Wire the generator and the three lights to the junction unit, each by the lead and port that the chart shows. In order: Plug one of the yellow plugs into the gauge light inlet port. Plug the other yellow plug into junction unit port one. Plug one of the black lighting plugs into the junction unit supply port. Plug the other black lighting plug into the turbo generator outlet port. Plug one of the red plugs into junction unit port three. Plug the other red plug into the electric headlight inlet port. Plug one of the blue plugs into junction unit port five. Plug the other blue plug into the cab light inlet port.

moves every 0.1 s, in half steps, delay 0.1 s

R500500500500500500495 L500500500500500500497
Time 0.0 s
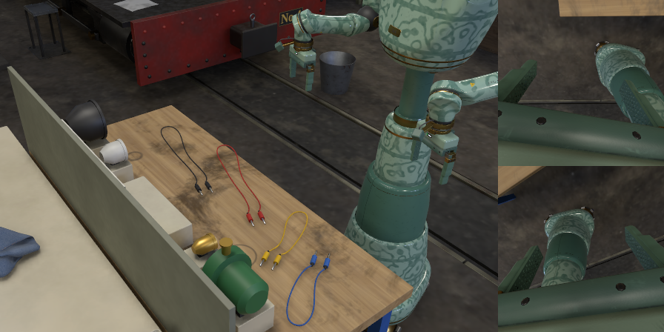C535 R549713684500600501461500592110e610666721 L621710545499600500461500592110e690633558

R497494495498498502500 L498494500500502502500
R493486485497494505488 L494486501499506504493
R487472468496490511500 L486472501497514507500
R481456447491484518485 L476458503496522511492
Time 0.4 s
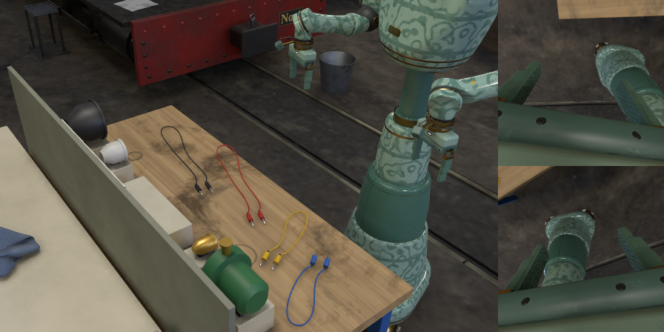C535 R547711682498600499458500591093e610665720 L620707545497600499465500594100e690632558

R476448433488478521500 L470448502495526515500
R473444428486476521486 L468444502495528517491
R473440426486476521500 L466440505498530519500
R475438424484476520486 L466440505498530519492
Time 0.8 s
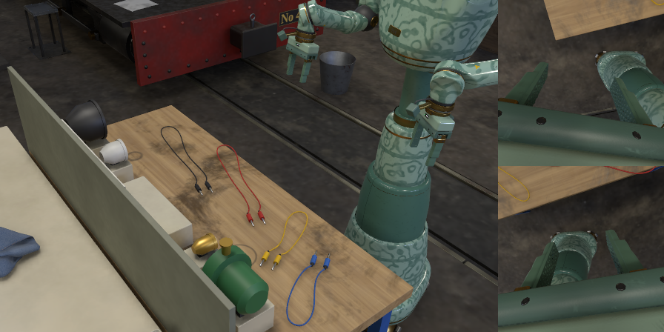C535 R542699667483598489443500582064e606664717 L614696545485599498485500599083e692627555

R475440424484476520500 L466440505499530516500e506480491
R475440424482474520487 L466440505502530518492
R475440427481476518500 L468440504502530518500
R478442431481478516495 L469440506502530518492
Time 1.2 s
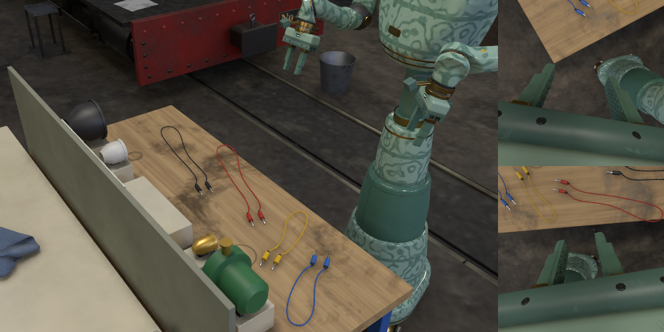C535 R536686649472592472429499570037e599662714 L606682546471596503508500600067e693622552

R483454444484482511500 L467440507504530518500
R489468464489488508500 L467440509505530517491
R494482479493492505500 L469440508505530517500
L469440508505530517492e487502496
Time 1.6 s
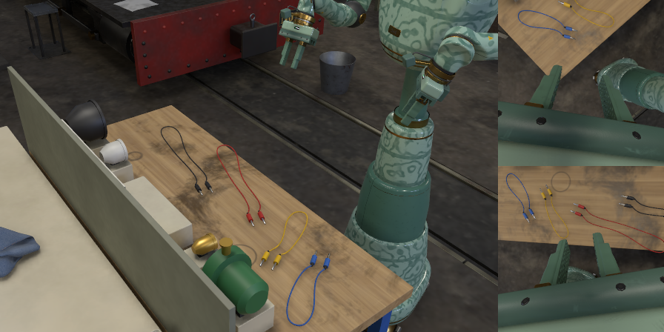C535 R532677638469586460421499561032e593659711 L599669548461591513531500595050e693617550

L469438508507528517500
L469438510509528516493
L471440510509530516500
L473446507509528515497
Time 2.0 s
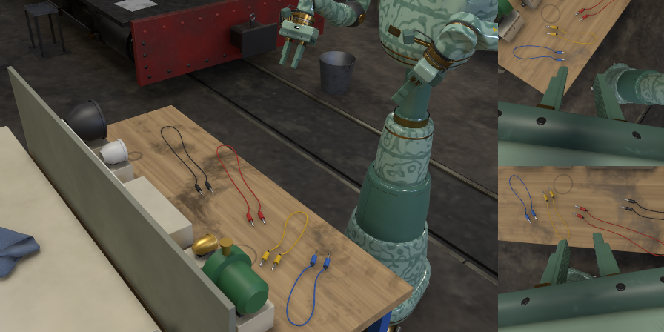C535 R532676638469586459420500561032e592658711 L592655550454584528552500585035e689617549

L477456507508522511500
L485468507505514507500
L493482504503508505500
hold
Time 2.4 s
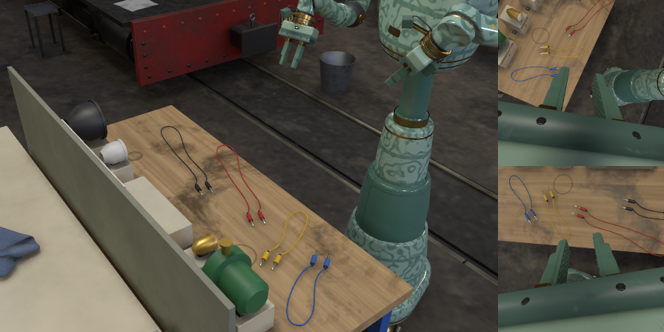C535 R532677638469586459420500561032e592658711 L588646551453579539564500577032e683617548

hold
hold
hold
B502502502
B506504504
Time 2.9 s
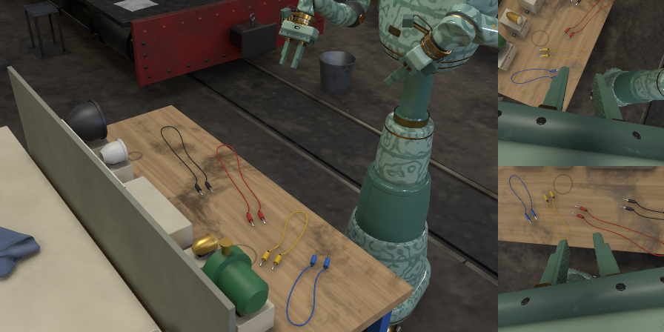C535 R532677638469586459420500561032e592658711 L588646551453579540565500576032e682618548

B510506507
B513509510
B516512513
B519514515
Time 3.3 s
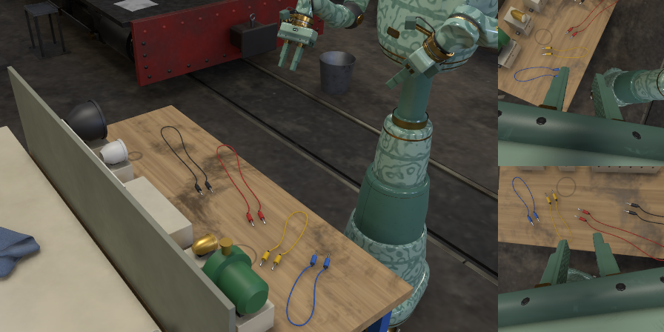C535 R530676632469586458419500559032e589658705 L588646546452579539563500578032e682618544

B522515517
B524517518
B526519520
B528519521
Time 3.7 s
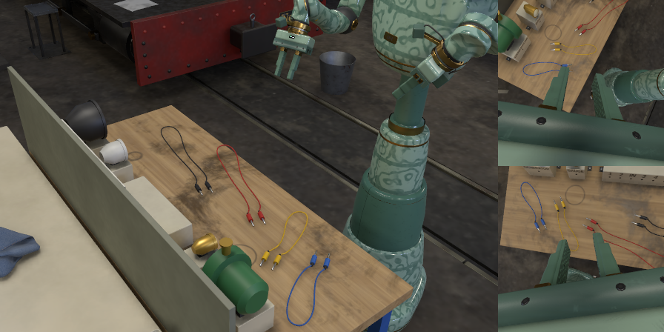C535 R527676616472586457416500555032e582658692 L589646533450579536559500581032e683618536

B528519521
B528520522
B528520521
B527519520
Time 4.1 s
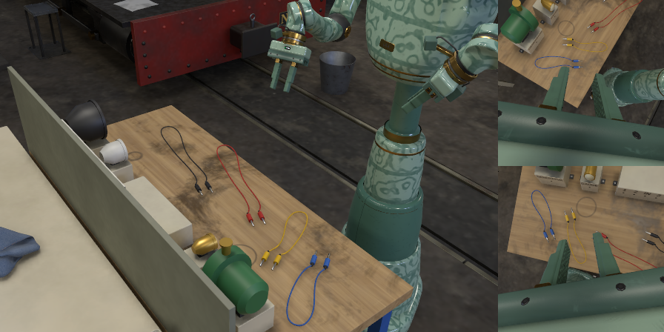C535 R523677594475586455413500549032e573658675 L590646516448579533554500584032e684618526

B525518520
B524517518
B522515516
B519513514
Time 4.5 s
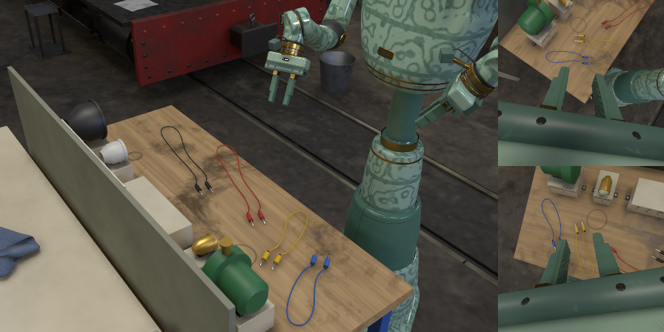C535 R521677574477586454410500544032e566658658 L593646500446579530548500587032e686618516

B515511512
B512509510
B509506507
hold
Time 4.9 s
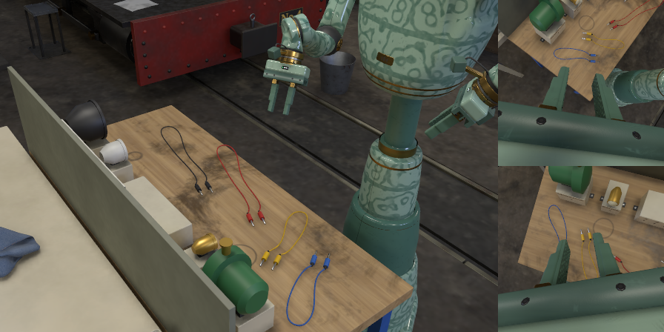C535 R520677562479586453408500540032e562658647 L595646491445579528545500589032e688618510

hold
hold
hold
hold
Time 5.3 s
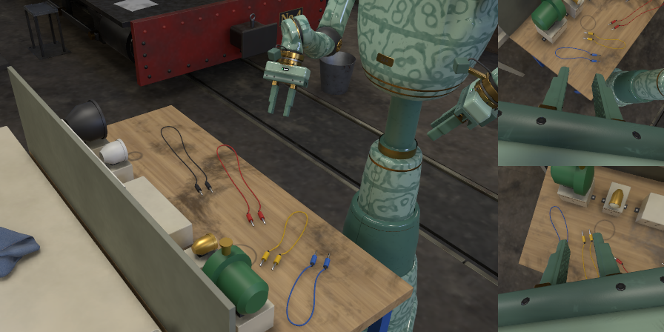C535 R520677561479586453408500540032e562658646 L596646490445579527545500590032e688618509

hold
hold
hold
L501498504
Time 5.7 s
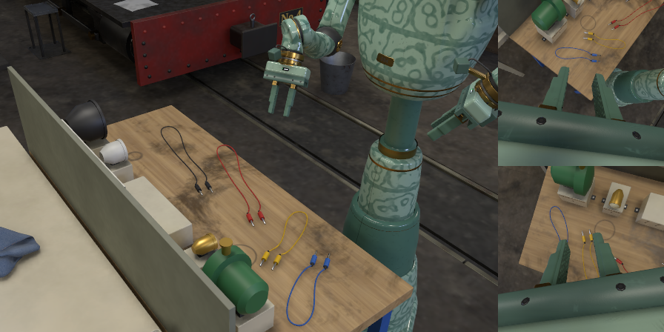C535 R520677560479586453408500540032e562658646 L596646490445579527545500590032e688618509

hold
hold
hold
R500504500 L500504500
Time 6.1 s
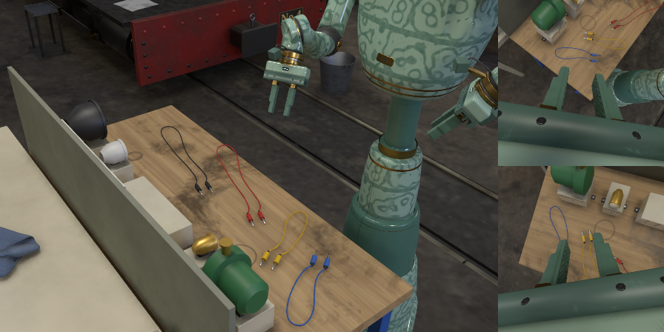C535 R520677561479586453408500540032e562658646 L596646490445579527545500590032e688618509

R500512502e502512500 L500512502e504504497
R500518502e504522497 L500518502e505508495
R500524500e504528497 L500522500e504514497
R500528500e502532498 L500528500e504520497
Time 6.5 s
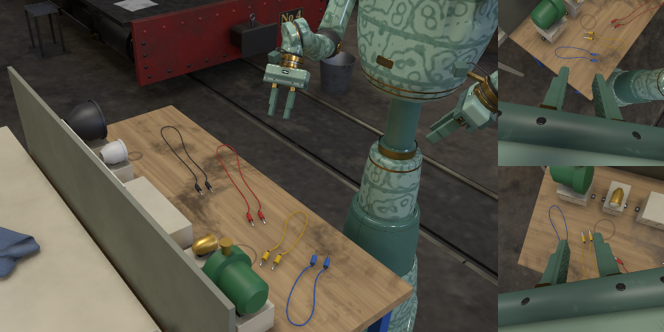C535 R520679561479586453408500540032e562661646 L596649490445579527545500589032e689619509

R500536500e502538498 L500536500e504528497
R500542500e504542499 L500542502e504534499
R500546502e504542501 L500546502e502536500
R500548502e503542504 L500548500e502536500
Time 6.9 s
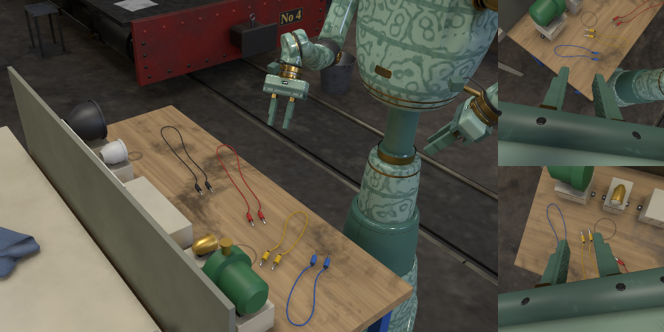C535 R520687561479586453408500540032e562669645 L596657490445579527545500589032e689625508

R500544500e500542502 L502544500e502536500
R502542500e502542500 L502542500e502538500
R502540500e502540500 L500540500e502536500
R500538502e502540500 L500538502e502536498
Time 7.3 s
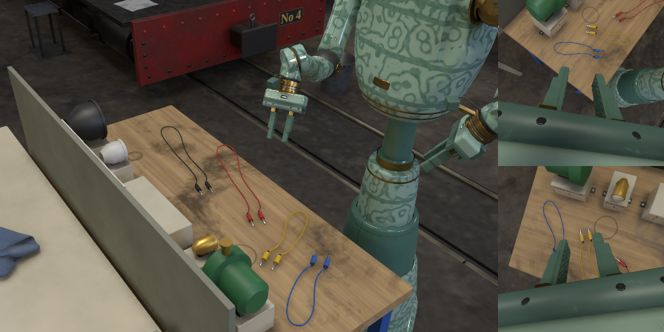C535 R520698561479586453408500540032e563678646 L596667490445579527545500590032e690633508

R500538502e502540500 L500538502e502536500
R500538500e502540498 L500536502e502534498
R500538500e502540498 L500538500e500536498
R500538502e502540498 L500538500e500536498
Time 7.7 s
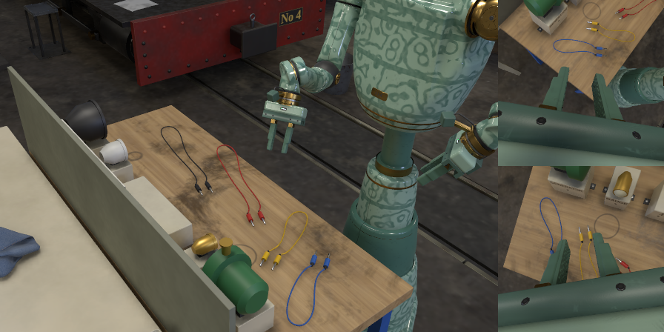C535 R520707561479586453408500540032e563687646 L596676490445579527545500589032e690641508

R500540502e500540500 L500540500e502536500
R500538500e500540500 L500540502e502536500
R500538500e502540498 L500538502e502536498
R500540500e502542498 L500540500e500536498
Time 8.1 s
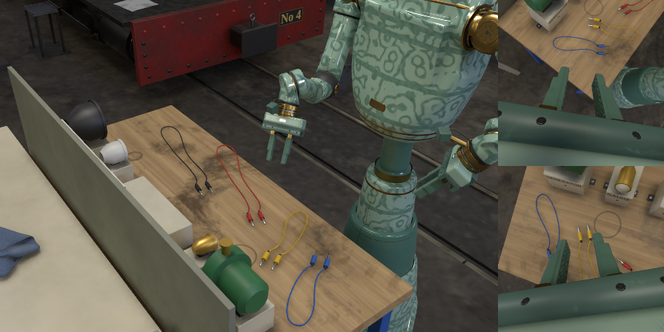C535 R520716561479586453408500540032e563697645 L596685490445579527545500590032e690649508

R500542502e502542500 L500540500e500538498
R500540502e502540500 L500538502e502536500
R500538500e500538498 L500538502e502534500
R500538500e500540498 L500538500e500534498
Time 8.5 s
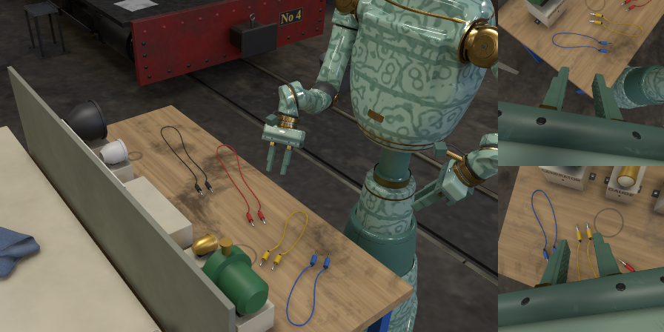C535 R520725561479586453408500540032e564706645 L596694490445579527545500590032e690657508

R500538500e500542498 L500538500e500536498
R500540502e502542498 L500540500e502536498
R500540502e502542498 L500540502e502536498
R500538500e502542498 L500538502e502534498
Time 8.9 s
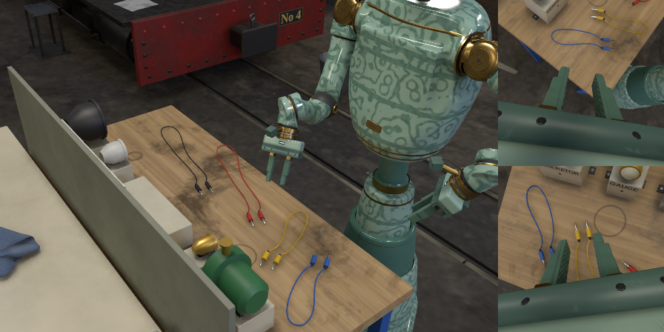C535 R520734561479586453408500540032e564715645 L595703490445579527545500589032e691665507

R500540500e500542498 L500540500e502534498
R500540500e500542498 L500540500e502536498
R500540502e502542498 L500540500e502536498
R500538502e501542496 L500538502e502532498
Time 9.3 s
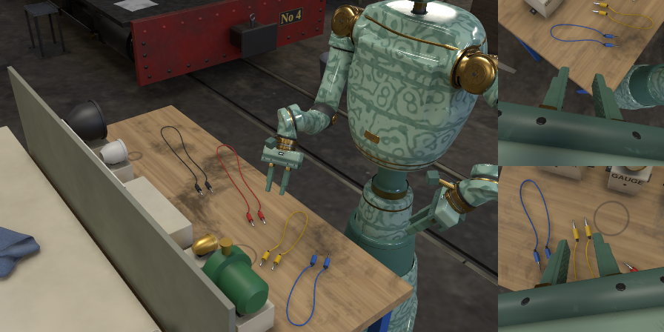C535 R520743561479586453408500540032e564725645 L595713490445579527545500590032e691673507

R500538500e501542496 L500538502e502532498
R500538500e501542496 L500538500e502532498
R500542500e502544498 L500542500e502534498
R500542500e502544498 L502542500e502532498
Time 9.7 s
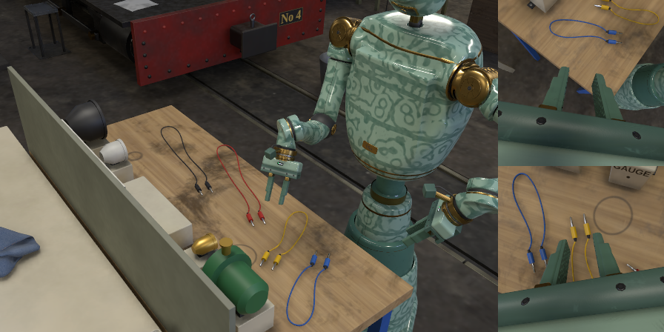C535 R520752561479586453408500540032e565734644 L595721490445579527545500590032e691681506

R500540500e502544498 L500540500e502530498
R502540502e502542498 L500538502e501528496
R500540502e504542497 L500540502e501528496
R500538500e503542495 L500538500e501526496
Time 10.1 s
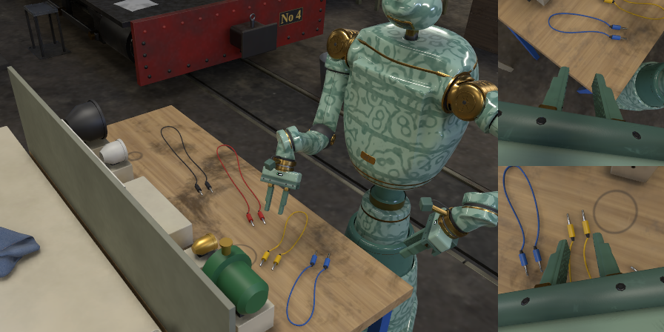C535 R520761561479586453408500540032e565744644 L596731490445579527545500590032e692687506

R500540500e501542496 L500538500e501524496
R500540502e503542495 L500538502e501522496
R500536502e503542493 L500534502e501516496
R500530502e504542491 L502532502e501510494
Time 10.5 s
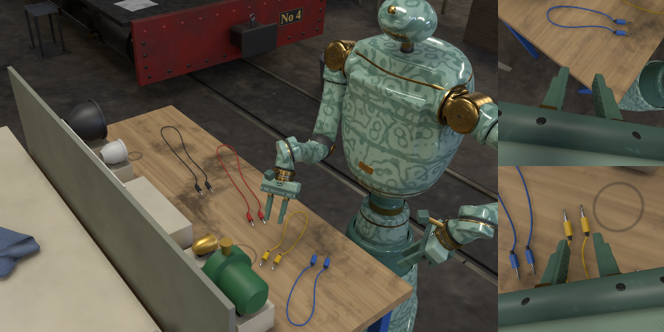C535 R520770561479586453408500540032e566753643 L595739490445579527545500590032e692693505

R500524500e504538489 L502524500e501498494
R500518500e504528491 L500518500e499492494
R500512500e505516495 L500512502e497492496
Re504506497 L500506502e500492498
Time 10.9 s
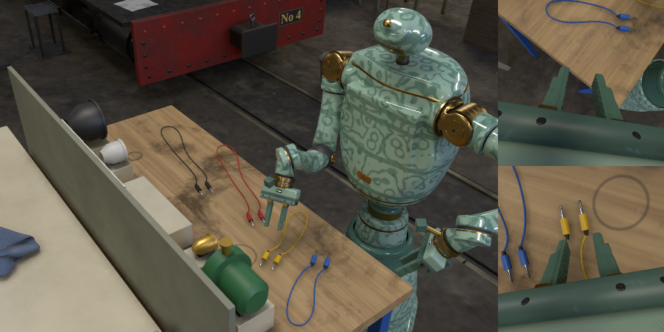C535 R520776561479586453408500540032e567762641 L596745490445579527545500590032e692693503

Le500496500
hold
hold
hold
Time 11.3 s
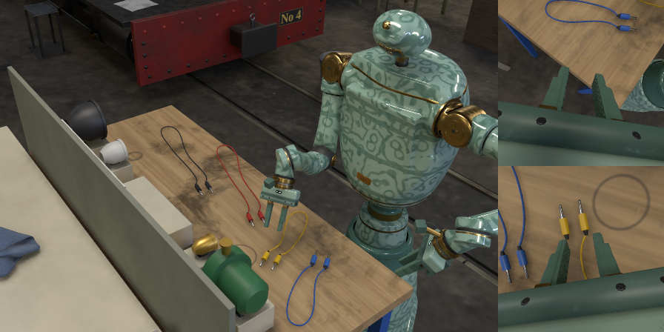C535 R520776561479586453408500540032e567762640 L596746490445579527545500589032e692692503

R500508498
R496516493
R491526485
R485536478
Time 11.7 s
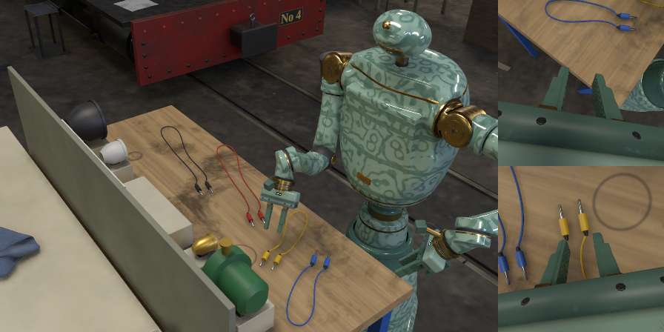C535 R520778560479586453408500540032e566762641 L596746490445579527545500589032e692692503

R485544475500498500500
R484548473
R487546476
R488542482
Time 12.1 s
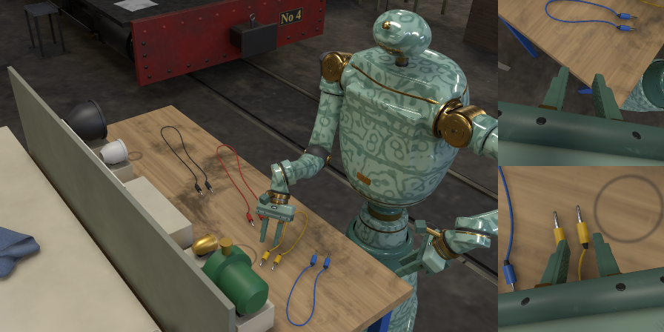C535 R517788554480586453408500539032e562761640 L595746490445579527545500589032e692692503

R494536489
R497528496
R500518500
R500510502500498500468
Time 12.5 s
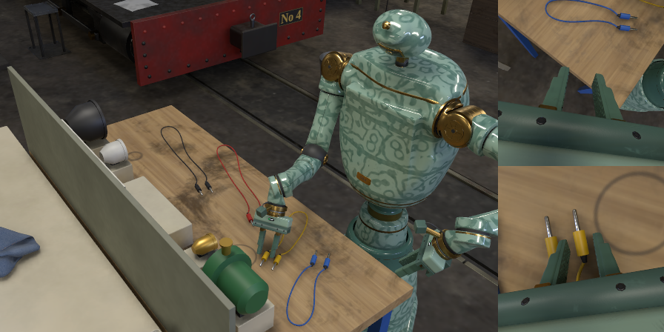C535 R515796552480586453408500539032e560761640 L595746490445579527545500589032e692692503

R500506500
hold
hold
hold
hold
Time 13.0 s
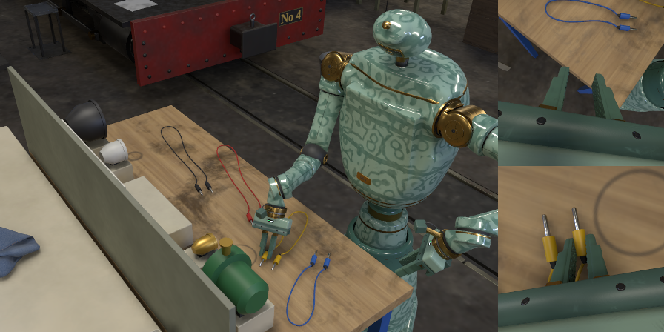C535 R515797552480586453408500538015e559761641 L596746490445579527545500589032e692692503

R500502500
R500492500500502500500
R498480500500506500500
R490460500500514500500
R478448500500522500500
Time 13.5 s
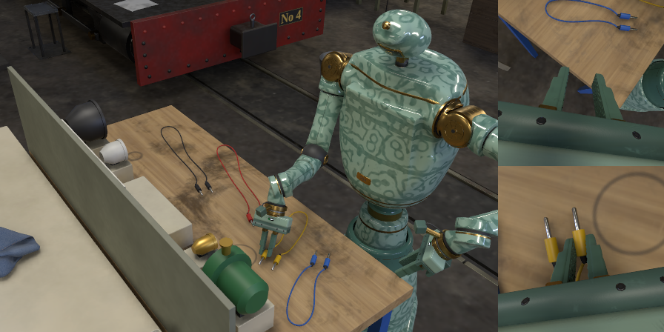C535 R514794552479586453409500541015e560761640 L596746490445579527545500589032e692692503

R463458499500530500500
R453474497500534500500
R447484498500536500500
R446490496500536500500
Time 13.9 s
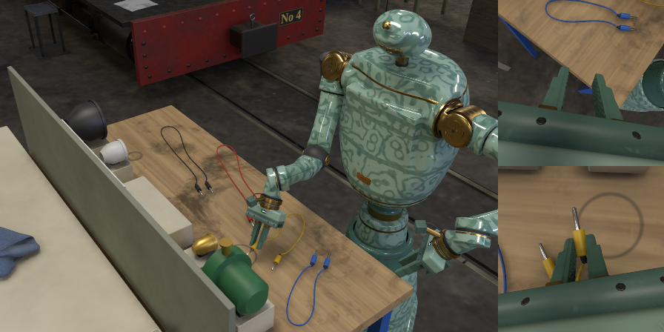C535 R506786551469586459421500561015e560758634 L596746490445579527545500589032e692692503

R450500494500532500500
R455506491500528502500
R467510490498520502500
R482510491498512500500
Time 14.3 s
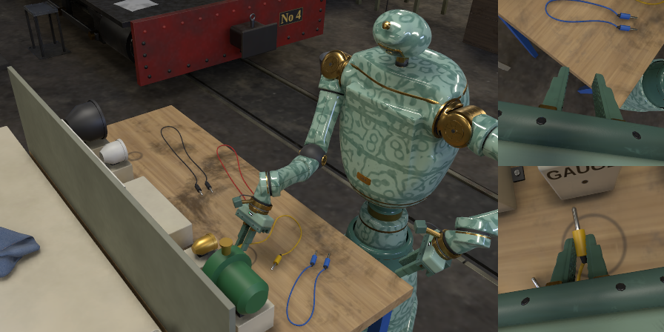C535 R495786550460586468437500578015e556753627 L595746490445579527545500589032e692692503

hold
hold
hold
R500500500
hold
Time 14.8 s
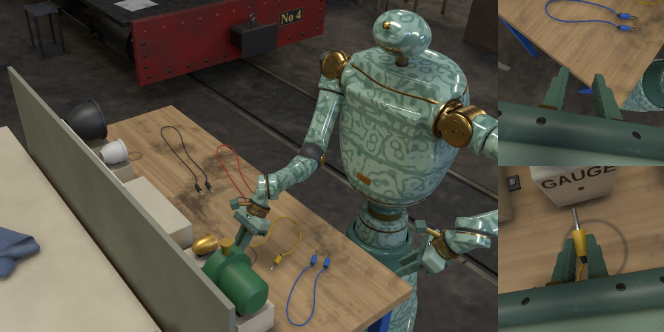C535 R493788549459586469440500580015e555752626 L596746490445579527545500589032e692692503

R498500500
R491500504502500500500
R481500506
R476500505502500498500
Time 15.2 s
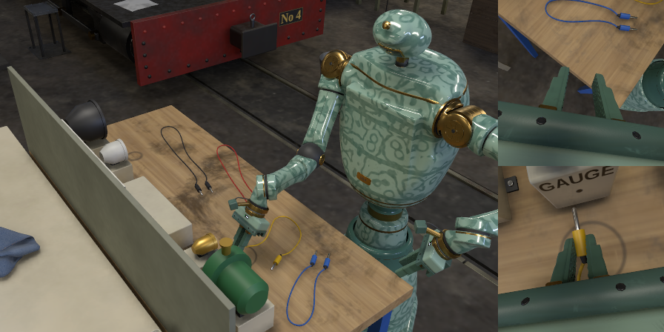C535 R492788549459586470440500580015e554751625 L596746490445579527545500589032e692692503

R478498502
R483498497
R486498493
R488498492
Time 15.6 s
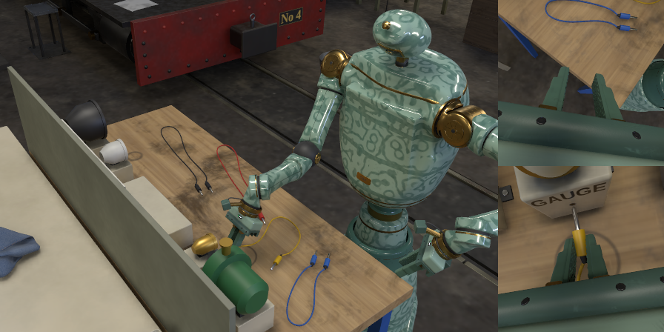C535 R487788549460587470440500580015e550749625 L596746490445579527545500589032e692692503

R490500492
R493500493500500500500
hold
hold
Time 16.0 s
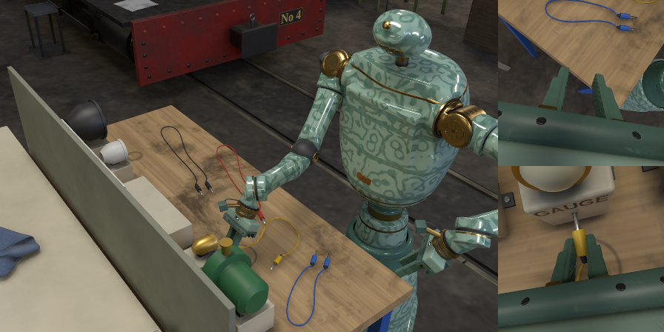C535 R486788547460587471440500580015e548747623 L596746490445579527545500589032e692692503

hold
R493500495
R486502491
R483502487
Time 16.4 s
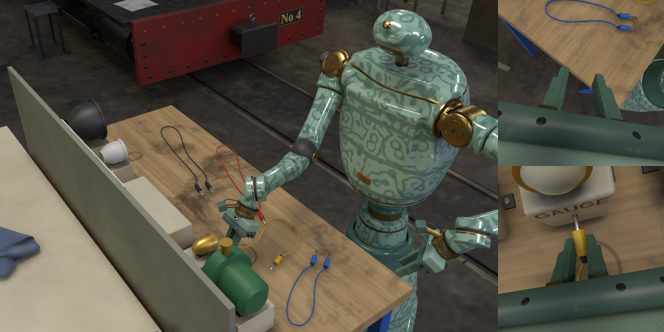C535 R485788547460587471440500580015e548746623 L596746490445579527545500589032e692692503

R481502485
R481502485
R476502484
R483502487
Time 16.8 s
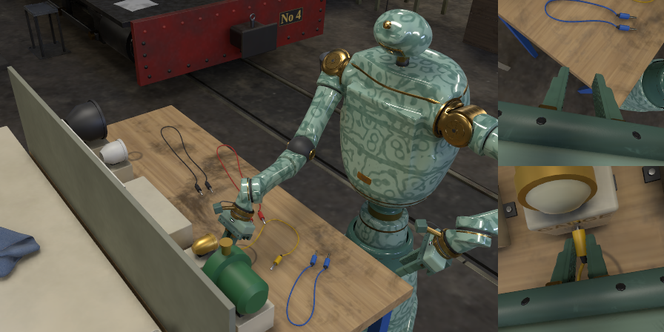C535 R482788544460587471440500580015e544742620 L596746490445579527545500589032e692692503

R491502494
R495502497
R500502502
hold
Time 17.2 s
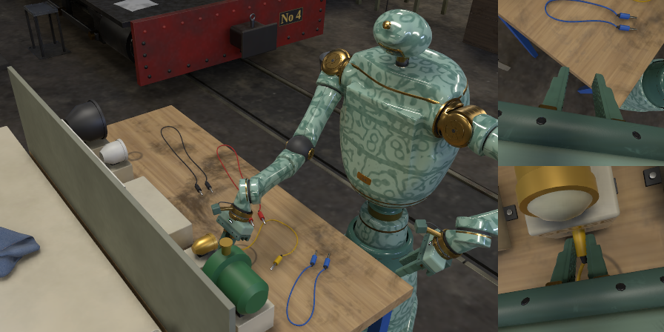C535 R481788544460587471440500580015e544741619 L596746490445579527545500589032e692692503

hold
hold
hold
R502500502500500498517 L500486500
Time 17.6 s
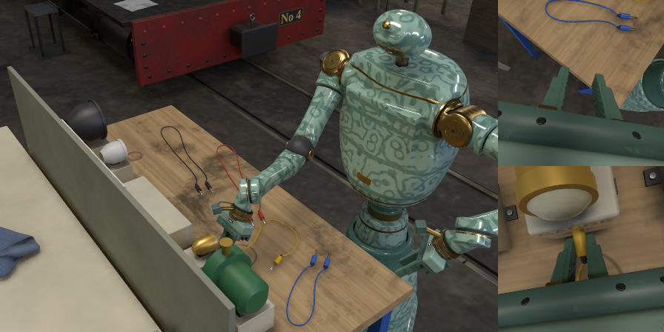C535 R481788544460587470440500580015e544742620 L596746490445579527545500589032e692692503

L500466500
R502498502 L500440502
R505496503 L498420502
R510486508 L498406502e501456504
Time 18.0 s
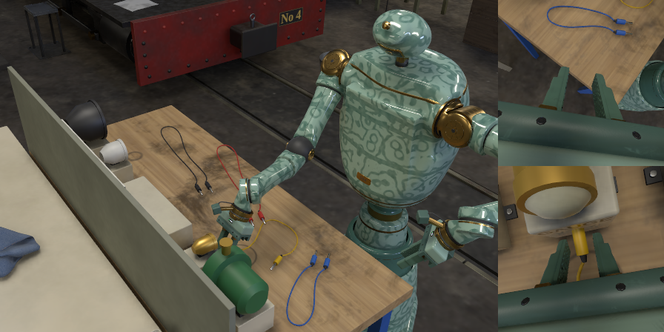C535 R481788544461587470440500580032e544742620 L595737490445579527545500590032e692687503

R515474513 L498400502
R526450527500498500500 L498404502500500500500
R531432543500494502500e532532518 L498412500
R522426559500486502500e525532525 L500434502
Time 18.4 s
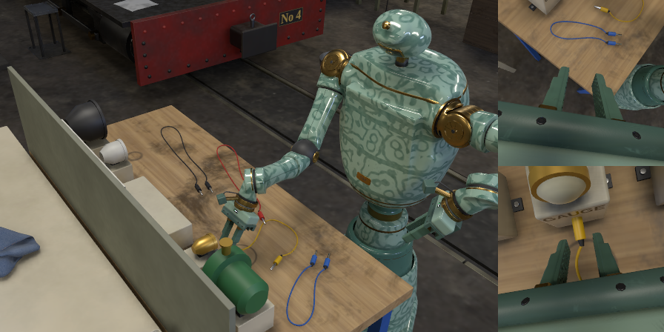C535 R486780549461587469439501579032e549746622 L595715490445579527544501590032e692676505

R510428571500478502500 L498458502
R502430579498472502500 L498480500
R496432582498470502500
R494436583498470502500e494504511
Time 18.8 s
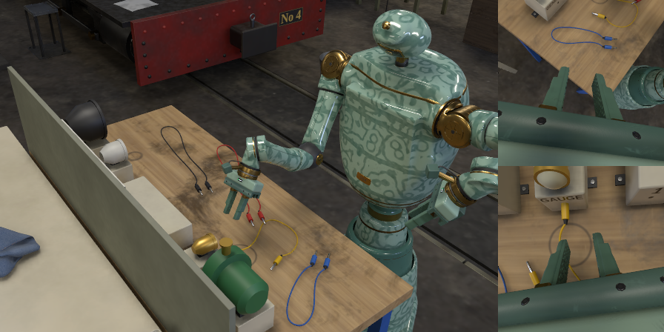C535 R488764565465585461426500567032e553753628 L595707490445579527544500590032e691670506

R494434583498470502500e478500515
R492434583498470500500e475492505
R494436581498470500500e474482491
R495446564498474500500e466484503
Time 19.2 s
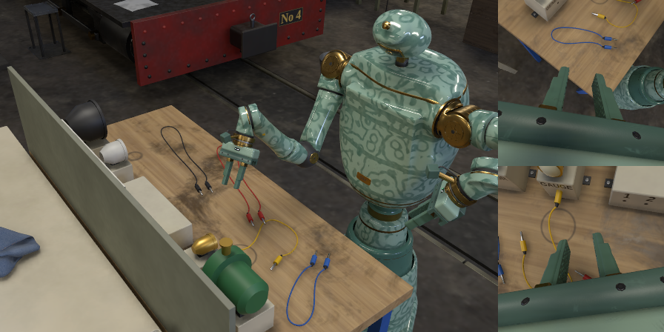C535 R487749583474584452412501548032e550753630 L595708490445579527544500590032e691670506

R493458548498482502500e428500569
R495464544498484502500e407502616
R498466549500482498500e409486626
R499452566498476498500e406462641
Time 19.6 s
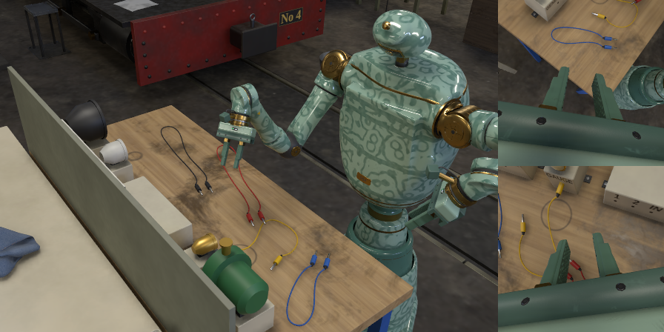C535 R486740594480583448406499535032e537752643 L595708490445579527544500590032e691670506

R500438580496470499500e412442652
R498432584496468499500e427428645
R497430586496468499500e447420633
R497432586495468497500e465416623
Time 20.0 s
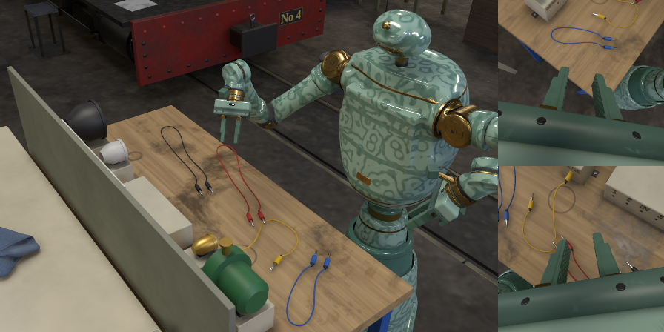C535 R486727611491582443401499514032e519741674 L595708490445579527544500590032e691670506

R496432584495468497500e480410614
R498434582496470499500e493416595
R499438576496474499500e501426575
R499454555496480499500e503442556
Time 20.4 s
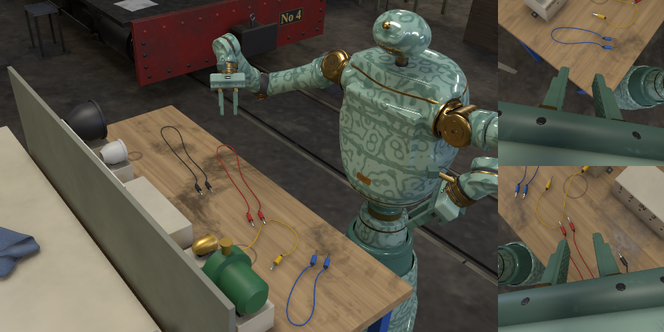C535 R486713629506580440400500491032e515722699 L595708490445579527544500590032e691670506

R498474533498488498500
R499488515
R499494504500498500500
hold
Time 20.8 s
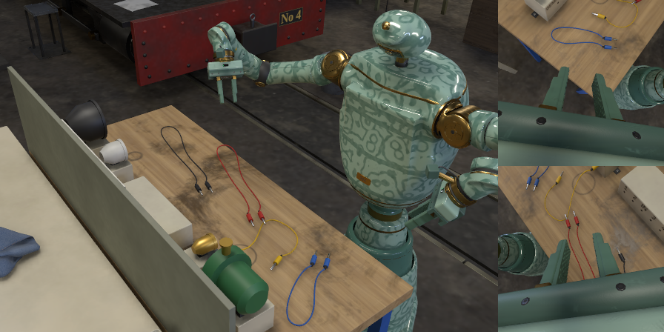C535 R485707636511579440401501483032e515714707 L595708490445579527544500590032e691670506

hold
R500502500
R500510500e506490519 L500508500
R500522500e509480537 L500522500e499532494
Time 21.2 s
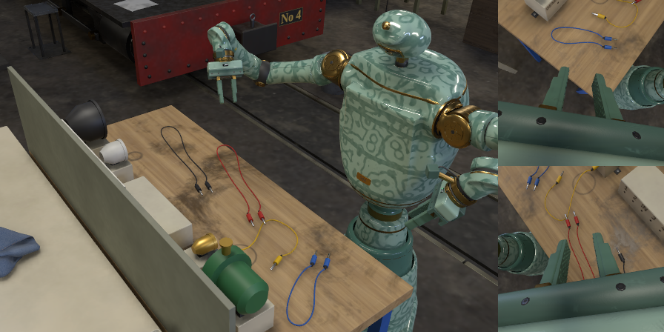C535 R485708635511579440402501482032e515714707 L595708490445579527544500590032e691670506

R500532500e510486539 L500534500e498554492
R500542500e509496535 L500542498e498566492
R498550500e510504531 L500552498502498500500e498576490
R498552500500500500500e509508525 L500552500e498580490
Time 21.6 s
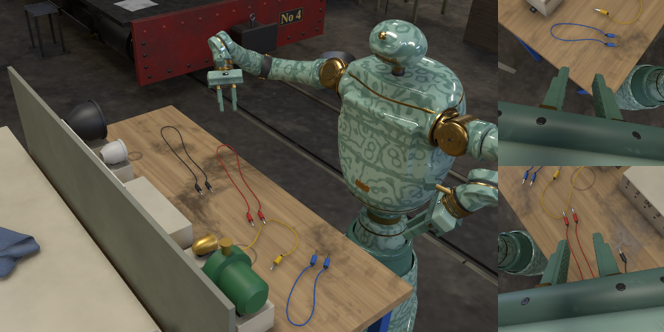C535 R485717635511579440402501483032e518711715 L595717490445579527544500590032e691681504

R500548500e508512519 L500548502e496572491
R502538500500500498500e505514513 L500540502500502498500e497552495
R502540500e504520509 L500540502e498534498
R500538500e501530504 L500538500e500524502
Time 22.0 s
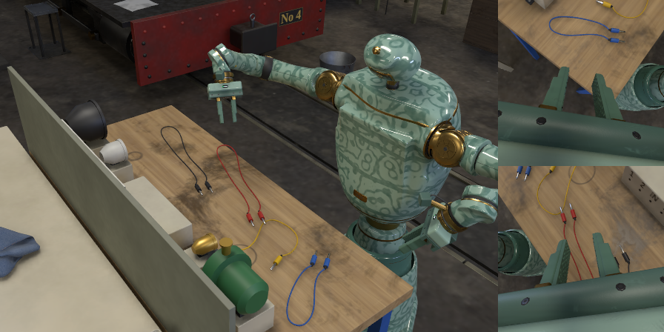C535 R485727635512579440402501483032e519714719 L594727490446579528544499590032e690696502

R500538500e498542498 L500536500e503520505
R500538502e495552497 L502538500e501518506
R500538502e493558493 L502540500e501520506
R502538500e493558493 L500538502e501524506
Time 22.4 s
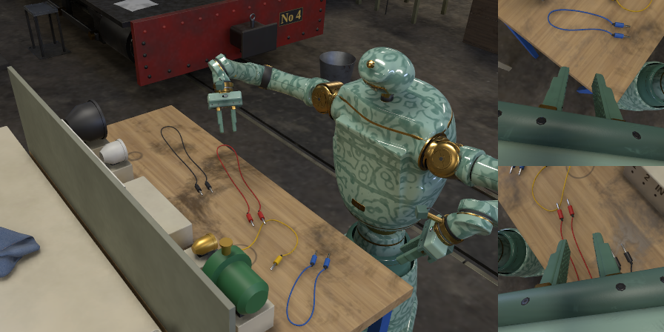C535 R485736635512579440402502483032e519723719 L594736490446579528544499590032e690701503

R502542500e495562493 L502540502e501526506
R502538502e495556495 L502538502e502526508
R502530502500500502500e495548495 L502530502e502526508
R502520502e495536497 L502518502498500502500e502522508
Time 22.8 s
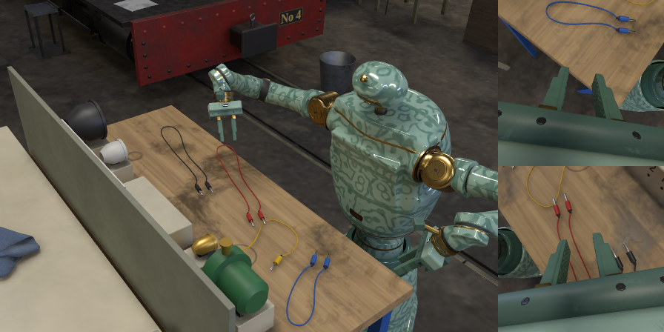C535 R485745635511579440401501483032e517736718 L595745490446579527544499590032e690706505

R503506504e498514500 Le503512505
L502500502500500500500
L502500502
hold
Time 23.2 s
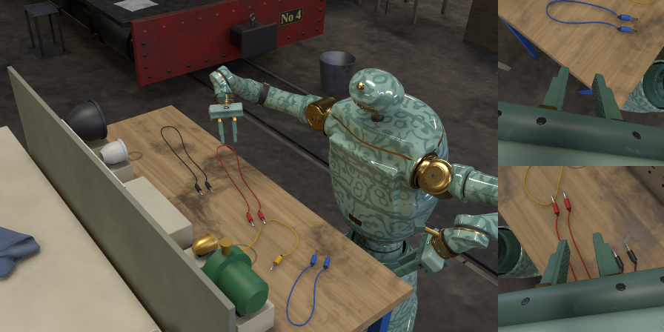C535 R485746636511579440401501483032e517741717 L595746490445579527544500590032e691709506

hold
hold
R500502500
R499508496499504496500
R497518495501510494500e499518494
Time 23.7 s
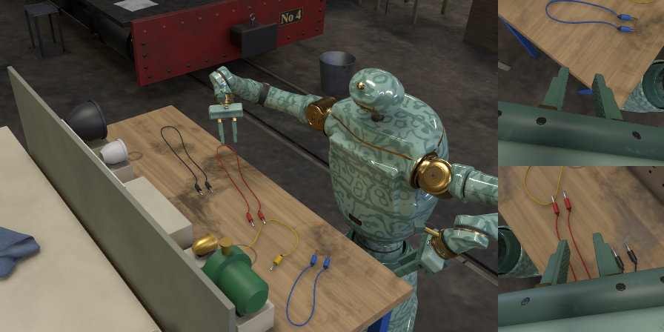C535 R485746636511579440402501483032e517741717 L595746490445579527544500590032e691709506

R494530491502512489500e496530489
R493538485502516487500e495534487
R493548477503520485500e492538479
R495554466504522481500e489544474
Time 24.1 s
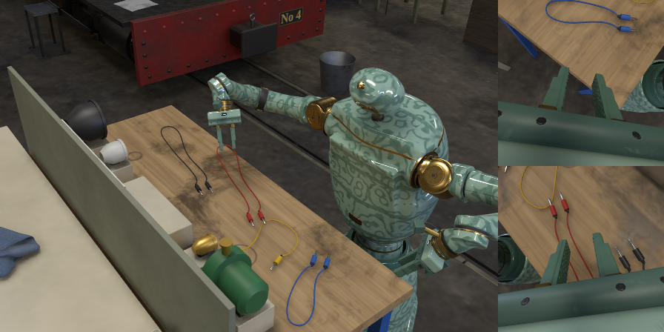C535 R484753633512579440401509492032e516746715 L595746490445579527544500590032e691709506

R499558455506522478500e485548464
R507560442506520478500e483552454
R514558428506520480500e479552445
R522556416509520482500e475548434
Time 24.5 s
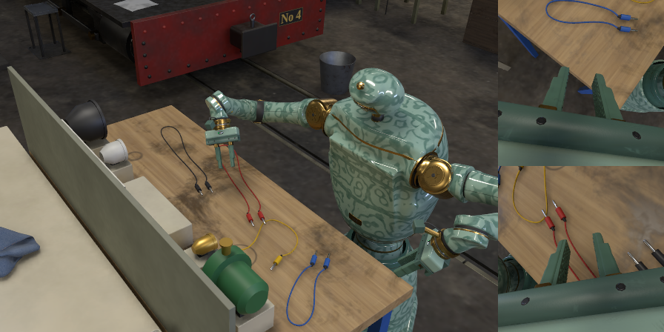C535 R484766623515579441403524509032e513756707 L595746490445579527544500590032e691709506

R529552402509518486500e473542424
R540542392510514490500e469534414
R549534388511512494500e467524407
R557526387512510498500e468512402
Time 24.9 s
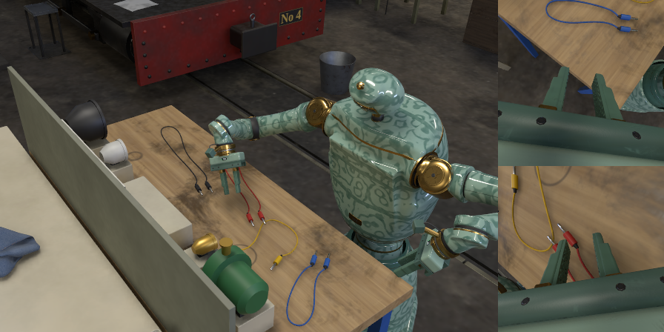C535 R490777602517582445409534523032e506765691 L595746490445579527544500590032e691709506

R564516389511510504500e472500400
R567508395508508509500e474490399
R568504403507506513500e476480403
R565502416505506517500e482470408
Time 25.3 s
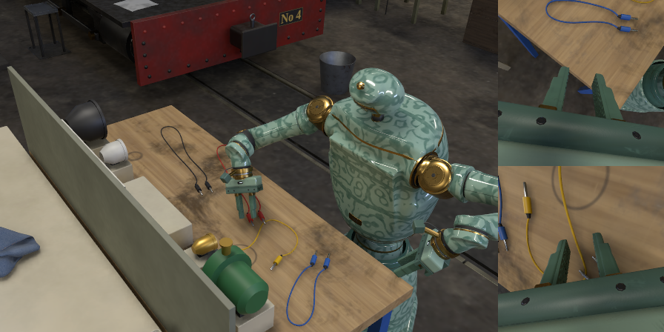C535 R503782577512587452410530533032e499766668 L595746490445579527544500590032e691709506

R561498427502506520500e487464417
R557498438500504520500e491462424
R549498449498504521500e495462432
R541498459496502521500e498464441
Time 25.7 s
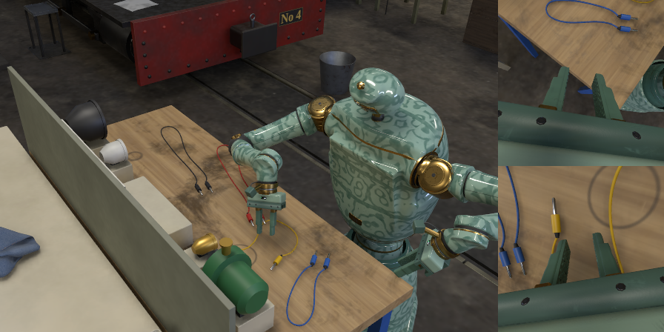C535 R516782560497589455409515537032e496758649 L595746490445579527544500590032e691709506

R533498469496502519500e501466453
R524498477497502515500e501470463
R517498484498500511500e501478473
R511498492497500507500e501486484
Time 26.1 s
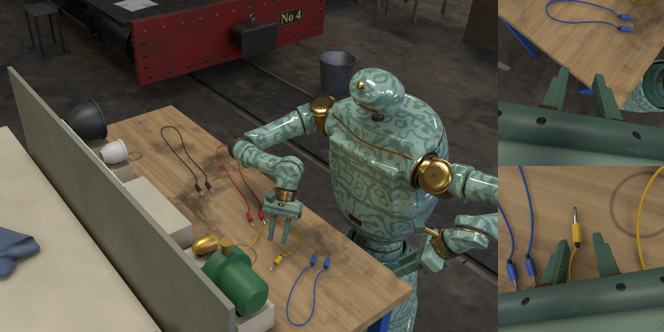C535 R524782552483587453408503539032e495750637 L595746490445579527544500590032e691709506

R505498497
hold
hold
hold
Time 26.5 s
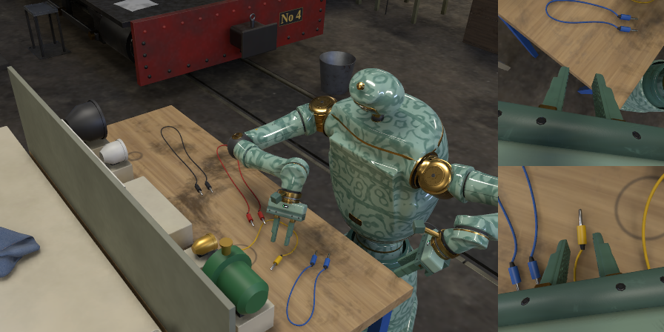C535 R525782551480586452408500539032e495748635 L595746490445579527544500590032e691709506

R500506498500502500500
R499514494500506500500
R498526488500512502500
R497536486500514502500
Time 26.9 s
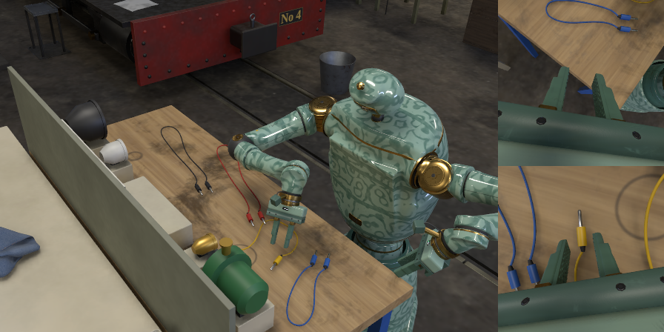C535 R525784550478586453409500542032e496749635 L595746490445579527544500590032e691709506

R495540487500514500500
R496540489500512500500
R499534494
R502524500
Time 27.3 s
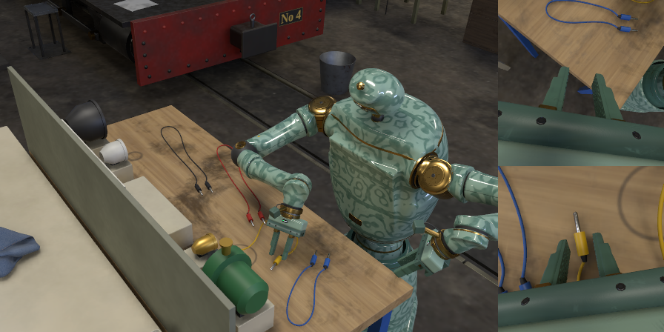C535 R524793547474586456414499551032e499754631 L595746490445579527544500590032e691709506

R500516502
R500508500498500500468
R500504500
R500502502
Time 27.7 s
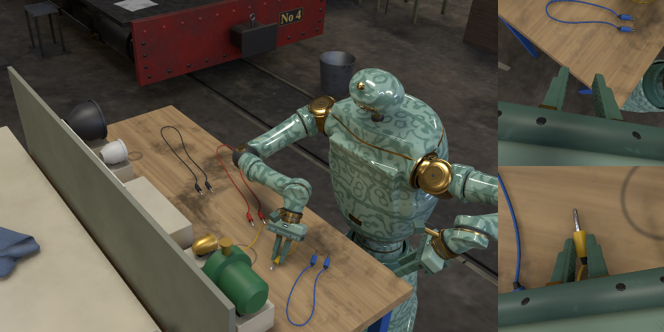C535 R524797547473585455414500551015e500757632 L595746490445579527544500590032e691709506

hold
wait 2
R500498500
R500488500502502500500
R500474502
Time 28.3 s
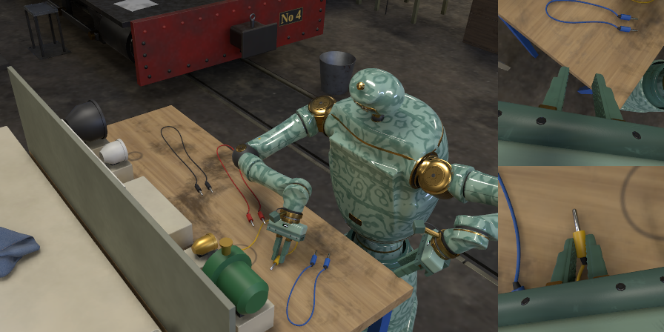C535 R524796547473586456414500551014e499757632 L595747490445579527544500590032e691709506

R499454504500504500500
R490436510500508500500
R469440527500512500500
R445454544500514500500
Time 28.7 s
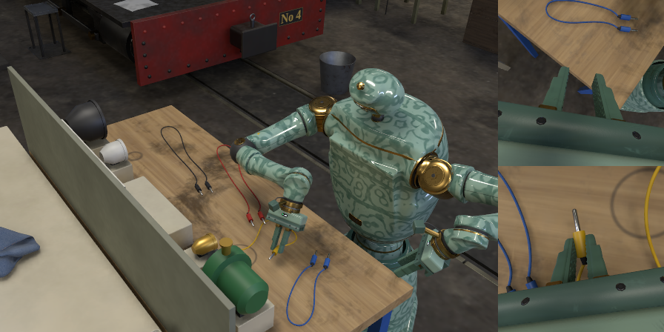C535 R522785548471585457416500555014e498751631 L595746490445579527544500590032e691709506

R428472559502514500500
R420486567502514500500
R420492567500514500500
R420496567500514500500
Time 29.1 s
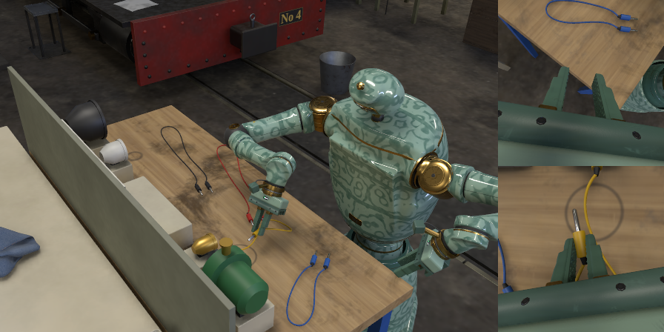C535 R506780562467586460423500564014e492745645 L595746490445579527544500590032e691709506

R418496567500514500500
R418494567500514500500
R419494565500516502500
R420500559500516502500
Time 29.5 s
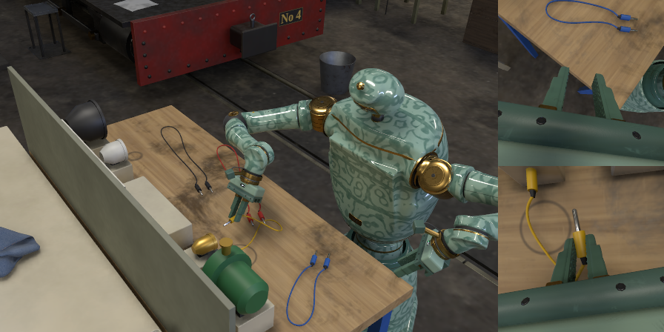C535 R488779577463586464430500571014e491744664 L595746490445579527544500590032e691709506

R424512540500514500500
R432520518500512500500
R446526496500510502500
R460530482500508502500
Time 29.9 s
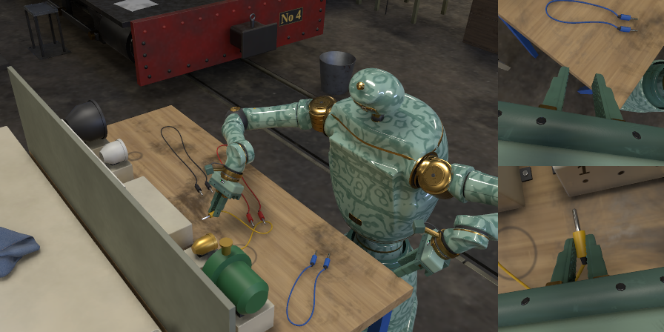C535 R472782584460586468438500578014e492744674 L595746490445579527544500590032e691709506

R474524481
R487514486500502500500
hold
hold
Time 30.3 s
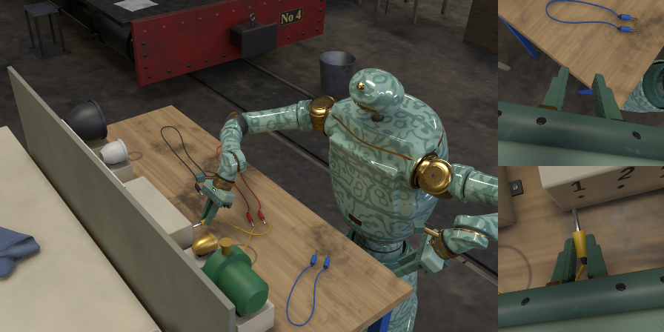C535 R466787581459586470440499580014e492747670 L595746490445579527544500590032e691709506

R502500500
hold
R500500500
R493500505
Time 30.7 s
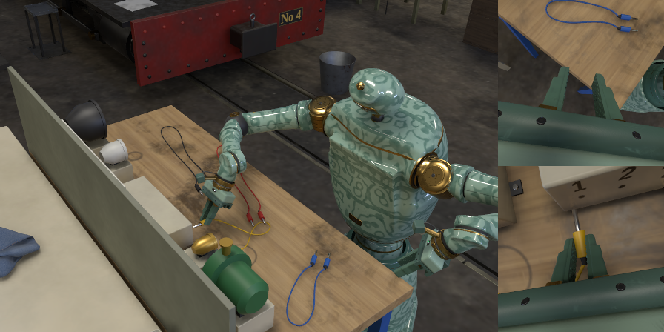C535 R466787581458586470440499580014e492747669 L595746490445579527544500590032e691709506

R485500509500500498500
R485500507
R486500503500500498500
R487500498
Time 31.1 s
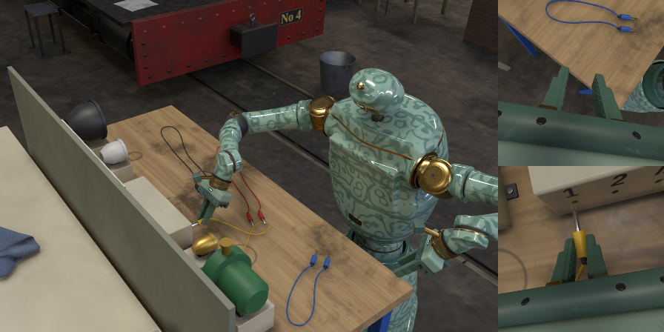C535 R464788582460586470440500580014e492747670 L595746490445579527544500590032e691709506

R489498494
R490498492
R492498491
R493498495
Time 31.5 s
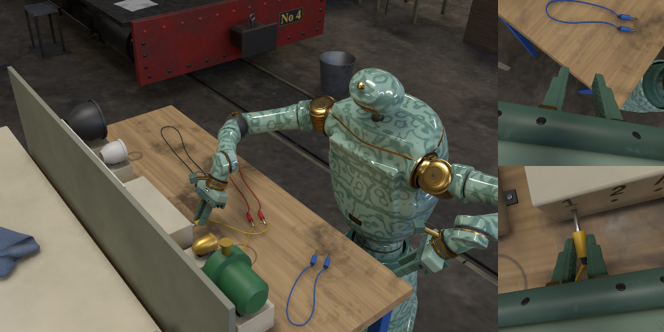C535 R461788581460586470440500580014e492747669 L595746490445579527544500590032e691709506

R498500498
hold
hold
R493498495
R486498491502500500500
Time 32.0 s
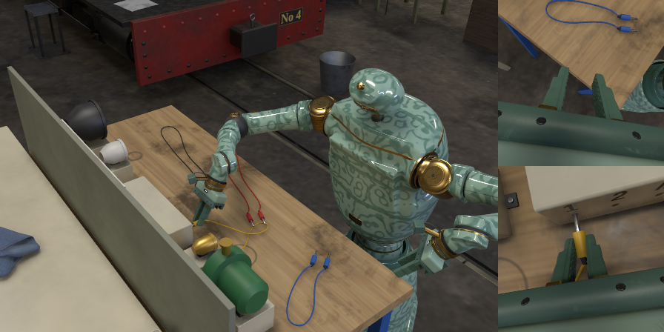C535 R460788580460586470440500580014e492747668 L595746490445579527544500590032e691709506

R483498487
R481498485
R481498485
R476498484
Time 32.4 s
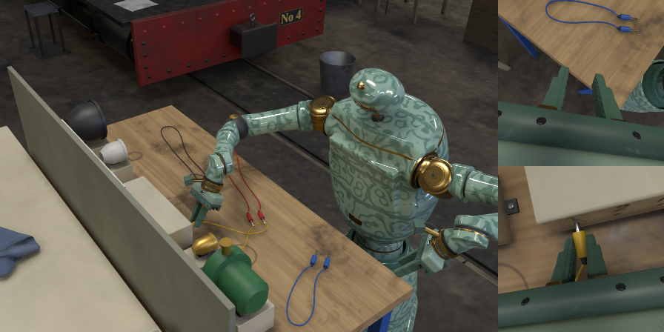C535 R458788578461587471440500580014e492747665 L595746490445579527544500590032e691709506

R481498487
hold
R495498497
R500498500
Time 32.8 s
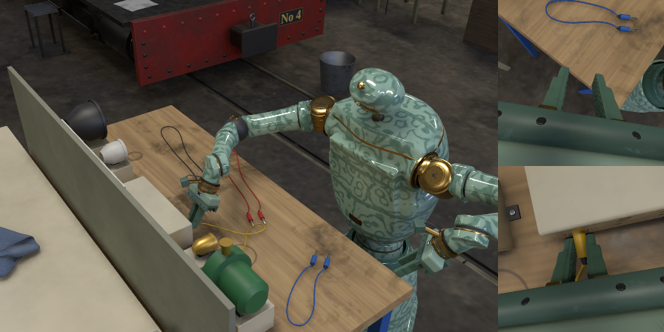C535 R456788577461588471440500580014e492747663 L595746490445579527544500590032e691709506

R500498502
hold
hold
R502498500500500502518
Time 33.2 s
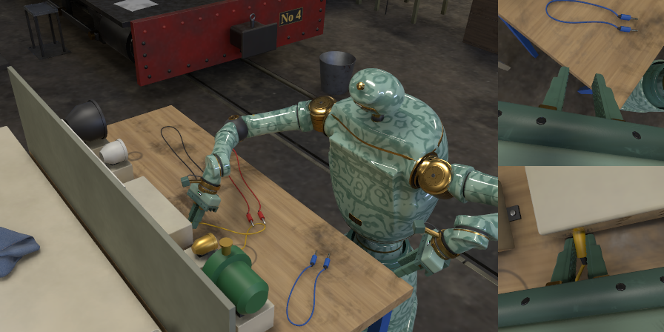C535 R456788577460587471440500580014e492747664 L595746490445579527544500590032e691709506

R502498502
R503498504498500500500
R503498504
R509488506
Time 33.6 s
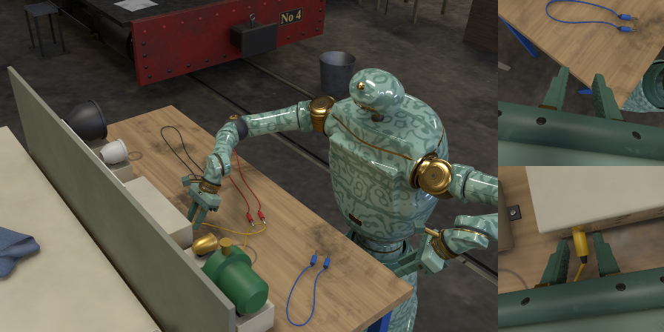C535 R456787577460587470440500580032e492747664 L595746490445579527544500590032e691709506

R517474515
R527454531500494500500
R530442547500486500500
R522454557500476500500
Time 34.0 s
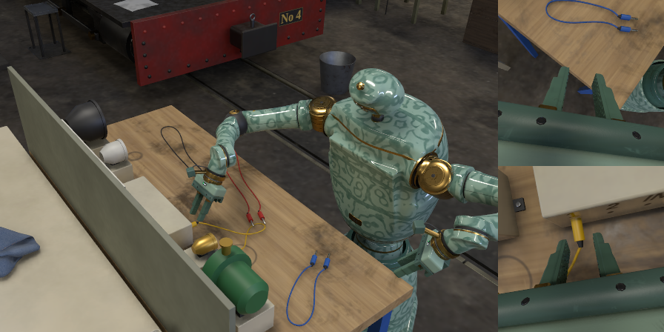C535 R461780582460586469438500578032e492745669 L595747490445579527544500590032e691709506

R508474560500468500500
R497490558500462500500
R493496556500462500500
R491498555500464500500
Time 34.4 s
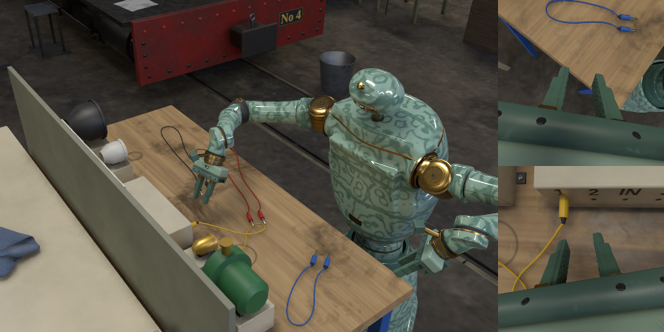C535 R462775595469586460420500560032e495741685 L595746490445579527544500590032e691709506

R490498553500464500500
R491498555500464500500
R491500555500464500500
R493500555500462500500
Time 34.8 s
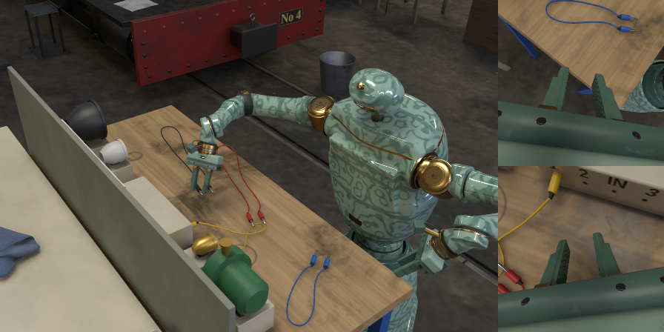C535 R460775607481586453407500536032e500740697 L595746490445579527544500590032e691709506

R493502555500462500500
R491504557500464500500
R491506557500464502500
R493508556500464502500
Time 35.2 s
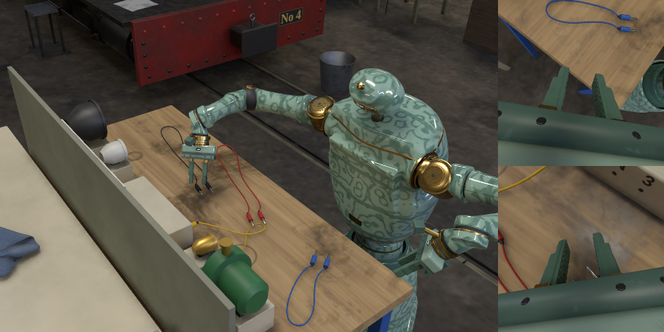C535 R458775619495586449400500508032e504738704 L595746490445579527544500590032e691709506

R493514556500464500500
R491518557500462500500
R491522557500462500500
R493524555500466500500
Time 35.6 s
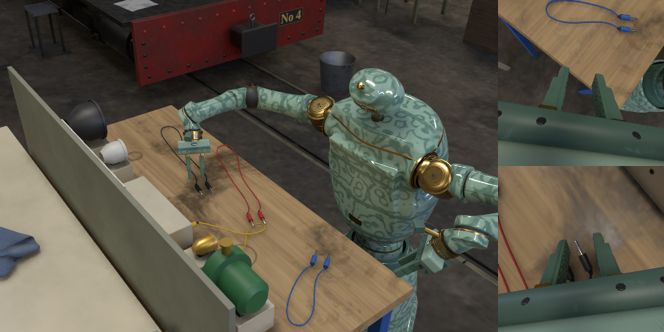C535 R456779632510586449402499480032e506737707 L595746490445579527544500590032e691709506

R494526552500468500500
R495520538500476500500
R496512523502486500500
R500506510502492500500
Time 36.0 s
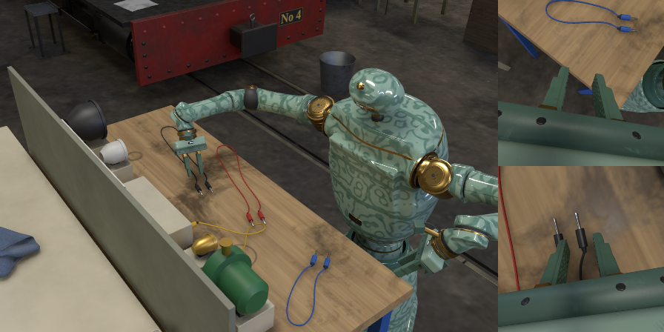C535 R455784642521585452409499459032e506738706 L595746490445579527544500590032e691709506

R501502504
hold
hold
R504506497500502502500
R504518491
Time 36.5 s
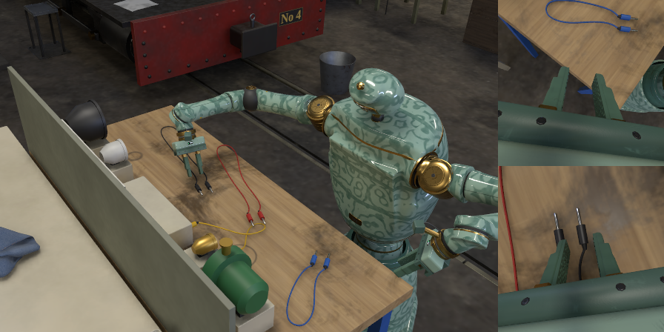C535 R455784643522586453410500457032e505739705 L595746490445579527544500590032e691709506

R507532486500502500500
R509542484
R506542489500502500500
R503534495
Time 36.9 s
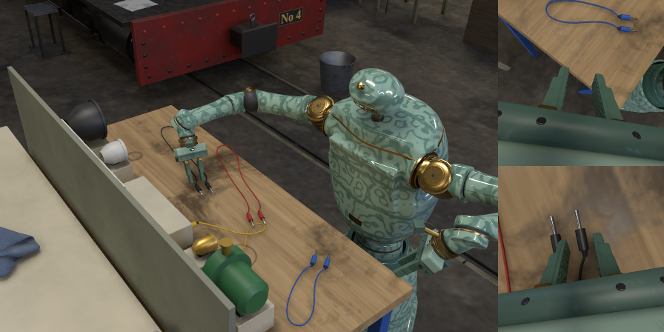C535 R457791640521586453409500458032e506741705 L595747490445579527544500590032e691709506

R502522500
R500512500500500500468
R500506500
hold
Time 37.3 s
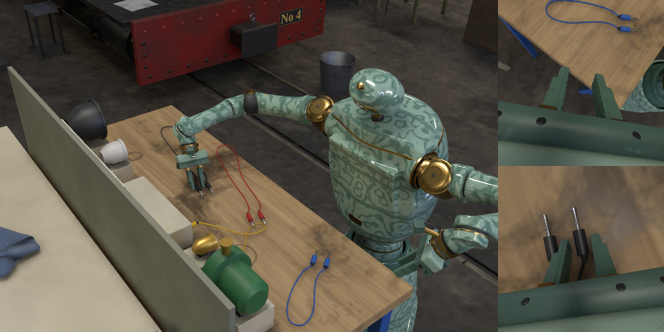C535 R457797639521586453409500459015e506743705 L595746490445579527544500590032e691709506

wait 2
R500502500
R500500500502502500500
R500492500502504500500
R500480500500508500500
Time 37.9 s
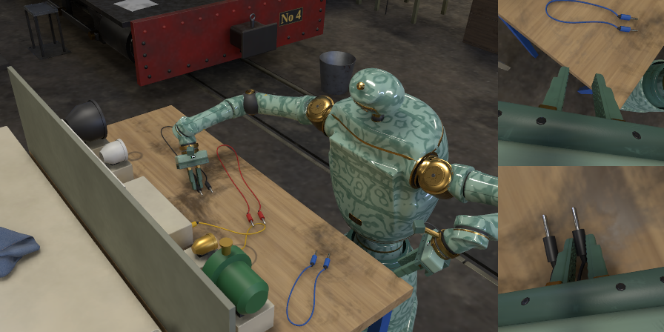C535 R457797639521586453408500460015e506743705 L595747490445579527544500590032e691709506

R499460494498516500500
R500450490500524500500
R500456480500530500500
R500466471498532500500
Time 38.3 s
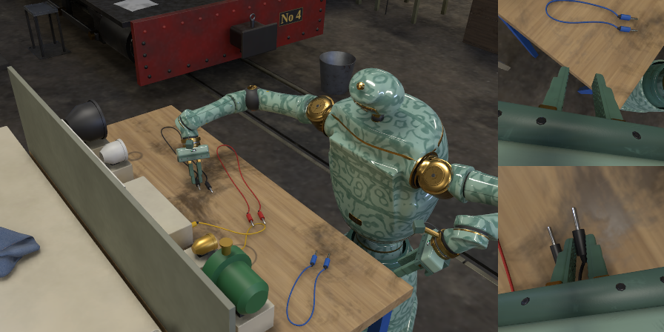C535 R456788637513586451403500474015e507739707 L595746490445579527544500590032e691709506

R501478465498534500500
R503486463500534500500
R502490461500534500500
R502492461498534500500
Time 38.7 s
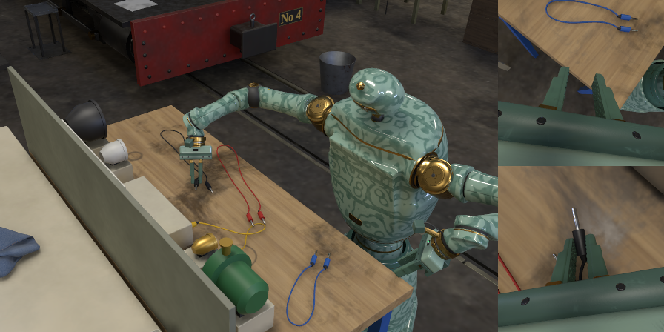C535 R456784629499586449400499500015e508737709 L595746490445579527544500590032e691709506

R502494459498534500500
R502496461500534500500
R502498461500534498500e489502484
R502496461500534500500
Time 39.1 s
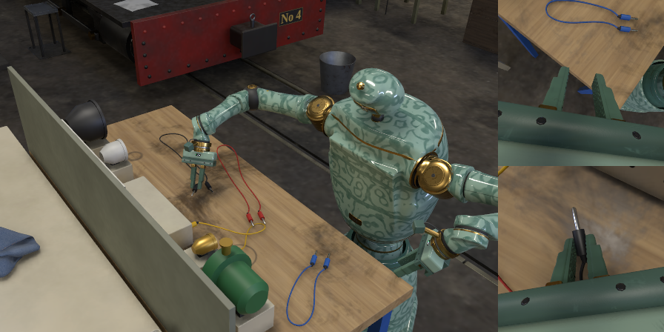C535 R457783620486586451404499526015e507738707 L595746490445579527544500590032e691709506

R502496461500534500500
R502498461500534500500
R500498461500532500500
R499498464500534500500
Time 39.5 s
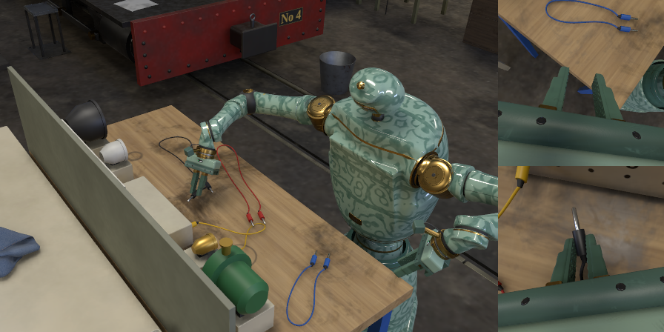C535 R457783611474586456414500550015e503740702 L595747490445579527544500590032e691709506

R495500466498534500500
R489506467498534500500
R482514473500532500500
R477518478500530500500
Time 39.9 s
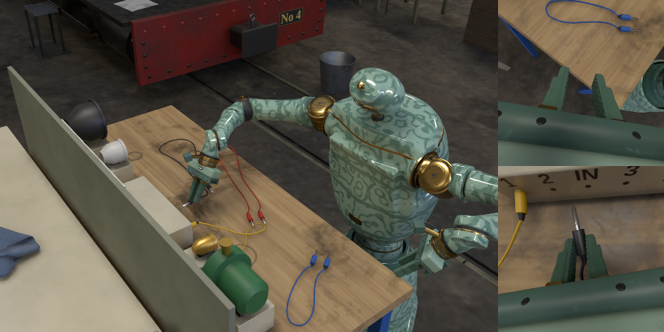C535 R455784604463586464429500571015e499743693 L595746490445579527544500590032e691709506

R483516485500522500500
R488512492500514502500
hold
hold
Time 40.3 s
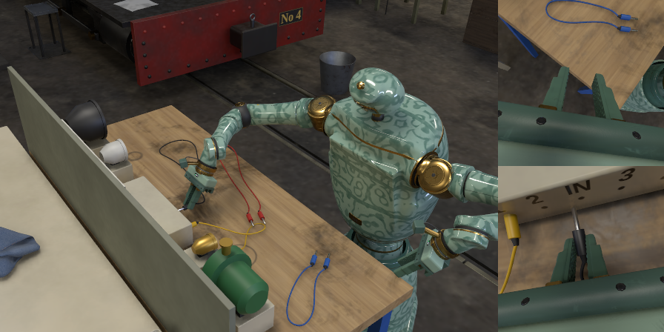C535 R451787601458585470441499581015e496746686 L595746490445579527544500590032e691709506

hold
R500500500
R498500500
R493500505500500498500
R487500509
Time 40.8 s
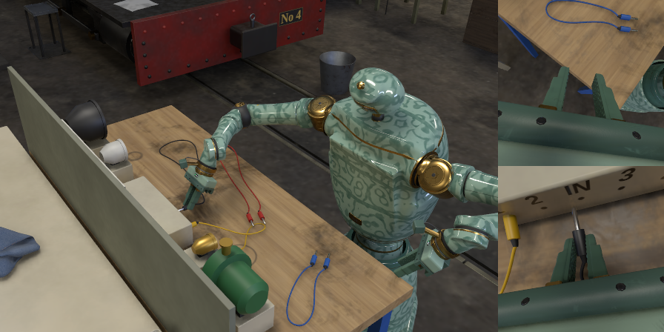C535 R451788601458585470441499581015e496747686 L595746490445579527544500590032e691709506

R487500509
R489500506
R492500500
R491500494
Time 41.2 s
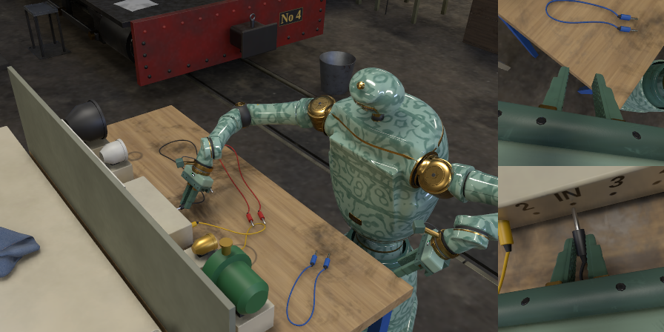C535 R448788602459586470441500581015e497746687 L595746490445579527544500590032e691709506

R490498492
R490498492500500500500
R493502495
R498500498
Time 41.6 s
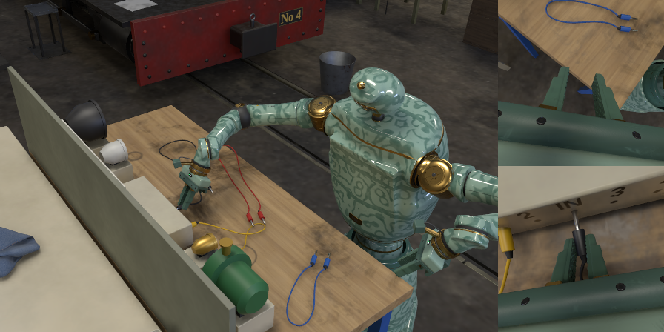C535 R446788601459586470441500580015e496747684 L595746490445579527544500590032e691709506

hold
hold
R493500495
R486500491
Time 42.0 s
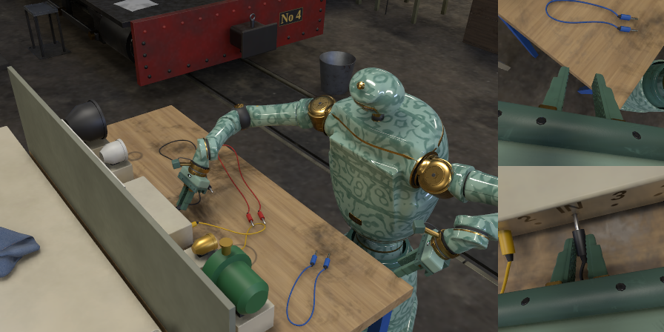C535 R445788600459586469441500580015e496747684 L595746490445579527544500590032e691709506

R481500487
R481502485
R479502486
R476502484498500502500
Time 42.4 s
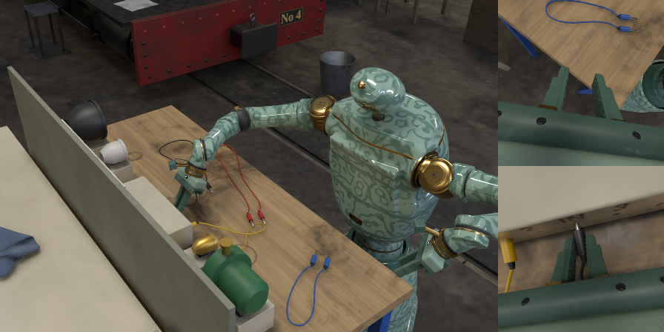C535 R443788598459586470440500580015e495747681 L595746490445579527544500590032e691709506

R481502487
hold
R493502497
R496502501
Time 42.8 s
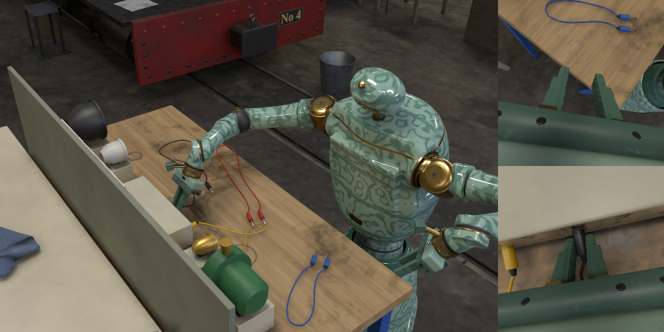C535 R441788597460586470440500580015e494748679 L595746491445579527544500590032e691709506

R498502500
hold
hold
R500500500500500500517
R500500502
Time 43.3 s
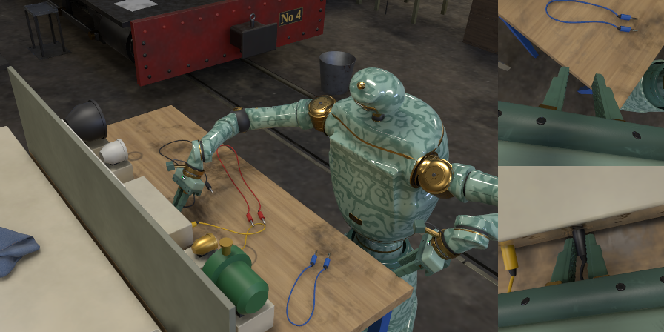C535 R441788597459586469440500580015e494748679 L595746490445579527544500590032e691709506

R502500502
R505498503
R509488506
R517474513500498500500
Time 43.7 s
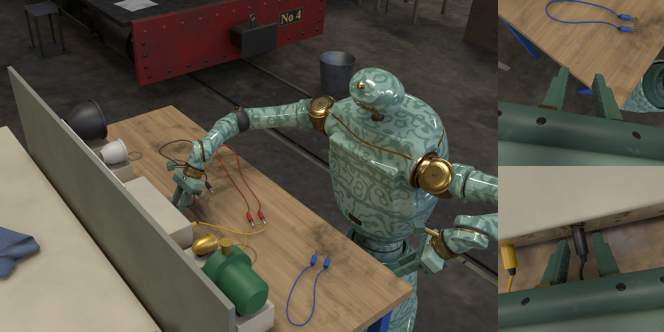C535 R442788598459586470440500580032e495748680 L595746490445579527544500590032e691709506

R528454527500492500500
R537444542500486500500
R534456546500476500500
R527474546500466500500
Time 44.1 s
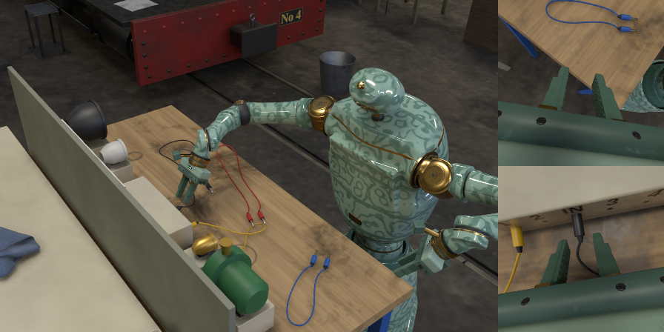C535 R447779603460586467436500577032e496743688 L595746490445579527544500590032e691709506

R521486543500464500500
R516494540500464498500
R514496538500462500500
R514498540500464500500
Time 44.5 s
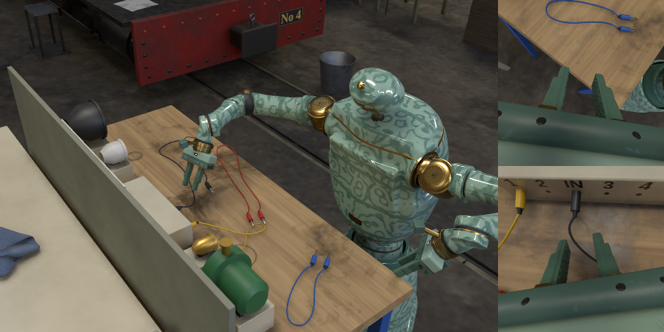C535 R452775613470586458418500557032e502739700 L595746490445579527544500590032e691709506

R514498540500464500500
R514500538500464500500
R514502540500464500500
R514502540500464500500
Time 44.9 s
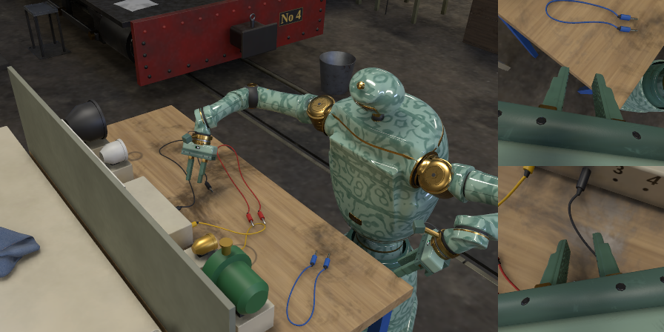C535 R456775621483586451405500532032e506736707 L595746490445579527544500590032e691709506

R514504540500464500500
R514506540500464500500
R514508540500464500500
R516512540500464500500
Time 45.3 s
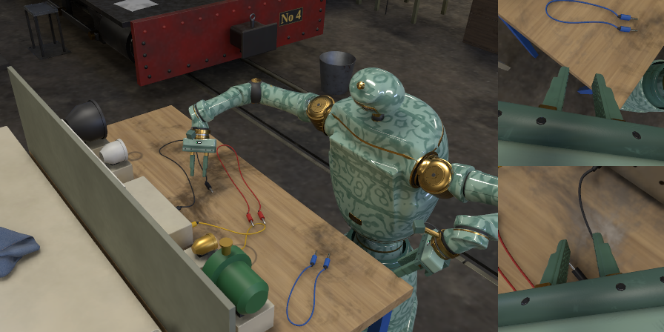C535 R459776630497585448400499505032e510734712 L595746490445579527544500590032e691709506

R515518542502464500500
R514524540502464500500
R514526538500466500500
R514526538500468500500
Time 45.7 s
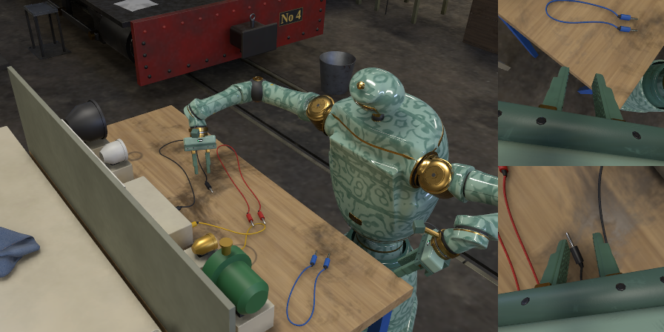C535 R462780639512586449403500477032e511733713 L595746490445579527544500590032e691709506

R510518529500476500500
R505512517502486500500
R504506507
hold
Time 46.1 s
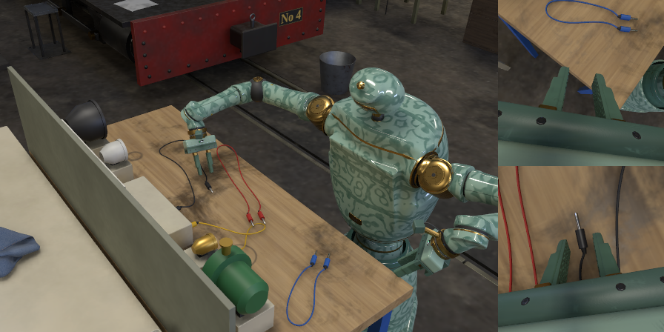C535 R464785645521585452409500459032e512733714 L595746490445579527544500590032e691709506

R500498502500500500500
hold
R500500500
R502508498
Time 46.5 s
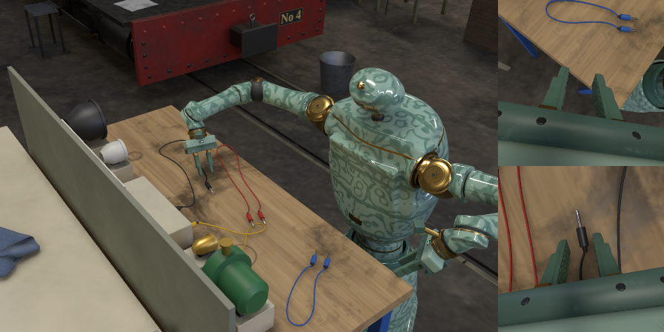C535 R464785646521586453409500459032e512733714 L595746490445579527544500590032e691709506

R505518493
R506532491
R506542491
R505540493
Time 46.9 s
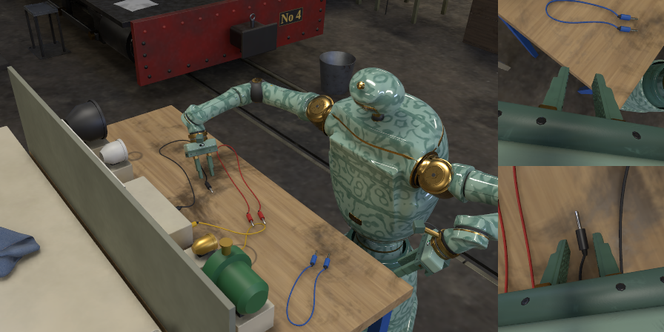C535 R465789644521586453409500459032e511735713 L595746490445579527544500590032e691709506

R504532497
R502520500500498502500
R500512500500500502468
R500506500500500500500
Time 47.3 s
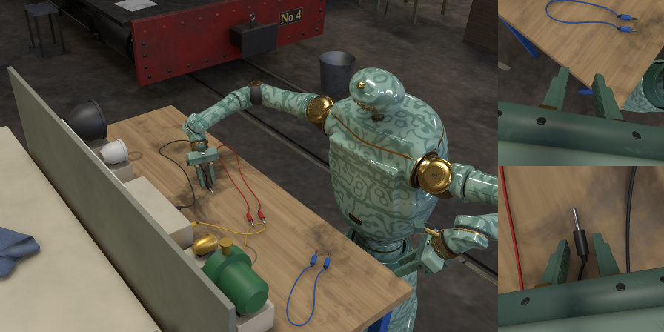C535 R466796643521586453409500458032e511737712 L595746490445579527544500590032e691709506

hold
hold
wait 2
R500500500
R500490500500504500500
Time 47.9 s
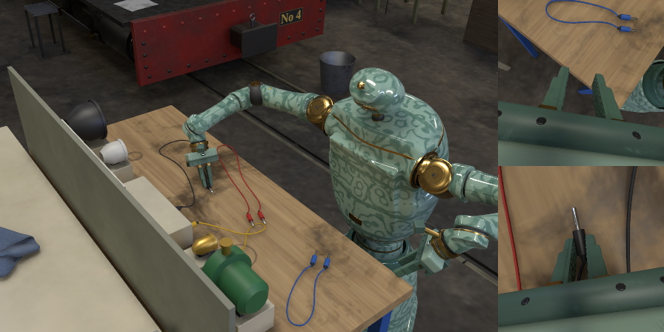C535 R466797643521586453409500458014e511737712 L595746490445579527544500590032e691709506

R500474500500508500500
R502450498500512500500
R506434491500518500500
R518438466500524500500
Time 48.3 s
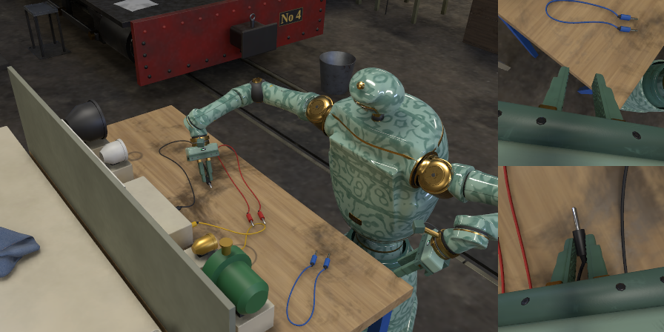C535 R466789642517586452406500466014e512734714 L595746490445579527544500590032e691709506

R531450439500526498500
R539472421500524498500
R545490409498522500500
R549496407498520500500e476518474
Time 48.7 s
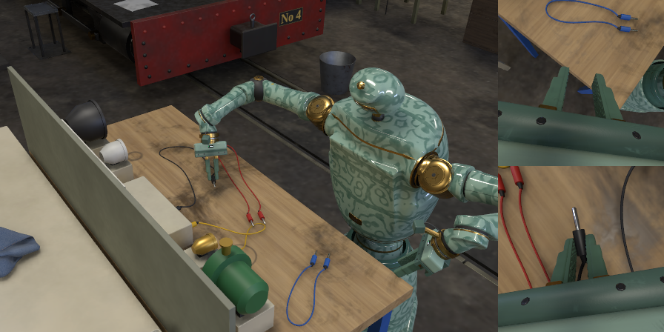C535 R473781628508586450401500484014e512733714 L595746490445579527544500590032e691709506

R551496406498520500500
R549496407500520500500
R549498409500522498500
R549498409500522500500
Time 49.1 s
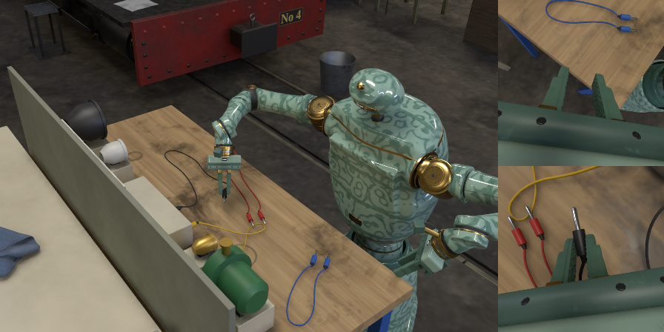C535 R483780607500586449400500500014e505738706 L595746490445579527544500590032e691709506

R549498407498520500500
R549496407498520500500
R549496409500522500500
R549498409500522500500
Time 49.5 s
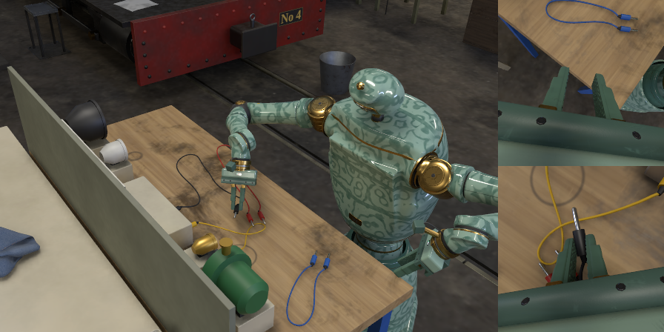C535 R494780586491586449401499516014e497745688 L595746490445579527544500590032e691709506

R549498409500522498500
R549496409498522498500
R549496409498522500500
R549496409500522500500
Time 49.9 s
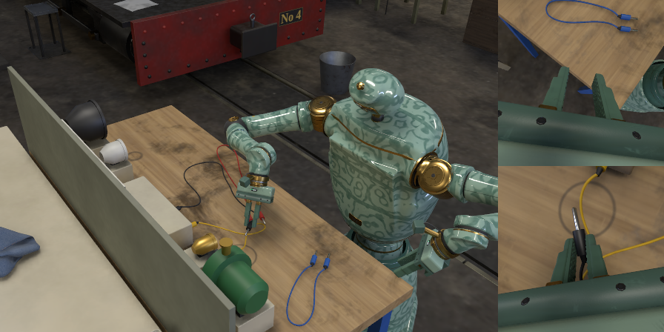C535 R504779565483586451405500532014e492748662 L595746490445579527544500590032e691709506

R549496409500520500500
R549498409500520500500
R549498409498522500500
R549498411498522500500
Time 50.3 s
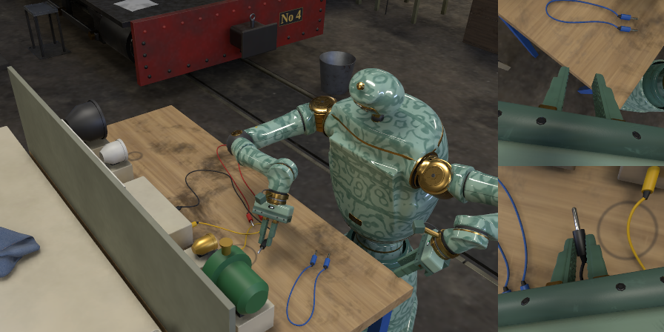C535 R515779544475586455412499547014e495746635 L595747490445579527544500590032e691709506

R549496411500520500500
R547498411500522498500
R542502412498522498500
R523512420498524500500
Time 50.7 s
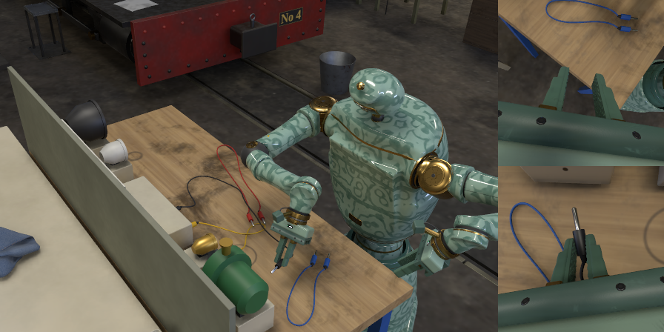C535 R525779523468586460421499561014e507742611 L595747490445579527544500590032e691709506

R500522431498528500500
R480530451498526498500
R469532469498524498500
R470524484498518500500
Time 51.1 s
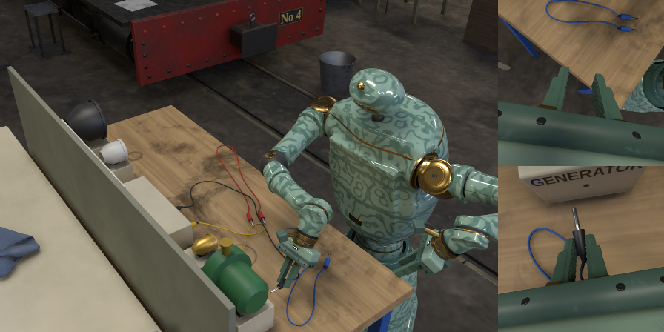C535 R524784510461586467435500576014e521742597 L595747490445579527544500590032e691709506

R480516492500510500500
R489508498
R496504501
hold
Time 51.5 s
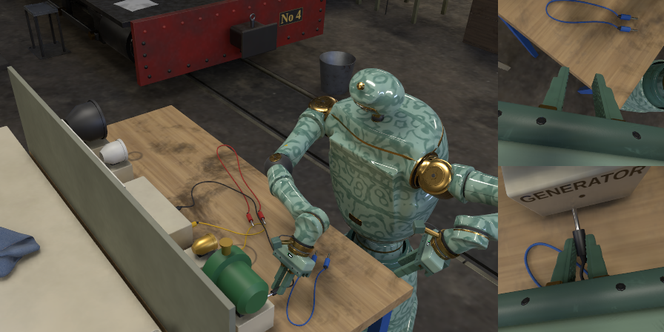C535 R521787508458585469440499580014e525742594 L595747490445579527544500590032e691709506

hold
R493500505500502498500
R486500511
R484500509
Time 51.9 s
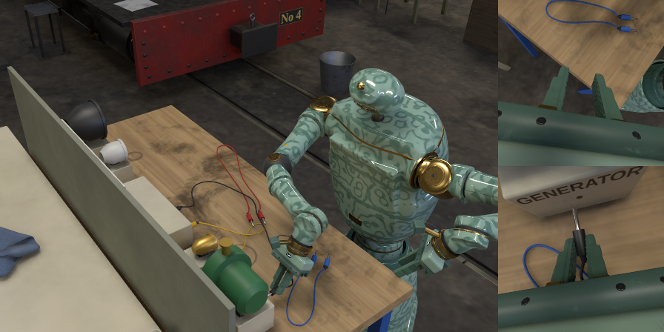C535 R520787508459586469441500580014e524743595 L595747490445579527544500590032e691709506

R487500505
R489500498
R489500494
R488498492
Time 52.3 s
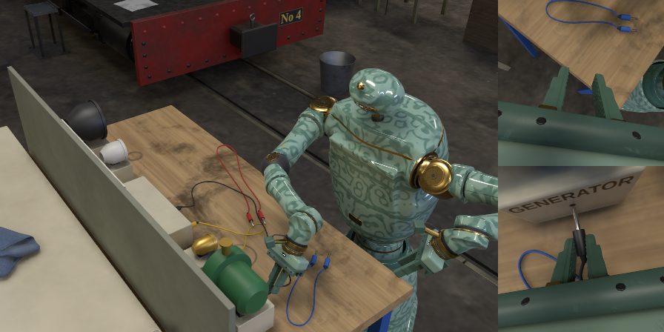C535 R517788509459586470441500581014e523743596 L595746490445579527544500590032e691709506

R488498492
hold
R498498500500502500500
hold
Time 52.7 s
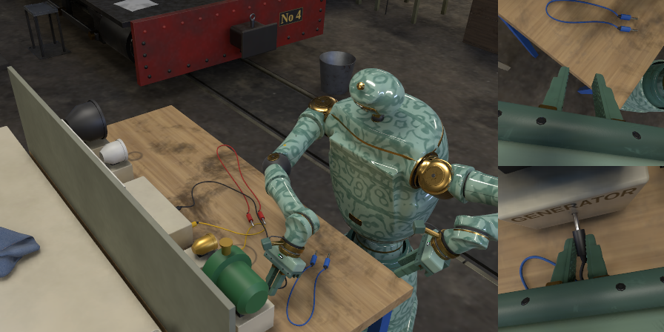C535 R515788507459586469440500580014e524743595 L595747490445579527544500590032e691709506

hold
R491498498500500500500
R484498491
R479498488
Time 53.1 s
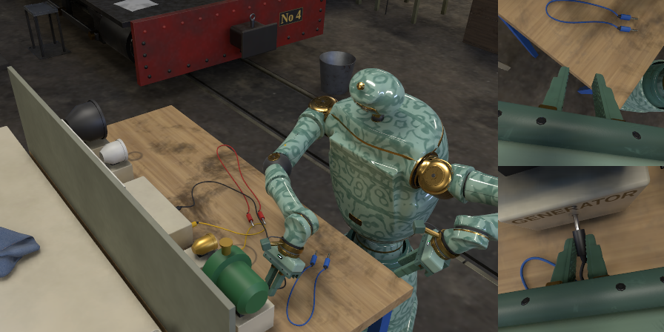C535 R514788507460586470440500580014e524742595 L595746490445579527544500590032e691709506

R477500486
R475500487
R472500483
R477500486
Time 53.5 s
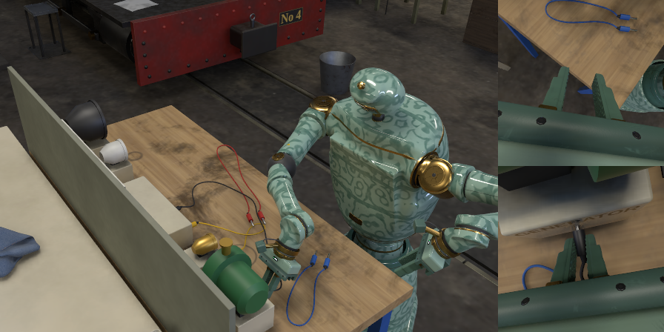C535 R511787504460587470440500580014e527741593 L595746490445579527544500590032e691709506

hold
R491500498
R496500501
R496500503
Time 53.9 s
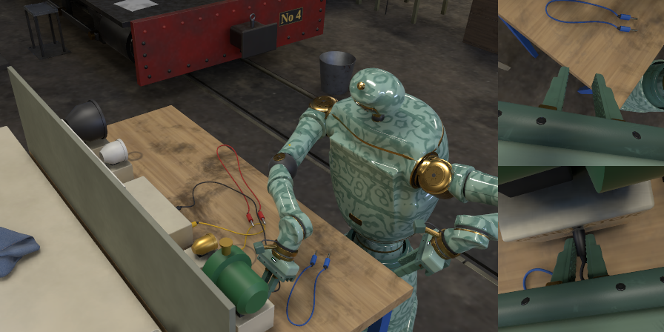C535 R510787504460587470441500580014e528741592 L595746490445579527544500590032e691709506

hold
hold
hold
R498500502500500502518
hold
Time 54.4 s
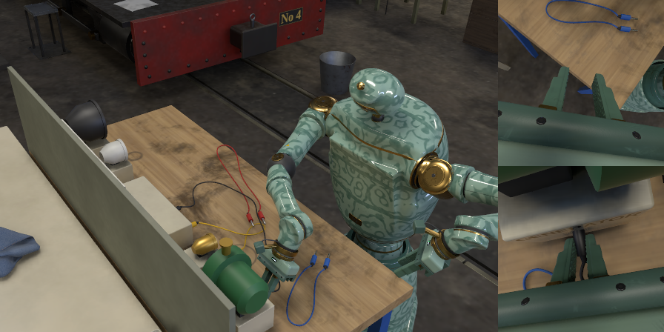C535 R510787504460586469440501580014e527741593 L595746490445579527544500590032e691709506

R501500504
R505496503
R509488506
R515476511
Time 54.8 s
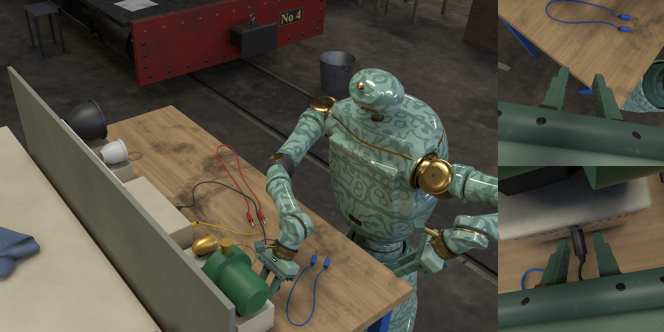C535 R511787504459586470440500580032e527742593 L595746490445579527544500590032e691709506

R527458525500496500500
R540446537500488500500
R541454543500478500500
R539470543502470500500
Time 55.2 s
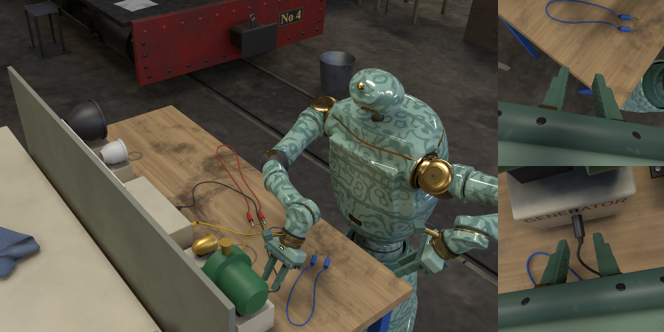C535 R516779509460586467437500578032e521740597 L595747490445579527544500590032e691709506

R533486540502466500500e458500537
R528494539502466500500
R528498537502466500500
R528500537502464500500
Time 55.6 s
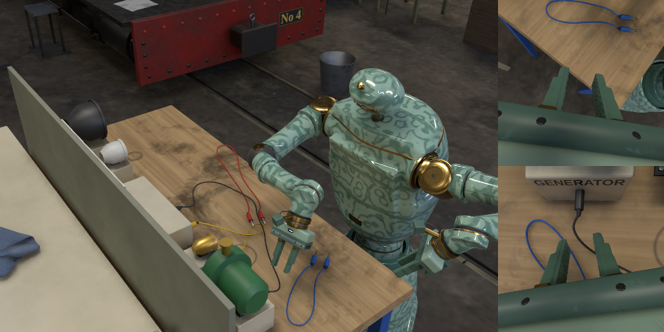C535 R524775518469586459420500560032e511740606 L595746490445579527544500590032e691709506

R525500536502464500500
R525500536502466498500
R525500536500466498500
R525500536500464500500
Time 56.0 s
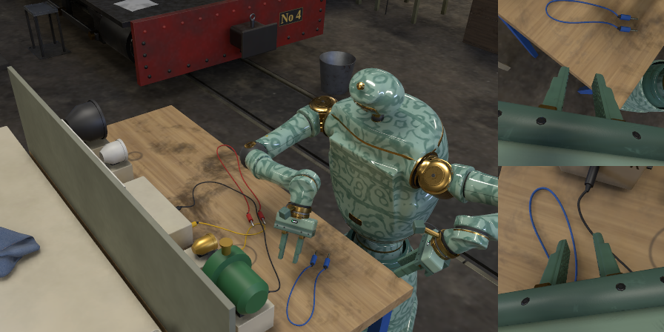C535 R530775526481586453407500537032e505744613 L595746490445579527544500590032e691709506

R526500538500464500500
R526502538502466500500
R526502538502466500500
R526502538500466500500
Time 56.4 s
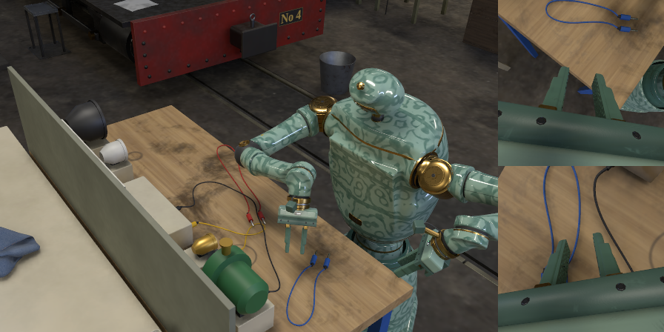C535 R535775534494586449401499511032e501747621 L595746490445579527544500590032e691709506

R526504538500466500500
R526506538500466500500
R525506536500466500500
R523504534502470500500
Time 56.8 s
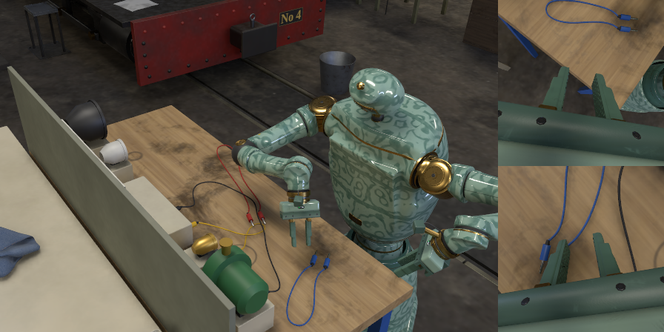C535 R541776542507586449401499484032e499751628 L595746490445579527544500590032e691709506

R517504525502478500500
R509502515500486500500
R504500507
hold
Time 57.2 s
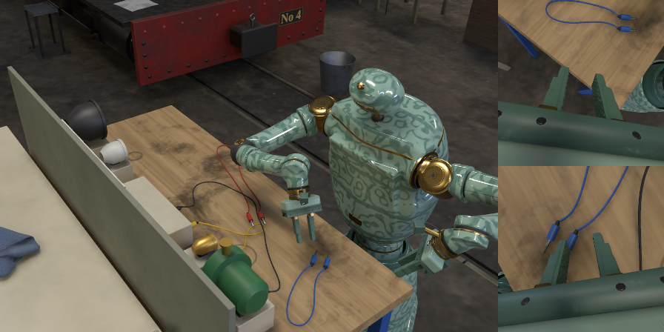C535 R545777548516586451406499467032e498752632 L595746490445579527544500590032e691709506

hold
hold
B500494500
B500483500
R499500504 B500472500
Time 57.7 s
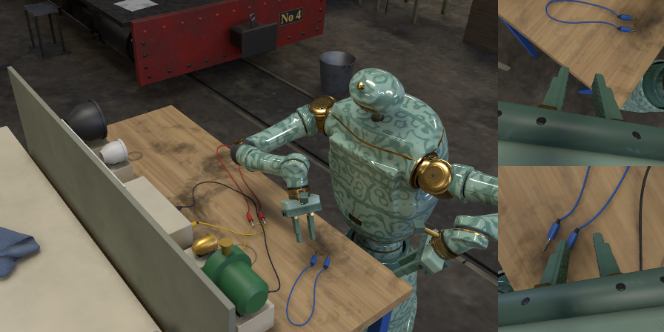C535 R545777548516586452406499467032e497752633 L595747490445579527544500590032e690709506

B500462500
B501453500
B501445500
B500440500
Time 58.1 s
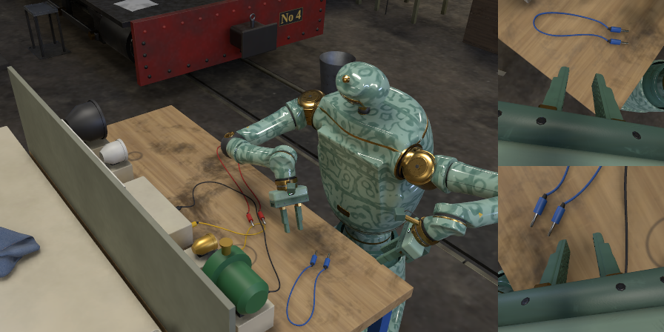C535 R535777561516586452406499467032e487752646 L585747504445579527544500590032e680709519

B500437500
R500498502 B501437500
B501438500
B500442500
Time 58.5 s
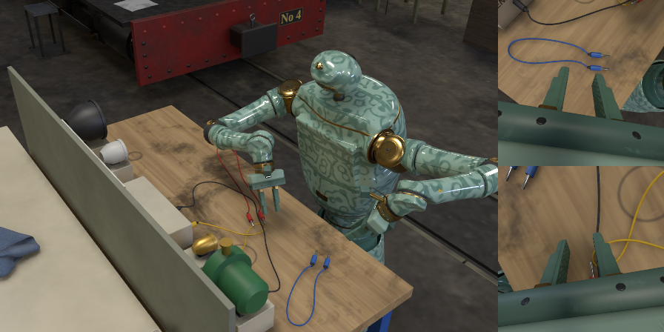C535 R518777584516586452406499467032e471752667 L568746526445579527544500590032e664709541

B500448500
B501456500
B501465500
B500476500
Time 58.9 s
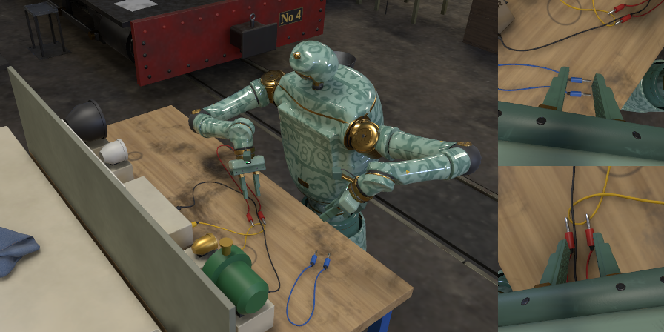C535 R504777602517586451406499467032e457752686 L554746545445579527544500590032e649709560

B500488500
hold
hold
hold
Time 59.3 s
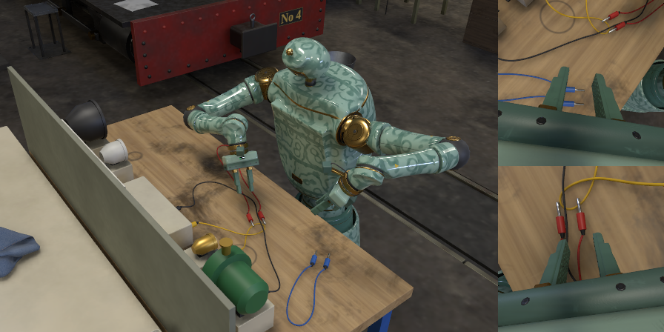C535 R500777607516586451406499467032e453753691 L550746550445579527544500590032e645709565

hold
hold
hold
R502506498
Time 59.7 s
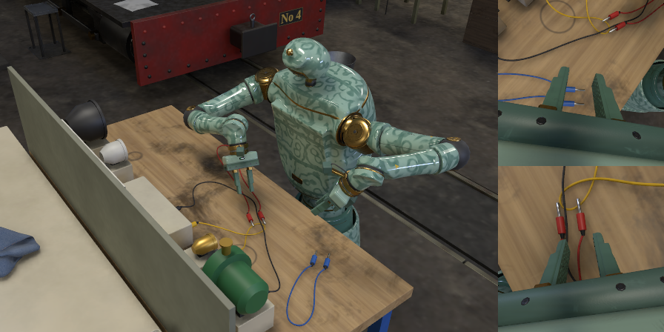C535 R500777607516586452406499467032e453752691 L550746550445579527544500590032e645709565

R504512491500502500500
R507524484
R510536478500504500500
R511542471500506498500
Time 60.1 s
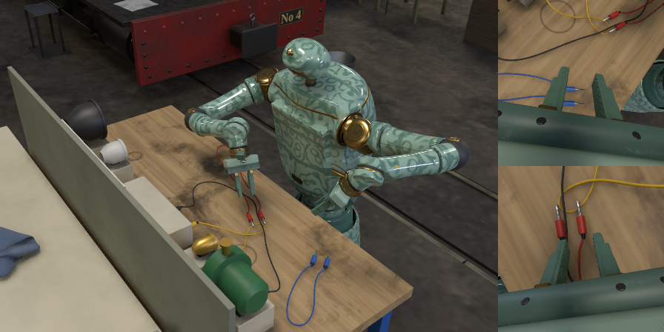C535 R501780605516586452405499467032e454755690 L550746549445579527544500590032e645709565

R511542471500506498500
R509544476
R508542480498504500500
R504532489
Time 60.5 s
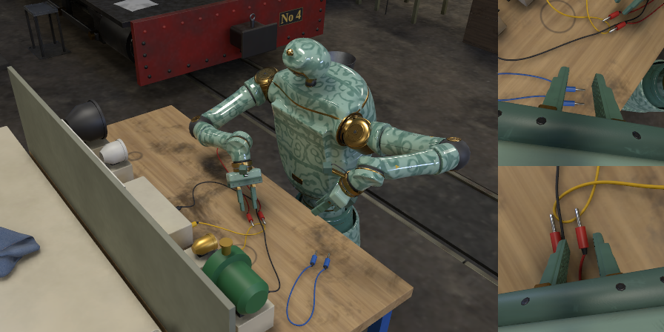C535 R503790599515586451404500471032e459761686 L550747549445579527544500590032e645709565

R502524498
R500518500
R498510500500500500468
R500504502
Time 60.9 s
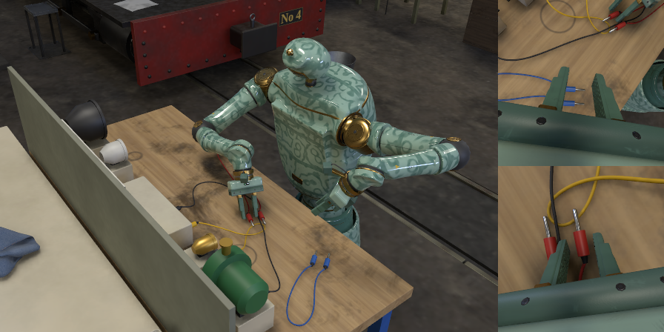C535 R503796597514586451404500472032e461765686 L550746549445579527544500590032e645709565

R500502502
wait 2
R500500500
R500498500
R500490500500502500500
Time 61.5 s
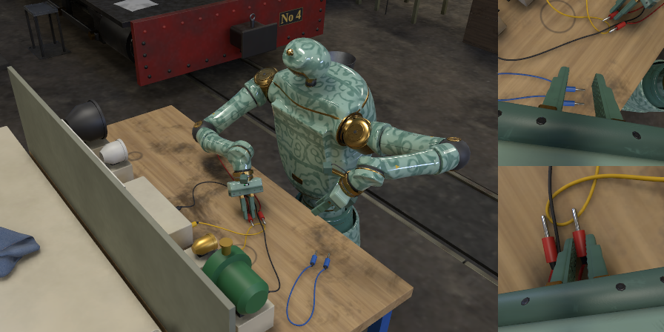C535 R503797597515586451404500472015e461765686 L550747549445579527544500590032e645709565

R500476502500508500500
R495454503500516500500
R485440505500524500500
R469446510500530500500
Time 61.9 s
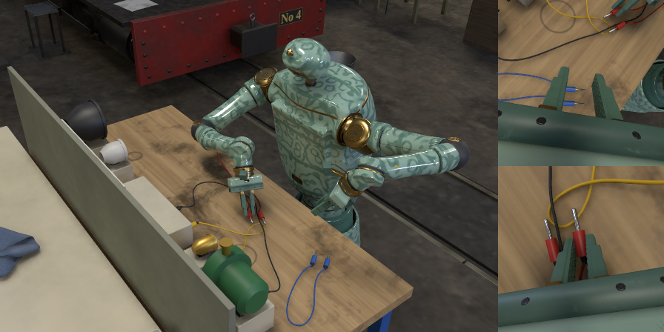C535 R502791597511586450402500478015e459762685 L550746549445579527544500590032e645709565

R454460515500534500500e482470510
R443476520500534500500e482480520
R435488523502534500500e481484528
R434492525500534502500e482486530
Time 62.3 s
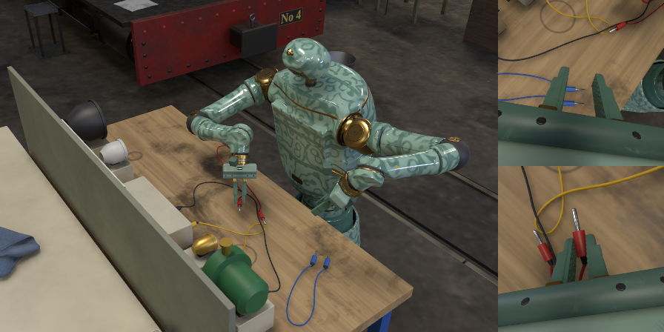C535 R493782601499586448400500503015e455755687 L550747549445579527544500590032e645709565

R434494525500536502500e484486530
R432496526500536500500
R432494526500536500500
R432494528500536500500
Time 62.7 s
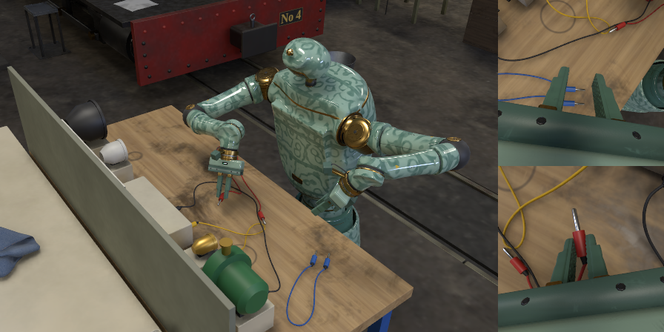C535 R478781606485586451405500530015e451752694 L550746549445579527544500590032e645709565

R432494528500534500500
R434498525500534502500
R435500521502536502500
R435506513502536500500
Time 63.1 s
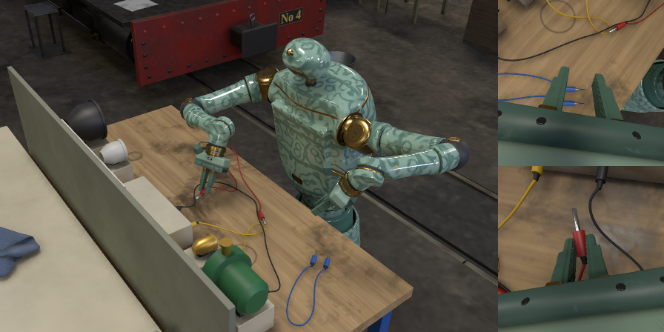C535 R463780612472586457416500555015e449749701 L550746550445579527544500590032e645709565

R438514504500534500500
R447524492498530500500
R460528484500524500500
R475522485500518502500
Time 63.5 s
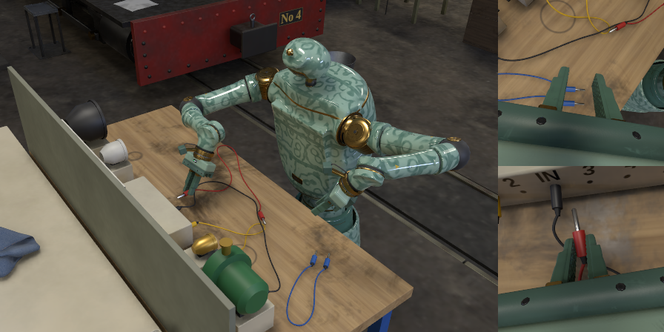C535 R449784613462586466433500574015e449748700 L550746550445579527544500590032e645709565

R488512490498510502500
R495504495
R500500498500500500500
hold
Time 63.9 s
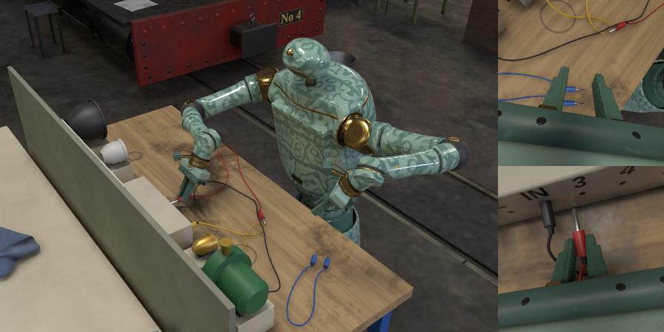C535 R445787611458586469440500580015e450750697 L550746549445579527544500590032e645709565

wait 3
R500498502
hold
R500498502
hold
hold
R491500504500500498500
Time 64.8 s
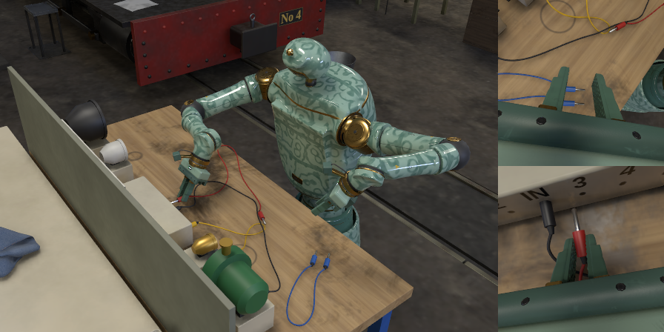C535 R445787611459586469440500580015e450750697 L550746549445579527544500590032e645709565

R481500508502500498500
R479500508
R482500504500502498500
R487500498
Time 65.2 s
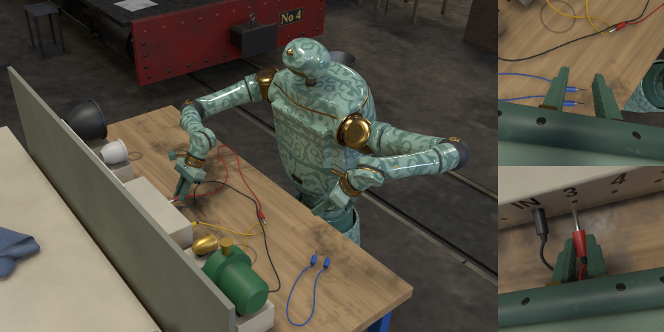C535 R441787612460586470440500580015e449750699 L550746549445579527544500590032e645709565

R489500494500500500500
R490500492
R490498492
hold
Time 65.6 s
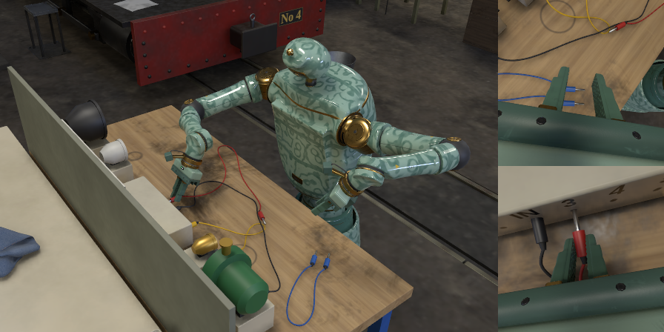C535 R439787611460587470441500580015e450750698 L550746550445579527544500590032e645709565

hold
hold
R493500495
R486500491502498500500
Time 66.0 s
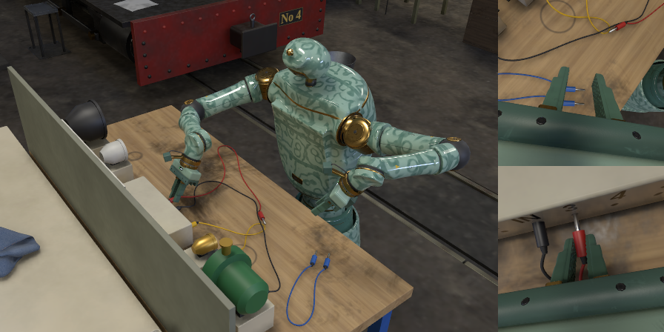C535 R438787610460587470441500580015e450750698 L550746550445579527544500590032e645709565

R481502487
R479502486
R481502485
R476502482
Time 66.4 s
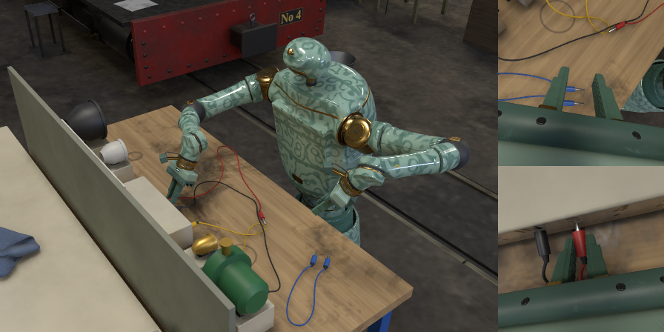C535 R436787609461587471440500580015e450749696 L550746550445579527544500590032e645709565

R476502484
hold
R493500497
R498500500
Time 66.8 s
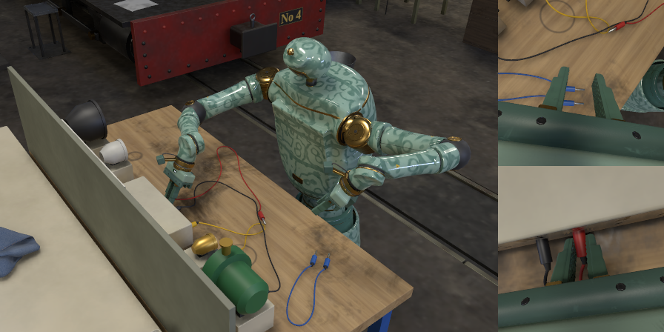C535 R434787607461587471440500580015e451749694 L550746550445579527544500590032e645709565

hold
R498500500498500502500
hold
hold
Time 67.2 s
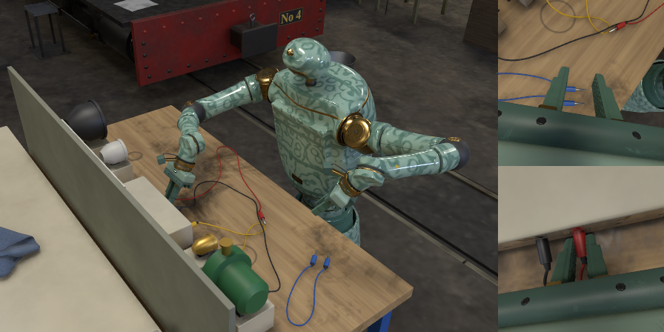C535 R434788607460587470440500580015e450749695 L550746549445579527544500590032e645709565

R500500500500500500517
R502500502
hold
R505496503
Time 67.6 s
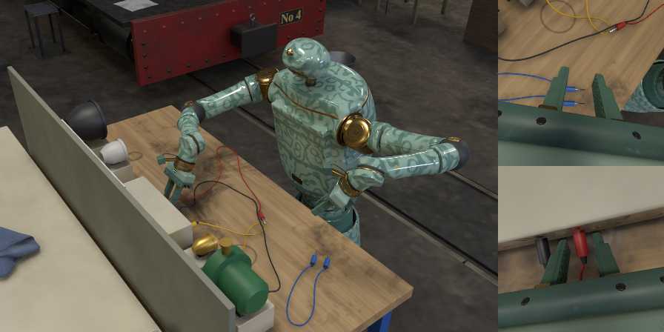C535 R434788607460587470440500580032e450750695 L550747549445579527544500590032e645709565

R510486508
R517472513
R536454519500496500500
R556444524500488500500
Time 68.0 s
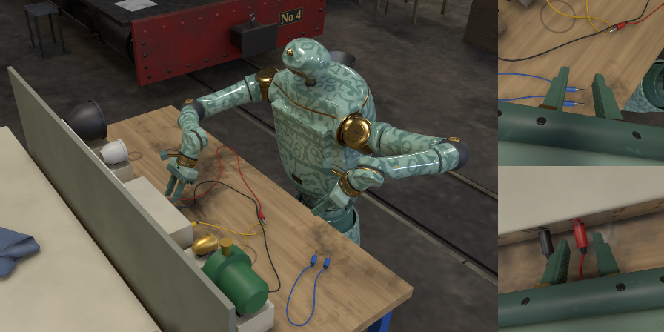C535 R437783609460587470440500580032e450748696 L550747549445579527544500590032e645709565

R572454514500476500500
R580474502500468500500
R578488495500464500500
R576496491500464500500
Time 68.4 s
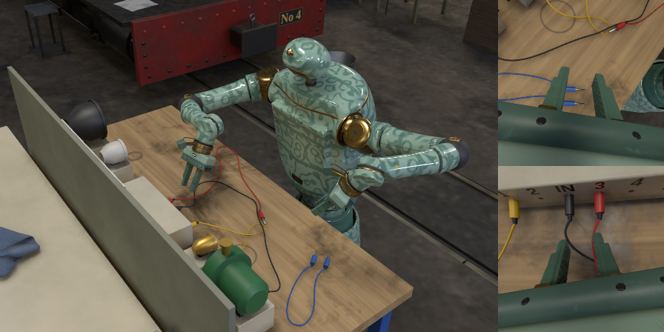C535 R453775611466586462425500566032e448744699 L550746549445579527544500590032e645709565

R575500489500464500500
R575500489500462500500
R576500491500462500500
R574500491500464500500
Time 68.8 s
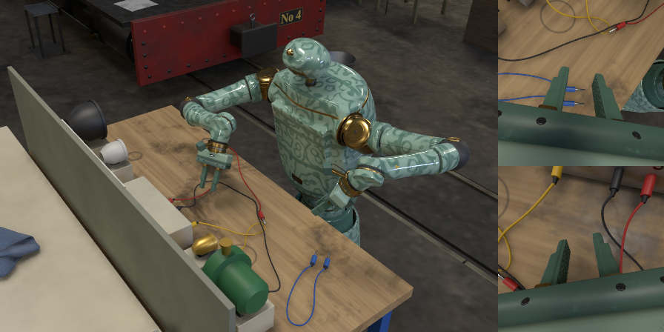C535 R469775608478586454409499543032e449746696 L550747549445579527544500590032e645709565

R574502491500464500500
R576504491500462500500e514522479
R574508491500464498500
R574512493500464498500
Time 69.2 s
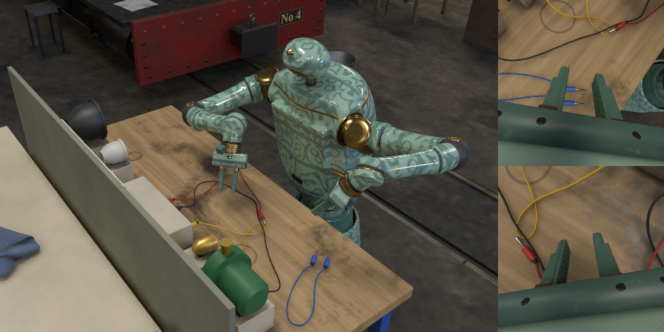C535 R486776606492586450401499515032e452749692 L550746549445579527544500590032e645709565

R576516493498462500500
R574520493498464500500
R572526494500466500500
R566528495500466498500
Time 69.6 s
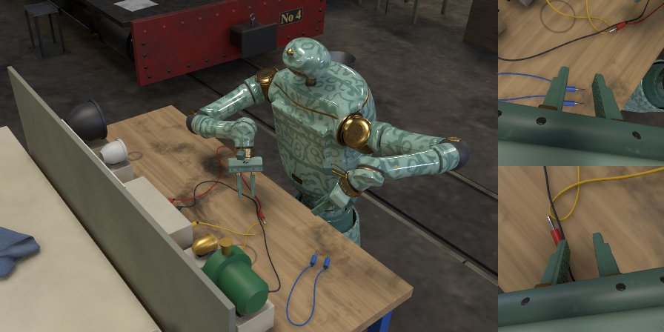C535 R502780604506586449401499488032e456754687 L550746549445579527544500590032e645709565

R548520496500476498500
R530512498500486500500
R514506499500492500500
hold
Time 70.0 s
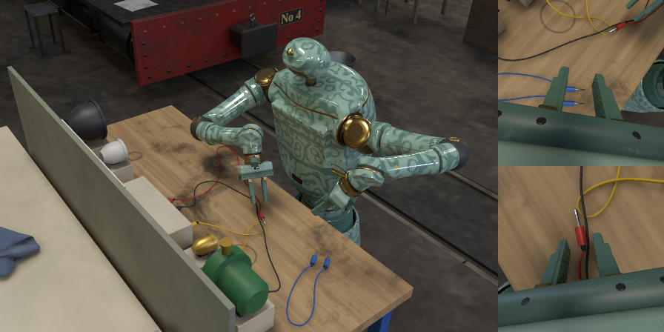C535 R512784603514586451404500471032e459759683 L550746549445579527544500590032e645709565

hold
hold
hold
R507500495498502500503
R516502487
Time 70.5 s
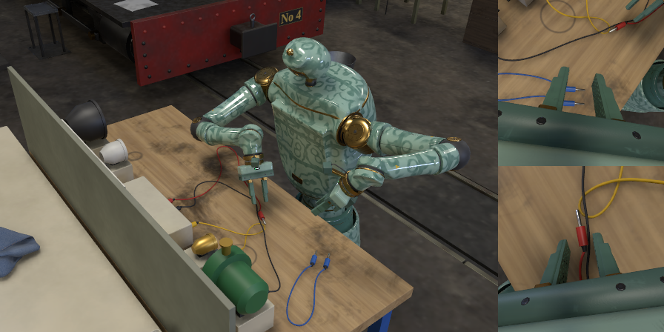C535 R512784603515586451404500471032e460759683 L550746549445579527544500590032e645709565

R525506475
R533510463e533510459
R540510455500502500500e538512454
R542512455
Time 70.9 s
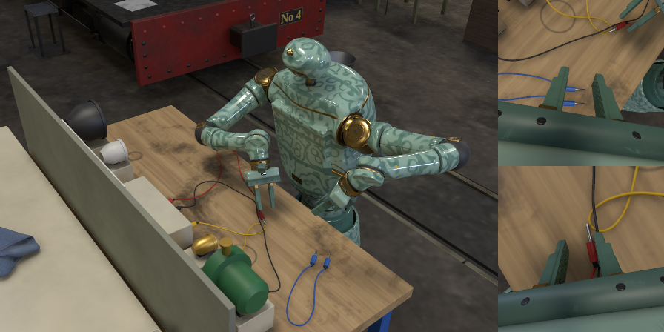C535 R518786596514586451404500472035e464761677 L550747549445579527544500590032e645709565

R539516460
R532522467498502500500
R521530482
R507534493
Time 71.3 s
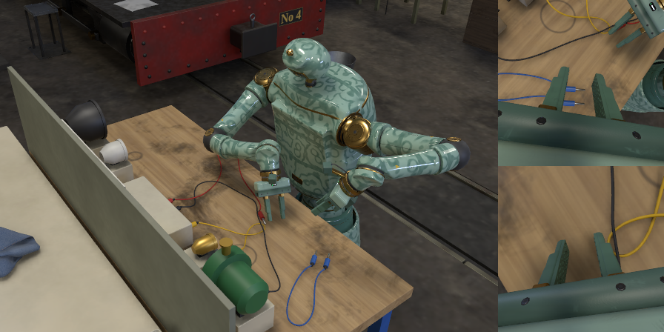C535 R526791588513586450404499473035e472763668 L550746549445579527544500590032e645709565

R491530498500500498500
R481520498
R476510495
R472502491
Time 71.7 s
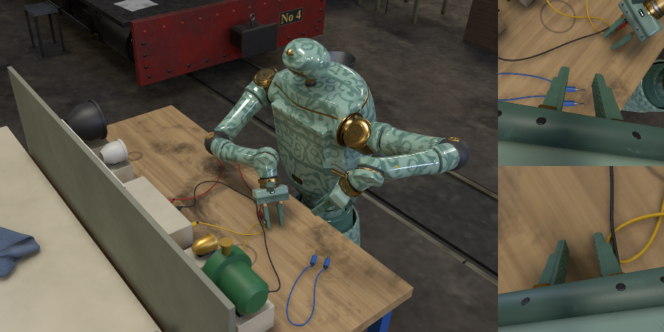C535 R523797587514586450404500473035e473766670 L550746549445579527544500590032e645709565

R468498494
R469498500
R478500515
R485500527
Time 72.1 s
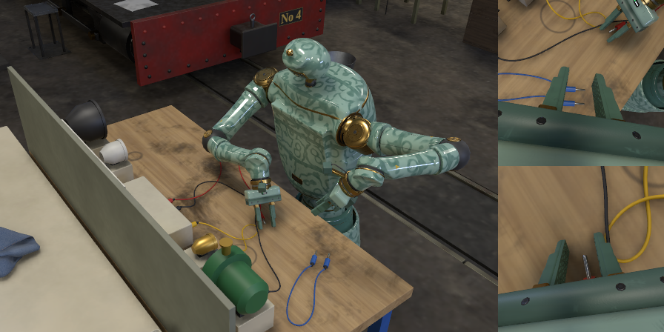C535 R517797586514585450404500473035e471766672 L550747549445579527544500590032e645709565

R490498533
R493500534
R493500534
R493498534
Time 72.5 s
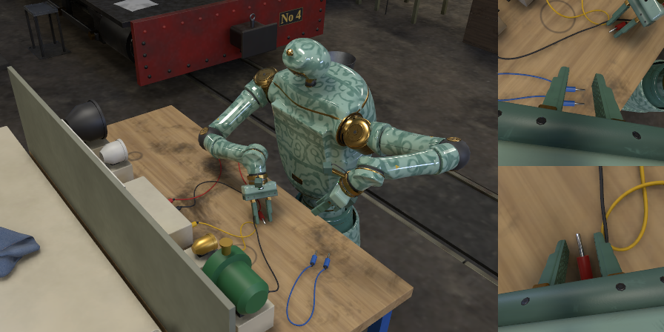C535 R515797593514585450404500473035e467767678 L550747549445579527544500590032e645709565

R492500532
R494500530
R496500523
R496500513500500500465
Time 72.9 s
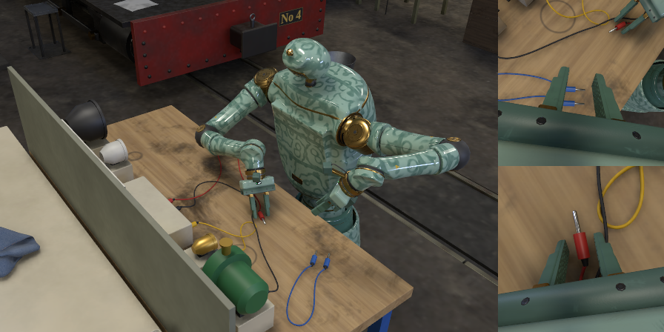C535 R513797600514585450404500473035e464768683 L550746549445579527544500590032e645709565

R499500506
hold
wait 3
R500498500
R500488500500502500500
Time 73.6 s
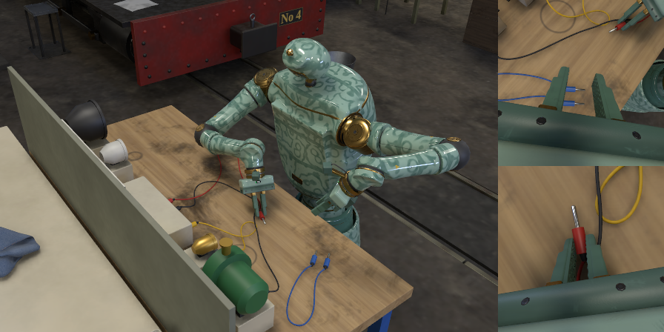C535 R513797601514585450404500473015e463768685 L550747549445579527544500590032e645709565

R500474502500506500500
R496454503500512502500
R491436506500518500500e488458482
R472438524502520500500e476458505
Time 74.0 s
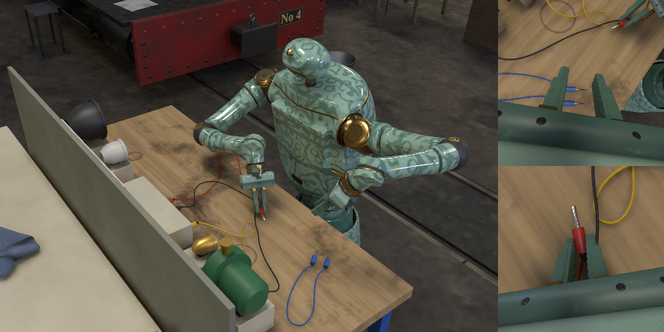C535 R512791601511585449402500478015e462764683 L550747549445579527544500590032e645709565

R451450542502522500500
R432472556500520500500
R421490565500518500500
R418498569502516500500
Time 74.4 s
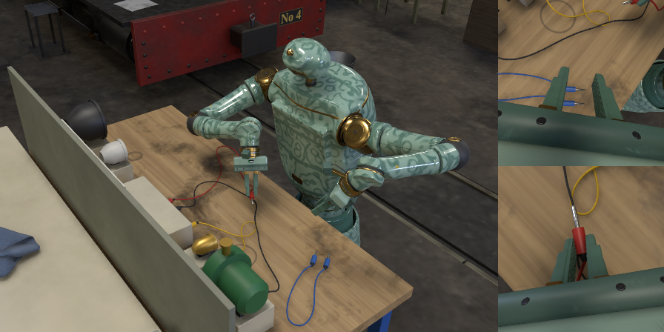C535 R503780610503585448400500494015e455756689 L550747549445579527544500590032e645709565

R418500569502516500500
R420500569500516500500e482498602
R418500569500516502500e490498604
R418502569502516502500e496492603
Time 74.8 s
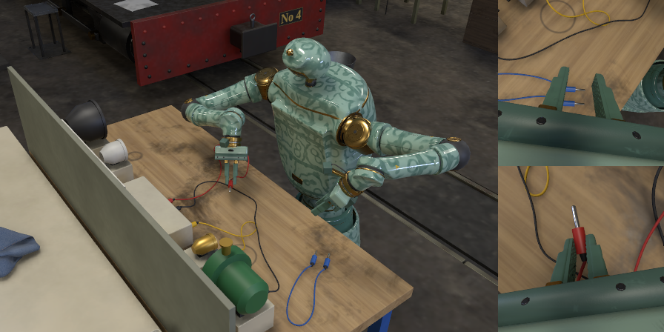C535 R485780625497585448400501507015e449754712 L550747549445579527544500590032e645709565

R420500569502516500500
R418500569500516500500
R418500569500516500500
R420498569500516500500
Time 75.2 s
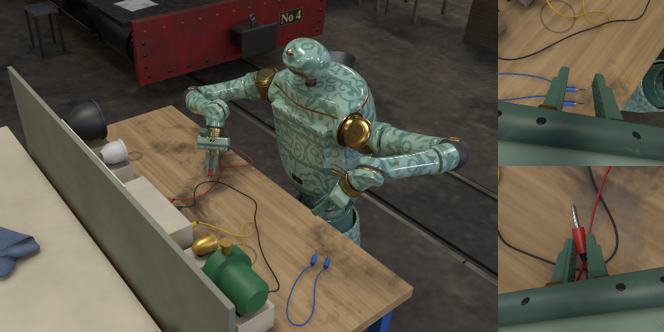C535 R467780640491585449402500519015e449752735 L550747549445579527544500590032e645709565

R420498569500516502500
R420500569502516502500
R420498569500518500500
R420498569500518500500
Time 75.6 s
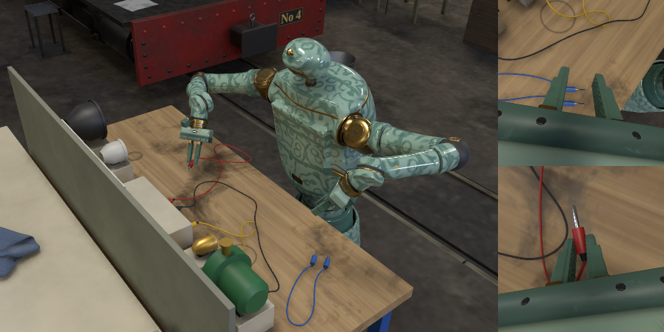C535 R449780656484586451405500530015e455745754 L550746549445579527544500590032e645709565

R420498569500516500500
R420498569500516500500
R420498569500516502500
R418498569500516502500
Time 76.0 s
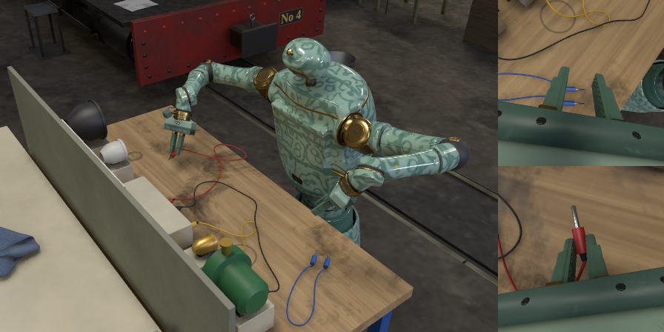C535 R431780672479585453409501542015e462738767 L550746549445579527544500590032e645709565

R420498569500516500500
R420498569500518500500
R420498569500518502500
R420498569500516502500
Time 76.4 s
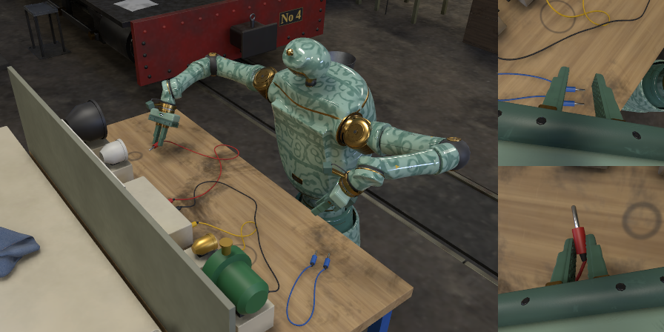C535 R413779687473585456415501553015e467733773 L550746550445579527544500590032e645709565

R420498569500516500500
R422500567500518500500
R422504560502518502500
R425514542502520502500
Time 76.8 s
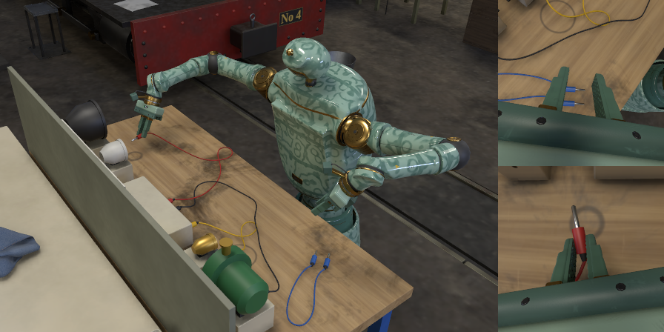C535 R395779703468585459423501564015e467733773 L550746550445579527544500590032e645709565

R430522518500524500500
R444528495500524502500
R460530482500522502500
R476524482500516502500
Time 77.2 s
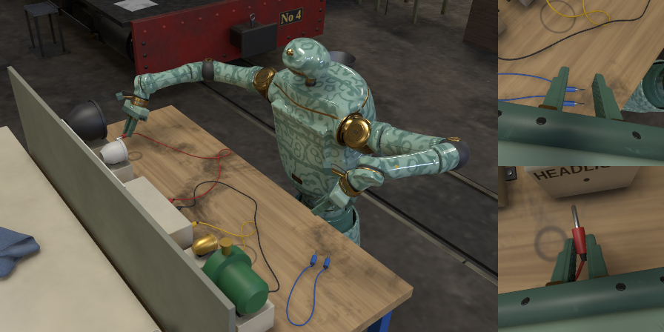C535 R380784708462586466434501575015e462739767 L550746550445579527544500590032e645709565

R485514487500510502500
hold
R499500496
hold
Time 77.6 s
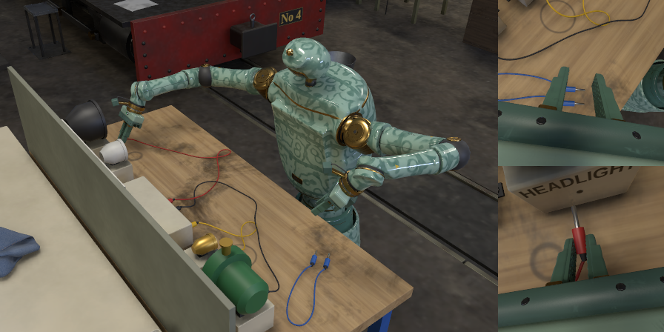C535 R376788706458585469441500581015e459742763 L550746549445579527544500590032e645709565

hold
R493500504
R485500507500498498500
R483500505
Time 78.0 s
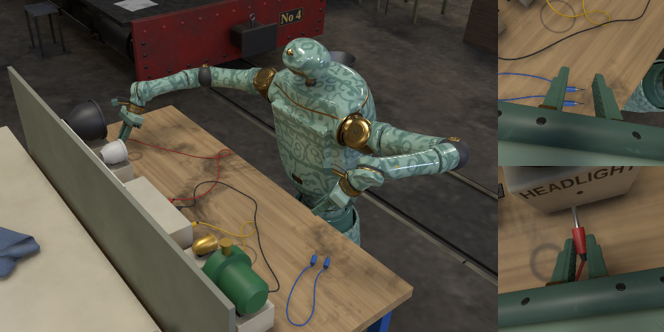C535 R375788706458585469441500581015e459742762 L550746549445579527544500590032e645709565

R484500503502500500500
R487498496
R488498492
R490500492
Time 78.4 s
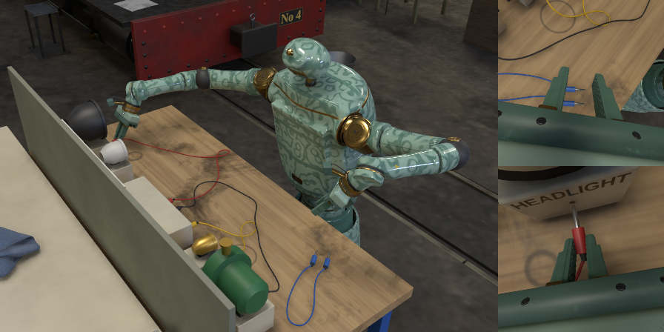C535 R372788706459586469440500580015e457744759 L550746550445579527544500590032e645709565

R490498492
R491500494
hold
hold
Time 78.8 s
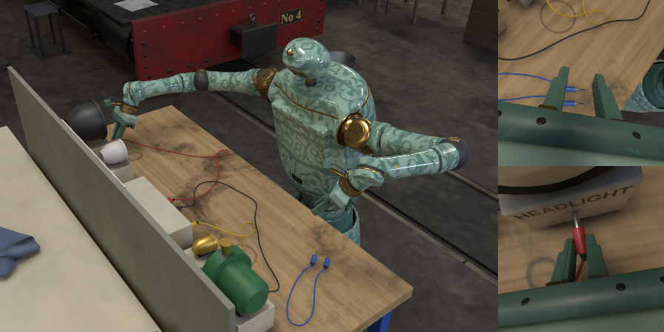C535 R370788704459586469440500580015e456745756 L550747549445579527544500590032e645709565

hold
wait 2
R493502495
R486502491
R481502487
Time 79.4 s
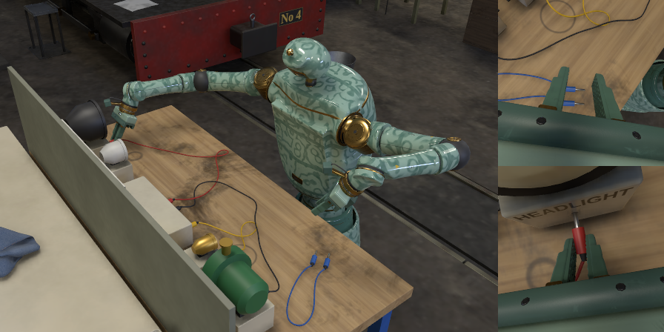C535 R369788704459586469440500580015e455745755 L550746550445579527544500590032e645709565

R479502486
R479502486500502502500e489498476
R474502483
R481502487
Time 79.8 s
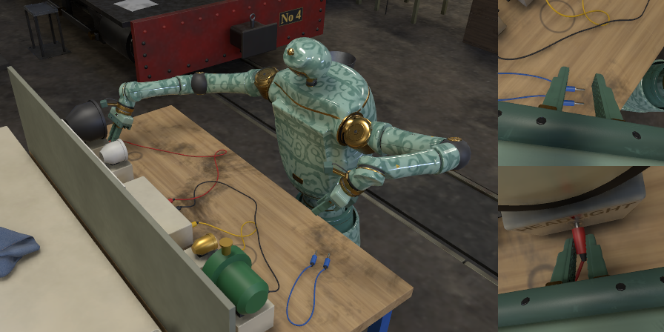C535 R366788702459586470440500580015e453745750 L550746550445579527544500590032e645709565

hold
R493502497
R498502500
hold
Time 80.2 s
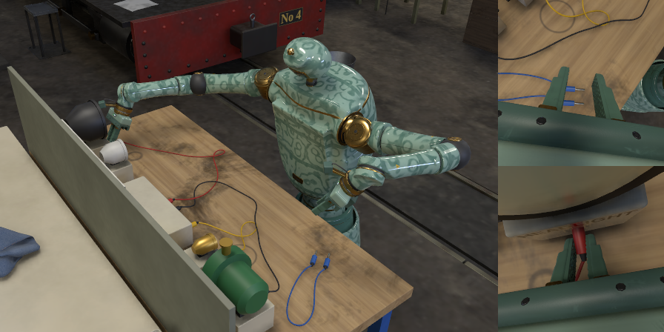C535 R365788701459586470440500580015e452745749 L550746550445579527544500590032e645709565

hold
R500502500498500500517
R500502502
R502500502
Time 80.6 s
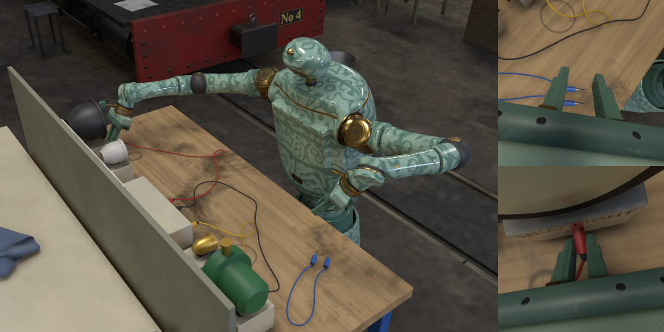C535 R365788701459586469440500580020e453745750 L550746549445579527544500590032e646709565

R505496503
R507488507
R515476511
R530456518500498500500
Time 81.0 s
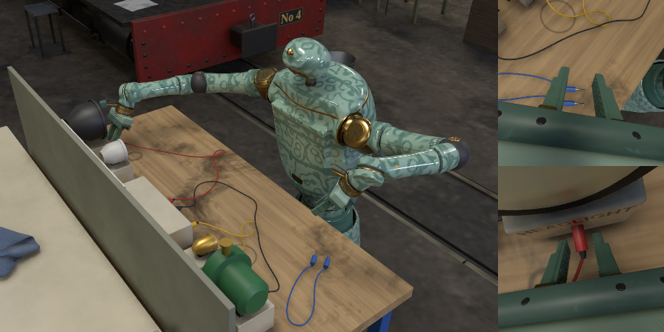C535 R366787702459586469440500580032e453745752 L550746549445579527544500590032e645709565

R547440523500492500500
R564438514498482500500
R574444504498472502500
R576454495496468503500
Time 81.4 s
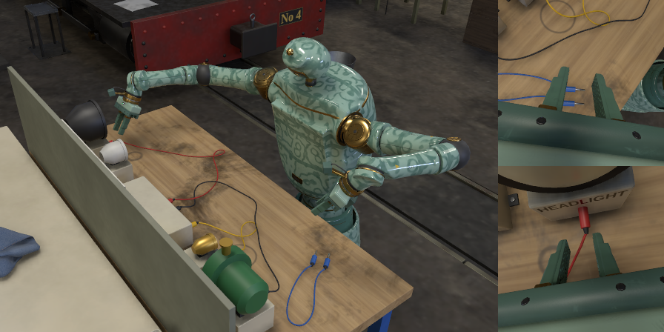C535 R376776706460585466435500576032e459739762 L550746550445579527544500590032e645709565

R575464489496466501500
R575468489496464501500
R575468489496464501500
R575468487496464501500
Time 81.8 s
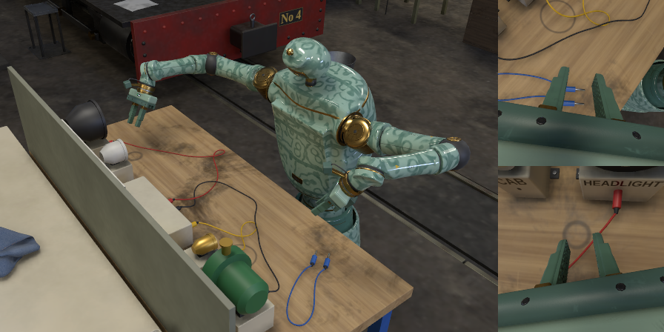C535 R392767704468583455418499558032e466732773 L550746549445579527544500590032e645709565

R575468487496464501500
R575466489496464501500
R575466489496464499500
R575466489496464499500
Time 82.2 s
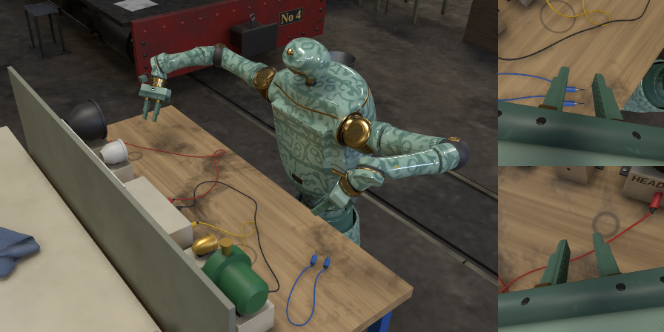C535 R409760701480582446406499534032e473725779 L550746550445579527544500590032e645709565

R576468491496464501500
R576468491496464501500e519492513
R576468491496464499500
R573468489496466499500
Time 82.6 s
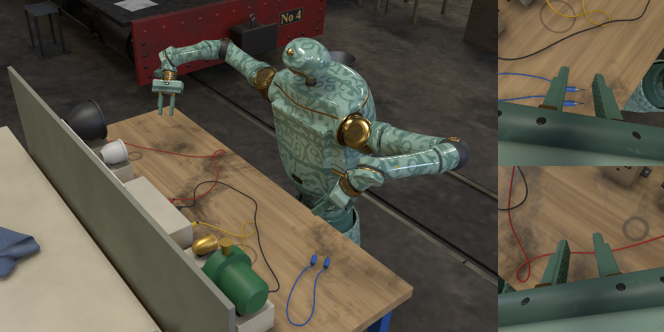C535 R425753698494580441400499509032e478721782 L550747550445579527544500590032e645709565

R566470491496468499500
R550478494498476498500
R530488498498484498500
R514494499
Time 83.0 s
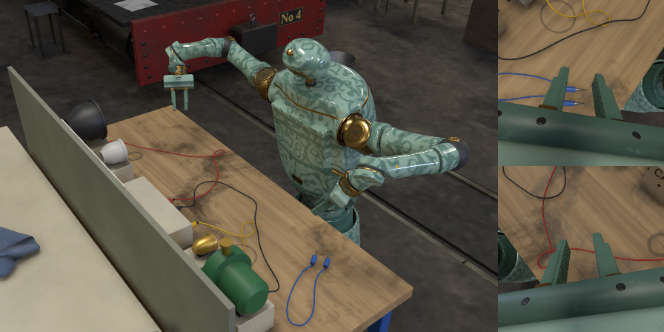C535 R439747696508579439401499487032e481720784 L550746550445579527544500590032e645709565

hold
hold
hold
B500497496
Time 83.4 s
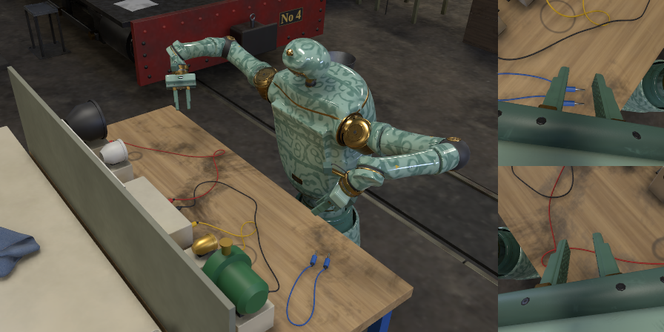C535 R441747696510578439401500483032e481720784 L550746550445579527544500590032e645709565

B502491483
B503484467
B504477453
B505471442
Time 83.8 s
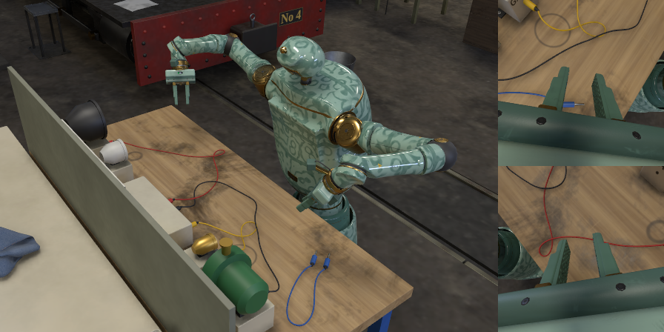C535 R438747710506579438400500491032e483720792 L536747556447579531551500586032e636709564

B505468437
B505468437
B504471441
B504476451
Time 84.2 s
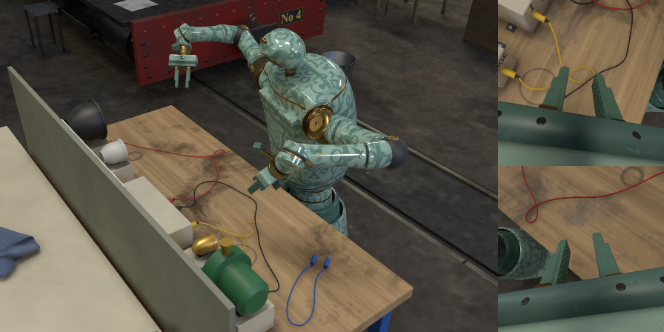C535 R435747747494578438400500510032e495720818 L502746577454579541566500575032e603709566

B503483466
B502491483
hold
hold
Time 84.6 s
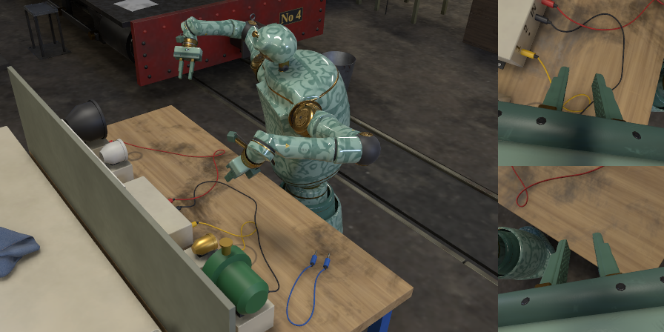C535 R436747764489578439402500518032e504720832 L488746589458579544572500569032e584709570

hold
hold
L511506502498504498500
L525518501495510495500
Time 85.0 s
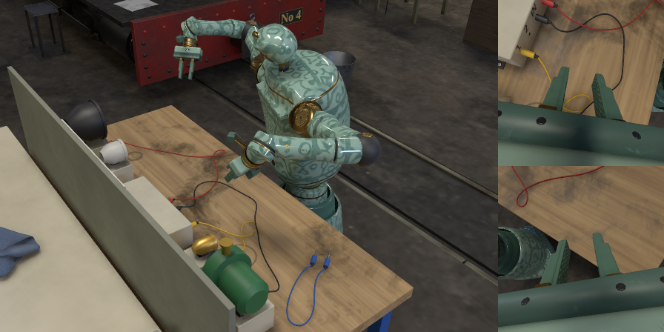C535 R436747764489578439402500518032e504720832 L489747589458579544573500569032e584709570

L543532502490516492500
L560546504487522488500
L570552502483526487500
L573554500481530487500
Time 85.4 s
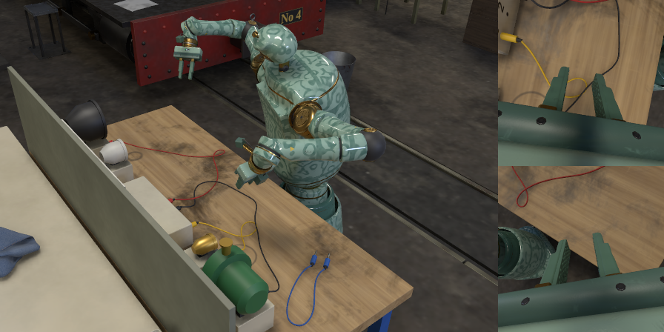C535 R437747763489578439402500518032e504720832 L500755589470585542581500558032e588707573

L574554493484530489500
L575552485484532491500
L574548473486532493500
L574546463489534494500
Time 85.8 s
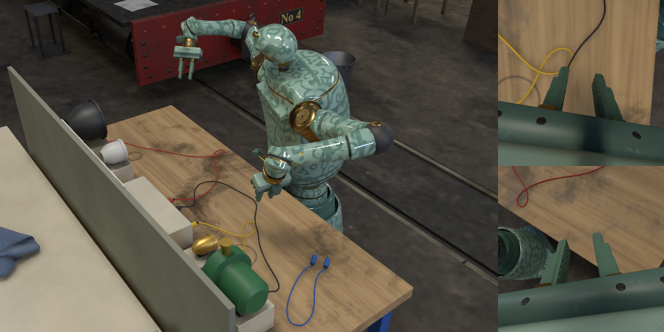C535 R437747763489578439402500518032e504720832 L516767586485592536593501537032e594704577

L573542449491534496500
L569538437493534497500
L565532426498534498500
L561526418502534500500
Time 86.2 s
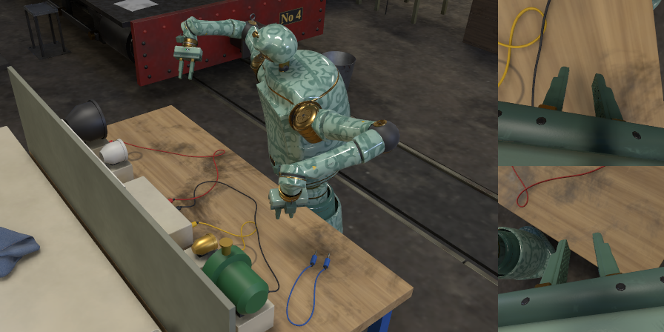C535 R437747763489578439402500518032e504720832 L531776574496594534599500512032e599704580

L556520415502532500500
L556518413504530499500
L553518416504530499500
L548518423504528497500
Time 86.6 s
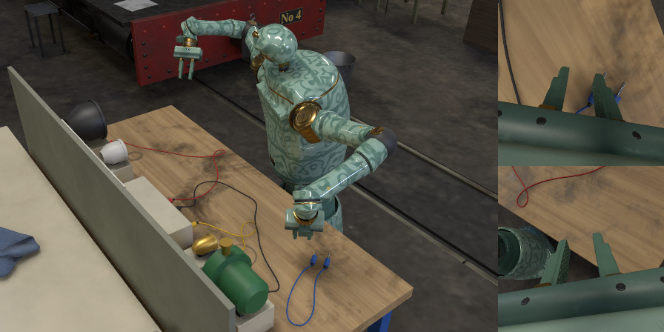C535 R437747763489578439402500518032e504720832 L544781555504593537599501487032e597708577

L535514442502520498500
L521508463500512498500
L509502482
L503500495500502500500
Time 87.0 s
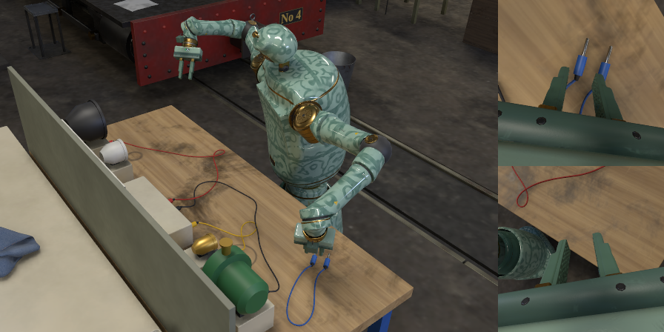C535 R437747763489578439402500518032e504720832 L551784544510592538596500474032e593712574

L500498500
hold
L500500500
L501508504498502500500
L500518508498504500500
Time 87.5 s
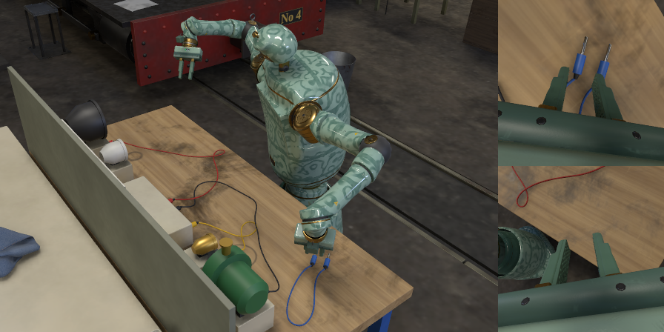C535 R437747763489578439402500518032e504720832 L551784544511592538596500473032e593712573

L503530514500506500500
L504540518500508500500
L502540512
L501532506e499516496
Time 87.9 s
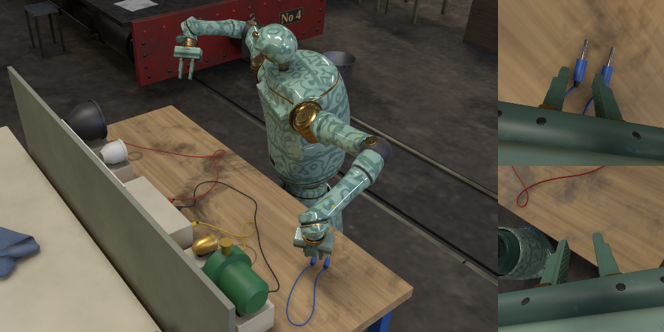C535 R437747763489578439402500518032e504720832 L551790546512592537595500469032e593714573

L500522502
L500512500498500500468
L502506500
hold
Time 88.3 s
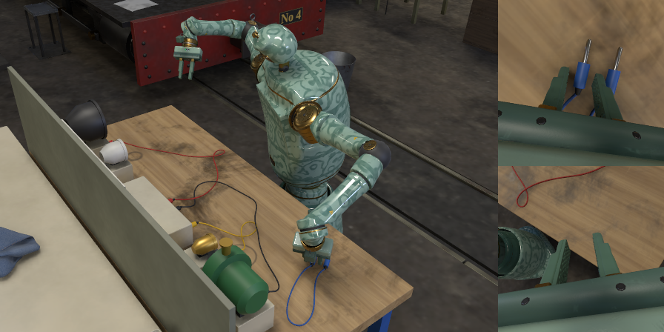C535 R437747763489578439402500518032e504720832 L551796547512592536595500468023e593716573

L500500500
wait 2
L500498500
L500488500500498500500
L500472500500492500500
L496450503500486500500
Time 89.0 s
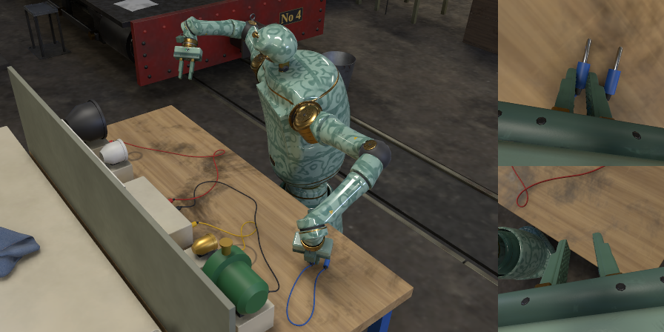C535 R437747763489578439402500518032e504720832 L551795547512592536595500469014e593716573

L490436510502480500500
L474440524502472500500
L456454535500464500500
L442474546500462502500
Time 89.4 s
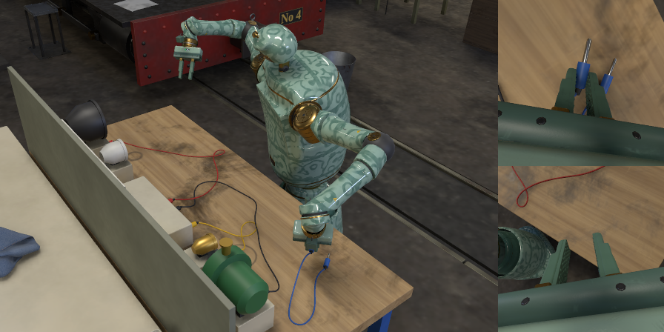C535 R437747763489578439402500518032e504720832 L548783550506592538599500484014e595710576

L433490554502464502500
L430498557502464502500
L430500557500462502500e498502498
L428498557500462502500e497504496
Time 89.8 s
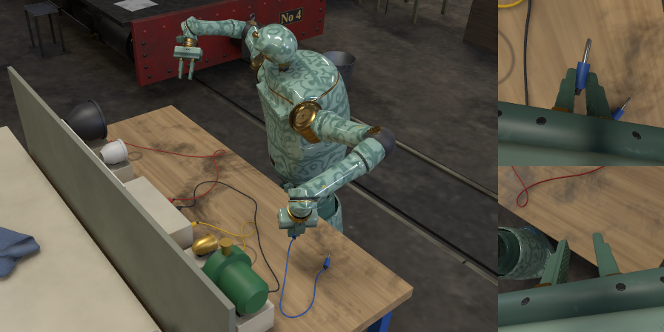C535 R437747763489578439402500518032e504720832 L534780561496592538599500512014e595707577

L428498557500464502500
L428500557500464502500
L428500557500462502500
L430498557500462502500
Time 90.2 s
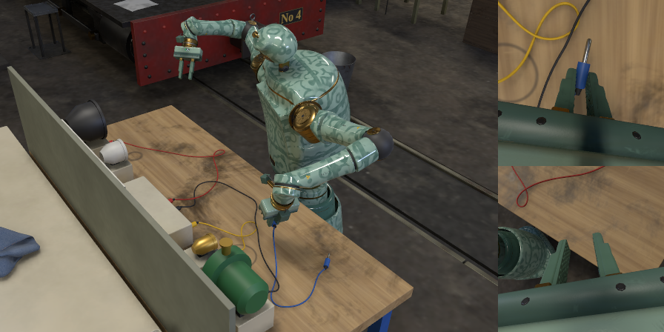C535 R437747763489578439402500518032e504720832 L518779574485592535592500540014e593708575

L430498557500464502500
L428500557500462502500
L429500555500462502500
L429498555500464502500
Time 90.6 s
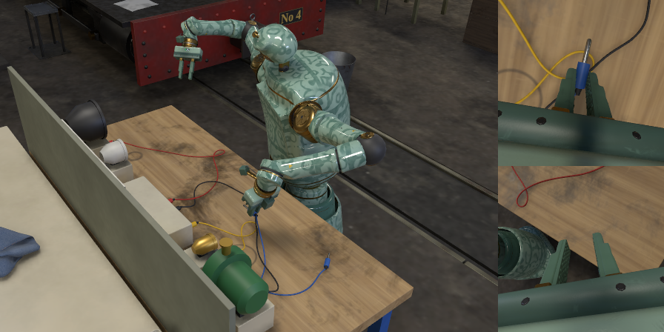C535 R437747763489578439402500518032e504720832 L503779587475593529576500565014e587710571

L429498555500464502500
L428500557500462502500
L430500557500462500500
L431500555500462500500e398624488
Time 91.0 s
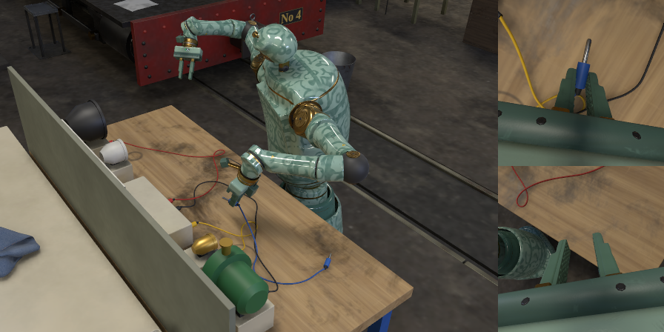C535 R437747763489578439402500518032e504720832 L488779599468592521555500583014e574725564

L431498555500462502500
L429496555498462502500
L431498555498462500500
L431498555500462500500
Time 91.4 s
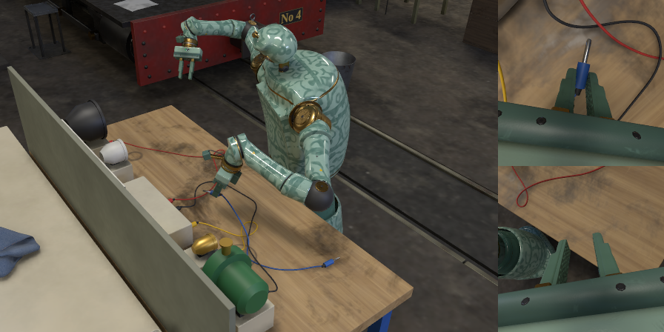C535 R437747763489578439402500518032e504720832 L472779611463592511529501596014e549748564

L434498556500462502500
L436498556500464502500
L435498554500464502500
L435500554500462500500
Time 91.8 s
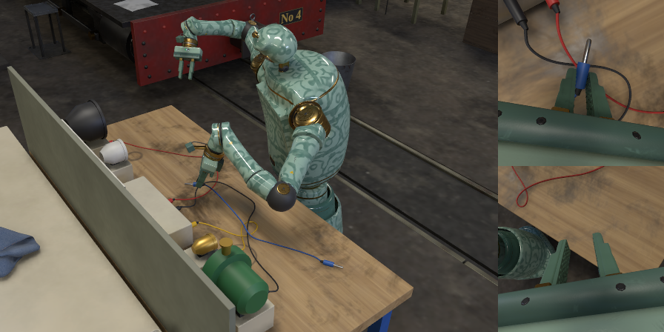C535 R437747763489578439402500518032e504720832 L457779624461592500501501600014e524752573

L435500554500462500500
L436500549500462502500e420488561
L437504543500462502500
L440514528502464502500
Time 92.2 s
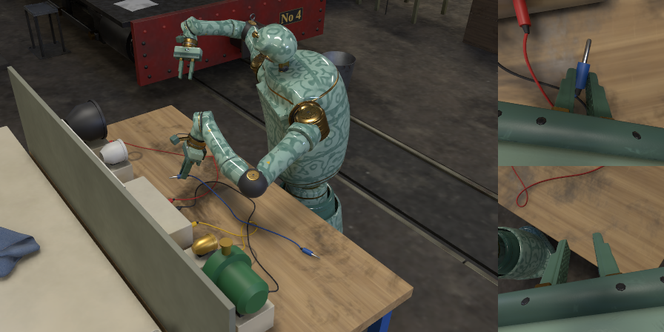C535 R436747763489578439402500518032e504720832 L442779636463592488472501596014e503749586

L443522511502466502500
L453530491500468502500
L465532476500474502500
L477526476502482500500
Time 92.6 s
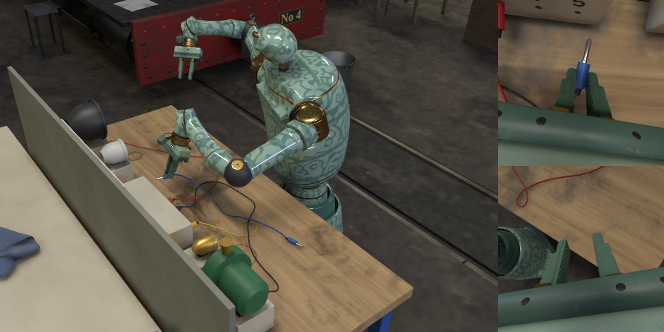C535 R436747763489578439402500518032e504720832 L430783639467592478448501586014e493748597

L487518484502490500500
L495510493
hold
L502500498500498500500
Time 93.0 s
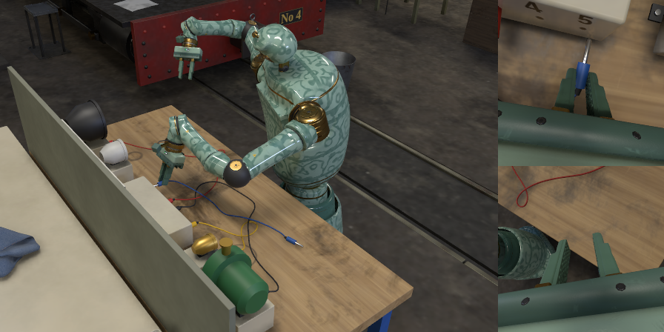C535 R436747763489578439402500518032e504720832 L426787636469592476441501581014e493750598

hold
hold
L503498493502500500500
L506496489504500499500
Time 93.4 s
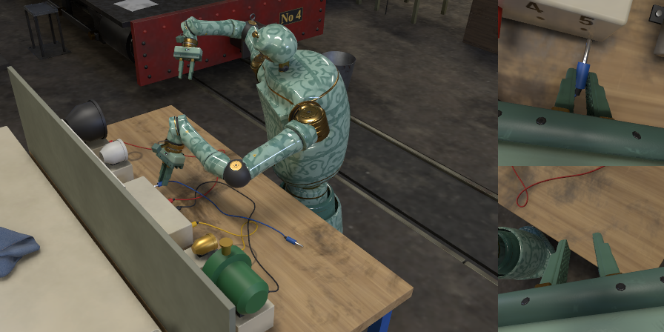C535 R436747763489578439402500518032e504720832 L426787635469592476440501580014e493750598

L504496487
L500496490502500500500
L496498491
L492500491
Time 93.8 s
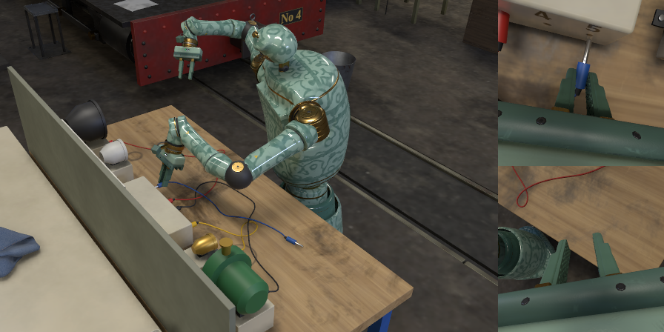C535 R436747763489578439402500518032e504720832 L426787633469592478440499580014e494750596

L490500492
L488498490
hold
hold
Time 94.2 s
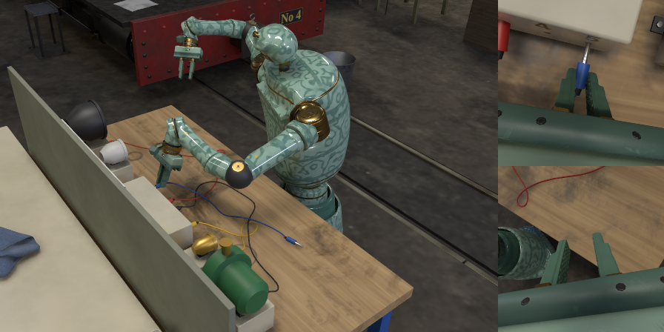C535 R437747764489578439402500518032e504720832 L424787631469592478440500580014e494750597

L502500500
hold
L500500498
L493500493500500498500
L485502489
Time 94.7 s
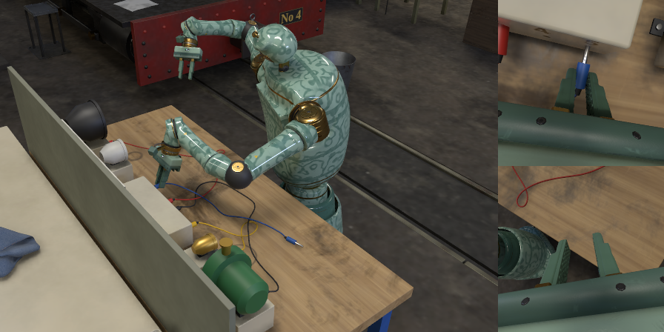C535 R437747763489578439402500518032e504720832 L423787631469592478440499580014e494750597

L483502485
L480500482
L476500480
L473502477
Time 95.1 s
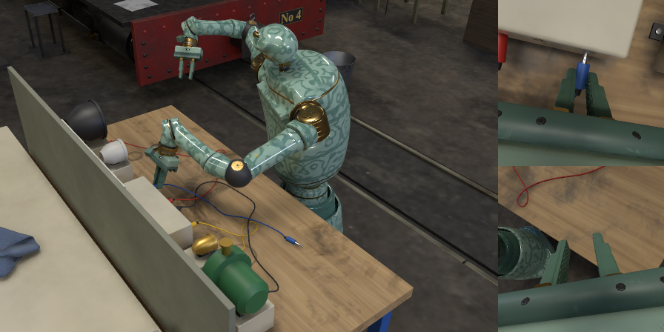C535 R437747764488578439402500518032e504720832 L421787630471593479441500580014e493750598

L478502480
hold
L493502493
L497502496
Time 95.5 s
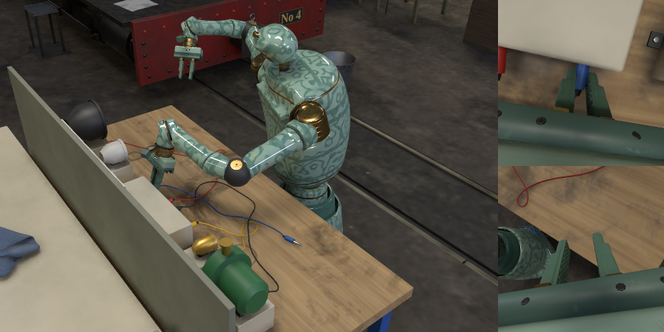C535 R437747764489578439402500518032e504720832 L419787628471593479441500580014e493750598

hold
hold
hold
hold
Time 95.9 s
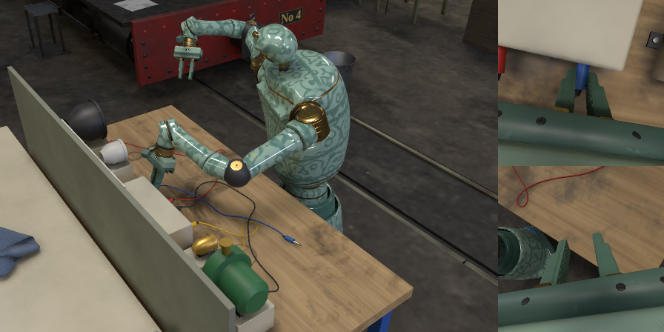C535 R437747763489578439402500518032e504720832 L419787628471593478440500580014e493750598

L500502498498500502517
L502502500
L504502501e502508502
L505496503e500506502
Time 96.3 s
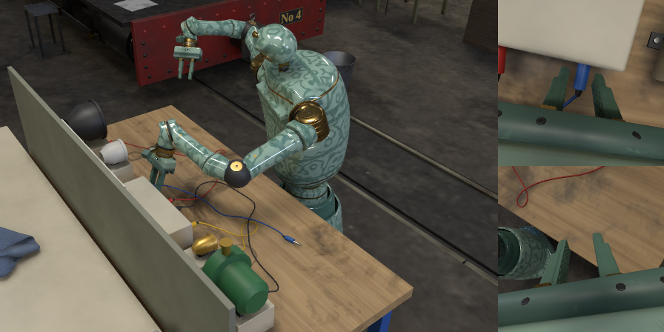C535 R436747763489578439402500518032e504720832 L419787628470593478440500580031e493750598

L509486506
L517472513
L529450523
L543434530
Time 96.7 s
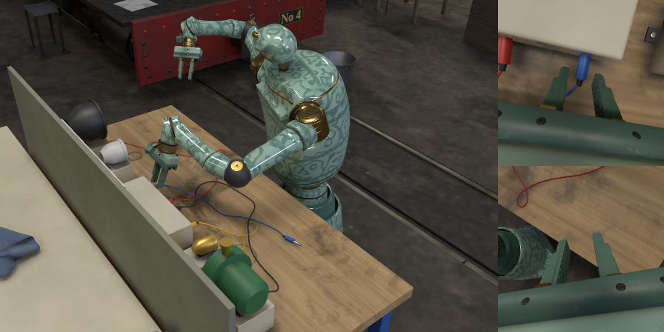C535 R436747763489578439402500518032e504720832 L422783630470593478441500580031e493749597

L554434536
L558442537500500498500
L546458527
L530474516
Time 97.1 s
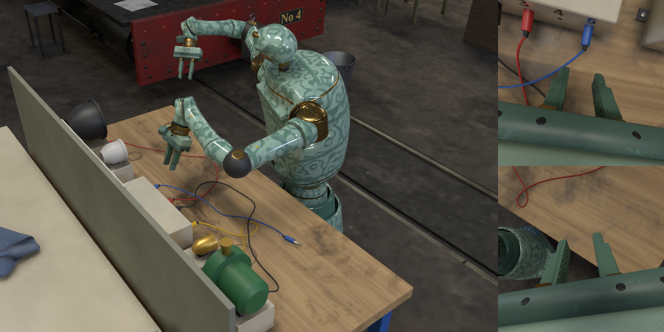C535 R437747763489578439402500518032e504720832 L434769637469592477441500581031e493738594

L516488509
hold
hold
hold
hold
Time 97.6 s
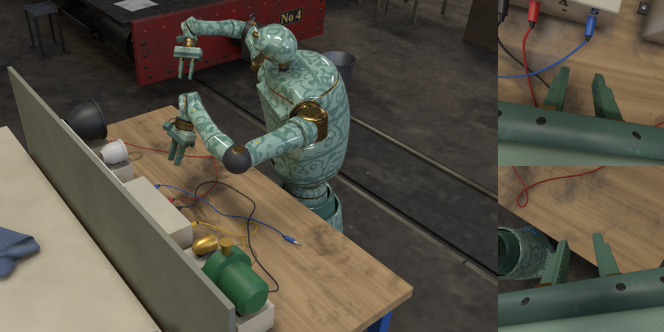C535 R436747763489578439402500518032e504720832 L437767639470593477441500580031e493733593

hold
L500496502
hold
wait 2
B500498501
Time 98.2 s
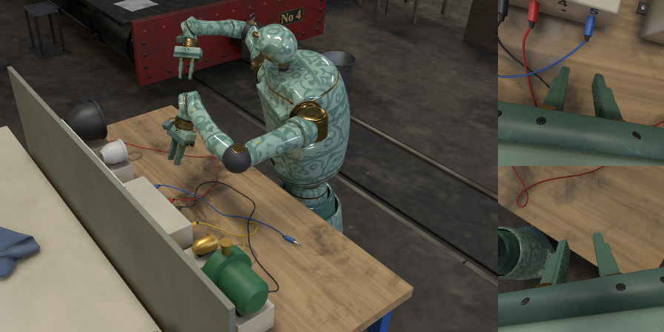C535 R436747763489578439402500518032e504720832 L436767639470593477441500580031e493733594

B500493504
B499485509
B498477514
B498470519
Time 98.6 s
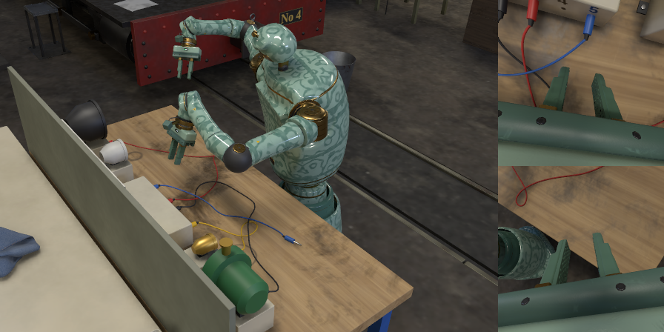C535 R435747765489579439401500517032e502720835 L437767640470593477440500580031e494733596

B499464523
B499459526
B498454529
B498451531
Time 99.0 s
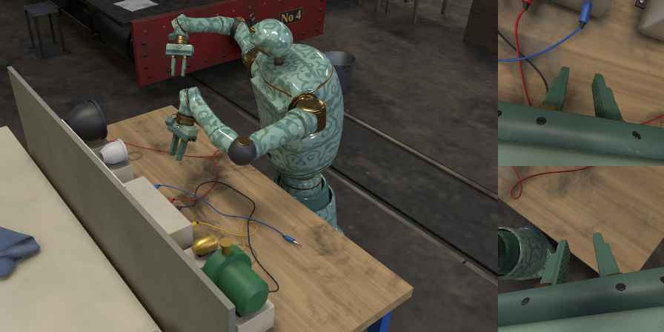C535 R427747771494578438400500510032e489720845 L437767647472593475434500575031e497733606

B498448533
B498447534
B498447534
B498448532
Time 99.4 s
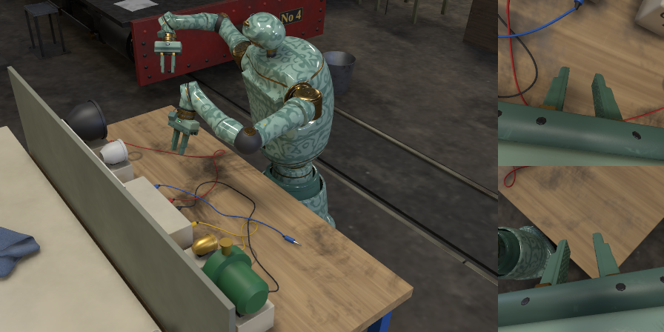C535 R415747779500578438400500500032e469720858 L438767657475593472427500568031e502733622

B498451531
B498455529
B498459525
B498465522
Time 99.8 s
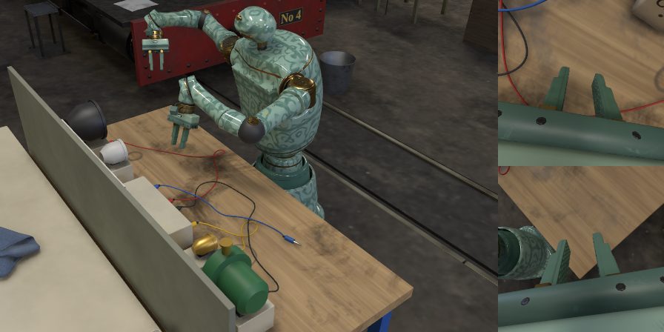C535 R403747785506578438400500490032e449720870 L437767666477593470421500561031e504733637

B498472518
B499479513
B500486509
hold
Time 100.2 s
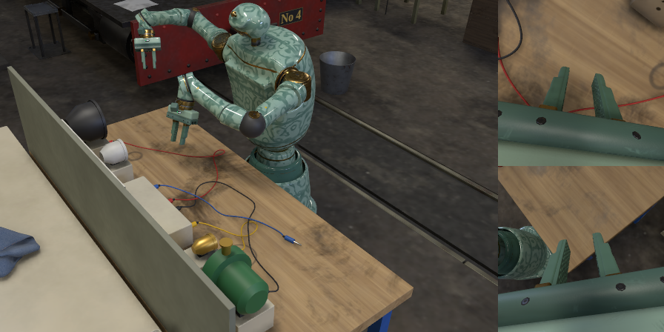C535 R396747788510578439401500484032e437720875 L437767671479593469417500556031e505733647

hold
hold
hold
hold
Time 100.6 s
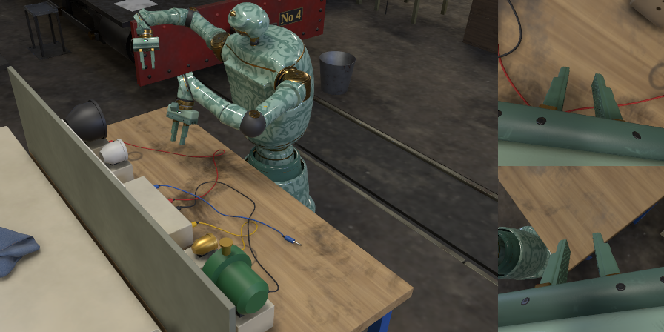C535 R395747788510578439401500484032e435720876 L437767671479593469417500556031e505733648

L512500489500496500500
L525502475498490500500
L544504455498480500500
L561506437498472502500
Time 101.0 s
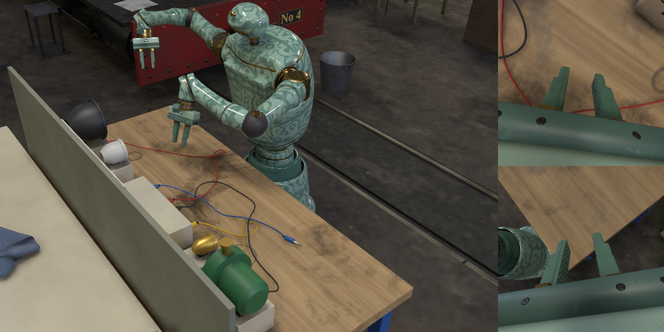C535 R395747788510578439401500484032e435720876 L439767669480592467415500553031e508732646

L571506427496468503500e571496467
L576506424496466501500e572498471
L576506424498466498500e573496475
L576506422496466499500e572496482
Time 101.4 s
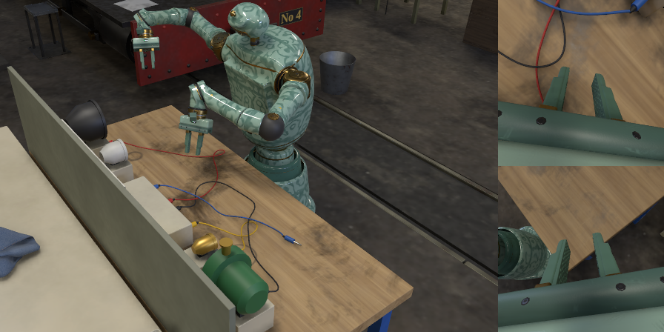C535 R395747788510578439401500484032e435720876 L454769653487591462405500531031e523731639

L576508422496466501500
L576508424496466501500
L576508424496466499500
L576506424496466499500
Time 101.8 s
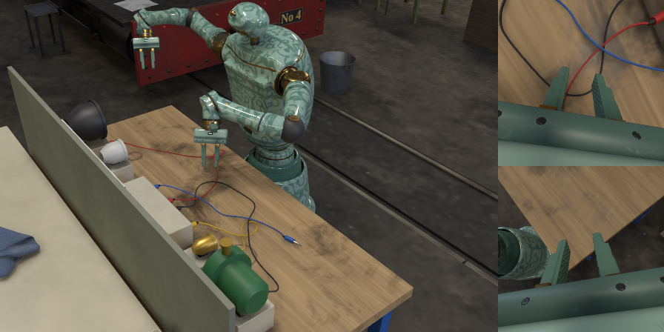C535 R395747788510578439401500484032e435720876 L470771635497590457400499506031e539731635

L575506424496466499500
L575508424496466499500
L575510426496466499500
L577510425496466499500
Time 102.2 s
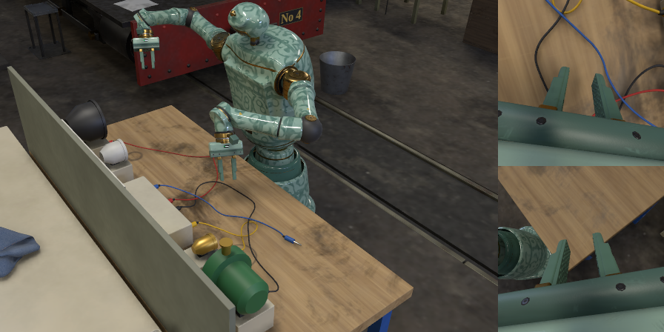C535 R395747788510578439401500484032e435720876 L487773618509589456402500479031e553731635

L577510425498468498500
L577510425497468496500
L575512426495466497500
L575516428496466499500
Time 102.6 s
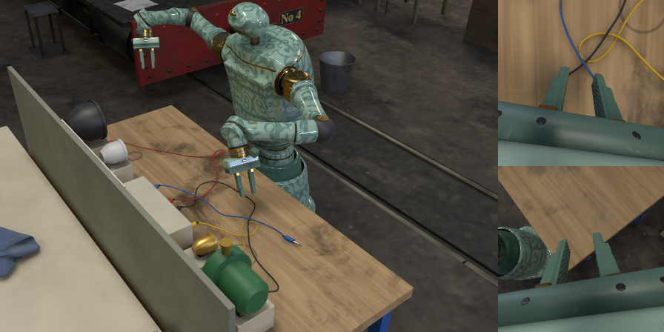C535 R395747788510578439401500484032e435720876 L503775601522588458411501455031e563731636

L575518428496468499500
L575518428495468497500
L570520433495468497500
L563518438496472499500
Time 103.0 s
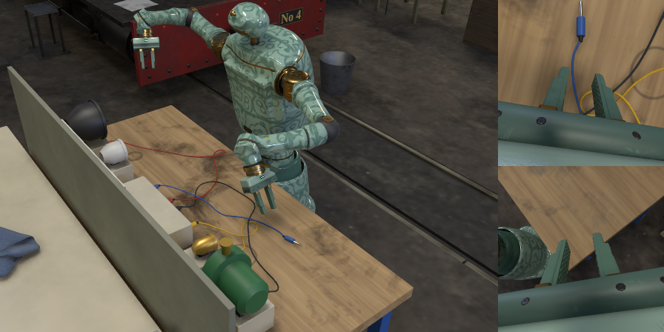C535 R395747788510578439401500484032e435720876 L520779584533587463425500434031e567733637

L546512454498480498500
L529506472498488498500
L512502487498494498500
hold
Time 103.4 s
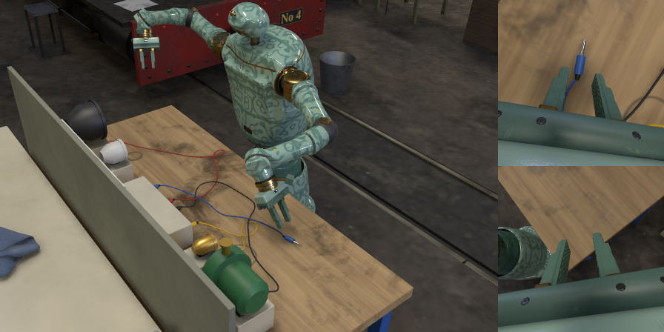C535 R395747788510578439401500484032e435720876 L531783574540586468438500422031e565734636

hold
L500500500
hold
hold
L504506497
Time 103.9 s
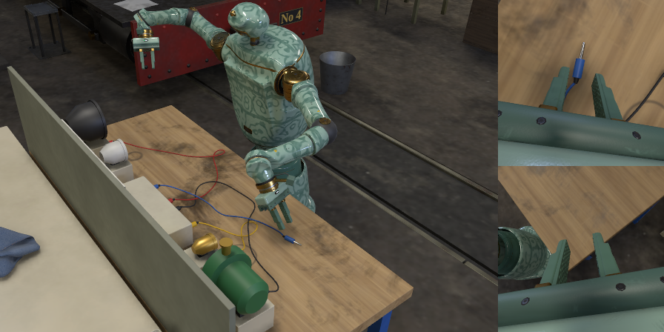C535 R395747788510578439401500484032e435720876 L531783573541585468438500421031e565734636

L507518495
L513534491500502502500
L516544491
L513540493
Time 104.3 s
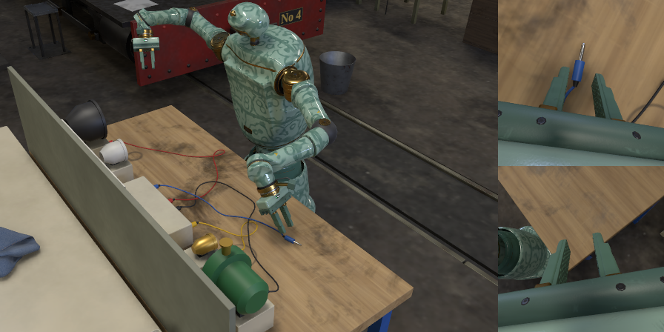C535 R395747788510578439401500484032e435720876 L533787572540586468438500422031e565735636

L505532497
L502522500
L500514502500500500468
L500508502
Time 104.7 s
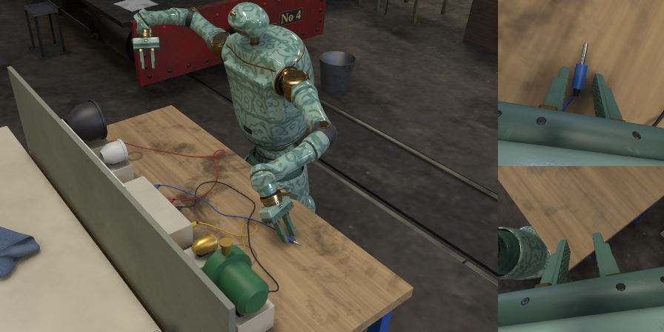C535 R395747788510578439401500484032e435720876 L534795571540586468438500422031e565738637

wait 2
L500500500
hold
L500496500
L500488500500504500500
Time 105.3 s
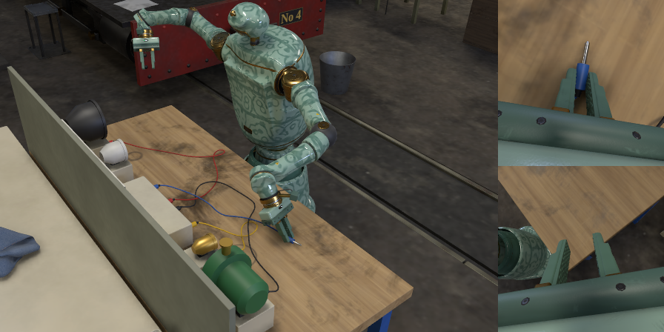C535 R395747788510578439401500484032e435720876 L534796571540586468438500422014e565738637

L500474500500506500500
L498452500500512500500
L491436506500520500500
L470438524500526500500
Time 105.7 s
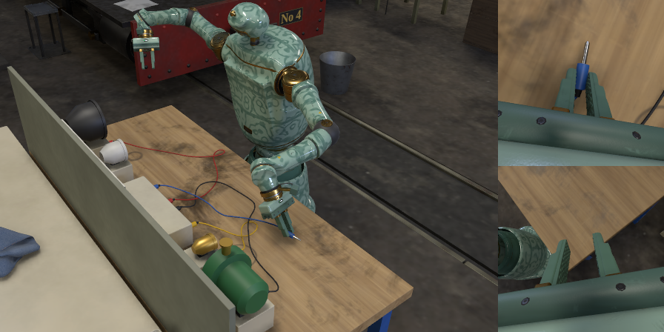C535 R395747788510578439401500484032e435720876 L534788571537586465432500427014e567736637

L449450541500530500500
L431472555500530500500
L421490565502528500500
L416498568502528500500
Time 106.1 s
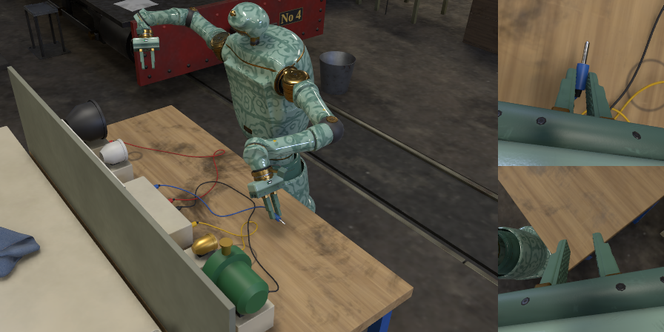C535 R395747788510578439401500484032e435720876 L521779581528586457417499444014e571733638

L416500568502528500500
L416500570500530500500
L416500570500530500500
L416498570502528500500
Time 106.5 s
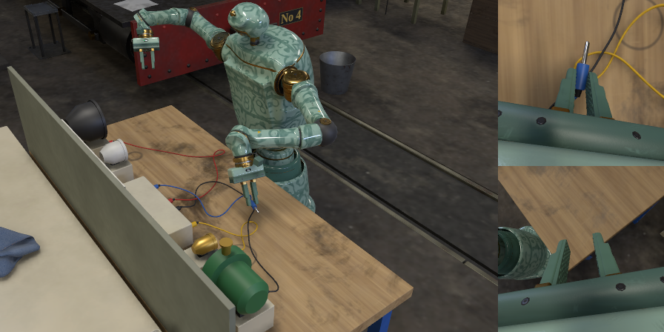C535 R395747788510578439401500484032e435720876 L503779596518585451407500464014e565734636

L416498568502528502500
L416498568500528502500
L416498570500528500500e444500495
L416498570500530500500e436496496
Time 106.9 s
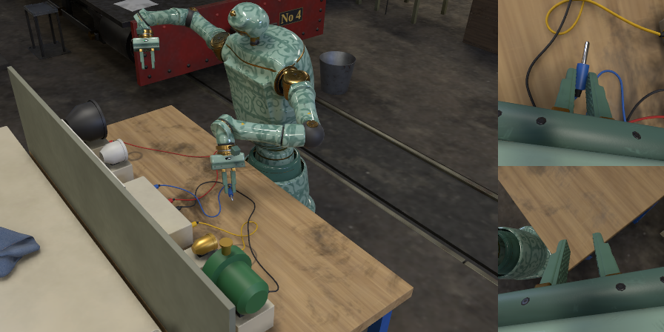C535 R395747788510578439401500484032e435720876 L484778612507586449401500485014e554736635

L416498570500530500500e435502501
L418498569500528500500
L418498569500528502500
L418498569502528502500
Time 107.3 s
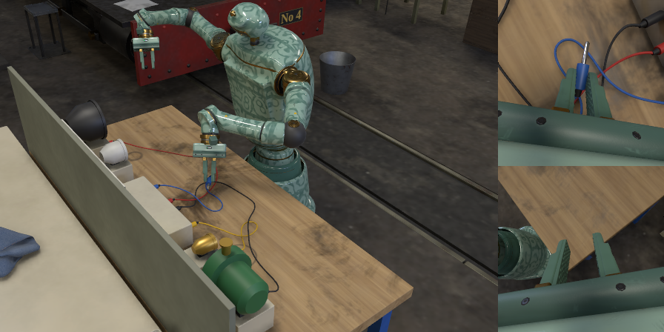C535 R395747788510578439401500484032e435720876 L465778628496585448400500508014e539736635

L418498569502528500500
L416498572500530500500
L418496571498530502500
L418496571500530502500
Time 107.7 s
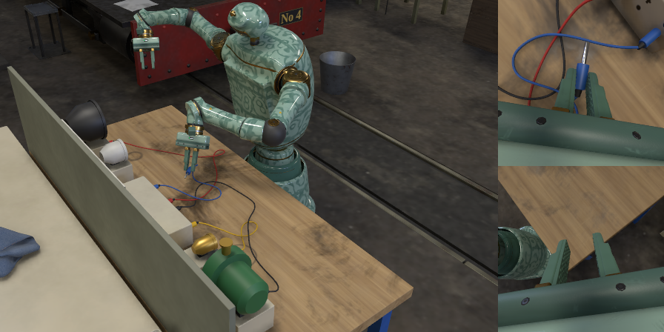C535 R395747788510578439401500484032e435720876 L447778644485586451404500530014e522737639

L418498569500528502500
L416498570500528502500e433520540
L416498572500530502500
L418498569500530502500
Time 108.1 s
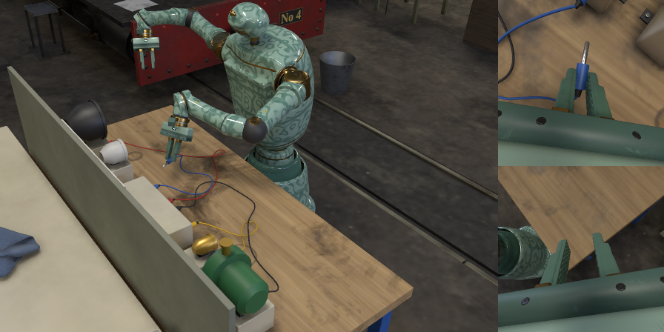C535 R395747788510578439401500484032e435720876 L428778660475586455413500550014e507739647

L419502563500530502500
L423512544500532502500
L429522522500534502500
L445528499500530502500
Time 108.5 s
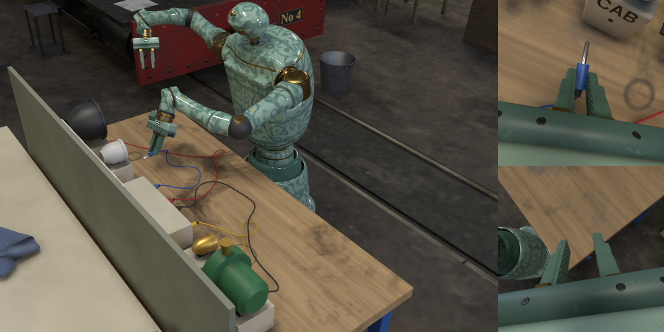C535 R395747788510578439401500484032e435720876 L411780672465586463427500569014e494743658

L460530484500524502500
L474524481498516502500
L485514485498510502500
L494508491500506502500
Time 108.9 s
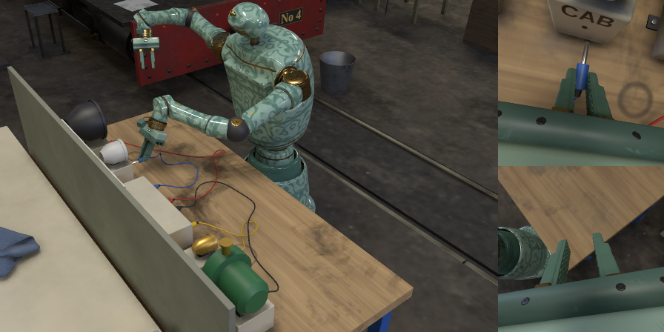C535 R395747788510578439401500484032e435720876 L402785670459586468439500579014e492747661

L499502496
hold
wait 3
L502498500
L504498499
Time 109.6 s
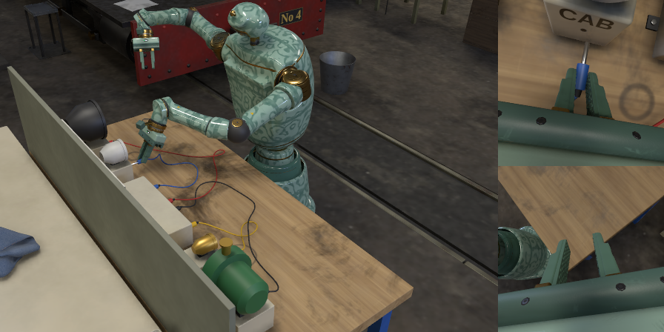C535 R395747788510578439401500484032e435720876 L402786669458586470441500580014e492748661

hold
hold
L500500500
L500500498
L501500494502500498500
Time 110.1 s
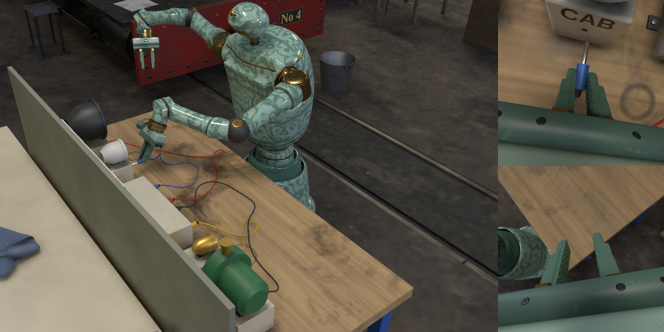C535 R395747788510578439401500484032e435720876 L402786669458586470441500580014e493748661

L500502488503500495500
L498500488
L496500491502500498500
L492500491
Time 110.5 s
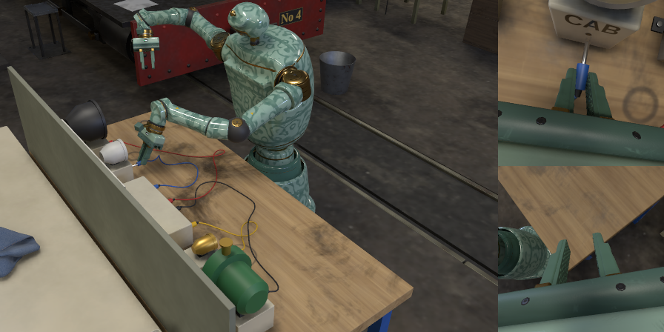C535 R395747788510578439401500484032e435720876 L402787667460587471441500580014e492748661

L490498490
L490498490
L490498490
L490502492
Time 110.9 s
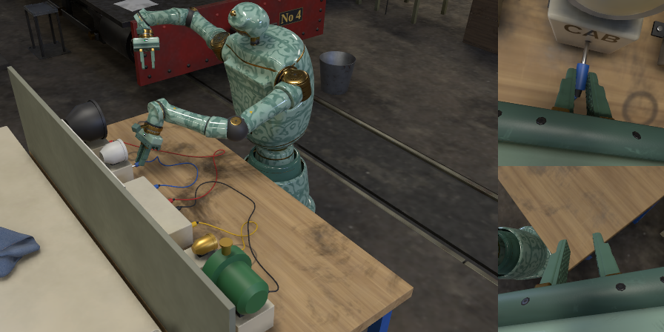C535 R395747788510578439401500484032e435720876 L400786665461588471441500580014e491747663

hold
hold
hold
hold
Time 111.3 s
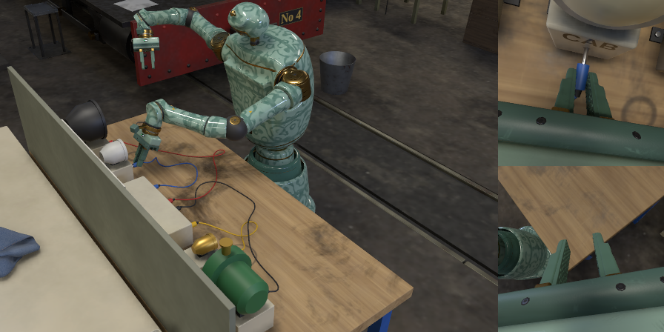C535 R395747788510578439401500484032e435720876 L398786664461587471441500580014e490747663

L495500495500500500500
L487500488
L483500485
L482500483
L482500483
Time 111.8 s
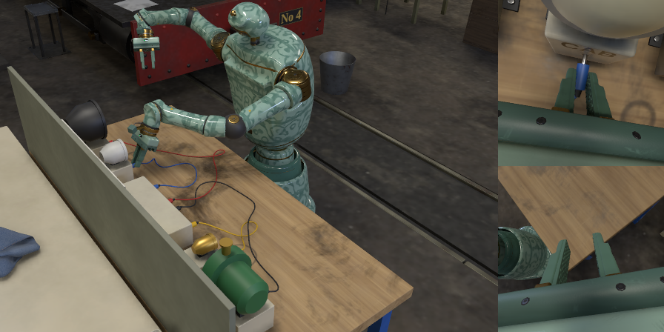C535 R395747788510578439401500484032e435720876 L396786662461587471441500581014e489746665

L478500480
L483500487
L490500492
L495500495
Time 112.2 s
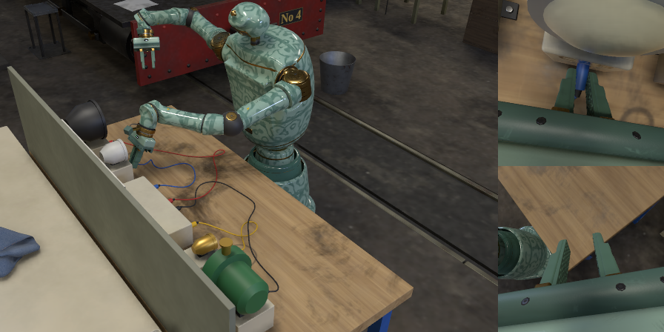C535 R395747789510578439401500484032e435720876 L394786661462588472441500581014e487745667

L500500498
L502500498
hold
hold
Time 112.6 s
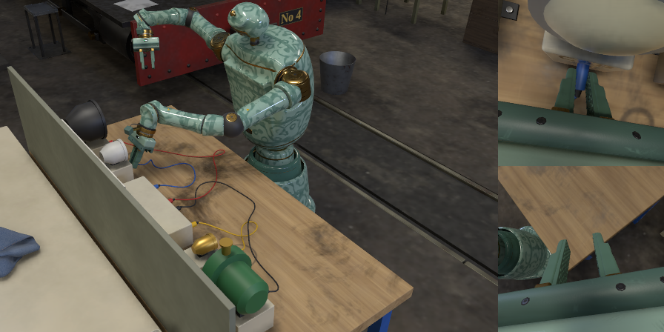C535 R395747788510578439401500484032e435720876 L394786661461587471441500581014e487745666

hold
L500500500500500500517
L502500502
hold
L505496503
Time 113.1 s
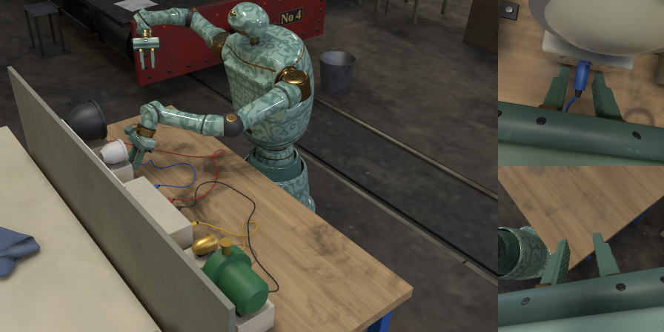C535 R395747788510578439401500484032e435720876 L394787661461587471441500581031e487745666

L509488506
L514478509
L524460518
L534444526
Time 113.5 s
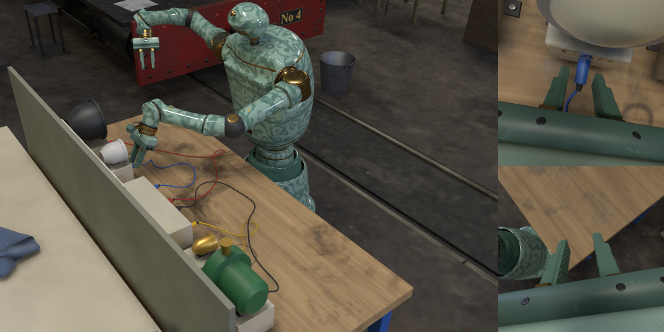C535 R395747788510578439401500484032e435720876 L396784662461587471441500581031e489745665

L541434533
L546432536e515466475
L551432539e515458475
L553434538
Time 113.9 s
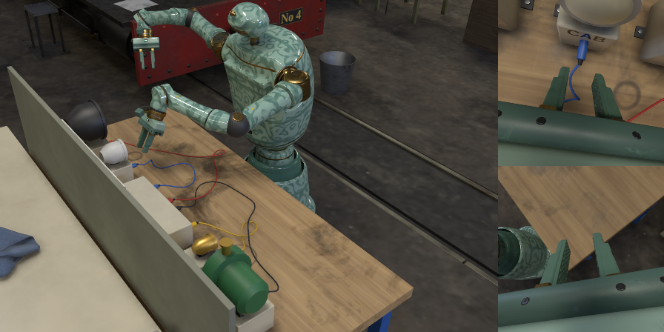C535 R395747788510578439401500484032e435720876 L405771669460587471441500581031e492740659

L550438537
L544444534
L531460524
L519476515
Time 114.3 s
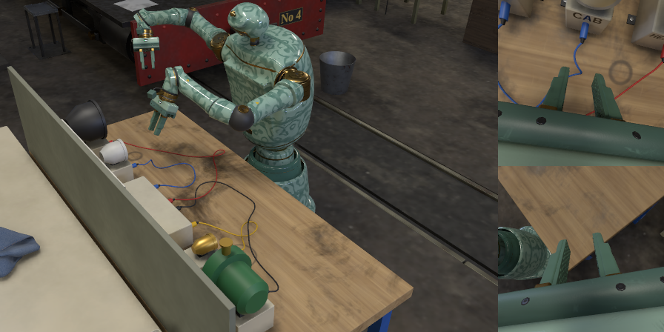C535 R395747788510578439401500484032e435720876 L416757676460587471441500581031e496731655

L509490506
L505496503
hold
hold
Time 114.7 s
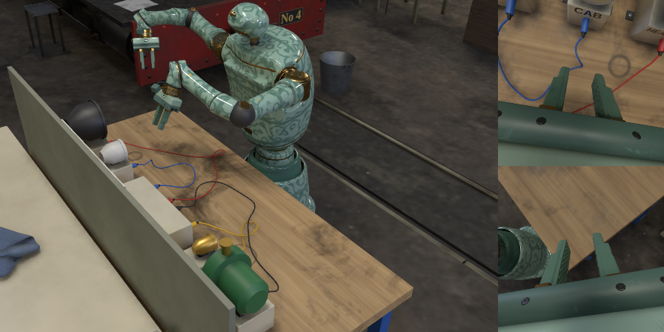C535 R395747788510578439401500484032e435720876 L418754678461587471441500581031e496728654

hold
hold
hold
hold
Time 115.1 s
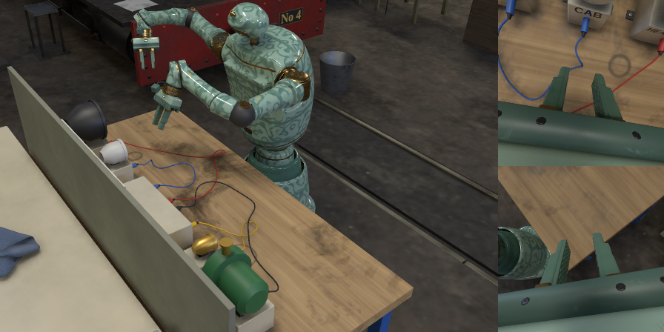C535 R395747788510578439401500484032e435720876 L418754678461587471441500581031e496727654

hold
hold
hold
hold
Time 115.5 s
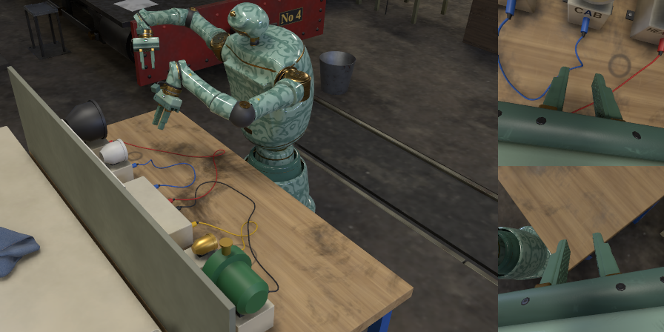C535 R395747788510578439401500484032e435720876 L418754678461587471441500581031e496727654

done
